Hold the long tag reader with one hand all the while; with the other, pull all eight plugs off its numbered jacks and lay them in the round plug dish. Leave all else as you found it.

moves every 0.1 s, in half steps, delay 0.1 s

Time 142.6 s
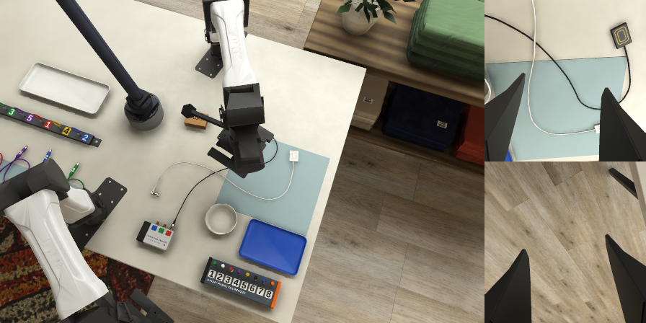C567 R443730259501600501555499583075 L488729354498600500555501583075

hold
R524502497498502498500 L509498502495484507500
R560506494493504497500 L521496504487458519500
R598512501491502496500 L547498523484430532500
R631518515489498498500 L577494548482404540500
R643522531492494500500 L599486566480392545500
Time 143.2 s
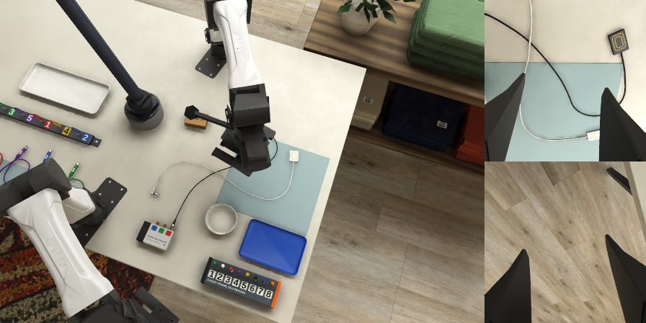C567 R447730260501600500554499584075 L491732357493600500545503589075

R640524546497494505500 L605486575480388545500
R631522553500492508500 L602490582480390545500
R624522559502492512500 L600496584480392545500
R616522560505492515500 L601494586478392545500
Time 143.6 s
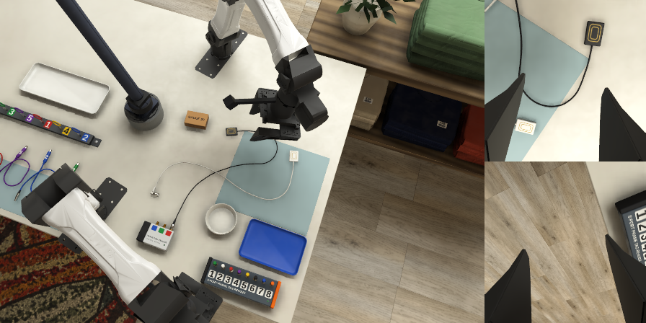C567 R468732267502600499547500589075 L509733372478597489491510599075

R610522562505490517500 L600492582476392542500
R602526553503490516500 L595492577475398538500
R591528545501492514500 L585496569476408531500
R572528535500494510500 L570500555481426526500
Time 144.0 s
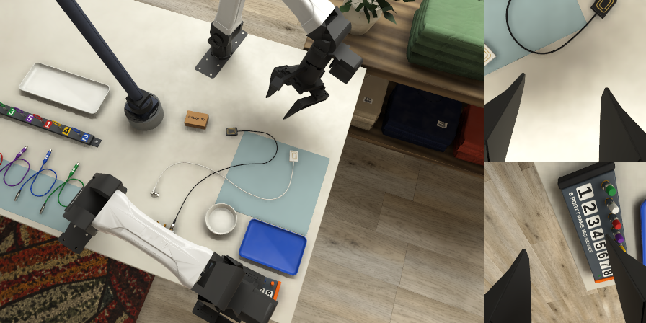C567 R488735275499600501538499592075 L525735388470590469439507579075

R557524521497496507500 L553506540485444519500
R535520513 L535506524488464513500
R515514505497500507500 L518504509
hold
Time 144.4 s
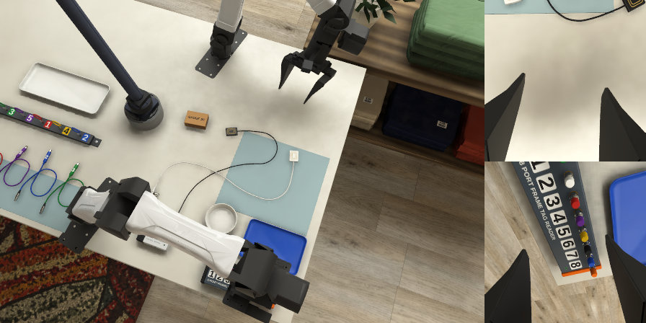C567 R500738279499600500534500594075 L535736398473585455416502555075

L501502496495494505500
R494510501
L499504496
hold
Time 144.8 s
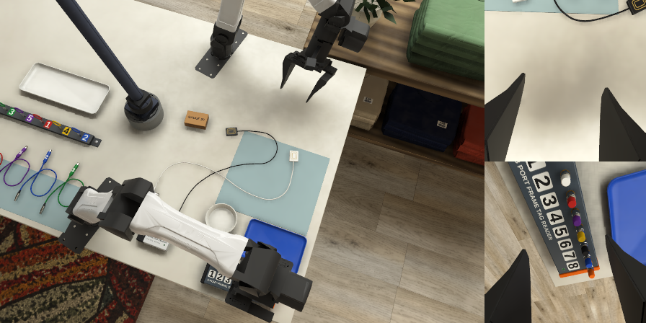C567 R501738279499600500533500594075 L536736398474584453415503552075

R497530496500494508500
R500558490498482509500
R502580487498476509500
R504592487
R506586489497482505500
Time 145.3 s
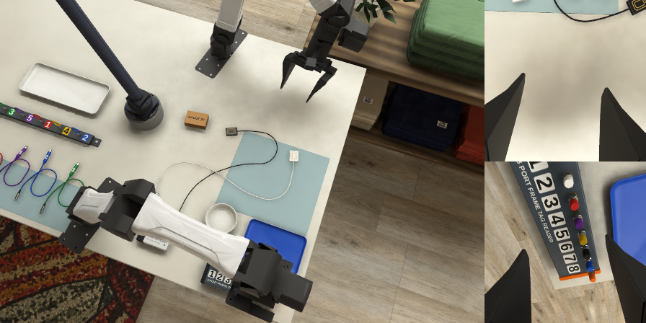C567 R500740279498600500530501595075 L536736398474584453415503552075

R510566490494488499500
R509548492
R501540494496494499500
R499532496496494501500
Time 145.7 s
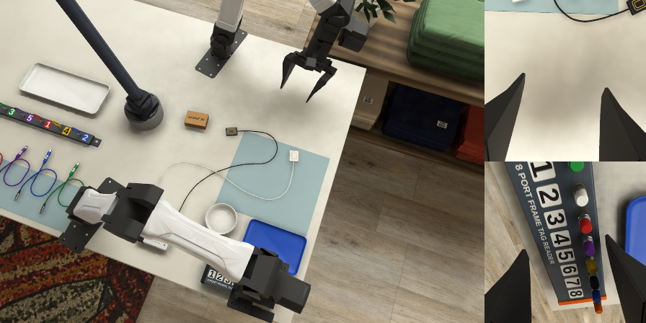C567 R500749278496600500526501597075 L536736398474584453415503552075

hold
hold
hold
R501510496496496501460
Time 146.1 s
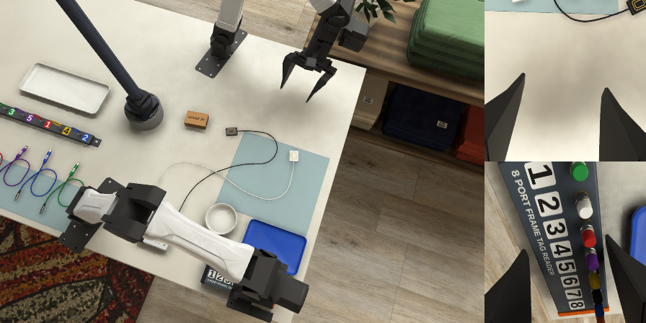C567 R499752278495600500526501597075 L536736398474584453415503552075

R501510496496496501460
R499510496496496501460
R499510494496496501490
R499510494496496501490
R499510494496496501490
hold
R493470504496494501500
R485408515496492501500
R480376545498482498500
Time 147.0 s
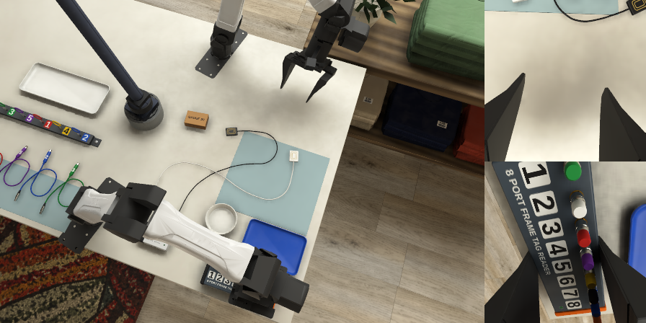C567 R500752278496600500525501597059 L536736398474584453415503552075

R482366583502470498500
R503376620499458486500
R530406649499448476500
R535440666499444476500
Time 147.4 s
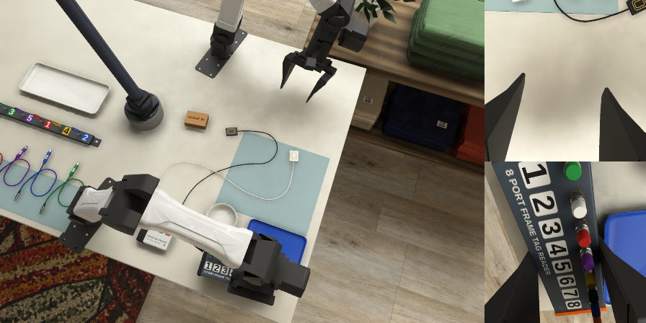C567 R498743286494600500517501599059 L536736398474584453415503552075

R524470673503442483500
R515486666504442487500
R510486661504444489500
R505482660504444491500
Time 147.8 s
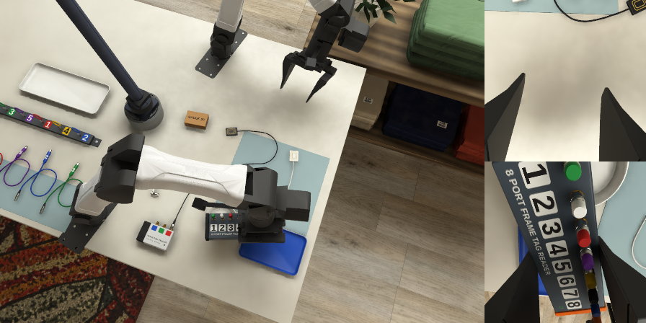C567 R502740311499600500489500599059 L536736398474584453415503552075

R502482663505444497500
R498486666504444499500
R499488669504442499500
R510512661505448497500
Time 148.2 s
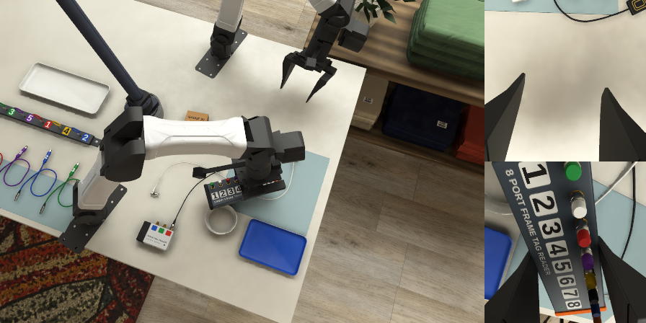C567 R501740335499600500462500592059 L536736398474584453415503552075

R519548645505454495500
R519574606505466495500
R522588567
R521584535505488495500
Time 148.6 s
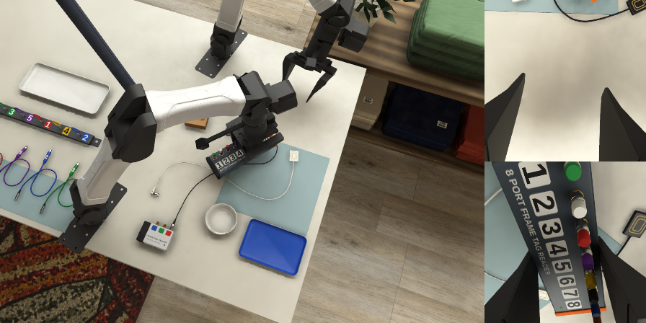C567 R501744358500600501441499581059 L536736398474584453415503552075

R510572510502494500500
R500556502501496504500
R500550502
hold
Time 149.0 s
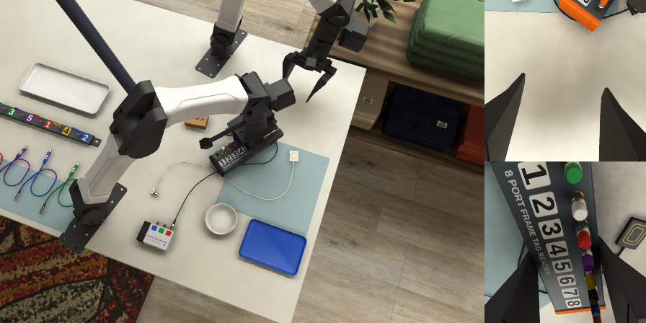C567 R503751362501600502438499579060 L536736398474584453415503552075

R500548500
R500548500501496506515
R500534500501498504500 L499502496498498502500
R500510500500500502500 L497500496500500500500
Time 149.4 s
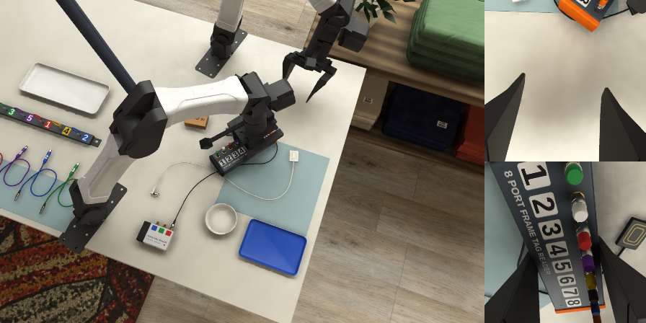C567 R503751362502600502438499579061 L536736398474584453415503552075

R500492498500500500500
R500488500
R493454495498500500500
R481404487499500504500
R485364485494484499500
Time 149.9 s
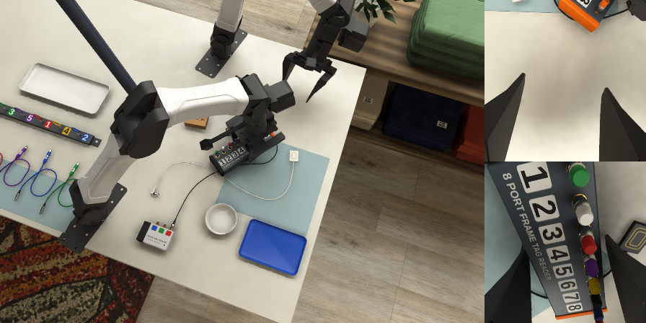C567 R503752361501600502438499578075 L535736398473584453415502553075

R501344484487460488500
R514366489479428476500
R525408501469398467500
R523448514459380469500
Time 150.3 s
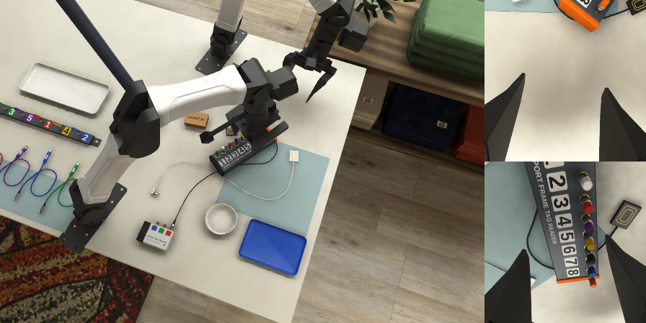C567 R505738361505600500431503572075 L535736398473584453415502553075

R520472518452372475500
R520484518449372478500 L496502480500504498500
R524478520447374478500 L488506451498510498500
R525468522447376478500 L469510416498522498500
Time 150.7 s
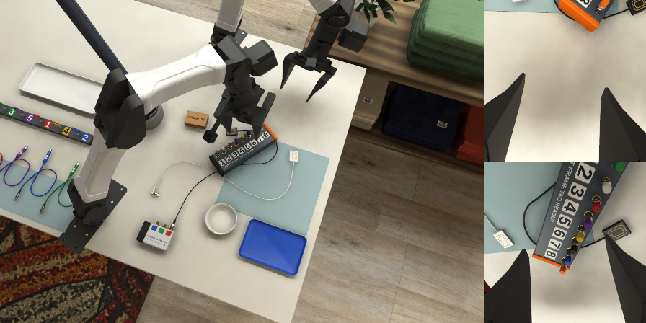C567 R503734364516598488405519524075 L535736398473584453415502553075

R528460527447378478500 L447514386496534501500
R524460530443380481500 L439516378496540501500
R518462531442384483500 L442512383496538501500
R512466528442392485500 L456506403496530501500
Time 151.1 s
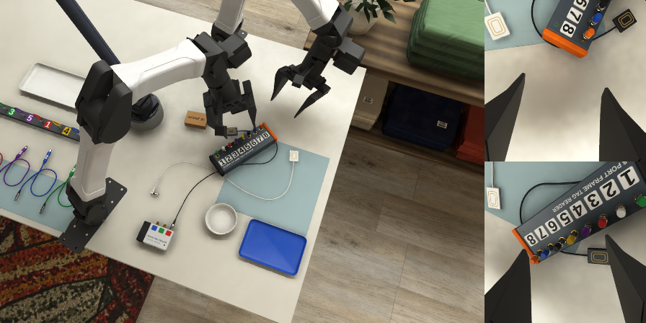C567 R503735367529593478409521465075 L526738385465584459425501567075

R505468524447406488500 L469502425496522503500
R502468518457426490500 L484500448496514503500
R498472511472448491500 L493498467
R499474506482466491500
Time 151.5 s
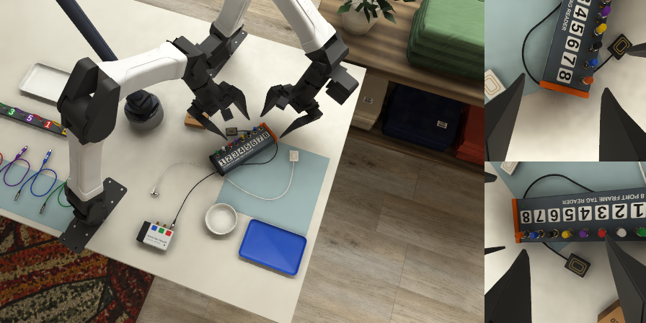C567 R501735369541586471434506425075 L519739374459584464437502578075

hold
hold
R505476507
hold
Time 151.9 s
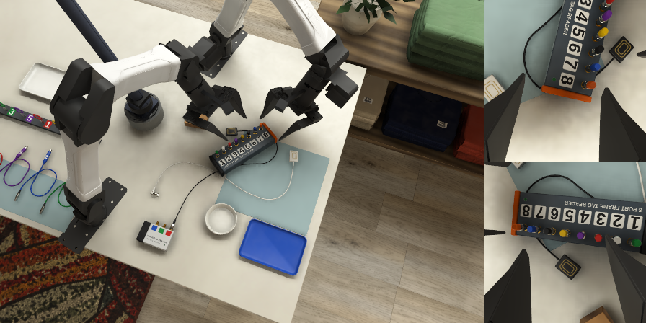C567 R500735369545584470444500417075 L518739373458584465438502578075

L507508495493504493500
L511524504485514476500
L509546513482518473500
L502572520488518480500
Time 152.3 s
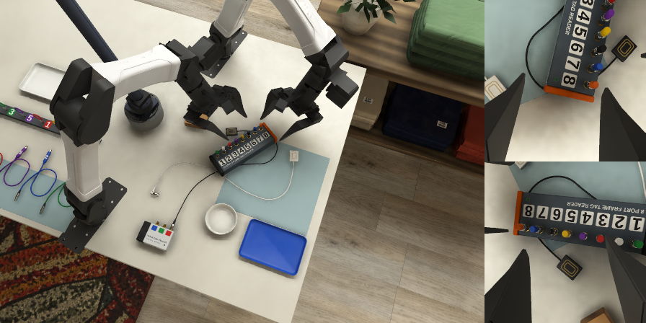C567 R500734370545584470444500417075 L519740373460584464439505579075

L502576520495512487500
L508566511
L509562506501504494500
L504558509504502499500
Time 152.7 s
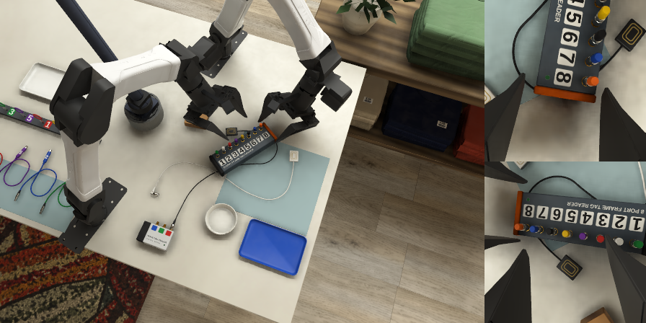C567 R500734370546584470445500417075 L518748375462585463444511582075

L502548510
hold
L502526510504502499500
hold
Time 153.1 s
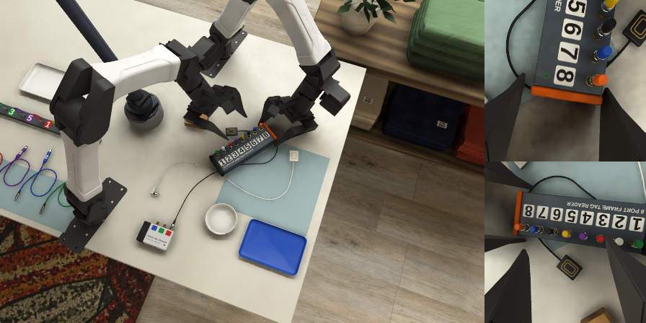C567 R500734370546584470445500417075 L518753375461585464444510582075

R501478504502496491460 L502520510504502499460
R501478504502496491460 L501514506502500500460
R501478504502496491460 L498504502500500500460
R501478506502496491467 L498500502500500500490
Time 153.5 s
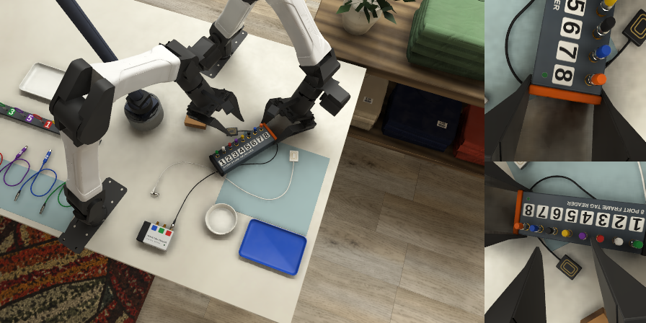C567 R500735370546584470445500417037 L518753375461585464444510582062

L498500502500500500490
R513490504495496497500 L502512508504500497490
R529506500484498503500 L504532518511502492500
R544520506479498506500 L507550527520502486500
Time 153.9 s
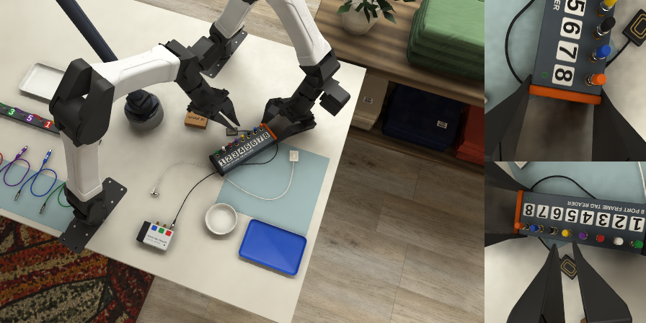C567 R500734370546583470445500417015 L518753375461585464444510583062

R556530513475498509500 L511568536527504480500
R558542513475500509500 L516586548534504475500
R553540512475500509500 L520600559541506471500
R548532515 L523606565543506469500
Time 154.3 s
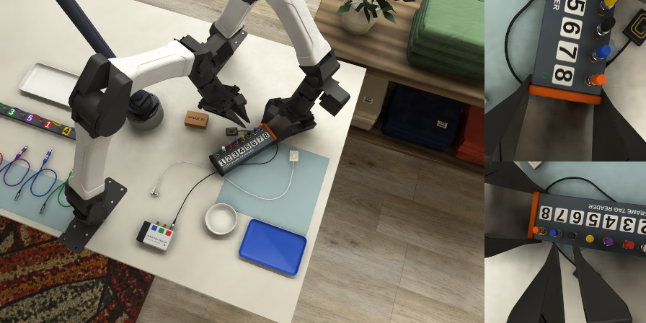C567 R508738374544582465445494417015 L518754375461585465445509583062

R544526518
R535520511
hold
hold
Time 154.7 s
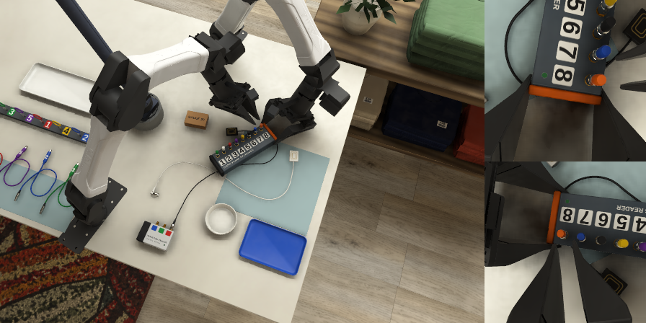C567 R514741378544581462444491417015 L517754375461585465445509583062

hold
R506508489
R515512483489500506500
R524520477487500507500
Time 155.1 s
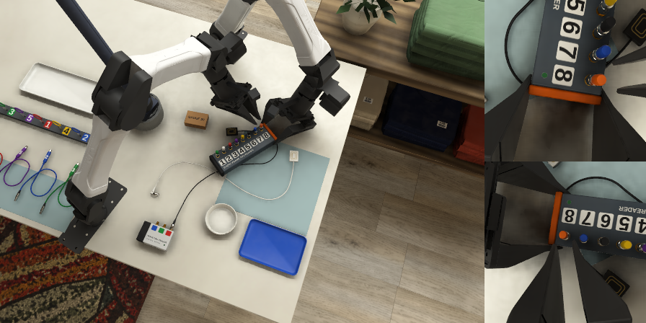C567 R514741378543581461445490417015 L517754375461585465445509583062

R527534472
R525548473491500504500
R518546478
hold
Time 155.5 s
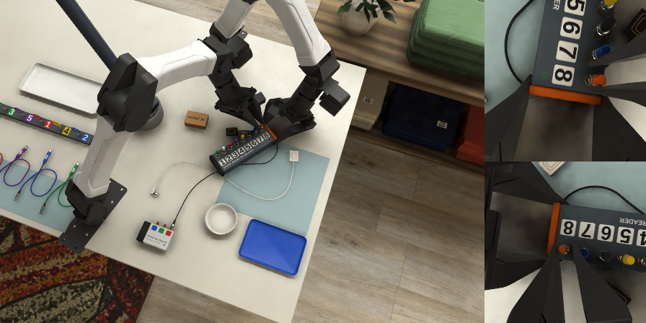C567 R517743375541581459444488418015 L517754375461585465445509583062

R509532492494498501500
hold
R505526493
R505526493494500501497
R505526493494500501497
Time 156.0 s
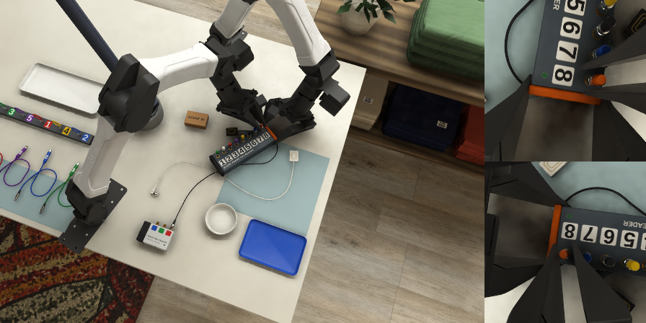C567 R518745375542581460444488418015 L518754375461585465445509583062

R505526493494500501497
hold
R502524491493500504497
hold
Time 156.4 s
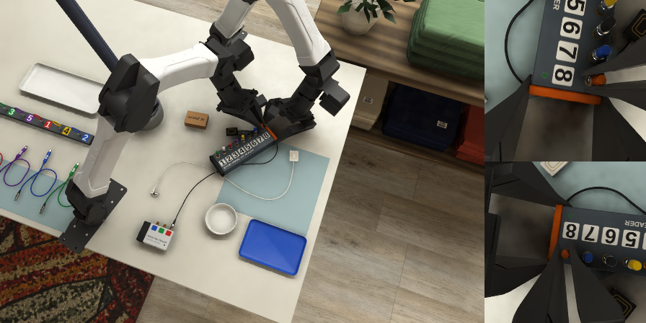C567 R518745375542581460444489418009 L518754375461585465444509583062

R505520493494500501500
R513492502501500494500 L523602563
R523460512507500484500
R534428516509500472500
R544398516509502462500
R552368514509502451500
R557342511507504442500
R563320510507506435500
R565300507506508429500
R567290507507508425500
R562286504507508423500
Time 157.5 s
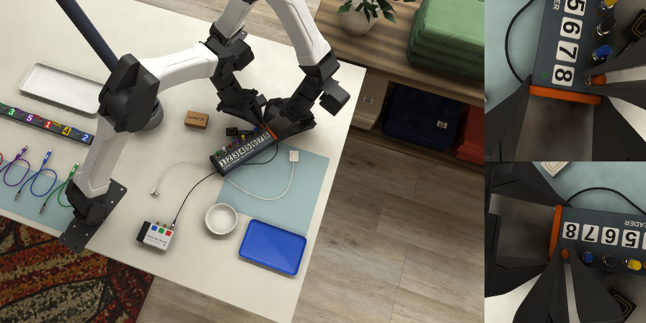C567 R518744376543581461444490418008 L518754375461585465444509583062

R533304489509508425500
R480368471
R456438464
R458484476
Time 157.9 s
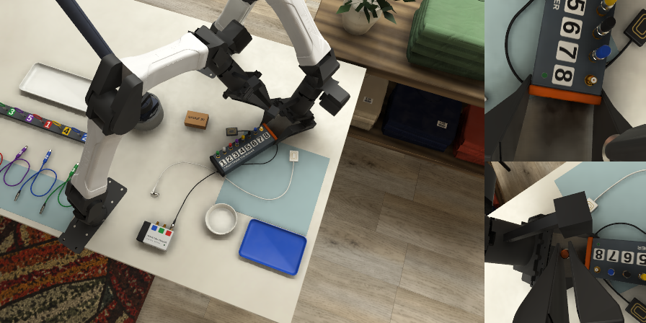C567 R523721375563567462442509419008 L518754375462585465444508582062

R481496496
L523602563
R495482497509504492500
R469504459513510516500
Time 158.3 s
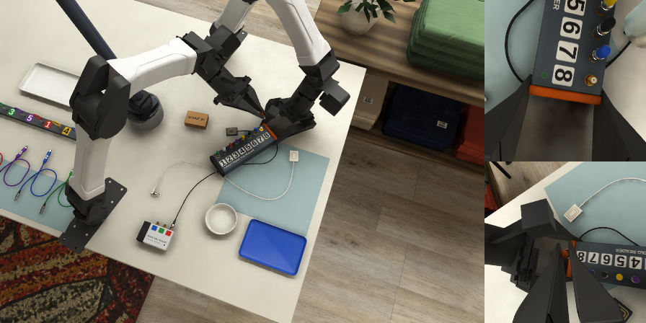C567 R518722372564566460442507419008 L518754375462585465444508582062

R438528416521518545500
R407540382533526565500
R388540359546534577500
R382534360554538575500
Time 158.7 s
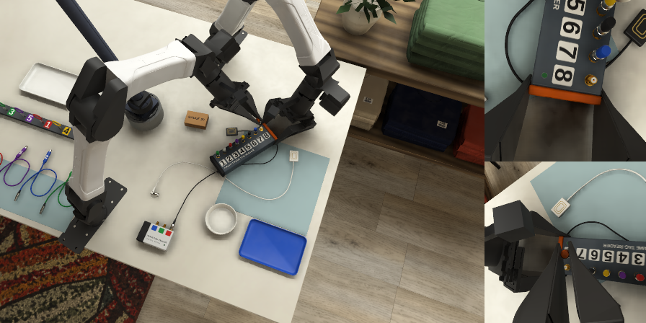C567 R514726365554574461437504422008 L518754375462585465444508582062

R379532375561538571500
R380534391568536566500
R384534397571536561500
R394532397576536552500
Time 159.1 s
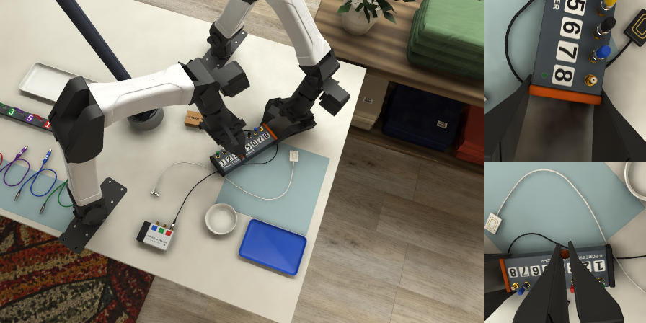C567 R502729343522594473422500437008 L518754375462585465444508582062

R409530400576536542500
R436534403570534523500
R462540414559530509500
R476554444540520506500
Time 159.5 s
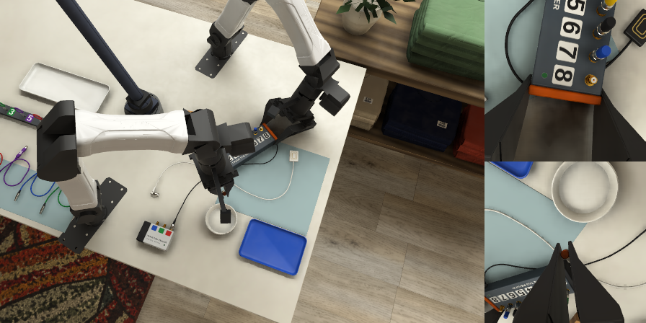C567 R490735322499600502409500459008 L518754375462585465444508582062

R489562476524510505500
R502552502
R507542513508496500500
hold
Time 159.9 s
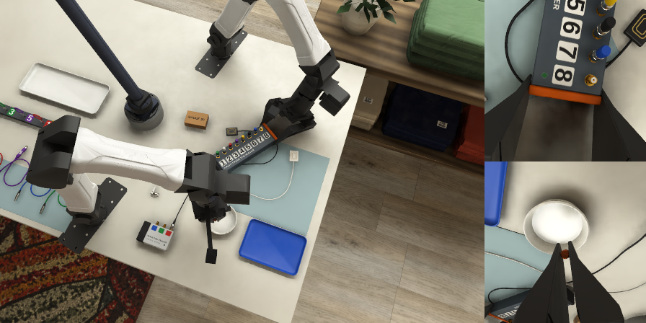C567 R486741314495599516405500470008 L518754375462585465444508582062

hold
R513534504505496497500
R514550499505496497500
R512560498
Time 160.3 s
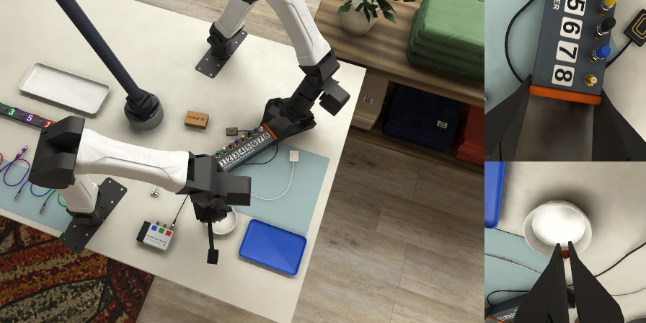C567 R486743314496599517405501470008 L518754375462585465444508582062

R508562498504498499500
R502554498504498499500
R498546498502498502500
R496536499
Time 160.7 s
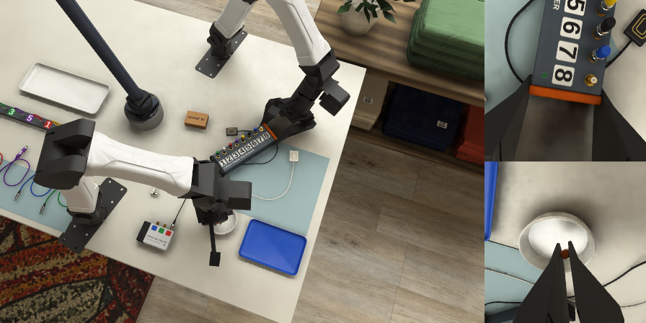C567 R486750313495598517405501469008 L518754375462585465444508582062

hold
hold
hold
R502518500504498501507
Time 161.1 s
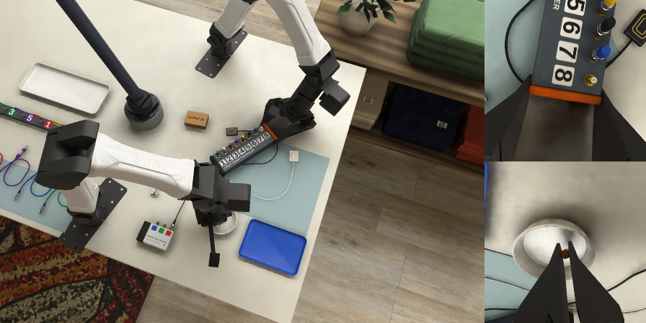C567 R486752313495598517405500469008 L518754375462585465444508582062

hold
R498512500
R484474501503498505500
R472430504502498508500
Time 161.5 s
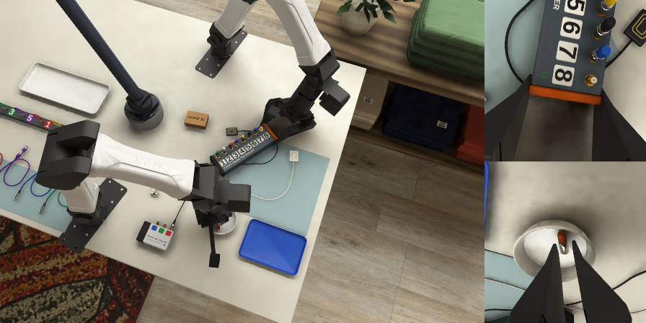C567 R486752313495598517405500469015 L518754375462585465444508582062

R474388501495500507500
R495358505484502499500
R535380532467500486500
R562428567449496482500
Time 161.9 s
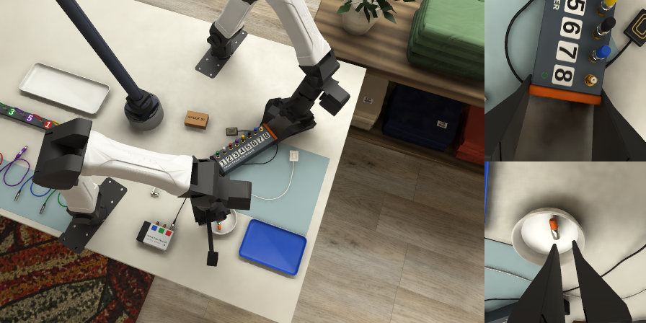C567 R485743313492598517405498469015 L518754375462585465444508582062

R567472603443490481500
R568498617441486479500
R571506618440486475500
R573498618441484469500
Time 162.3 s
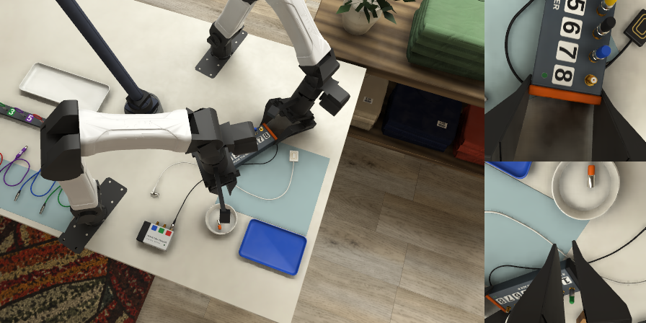C567 R493734328501600496409499458015 L518754375462585465444508582062

R562490616439480471500
R551490612436478476500
R545494611435476480500
R540500608433474483500
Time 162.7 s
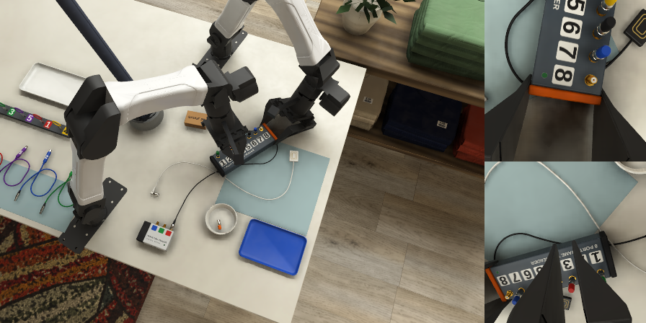C567 R502735350515595473416498446015 L518754375462585465444508582062

R542508606442476483500
R544516597454478483500
R540532567469484486500
R533546532480490492500
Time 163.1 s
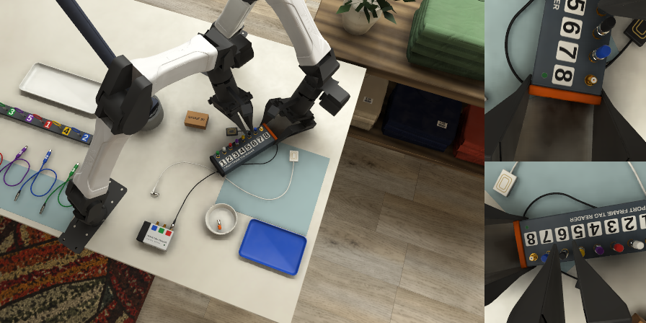C567 R509737370528585455424491435015 L518754375462585465444508582062

R522540506
R518528496
hold
R516512499495498497500
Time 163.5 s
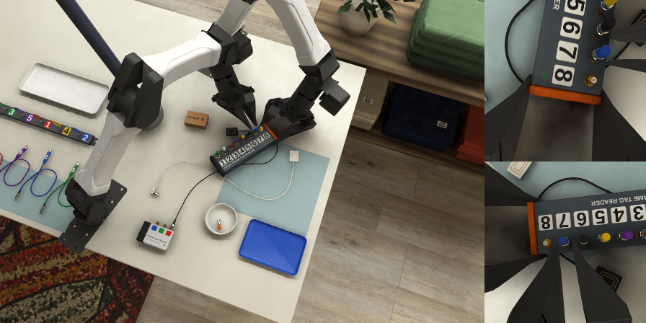C567 R512742374532581450427488433015 L518754375462585465444508582062

R514512499
R514510499499498496500
R521496502509496494500
R525484503519496492500
R522484496
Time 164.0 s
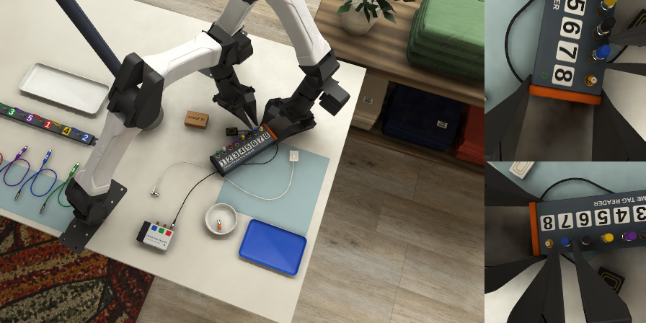C567 R512742374533581451427489433015 L518754375462585465444508582062

R515480491
R511474494513498493500
hold
hold
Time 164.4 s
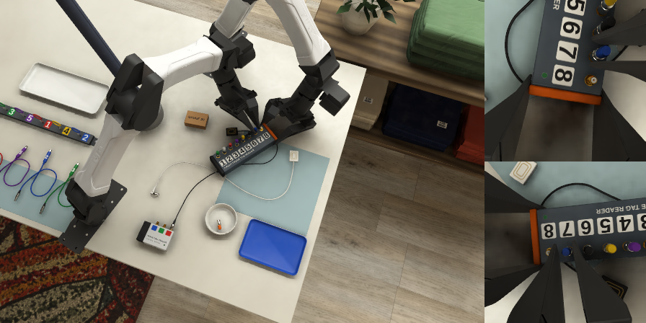C567 R514743372534582453427491432015 L518754375462585465444508582062

R507482505
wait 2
R494498501503500504500
R484512499498502509500
R487526496
R491538494
R494540491
R495538493499502506500
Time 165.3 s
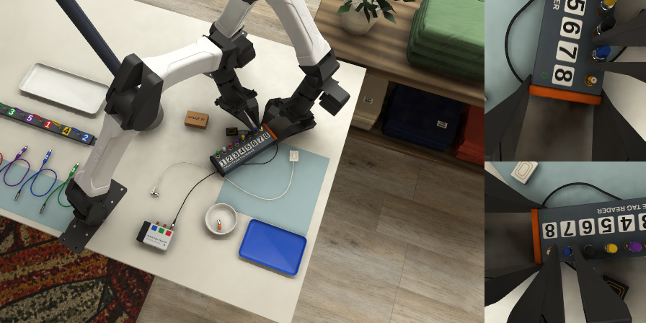C567 R514743372534582453427491432015 L518754375462585465444509582062

hold
hold
R500530498501502504497
hold
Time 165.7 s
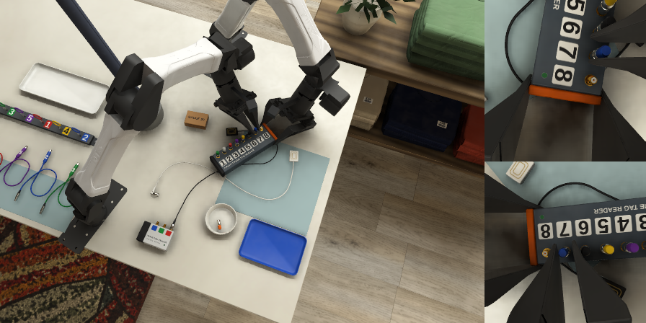C567 R513744372533582453427490432014 L518754375462585465444509582062

R497530496501502504497
hold
R495530495501502506497
hold
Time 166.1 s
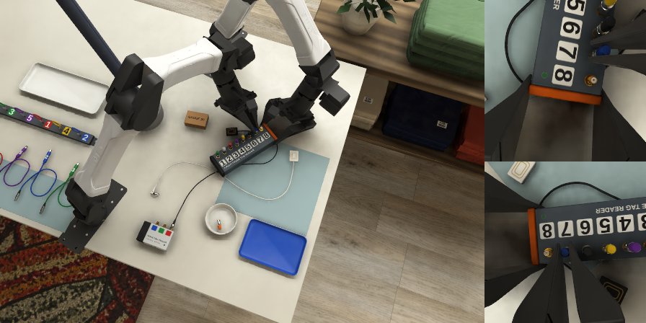C567 R513744372534582453427491432008 L518754375462585465444508582062

R497524496501502504500
R502498502502500498500
R510468508502500489500
R520440506500498482500
R527412505498498472500
R535386499497500464500
R540362498493500456500
R546344495492500449500
R547330493491500445500
R545338489493500446500
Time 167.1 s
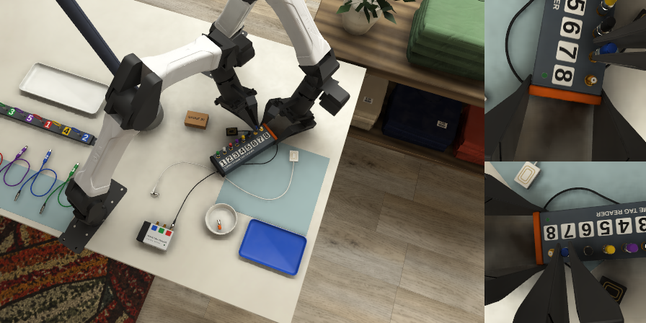C567 R515738373539578452428494431007 L518754375462585465444508582062

R520376488496502460500
R484422479
R451458469
R445474470
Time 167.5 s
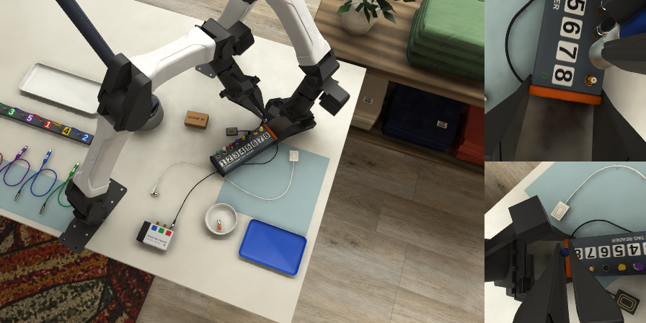C567 R518724371551570450428503431007 L518754375462585465444508582062

R458478484
hold
hold
R475494474516510511500
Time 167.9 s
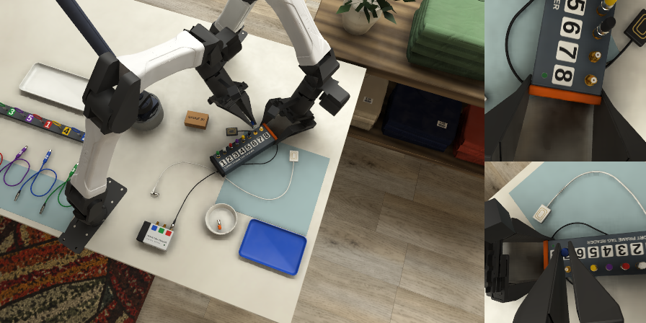C567 R511725367551569448428501431007 L518754375462585465444508582062

R444512442524518540500
R426526413541524561500
R419530390553528573500
R420528377563528571500
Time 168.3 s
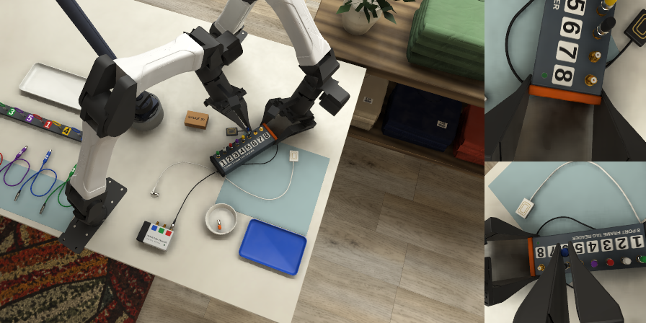C567 R507728361537579452423497436007 L518754375462585465444508582062

R427526382570526564500
R438526394579522549500
R451524406585518536500
R458522404588520521500
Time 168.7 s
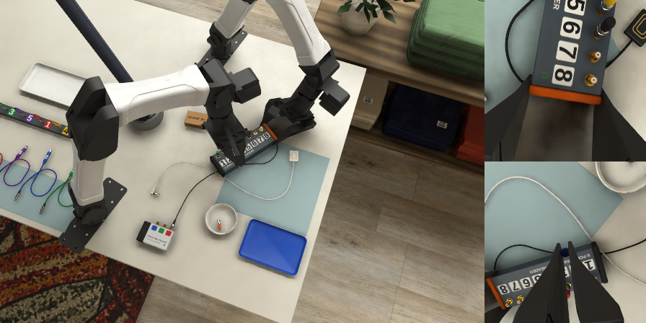C567 R499732339505596474414491450007 L518754375462585465444508582062

R471520404585520506500
R486530411572518492500
R500548427554514485500
R508578460535508489500
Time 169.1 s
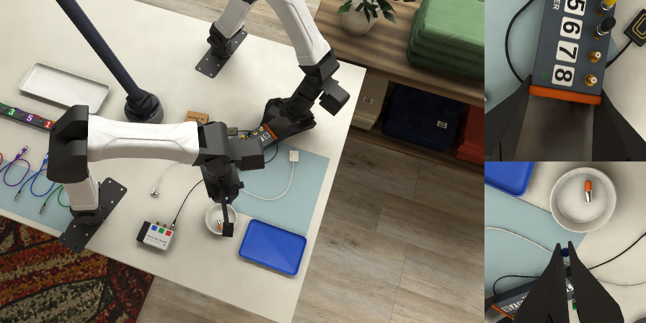C567 R492736319496600507406498466007 L518754375462585465444509582062

R510598488520502496500
R505592507512496500500
R500580510509496504500
R498558509
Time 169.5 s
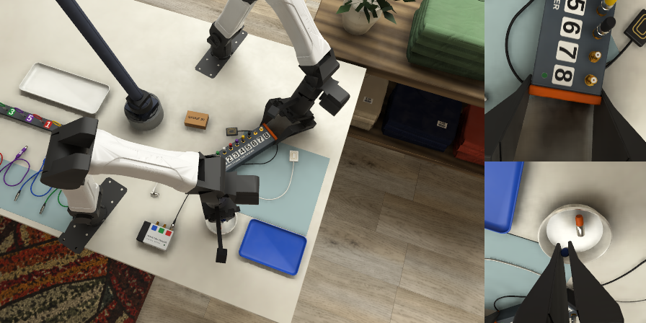C567 R491747315496599516405501470007 L518754375462585465444509582062

hold
R505520507504496499500
hold
R503516505504496501507 L522600561
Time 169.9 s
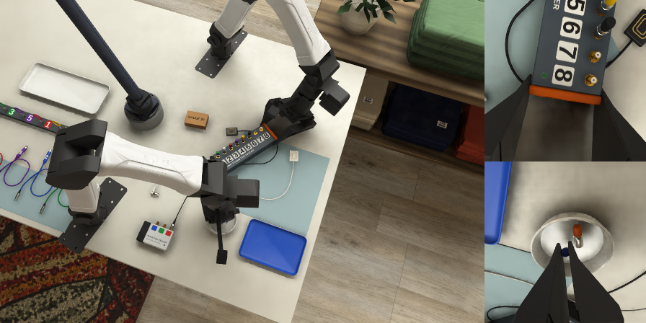C567 R490751315495598517405500470007 L518754375462585465444509582062

L519590553535508473500
R499510504 L517576544530506478500
R485472507503498505500 L515562534523506483500
R473428507502498508500 L511548524518504486500
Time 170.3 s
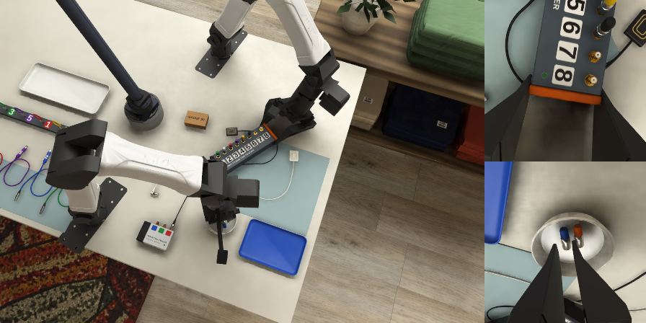C567 R490751315495598517405500469014 L518754375462585465444509582062

R480388510493498505500 L507534517513502491500
R503362514479496496500 L504520509507502495500
R538384546461484479500 L501510504504500497500
R557430580443474471500 L500502500500500500500
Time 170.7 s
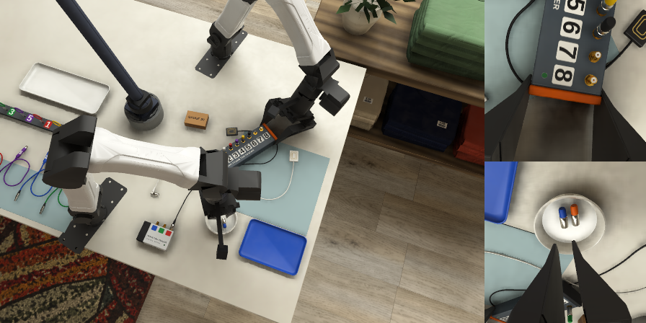C567 R491740316494599514405499467014 L518753375462585464443509582062

R562468614436464468500 L500500500500500500500
R565484630436460464500
R573488632437460462500
R578490633439458459500
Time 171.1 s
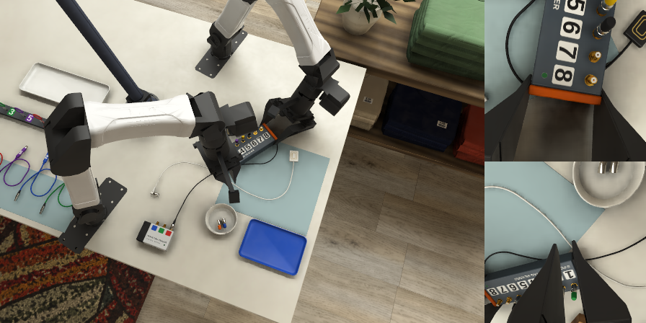C567 R496734336506599489416499446014 L518753375461585463443509582062

R572490637439454459500
R563492640441450461500
R556498638449452461500
R552506626460458465500
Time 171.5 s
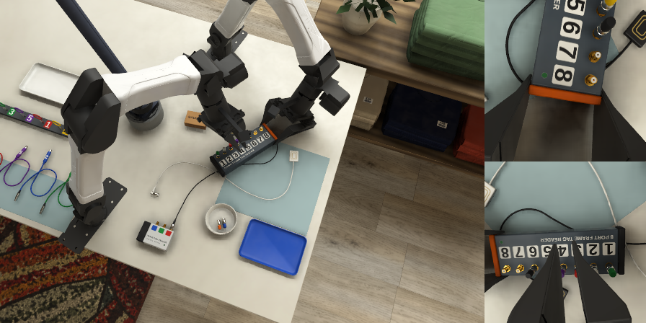C567 R504735358526591469433494426014 L518753375461585463443509582062

R538522586471468475500
R525536542479480488500
R517534513
hold
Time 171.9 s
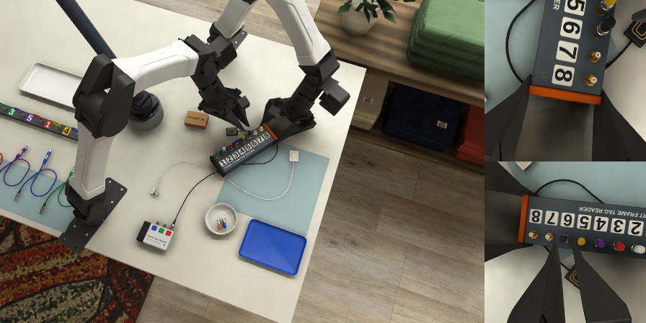C567 R507738371540584463444490418014 L518753375461585463443509582062

hold
R505522495
hold
hold
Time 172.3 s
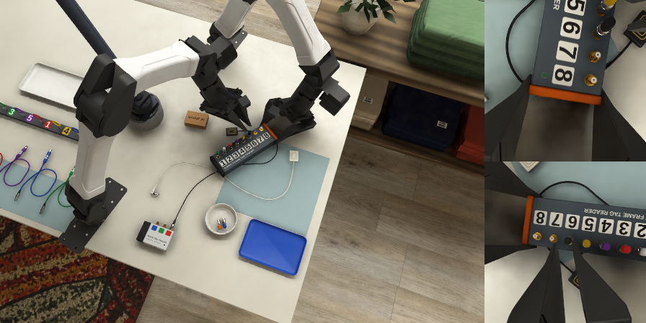C567 R508738371541583463445490417014 L518753375461585463443509582062

R509530492494498499500
R514538487493498495500
R515548483
R512552479491498498500
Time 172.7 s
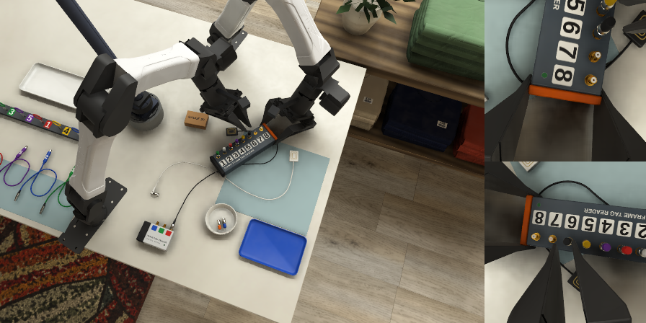C567 R508740371542583462445490417014 L518753375461585463443509582062

R512548479492498500500
R511542482492498502500
R507536484
hold
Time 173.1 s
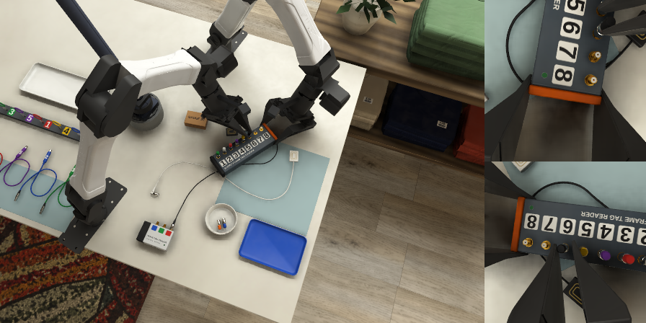C567 R508744369543582462445490417014 L518753375461585463443509582062

hold
hold
R491532485490500510497 L484498479499496496510
R480540482489500516500 L470494461498492492508
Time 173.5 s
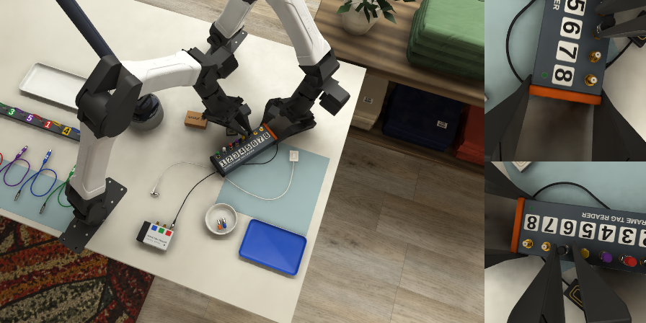C567 R509744369543582462445490417014 L518753375461585463443509582062

R467556480489500527497 L453492456498496492500
R457568478490502533500 L450488465498498492500
R455572478491502535497 L471486475496498493500
hold
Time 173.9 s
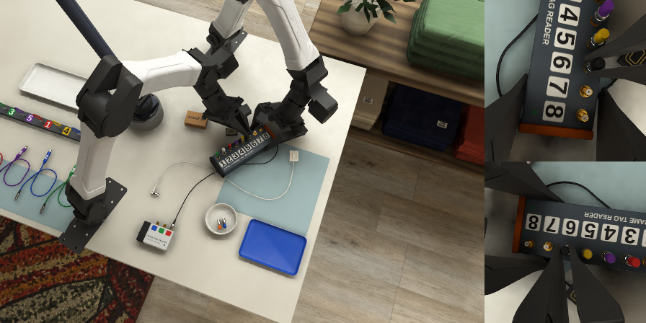C567 R508745369543582461445489417008 L510752370461585464444509583070

hold
R457570478
hold
L502498500499498494460
L500500502499500496460
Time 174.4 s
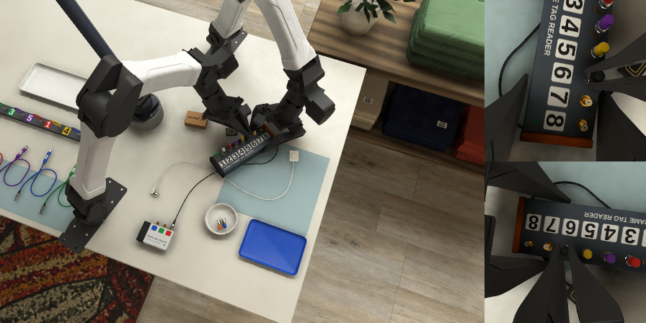C567 R508745369542582462445489417007 L509752369462585463443510582070

L498500502500500500460
L496502503500500500490
L497506507502500500490
L502532520513502491490
L505560538526502485500
L512590561538504476500
L520616582551506467500
L527642603564508461500
L534662618574510453500
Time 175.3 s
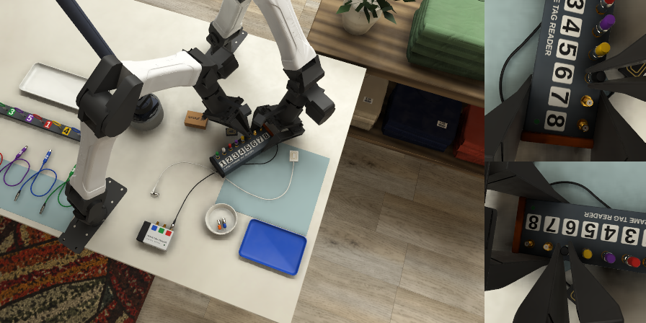C567 R508745369542582461445489417007 L509753369462585464444509582060

L534664622576510452500
L538662619
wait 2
R487516498500500508500 L540652617
R516466517507500486500
R531434520509500472500
R542408518509502462500
R550380515507504454500
R558356513505506444500
R564336512506506438500
R567320509505508432500
R567310509506508427500
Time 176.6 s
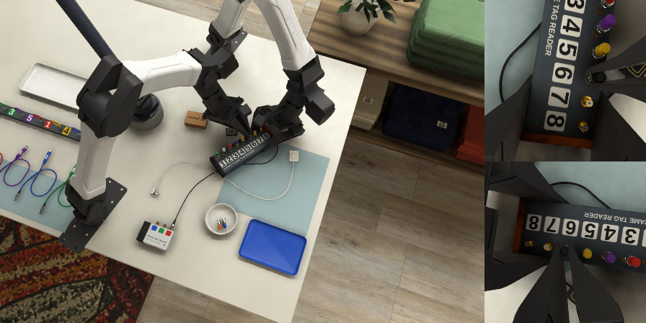C567 R509744370544582463445492417007 L509755370461586466444507582060

R562306504506510425500
R529316490
R485356476
R455422468
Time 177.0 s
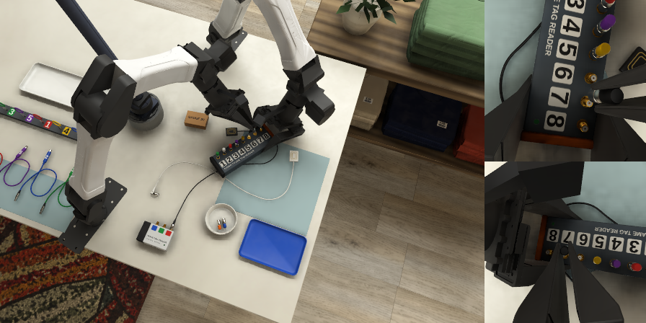C567 R513732371557573462444501417007 L509755370461586466444507582060

R452478473
hold
hold
R473506467516512519500
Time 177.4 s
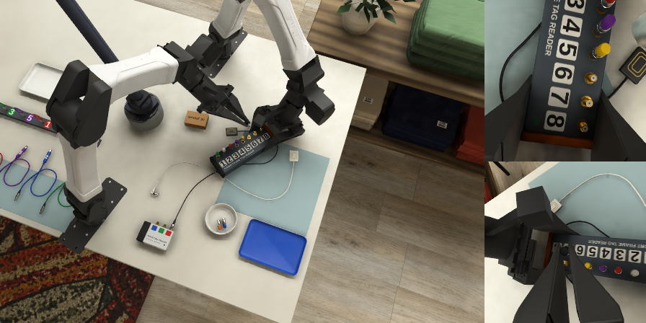C567 R507724367564566462443507418007 L509755370461586466444507582060

R444526434528520547500
R412546397544532575500
R390552369557542591500
R382550360567546591500
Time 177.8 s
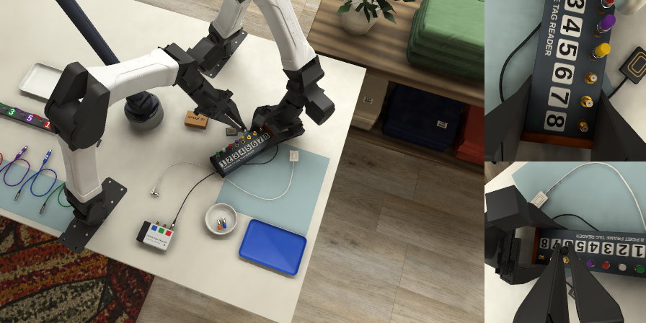C567 R505727361553576463438505422007 L509755370462586466444507582060

R382548369574544587500
R393542383584544575500
R414538395587544560500
R438552404582544543500
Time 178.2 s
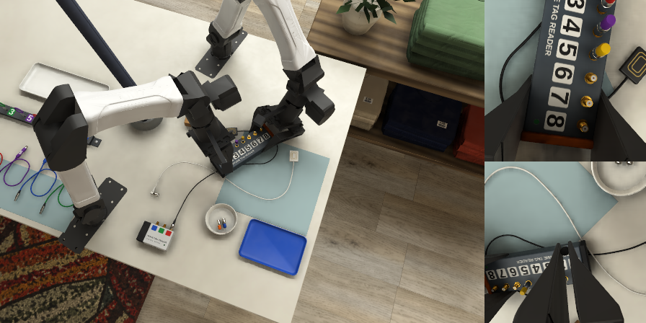C567 R494733337514597481418500443007 L509755370462586466444507582060

R461574416571540529500
R480592441550528515500
R498600468529514504500
R503594495516502501500
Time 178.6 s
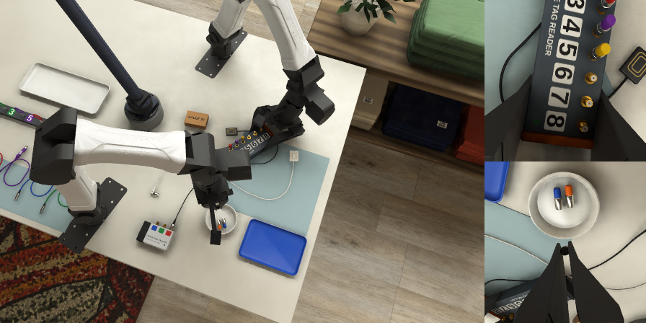C567 R486741318496599511405500468007 L509755370462586466444507582060

R500580508509496502500
R498554509506496501500
hold
hold
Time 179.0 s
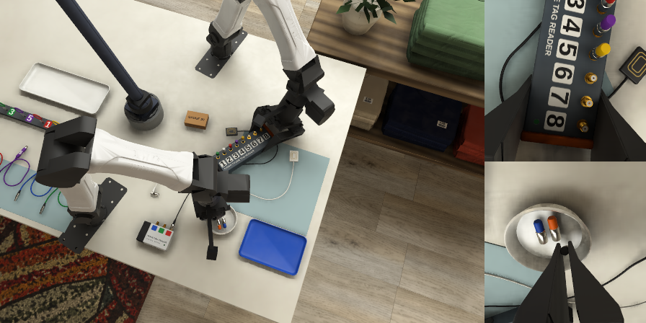C567 R484752317493598516405498470007 L509755370462586466444507582060

hold
R505518507504496499507
hold
hold
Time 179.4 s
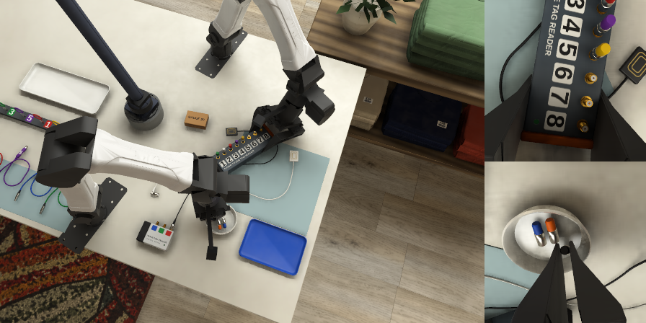C567 R485752317493598516405498470014 L509755370462586466444507582060

hold
R493494505505498503500
R474454503504498507500
R470412502498500509500
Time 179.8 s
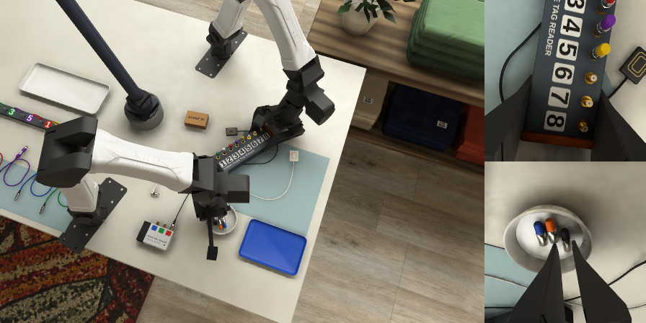C567 R485752317493598516405498470014 L509755370462586466444507582060

R478372504489500506500
R515370524472498491500
R552408557451492479500
R564454593436486474500
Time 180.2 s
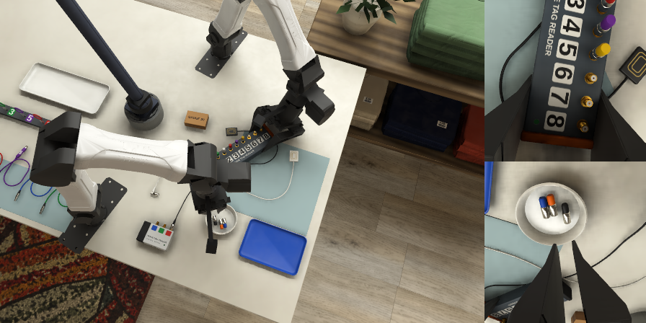C567 R486738319494599512405498468014 L509755370462586466444507582060

R560484617431480471500
R560498618430478467500
R566500615433476460500
R565492613433474460500
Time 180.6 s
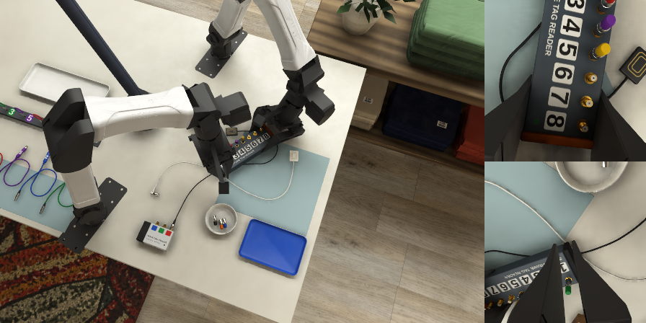C567 R492736339505599484412496452014 L509755370462586466444507582060

R557488613432470465500
R551490610437470470500
R539498604442472475500
R532512579456476482500
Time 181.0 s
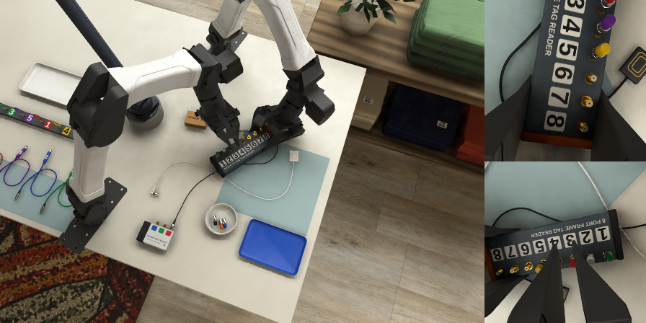C567 R500737359525589461422494438014 L509755370462586466444507582060

R527530546469484490500
R522536516480490494500
hold
hold
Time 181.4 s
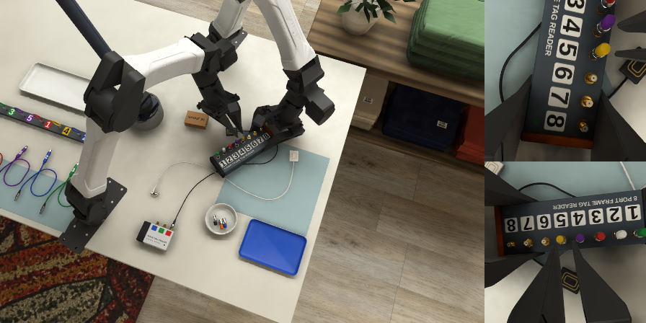C567 R502740368532582452427489432014 L509755370462586466444507582060

R514512499
hold
R512524500498498500500
R516542499505498503500
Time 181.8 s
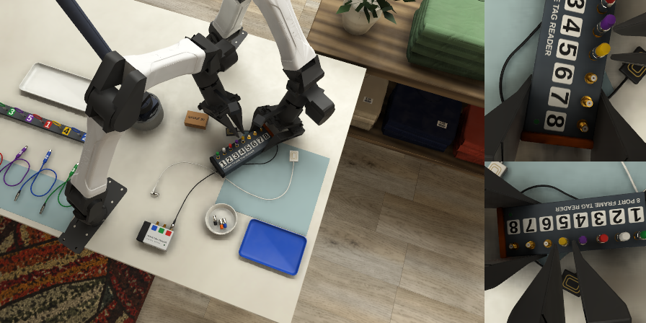C567 R503740368534581452427490432014 L509755370462586466444507582060

R515554495505498505500
R511558484504498507500
R504554481500498510500
R502544487500498508500
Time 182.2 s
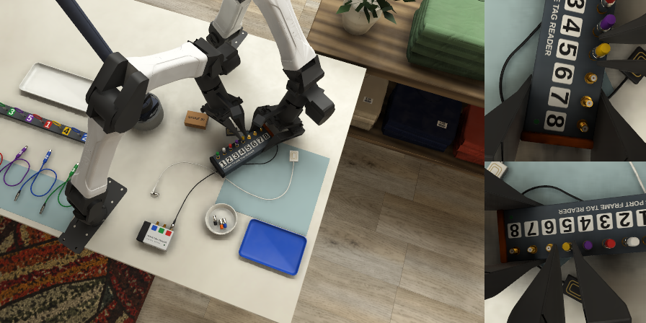C567 R505743366534582453427491432014 L509755370462586466444507582060

hold
hold
hold
R498526498499500506497
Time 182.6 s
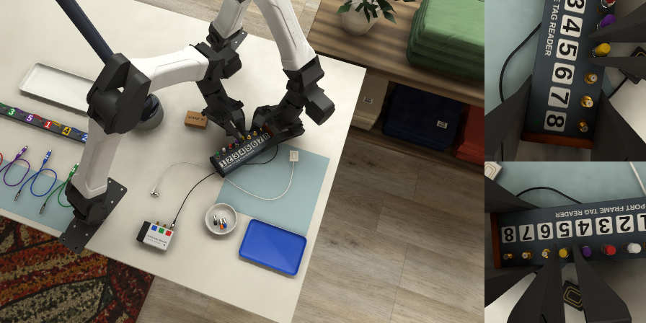C567 R505745366533582453428490432014 L509755370462586466444507582060

R497526496499500506497
R497526496499500506497
hold
R497526496499500506497
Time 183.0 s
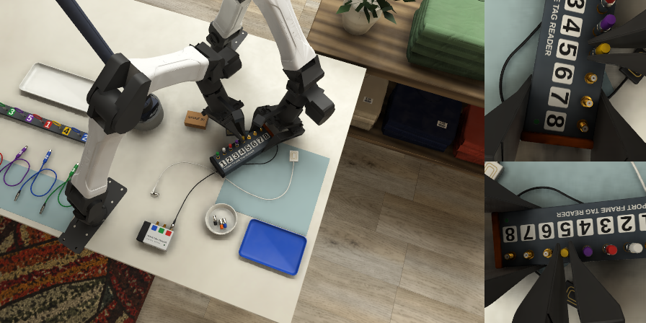C567 R505745366534582453428491432008 L509755370462586466444507582060

hold
R502512500500500502500
R509484504503500493500
R519458504503500485500
R529432502499498476500
R538408498498498468500
R546382497494498460500
R550362496493498453500
R554346495489500447500
R556334495489500443500
R556330493488500441500
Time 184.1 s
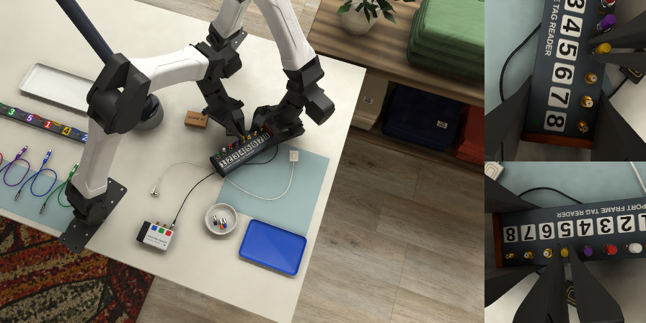C567 R506744366535582454428492431008 L509755370462586466444507582060

R537342482
R485398466
R455450460
R454484464
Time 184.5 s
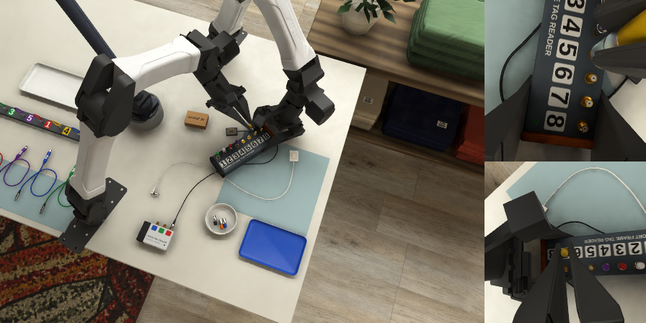C567 R509726364552570451428504431008 L509755370462586466444507582060

R473490485
hold
R501478506507502484500
hold
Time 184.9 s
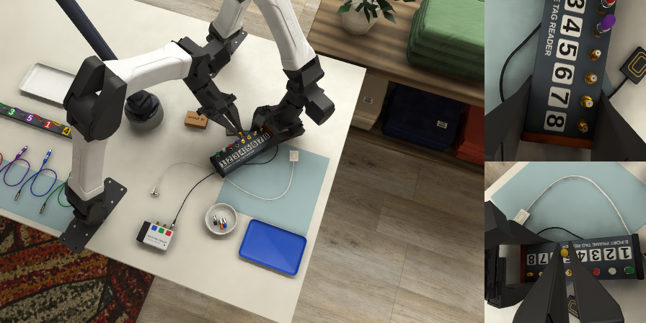C567 R504727360550569448428501431008 L509755370462586466444507582060

hold
R477504478521506514500
R455528450539512541500
R435540419562520563500
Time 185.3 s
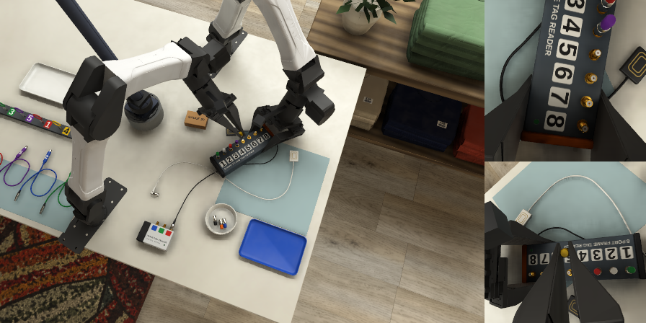C567 R504728360549570449427502432008 L509755370462586466444507582060

R425538399578526574500
R421534389587530577500
R418532396590528574500
R426532405592526563500
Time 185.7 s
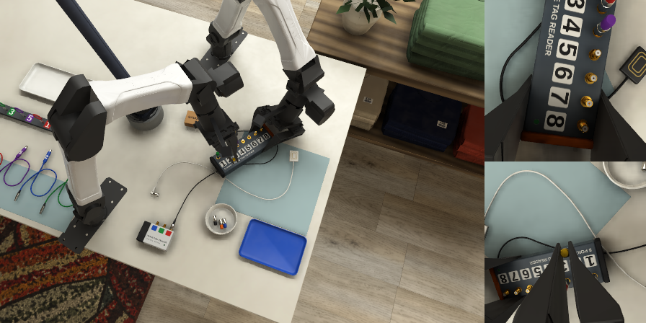C567 R498732342519593470416500446008 L509755370462586466444507582060

R442532412591524547500
R472546422580522523500
R501562434564518502500
R507584462542510496500
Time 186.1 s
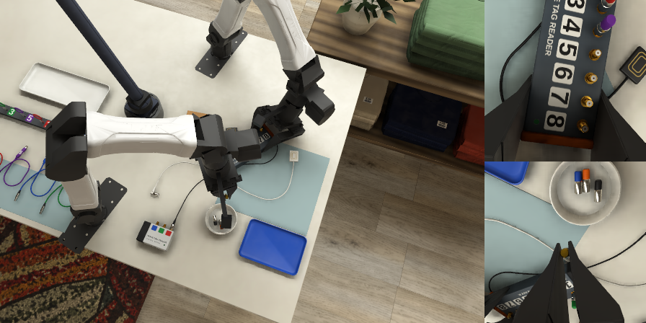C567 R492738323496600505406498465008 L509755370462586466444507582060

R511598485523504493500
R507588505514498497500
R502576510509496502500
R502554508
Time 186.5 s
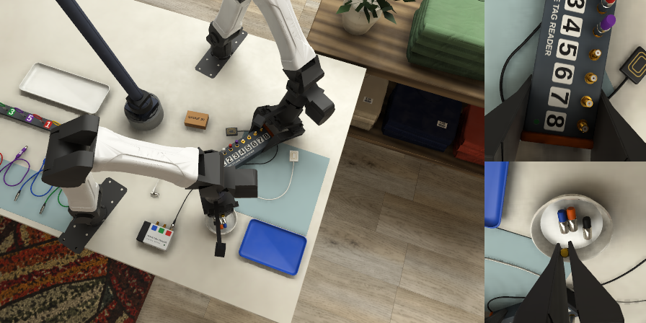C567 R490750318495599516405500470008 L509755370462586466444507582060

hold
R502524508
hold
hold
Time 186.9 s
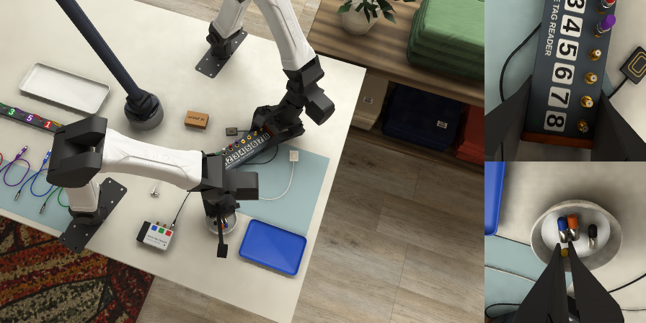C567 R491752318496598517405502470008 L509755370462586466444507582060

hold
hold
R495518505503498504507
hold
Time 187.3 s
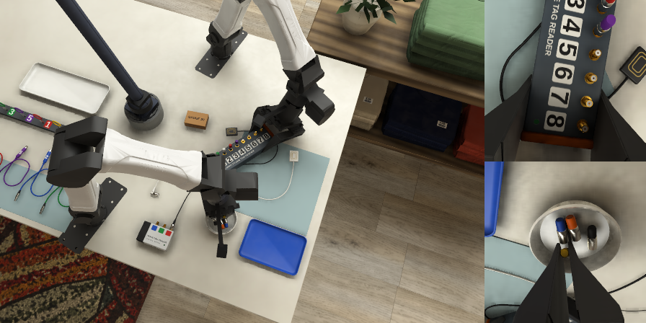C567 R491753318496598517405501470008 L509755370462586466444507582060

hold
hold
R493508505503498505500
R482470504504498507500
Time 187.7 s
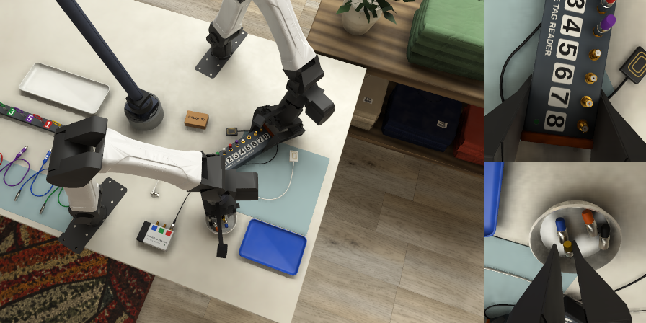C567 R491753319496598517405501470015 L509755370462586466444507582060

R474426503500498510500
R480384504489500506500
R505360513473498495500
R536384548449492478500
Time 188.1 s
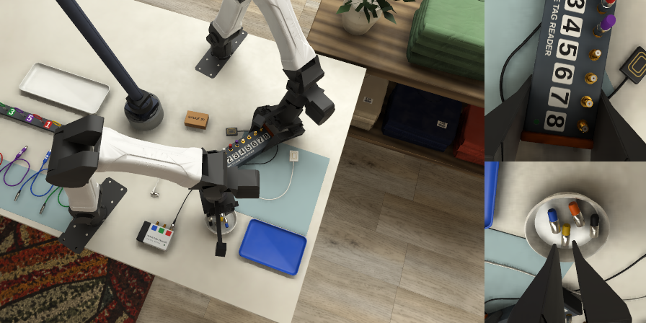C567 R489746319492598516405498469015 L509755370462586466444507582060

R554428587430484467500
R548466619420476465500
R542482630417472463500
R540486627417468463500
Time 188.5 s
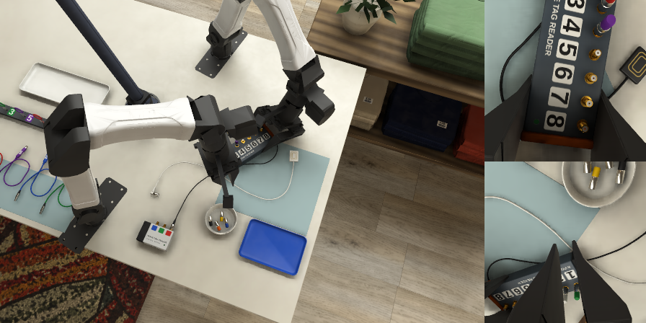C567 R495735335505599490411500454015 L509755370462586466444507582060

R533482622420466465500
R530486618430468467500
R525498607441470471500
R519524574458476482500
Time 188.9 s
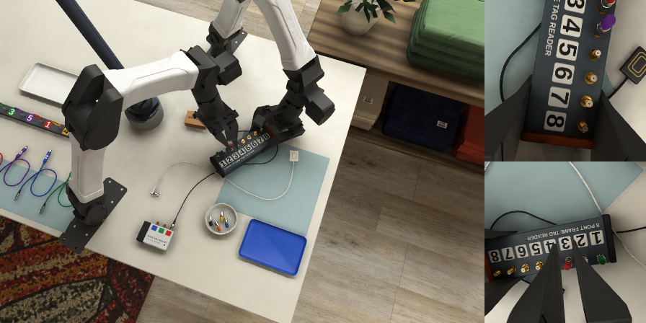C567 R499735357525589462423494437015 L509755370462586466444507582060

R514540540471482489500
R511536512
hold
hold
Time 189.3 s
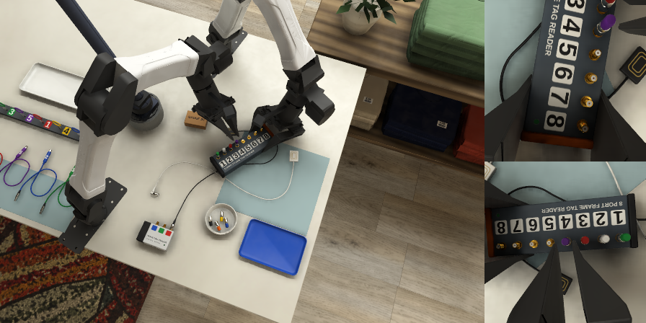C567 R500739365532582454428489431015 L509755370462586466444507582060

R507516496494498499500
R505518497
hold
R503522495
R506534491498502498500
R509546484499504496500
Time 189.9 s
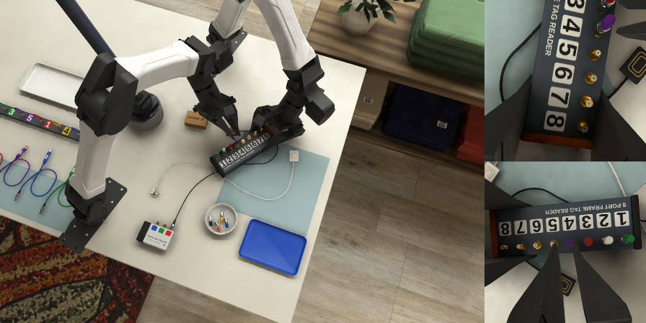C567 R500739365534582454428490431015 L509755370462586466444507582060

R508554478496502499500
R507550474494500501500
R508538478
R509528486494498501500
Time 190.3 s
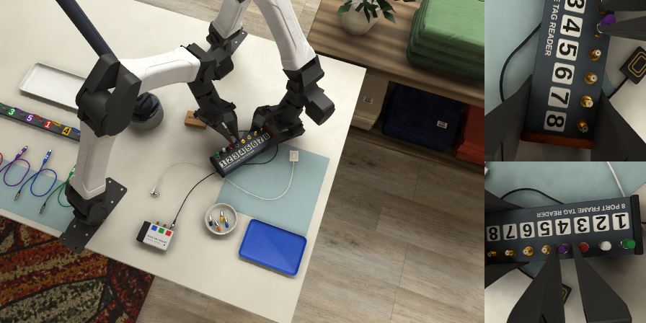C567 R500743363533582453427490432015 L509755370462586466444507582060

hold
hold
R504518491495498503497
hold
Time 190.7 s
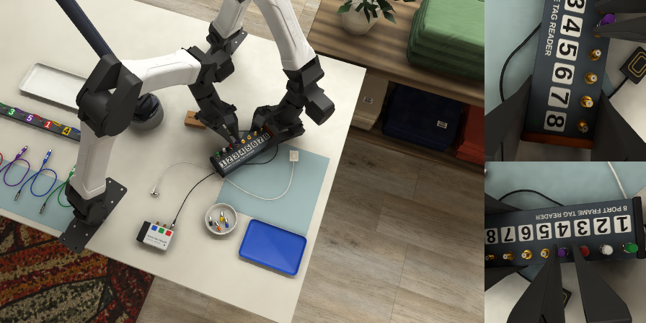C567 R501744363533582453428491432015 L509755370462586466444507582060

R504518491495498503497
R502518491493498504497
R502518489
R500518490493500504497
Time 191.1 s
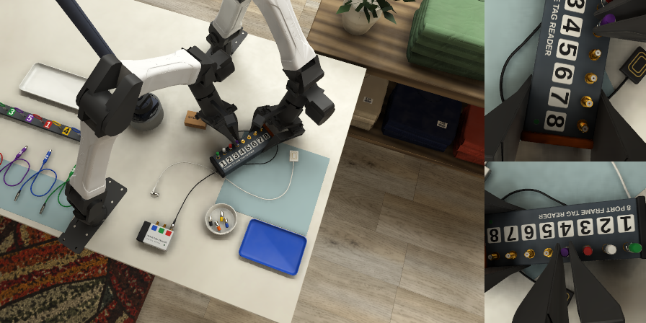C567 R501744363534582454428491431008 L509755370462586467444507582060

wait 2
R502512491
R506488499497500496500
R511462506502500489500
R520438506500500482500
R527416503496500472500
R536394499495500464500
R544374495491500457500
R549360492490500451500
R553350491489500447500
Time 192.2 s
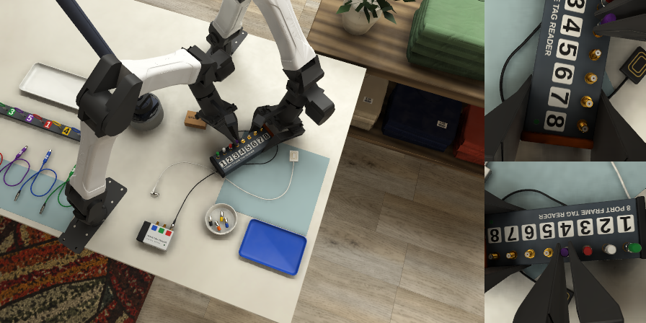C567 R501744363535582454428492431007 L509755370462586467444507582060

R555344491487500444500
R549356492492502449500
hold
hold
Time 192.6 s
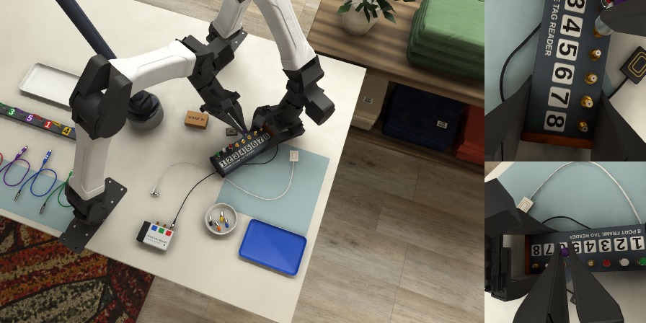C567 R507728363550572451428503430007 L509755370462586467444507582060

hold
hold
R476498472519506515500
R449526447538512539500
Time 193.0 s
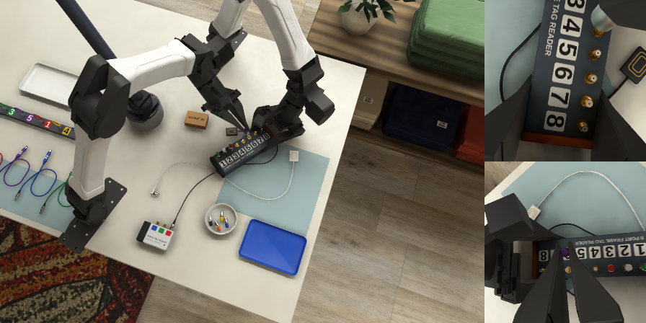C567 R508727363551570450428503430007 L509755370462586467444507582060

R424542413559520560500
R412544387573526571500
R411536379580528574500
R413526383584526571500
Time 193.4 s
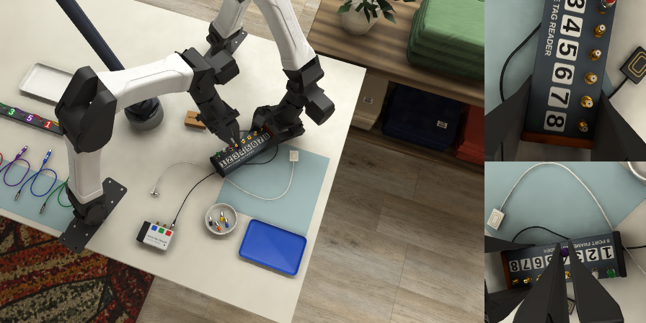C567 R501732349529588462419501441007 L509755370462586467444507582060

R425516391587524560500
R443510399589522546500
R464522403582520522500
R481546414568518505500
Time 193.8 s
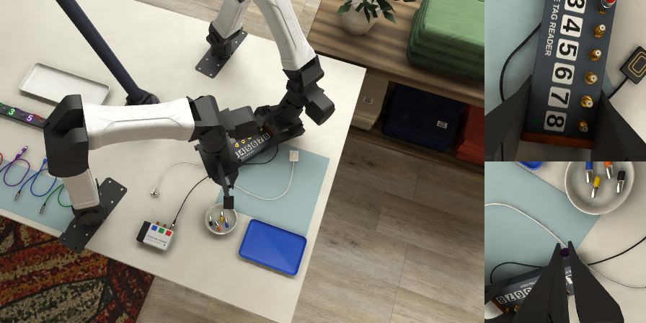C567 R494734326502600495409500459007 L509755370462586467444507582060

R482584442547512503500
R490610471527506503500
R498602498515498503500
R500586508509496504500
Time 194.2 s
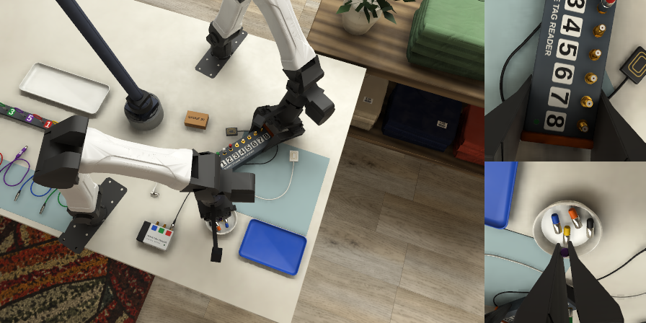C567 R489744314496599515404501471007 L509755370462586467444507582060

R501560506507496503500
hold
hold
hold
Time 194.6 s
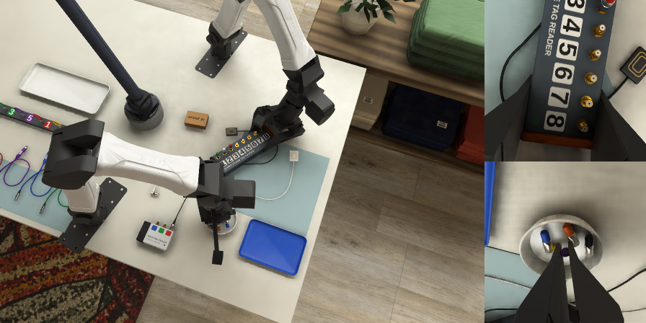C567 R488752315494598517405499470007 L509755370462586467444507582060

R503516505
hold
hold
hold
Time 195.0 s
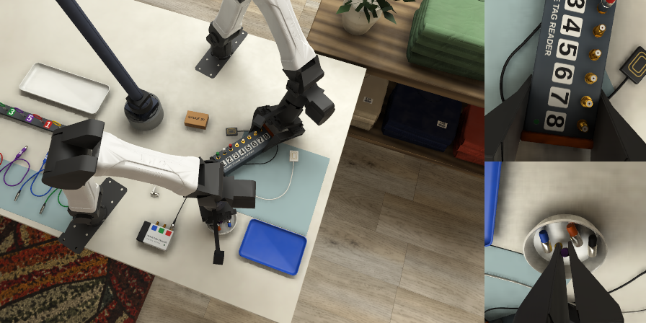C567 R488752315495598517405500470007 L509755370462586467444507582060

hold
R499516504504498501507
hold
hold
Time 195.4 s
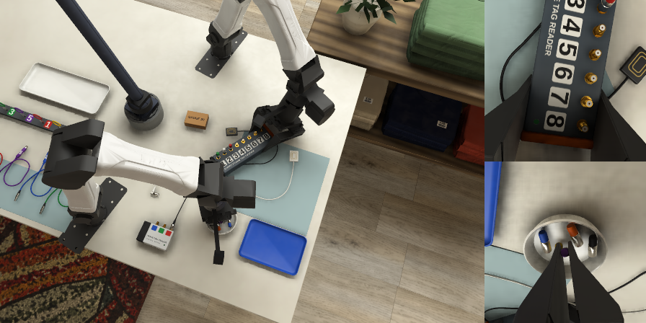C567 R489752315495598517405500470014 L509755370462586467444507582060

hold
R495506505503498504500
R482468502503498505500
R474424501500498508500
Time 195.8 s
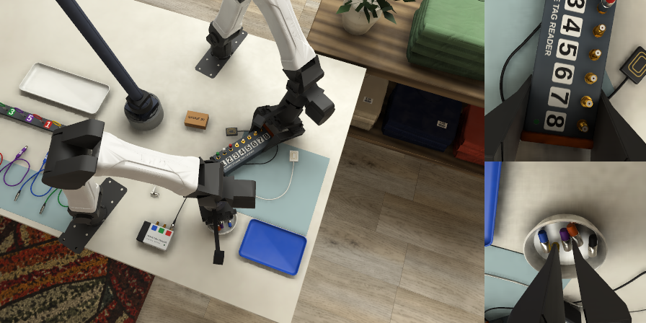C567 R488752315495598517405500470014 L509755370462586467444507582060

R482386504485500505500
R507362515466498494500
R536382546446492474500
R548424586429484463500
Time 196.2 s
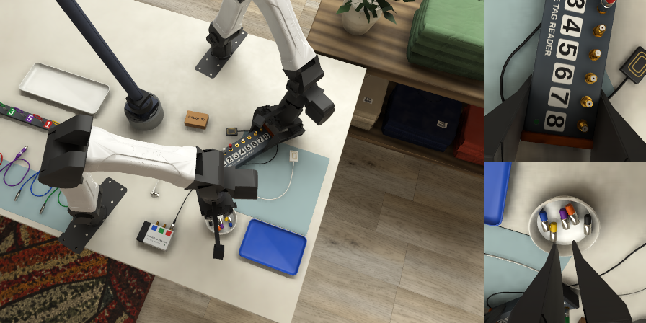C567 R489740316495599511405498468014 L509755370462586467444507582060

R542466620423478462500
R543486636420472459500
R538494637421470461500
R528496631422468465500
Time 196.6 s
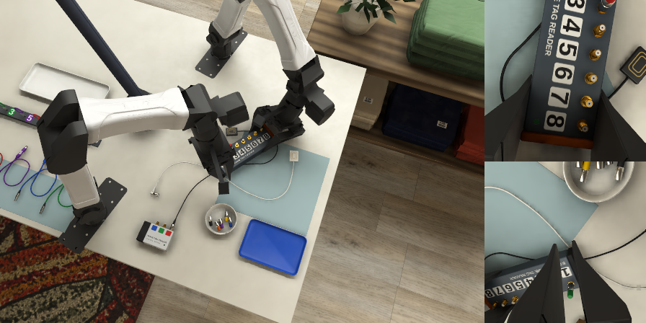C567 R493735337510598480414499449014 L509755370462586467444507582060

R523492624432468465500
R518492609443470471500
R513512573459478480500
R512532538473484489500
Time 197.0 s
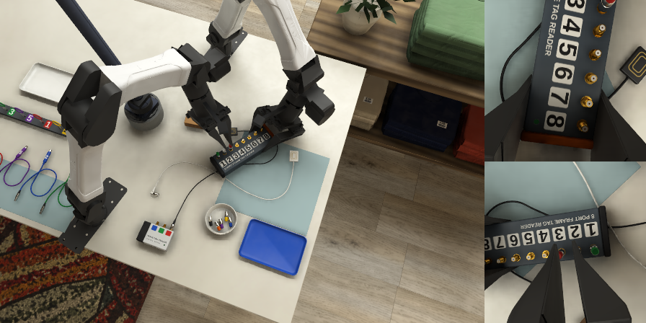C567 R495737359529586458426493434014 L509755370462586467444507582060

R512530508
R512522498
R510516498
hold
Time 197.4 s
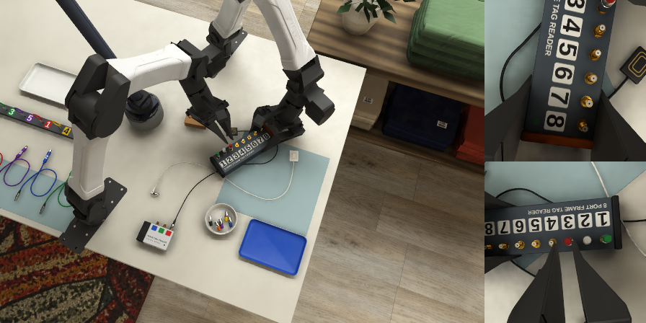C567 R496739363534582454428490431014 L509755370462586467444507582060

R507520495
R514532489497500496500
R519544484497502496500
R518550476
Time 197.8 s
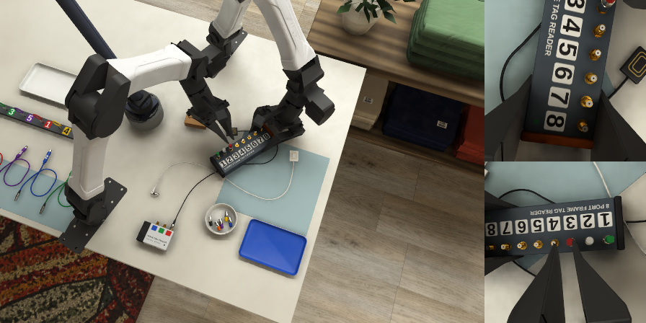C567 R496739363535582454428491431014 L509755370462586467444507582060

R515546473494500501500
R512536477
hold
hold
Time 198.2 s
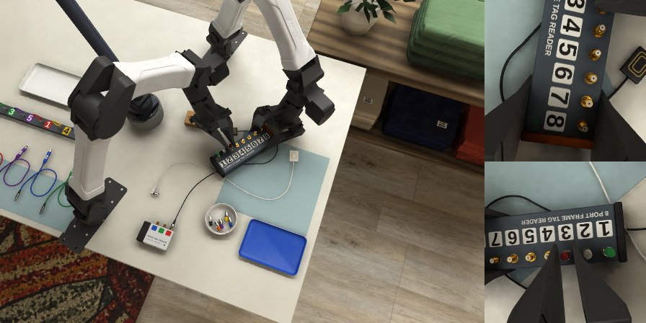C567 R497744359534582453427491432014 L509755370462586467444507582060

R507518495
R503516495494498501500
R496514501495500505500
R489514506497502507500
R489512508
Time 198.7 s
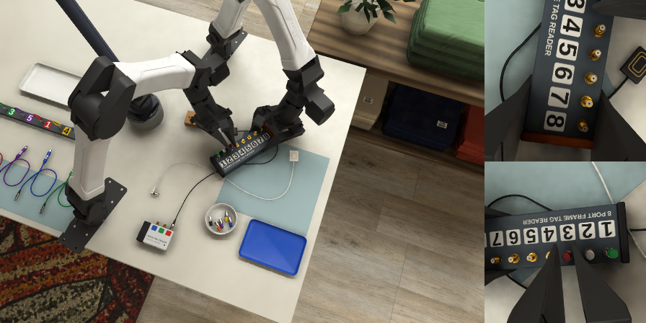C567 R498744360534582454427492432014 L509755370462586467444507582060

hold
hold
R489508508
R485510509501502506500
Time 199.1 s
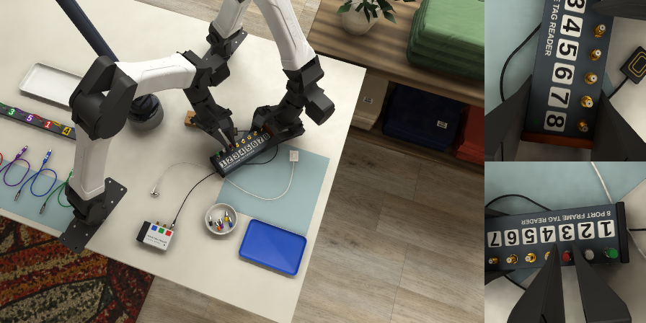C567 R497744360533582453427490432014 L509755370462586467444507582060

hold
hold
hold
hold
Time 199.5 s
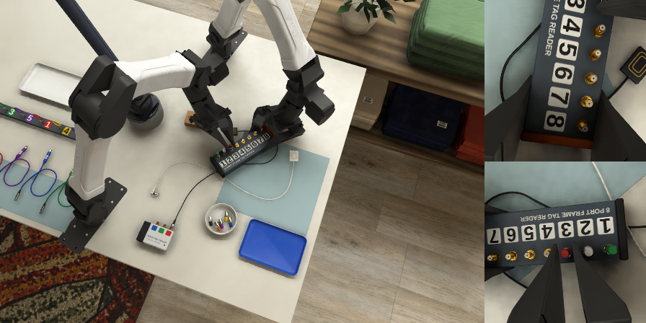C567 R497744360533582453428490432014 L509755370462586467444507582060

R491508506499502506497
R491508506499502506497
R491508506499502506497
hold
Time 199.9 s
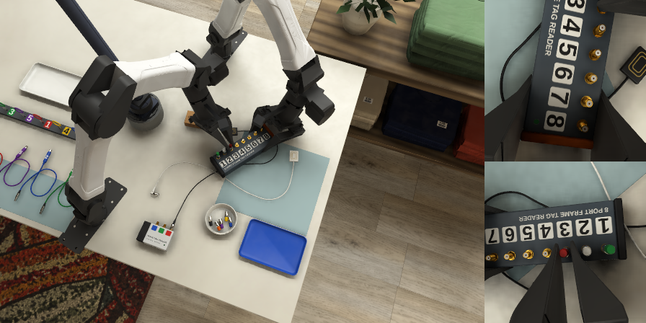C567 R496744360533582453427490432008 L509755370462586467444507582060

R493510505499502506497
hold
R495506505501502504500
R504488501502500498500
R515468501502500489500
R524446499500498482500
R533424500496498472500
R538402498495496464500
R544382495492496459500
R550366494489498453500
R552354494487498447500
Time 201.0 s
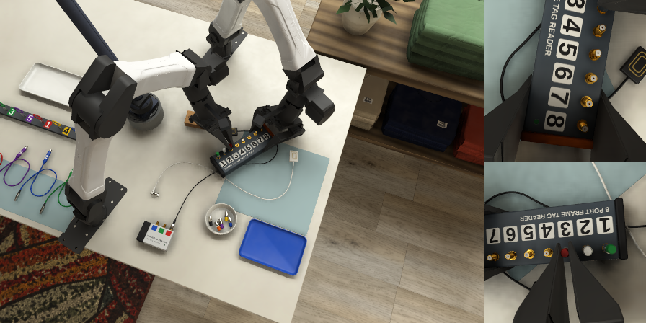C567 R497744360534582454428491432007 L509755370462586467444507582060

R554348493487498445500
R553346491487498444500
R552356494
R529404494
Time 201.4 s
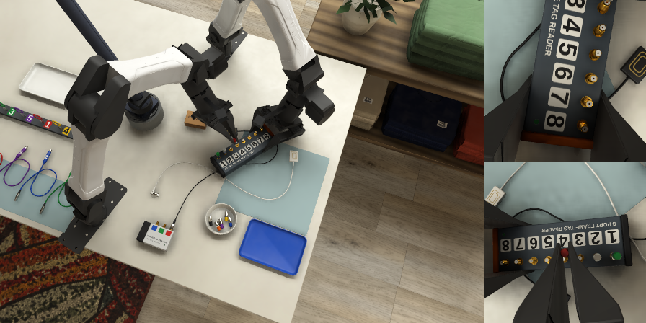C567 R501733360545575451428498431007 L509755370462586467443507582060

hold
hold
R479500476518506517500
R452526453539512541500
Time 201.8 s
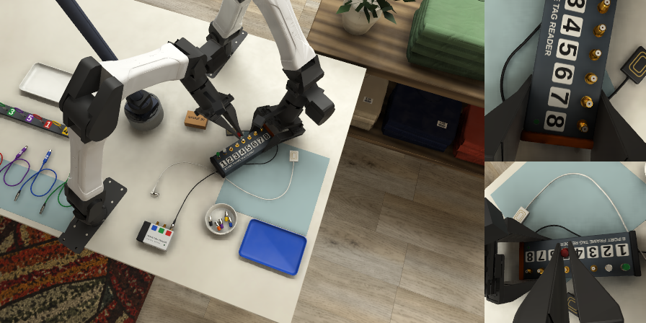C567 R503727360551570449428502431007 L509755370462586467443507582060

R427540423562522563500
R413540399576528577500
R412532395585530577500
R413530401588528574500
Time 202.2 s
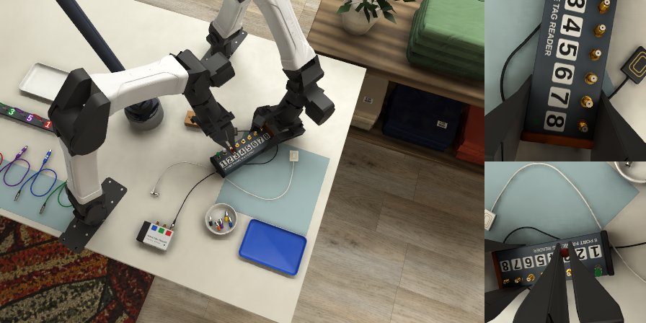C567 R498731347527589463419500441007 L509755370462586467443507582060

R424528407592526561500
R443530409591526545500
R475544417580524521500
R503560432564518502500
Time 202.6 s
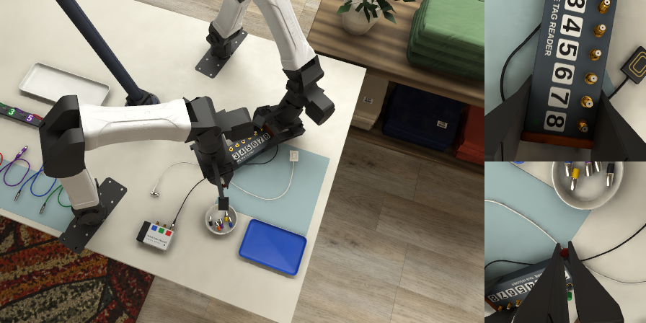C567 R491735327499600498408498461007 L509755370462586467443507582060

R509582462540510496500
R511596485524504495500
R507588505512498500500
R500578508507496505500
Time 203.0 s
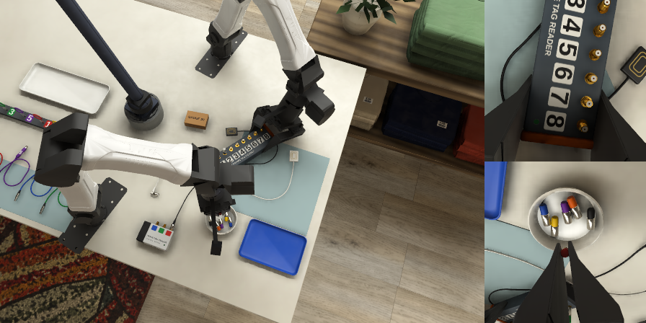C567 R488746318496599516404501470007 L509755370462586467443507582060

R497556507
R499534506504496501500
hold
hold
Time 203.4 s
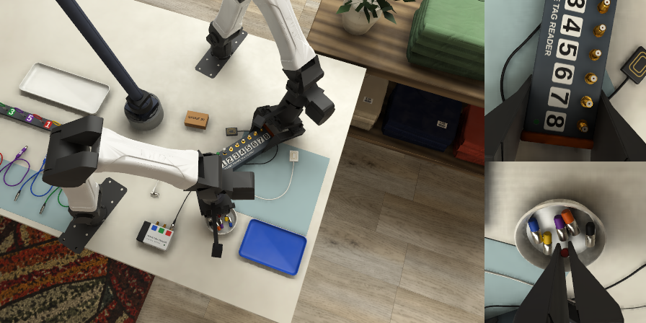C567 R487752318494598517405499470007 L509755370462586467443507582060

R503516505504496499507
hold
hold
hold
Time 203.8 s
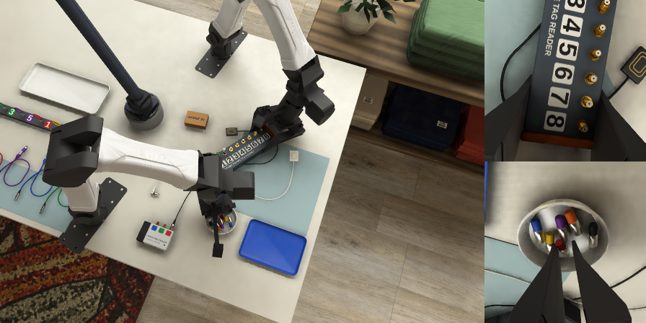C567 R488752318495598517405500470014 L509755370462586467443507582060

R497508505
R484474501504498507500
R473432497502500510500
R473394497491500508500
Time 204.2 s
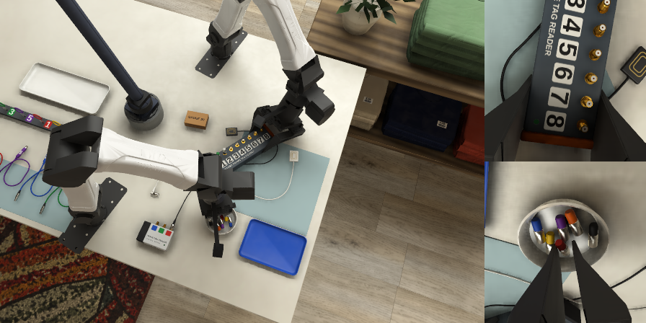C567 R487752318494598517405499470014 L509755370462586467443507582060

R491368504475500499500
R516382531451492479500
R530418567430484467500
R524464601419474463500
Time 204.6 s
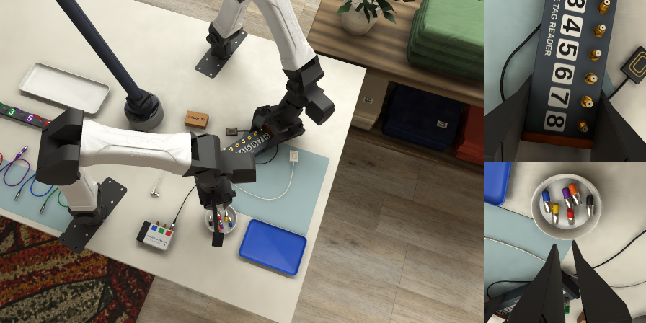C567 R489738321497600507406499466014 L509755370462586467443507582060

R520490618415470462500
R523494626420468455500
R524500630424468456500
R519500616431468461500
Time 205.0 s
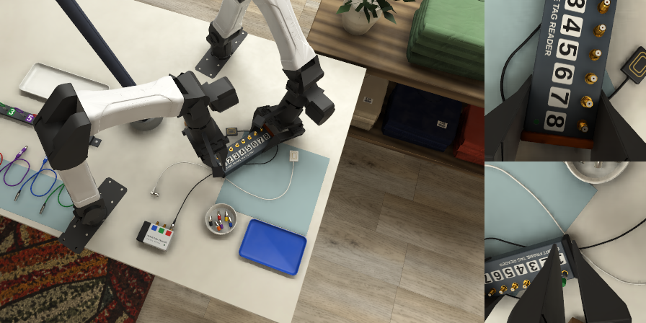C567 R490736343514595474417497445014 L509755370462586467443507582060

R520492602442470467500
R518504568458476476500
R512522530473484489500
R507524503483492495500
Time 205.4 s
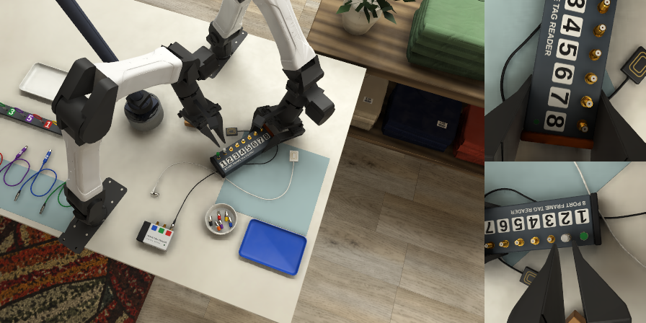C567 R491738360532584456428492432014 L509755370462586467443507582060

hold
hold
hold
R513524493495498497500
R518532490497498496500
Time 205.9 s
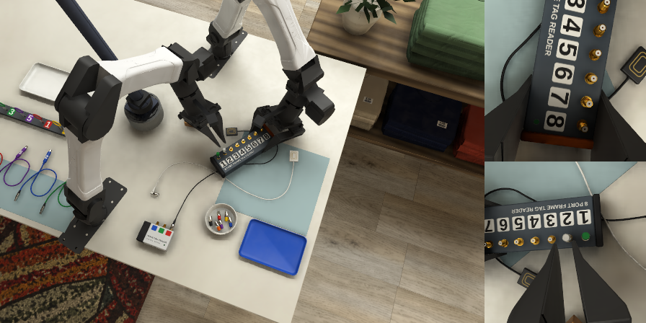C567 R491739360534582454428491431014 L509755370462586467443507582060

R522540485
R520542480
R518540478494500499500
R512536479492500502500
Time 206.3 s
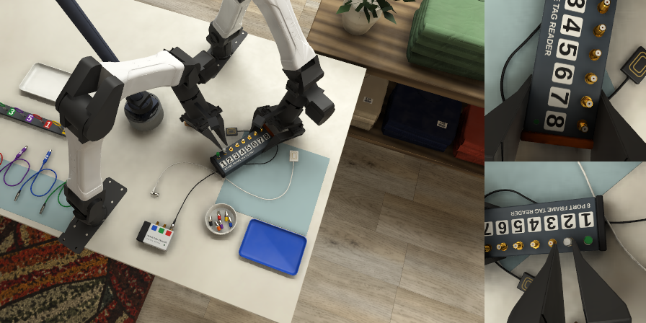C567 R492741359535582454428492431014 L509755370462586467443507582060

hold
hold
hold
hold
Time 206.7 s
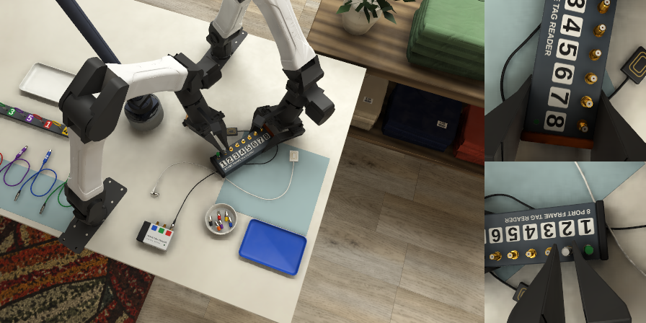C567 R493744357534582453427491432014 L509755370462586467443507582060

R504516491494498501497
R504516491494498501497
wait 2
R504516491494498501497
R504516491494498501497
hold
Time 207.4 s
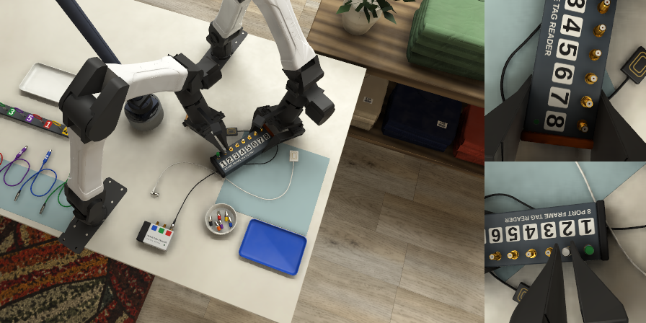C567 R493744357534582454428491432011 L509755370462587467443507582060

R507514493494498501497
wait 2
R507502495498498498500
R510478500501500494500
R517454503500500488500
R525434501498500478500
R535414499494498471500
R544392497492498461500
R550376494489498455500
R554360493488500449500
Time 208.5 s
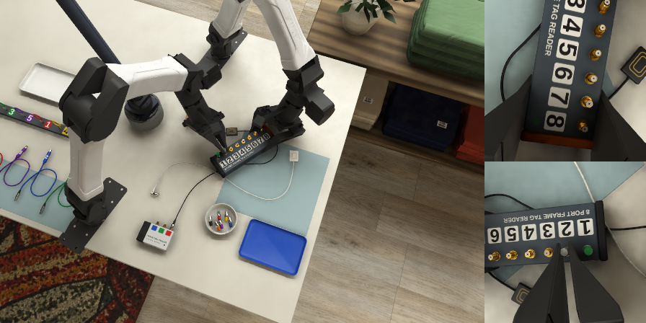C567 R493744357534582454428491431008 L509755370462587467443507582060

R555352491485500446500
R555348491485500444500
R553358491487500445500
hold
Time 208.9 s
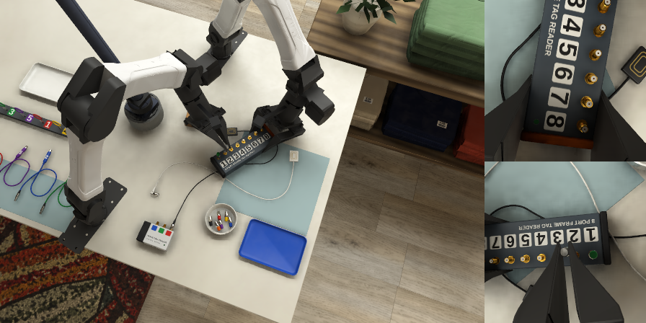C567 R497736357543576451428496431008 L509755370463587467443507582060

hold
hold
hold
R481506475518506519500
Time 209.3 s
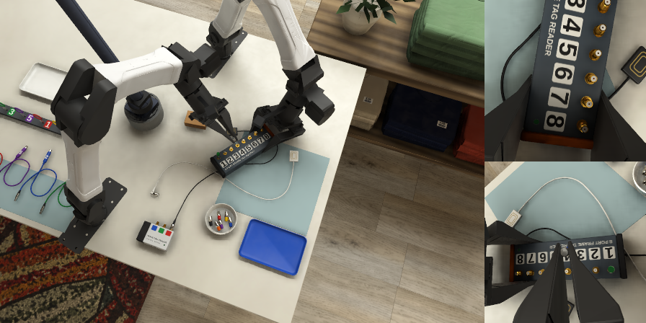C567 R500727357551569449428502430008 L509755370463587467443507582060

R458534453538512546500
R438548425560520567500
R426544403575526579500
R431526402585528577500
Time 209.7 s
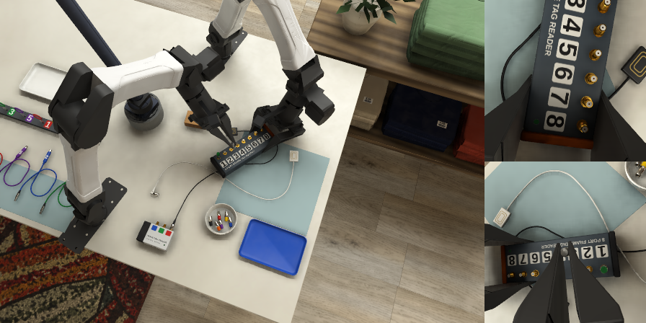C567 R498730352540579454424501435008 L509755370463587467443507582060

R444512411591528569500
R457518417593526559500
R474528422593528547500
R496546427582524522500
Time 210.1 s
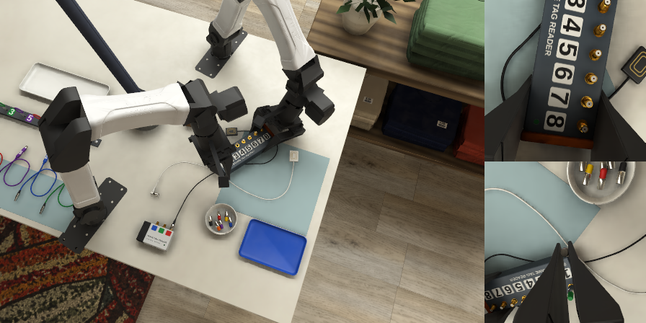C567 R492734332505598482412496453008 L509755370463587467443507582060

R510566439566520503500
R511584463542512496500
R503598485524504497500
R499586506512498500500
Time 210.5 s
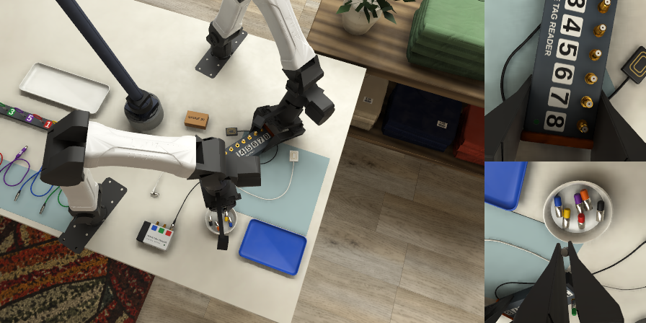C567 R491741317496599513405500469008 L509755370463587467443507582060

R500570512509496502500
R504548509
R505532507
hold
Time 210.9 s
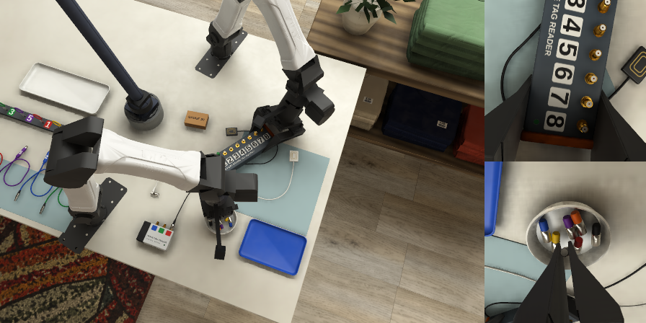C567 R489751317494598517405499470008 L509755370463587467443507582060

hold
R501518506504496501507
R499518506
hold
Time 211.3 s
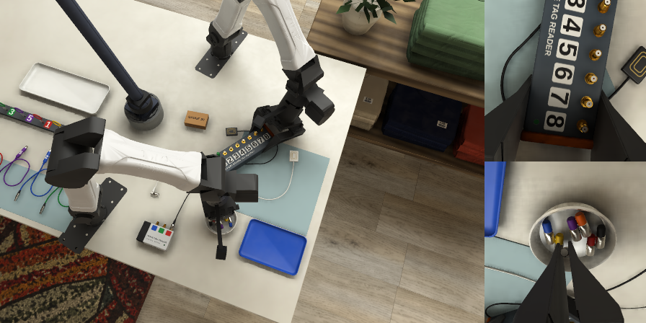C567 R490751317495598517405501470008 L509755370463587467443507582060

hold
R497510507
R488470502503498504500
R480426500499498504500
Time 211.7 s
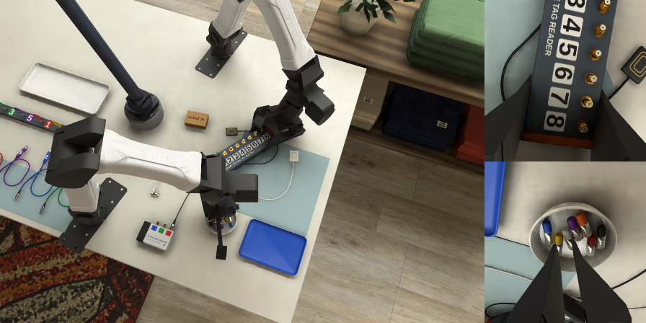C567 R490751317495598517405501470015 L509755370463587467443507582060

R483390505479498496500
R498366519455496480500
R513382555431486463500
R519420594417478451500
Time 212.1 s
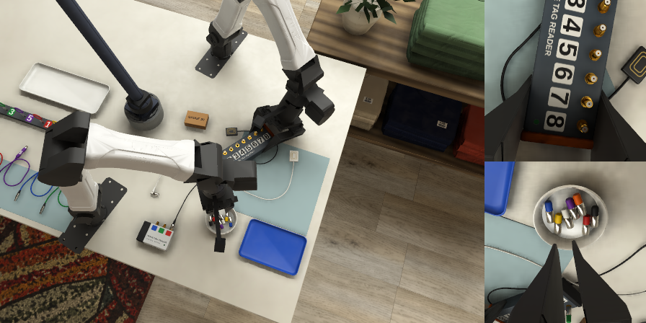C567 R490740319498600509406501466015 L509755370463587467443507582060

R514460624411470453500
R511486635411466454500
R498498625415466464500
R488512604424468476500
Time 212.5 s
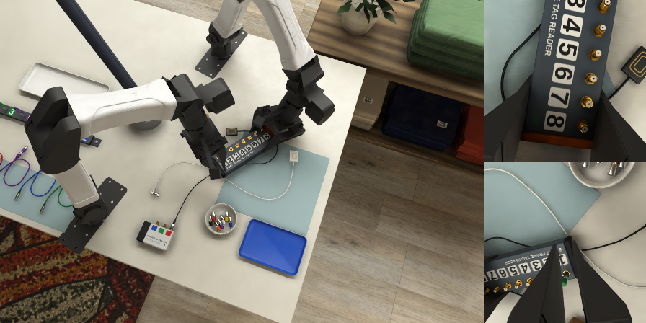C567 R490734342520595475418502443015 L509755370463587467443507582060

R493522575444474483500
R500524541467482488500
R507520513
hold
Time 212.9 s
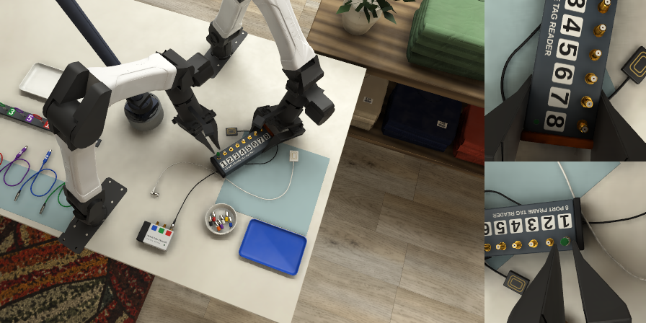C567 R487739356530585457428490431015 L509755370463587467443507582060

hold
hold
R509526494496502493500
R512538489498504488500
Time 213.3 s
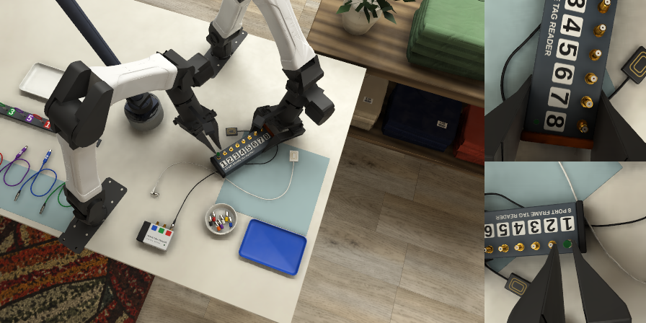C567 R488739356532584456428491431015 L509755370463587467443507582060

R511548482495502493500
R508548478492500500500
R509538482
R509524486494498499500
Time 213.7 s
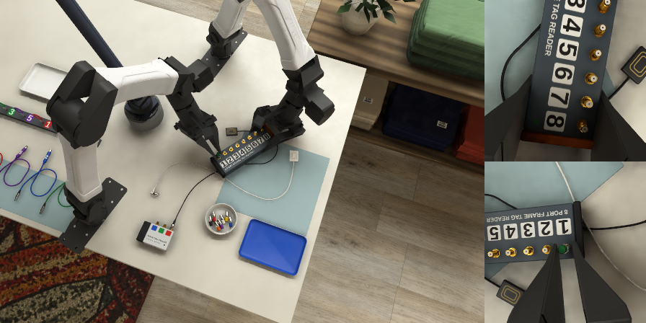C567 R488744354533583455428491431015 L509755370463587467443507582060

hold
hold
R505512493494498501497
R505512493494498501497
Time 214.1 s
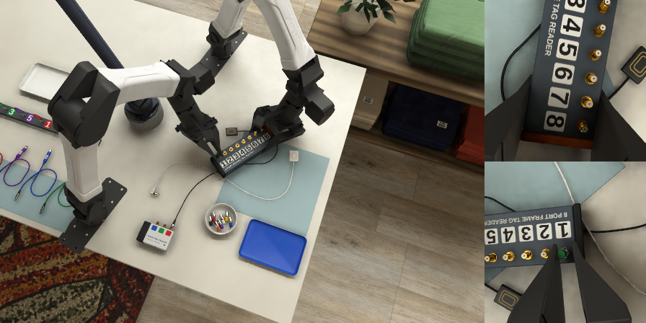C567 R489745354533583455428491431015 L509755370463587467443507582060

R505512493494498501497
R502512491494498501497
R502512491
R502512489495498503497
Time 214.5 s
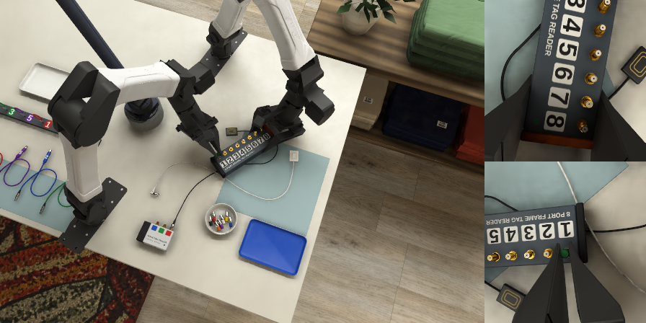C567 R489745354534583455428492431008 L509755370463587467443507582060

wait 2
R502508491494498501500
R508492498498500498500
R515472503500500492500
R523452502499500484500
R535432499495500476500
R540414498494500469500
R548396496490500461500
R552382494489500455500
R554372493486500450500
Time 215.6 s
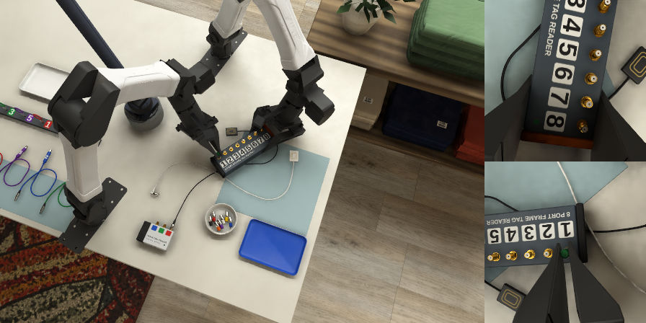C567 R489744354534583455428492431008 L509755370463587467443507582060

R556368493486500448500
R549380492488502451500
R529420492494502469500
hold
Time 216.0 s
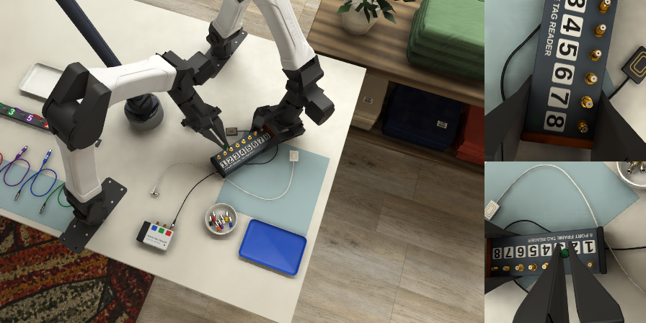C567 R495731354548573451428501430008 L509755370463587467443507582060

hold
hold
R478506472523508522500
R451538447545516554500
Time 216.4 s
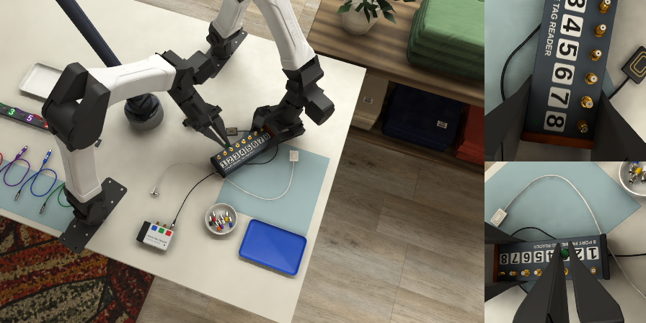C567 R496730353550570450428501430008 L509755370463587467443507582060

R433540418572524575500
R425530399589528586500
R431526398597532587500
R444532403602534580500
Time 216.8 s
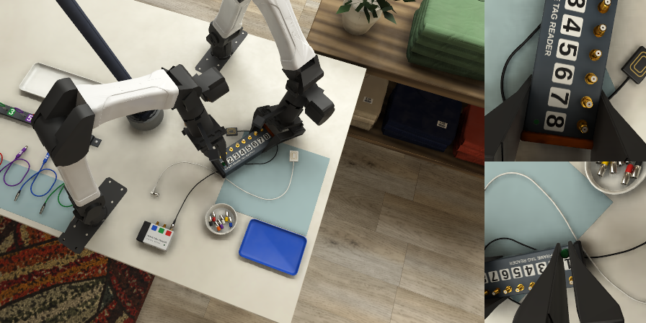C567 R492733339522592467418499443008 L509755370463587467443507582060

R471546408600532553500
R500556416593530524500
R513576444566522503500
R516594470540512496500
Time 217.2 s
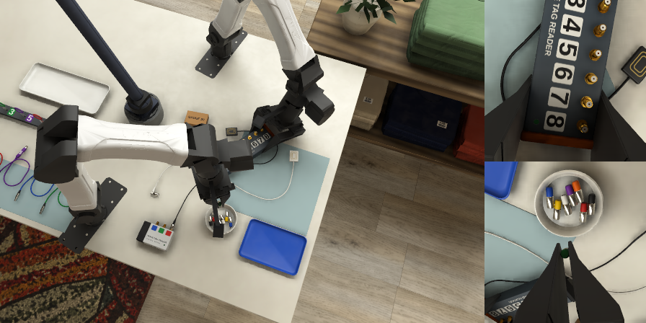C567 R489739319497600506406499466008 L509755370463587467443507582060

R504600501520500500500
R497588515511496506500
R500558512
hold
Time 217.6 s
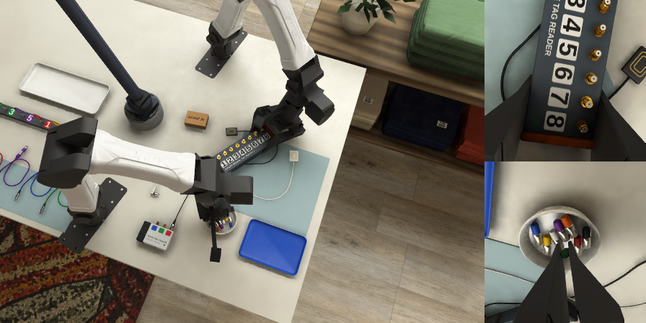C567 R487751316494598516405499470008 L509755370463587467443507582060

R506520509
hold
hold
hold
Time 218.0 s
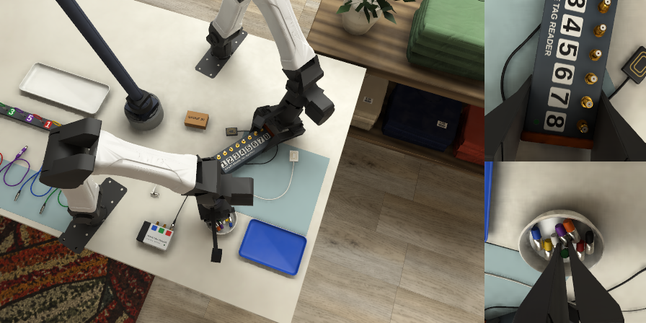C567 R488752316495598517405500470008 L509755370463587467443507582060

R502514508504496501507 L530632598560510462500
R499508506 L524612581549508468500
R484474501503498505500 L521592563540506474500
R471434498502502510500 L514578548531504482500
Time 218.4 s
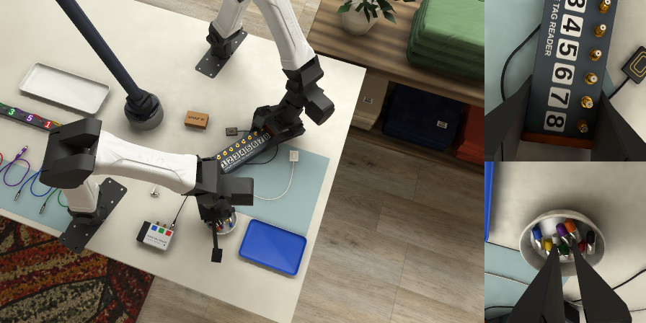C567 R488752316495598517405501470015 L509754369464587466443508582060

R466398503493528514500 L505560538524502489500
R472374514480558514500 L501538524515502495500
R477392539468594515500 L497522515508502500500
R473432569461620518500 L495508505503502504500
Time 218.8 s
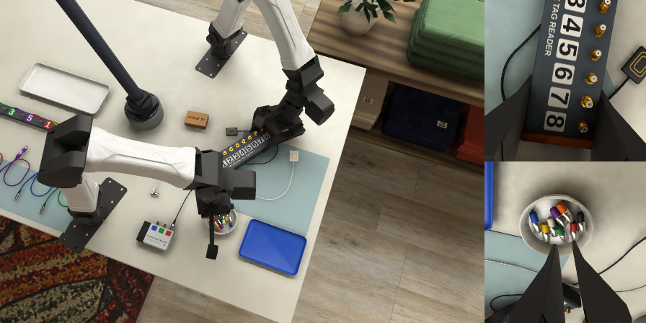C567 R487742317493599515402496480015 L510753369464586465443510581060

R464464585457632521500 L495506505503502505500
R465486589457638519500
R473492587458636513500 L495510505
R481486587460630504500
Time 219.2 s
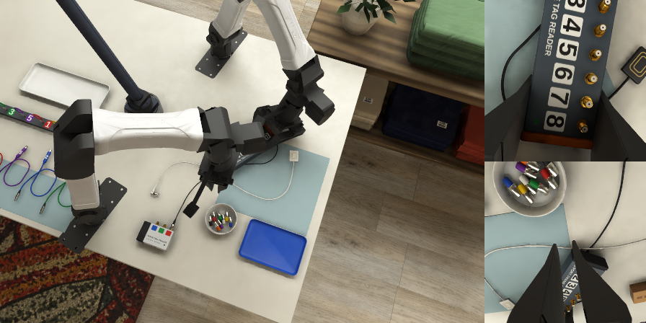C567 R486735330492600503405491530015 L510752368464586464442510581060

R490484584464612495500
R498490574472592491500
R504514548478566492500
R508534521487542495500
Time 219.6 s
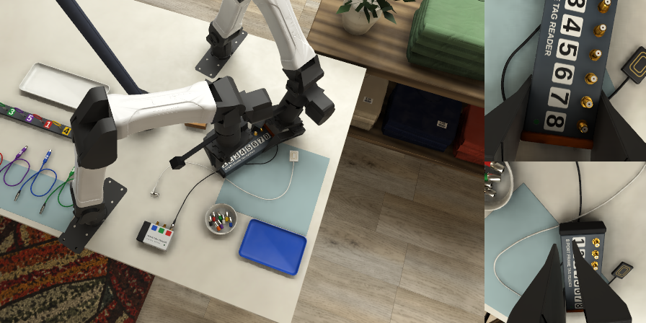C567 R486733344495600495428500570015 L510752368463586464442510581060

R508536500
hold
hold
hold
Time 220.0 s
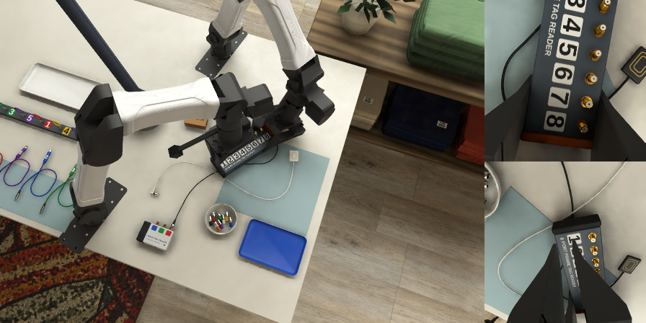C567 R486735345496600492437503578015 L510752368463586464442510581060

R505522495494504501540 L495510505503502504515
R503522493494504501540
R503522493495504503540
R503522493495504503527
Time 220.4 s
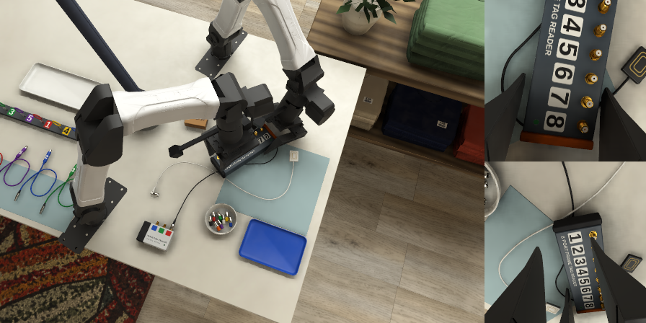C567 R487735345496600492438504578056 L510752368464586464442510581075

hold
hold
hold
hold
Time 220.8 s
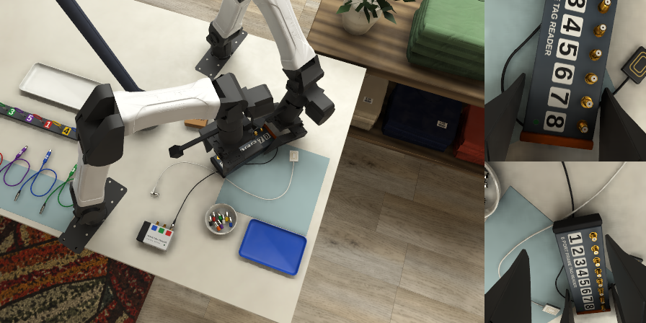C567 R487735345496600492438503578075 L510752368464586464442510581075

L493502507
L498466519503504505500
L503424534503508505500
L516394550501512504500
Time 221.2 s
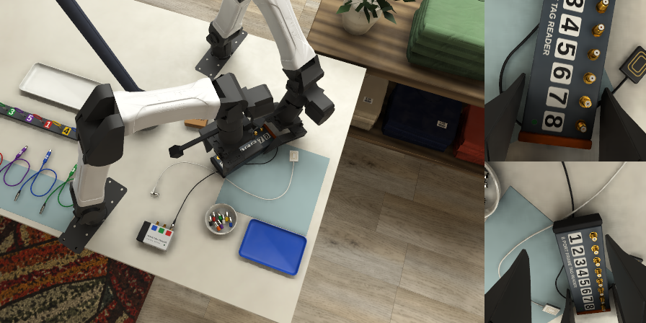C567 R487735345496600492438503578075 L509752370462586465442508581075

R506520499496504501500 L537376562494514499500
R523520524504504499500 L555394591493516495500
R541524551510504498500 L563432620499516496500
R552528567512504500500 L566466638504514501500
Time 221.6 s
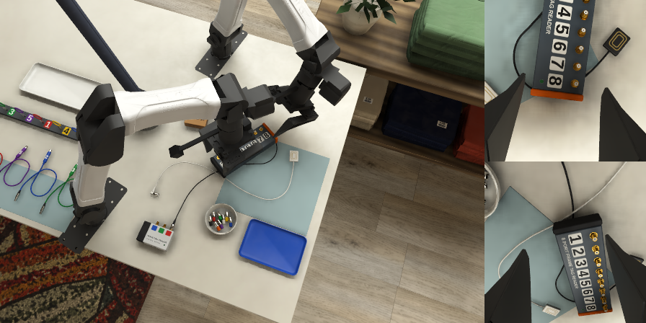C567 R487736346495600492438503578075 L518738377463586464444510582075

R556528577511504504500 L566484638507512507500
R553532579511504504500 L563488620
R550536576509504506500 L558492598505508505500
R539536562507504507500 L545496573505506503500
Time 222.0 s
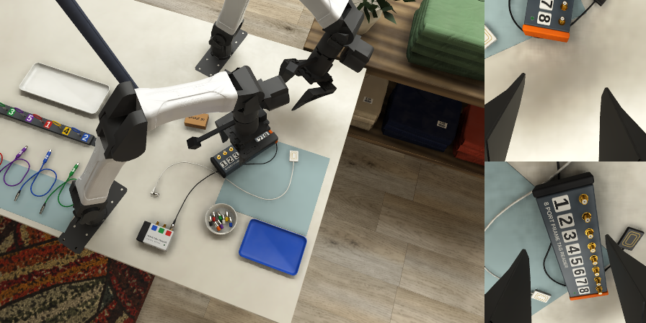C567 R497739356498600497438501578075 L530735395463586465443509582075

R530532549505502505500 L533496551502502502500
R515524532 L520496531
L511500516
R493510514
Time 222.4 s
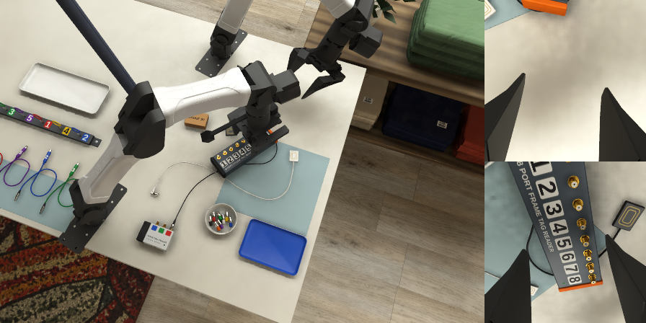C567 R504742362499600499438500578075 L535735402463586464442509581075

hold
R492512510501502506500
R500526508500498502500
R507540507500492498500
R506556501498490498500
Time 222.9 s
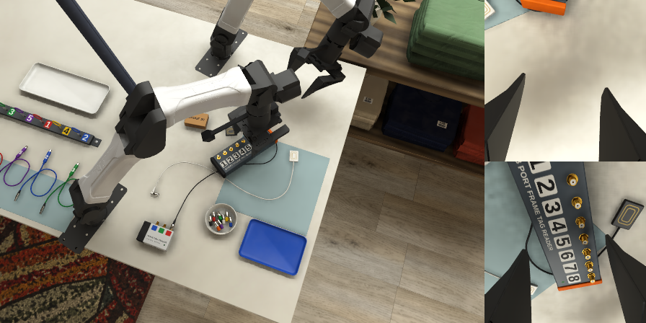C567 R504742362499600500438500578075 L535735402463586464443509582075

R503570495494490501500
R498568492493490504500
R498560492491490504500
R501552494
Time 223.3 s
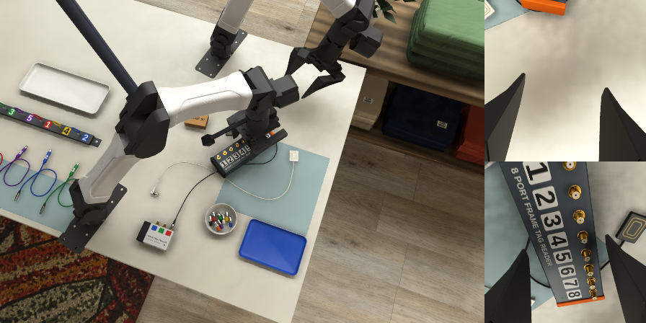C567 R503748361498600498436500577075 L535735402463586464443509582075

hold
hold
R500530498
hold
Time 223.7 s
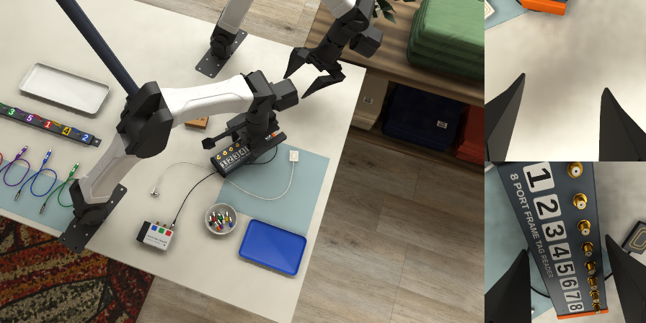C567 R503751360497600497436501576075 L535735402463586464443509582075

hold
R500526498495494503460
R500524500496494503460
R500524500496494503460
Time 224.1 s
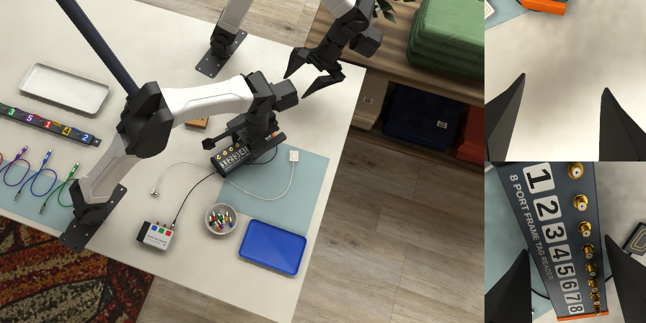C567 R503751360497600497435501576064 L535735402463586464443509582075

R502524498496494503490
R502524498496494503490
R502524498496494503490
R499512496496496501500
R489448488496500499500
R478384472497508496500
R474364442500520498500
R478360409501534496500
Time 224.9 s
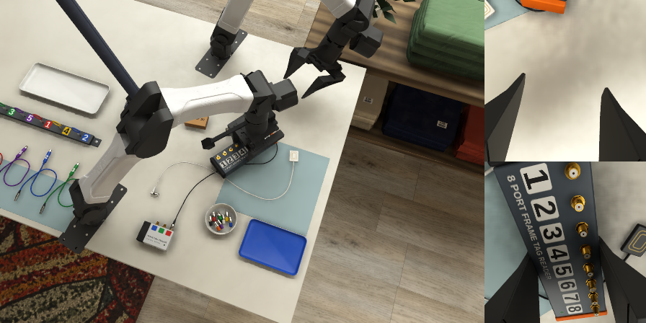C567 R502750359495600496436500577060 L535735402463586464443509582075

R498382378507548486500
R513420353509560482500
R507458342507562486500
R495484342505562495500
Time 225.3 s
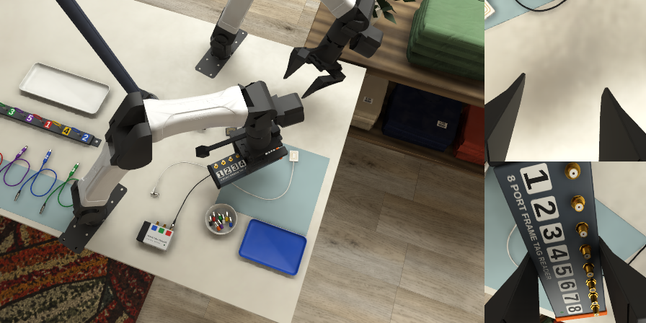C567 R502736342499600498453501588060 L535735402463586464443509582075

R492492347506560499500
R492486347506560499500
R488484345505560503500
R479488343505560507500
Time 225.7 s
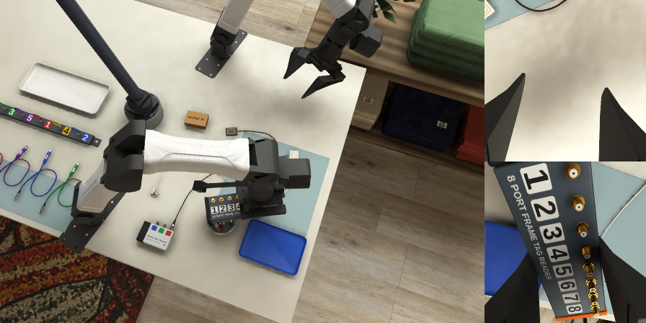C567 R501739317495600499482500598060 L535735402463586464443509582075

R481492343505560507500
R490502347505558503500
R511530359503550495500
R525556381500542490500
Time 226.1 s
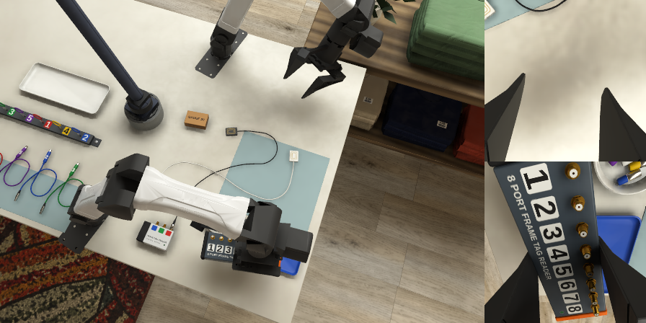C567 R499738291495600501512500599060 L535735402463586464443509582075

R524578424501530494500
R518590460504518497500
R513584491504510499500
R501572506507506503500
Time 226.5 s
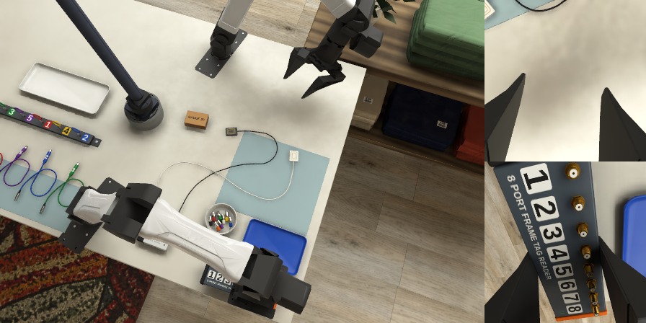C567 R500748278495600502526500597060 L535735402463586464443509582075

R494552509
R498534509
R502526508
hold
R502524508504504501515
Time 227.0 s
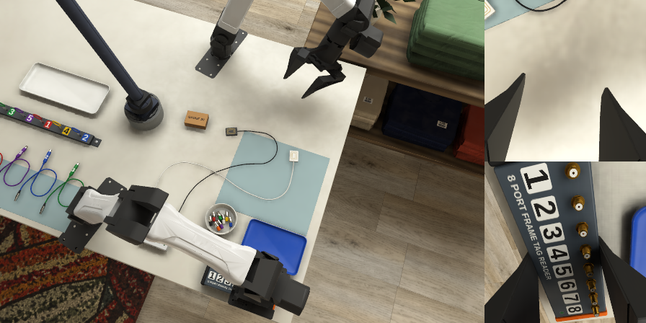C567 R499752278494600503526499597060 L535735402463586464443509582075

R500512502502502500500
R500498498500500500500
R499494496
R498488498
R489454504500500502500
R480414510501500504500
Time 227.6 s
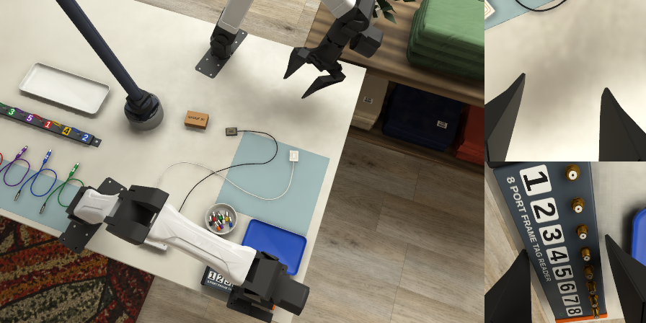C567 R499753278494600503526499597075 L535735402463586464443509582075

R480378510499500496500
R484354509495500487500
R465362519495500487500
R445382529496500493500
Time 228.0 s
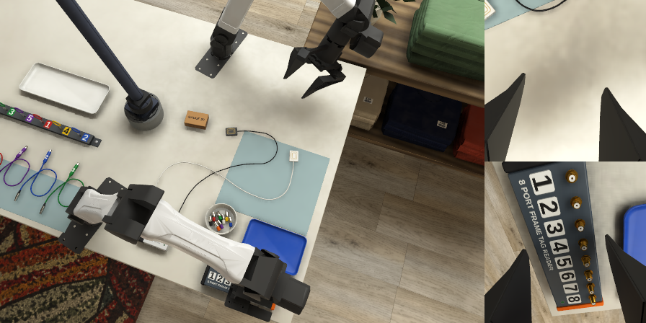C567 R497745279492600503526499597075 L535735402463586464443509582075

R435414533500502500500
R431444534504502509500
R446470527
hold
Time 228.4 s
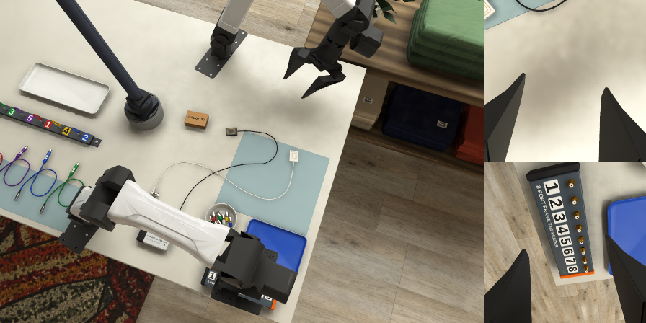C567 R492731282498600501526500597075 L535735402463586464443509582075

hold
hold
R485480509
hold
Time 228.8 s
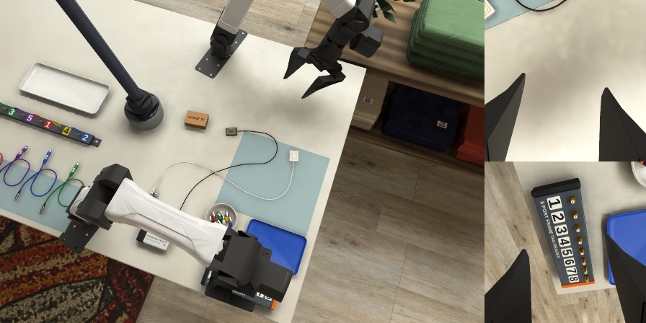C567 R489731283494600502526499597075 L535735402463586464443509582075

hold
hold
hold
hold
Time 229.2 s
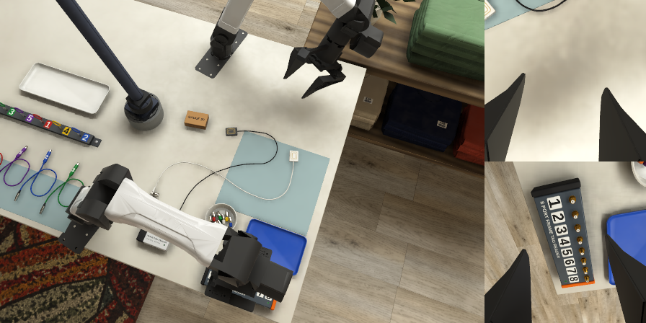C567 R489731283494600502526499597075 L535735402463586464443509582075

hold
hold
hold
hold
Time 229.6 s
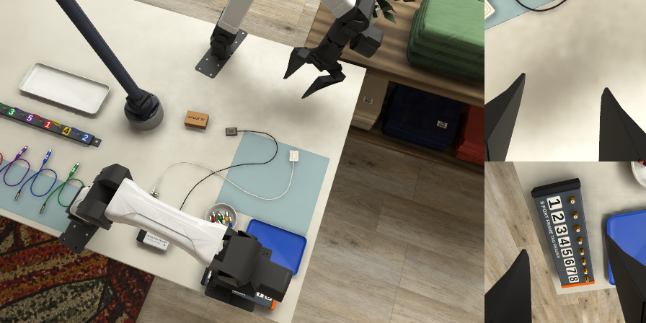C567 R489731283494600502526499597075 L535735402463586464443509582075

done
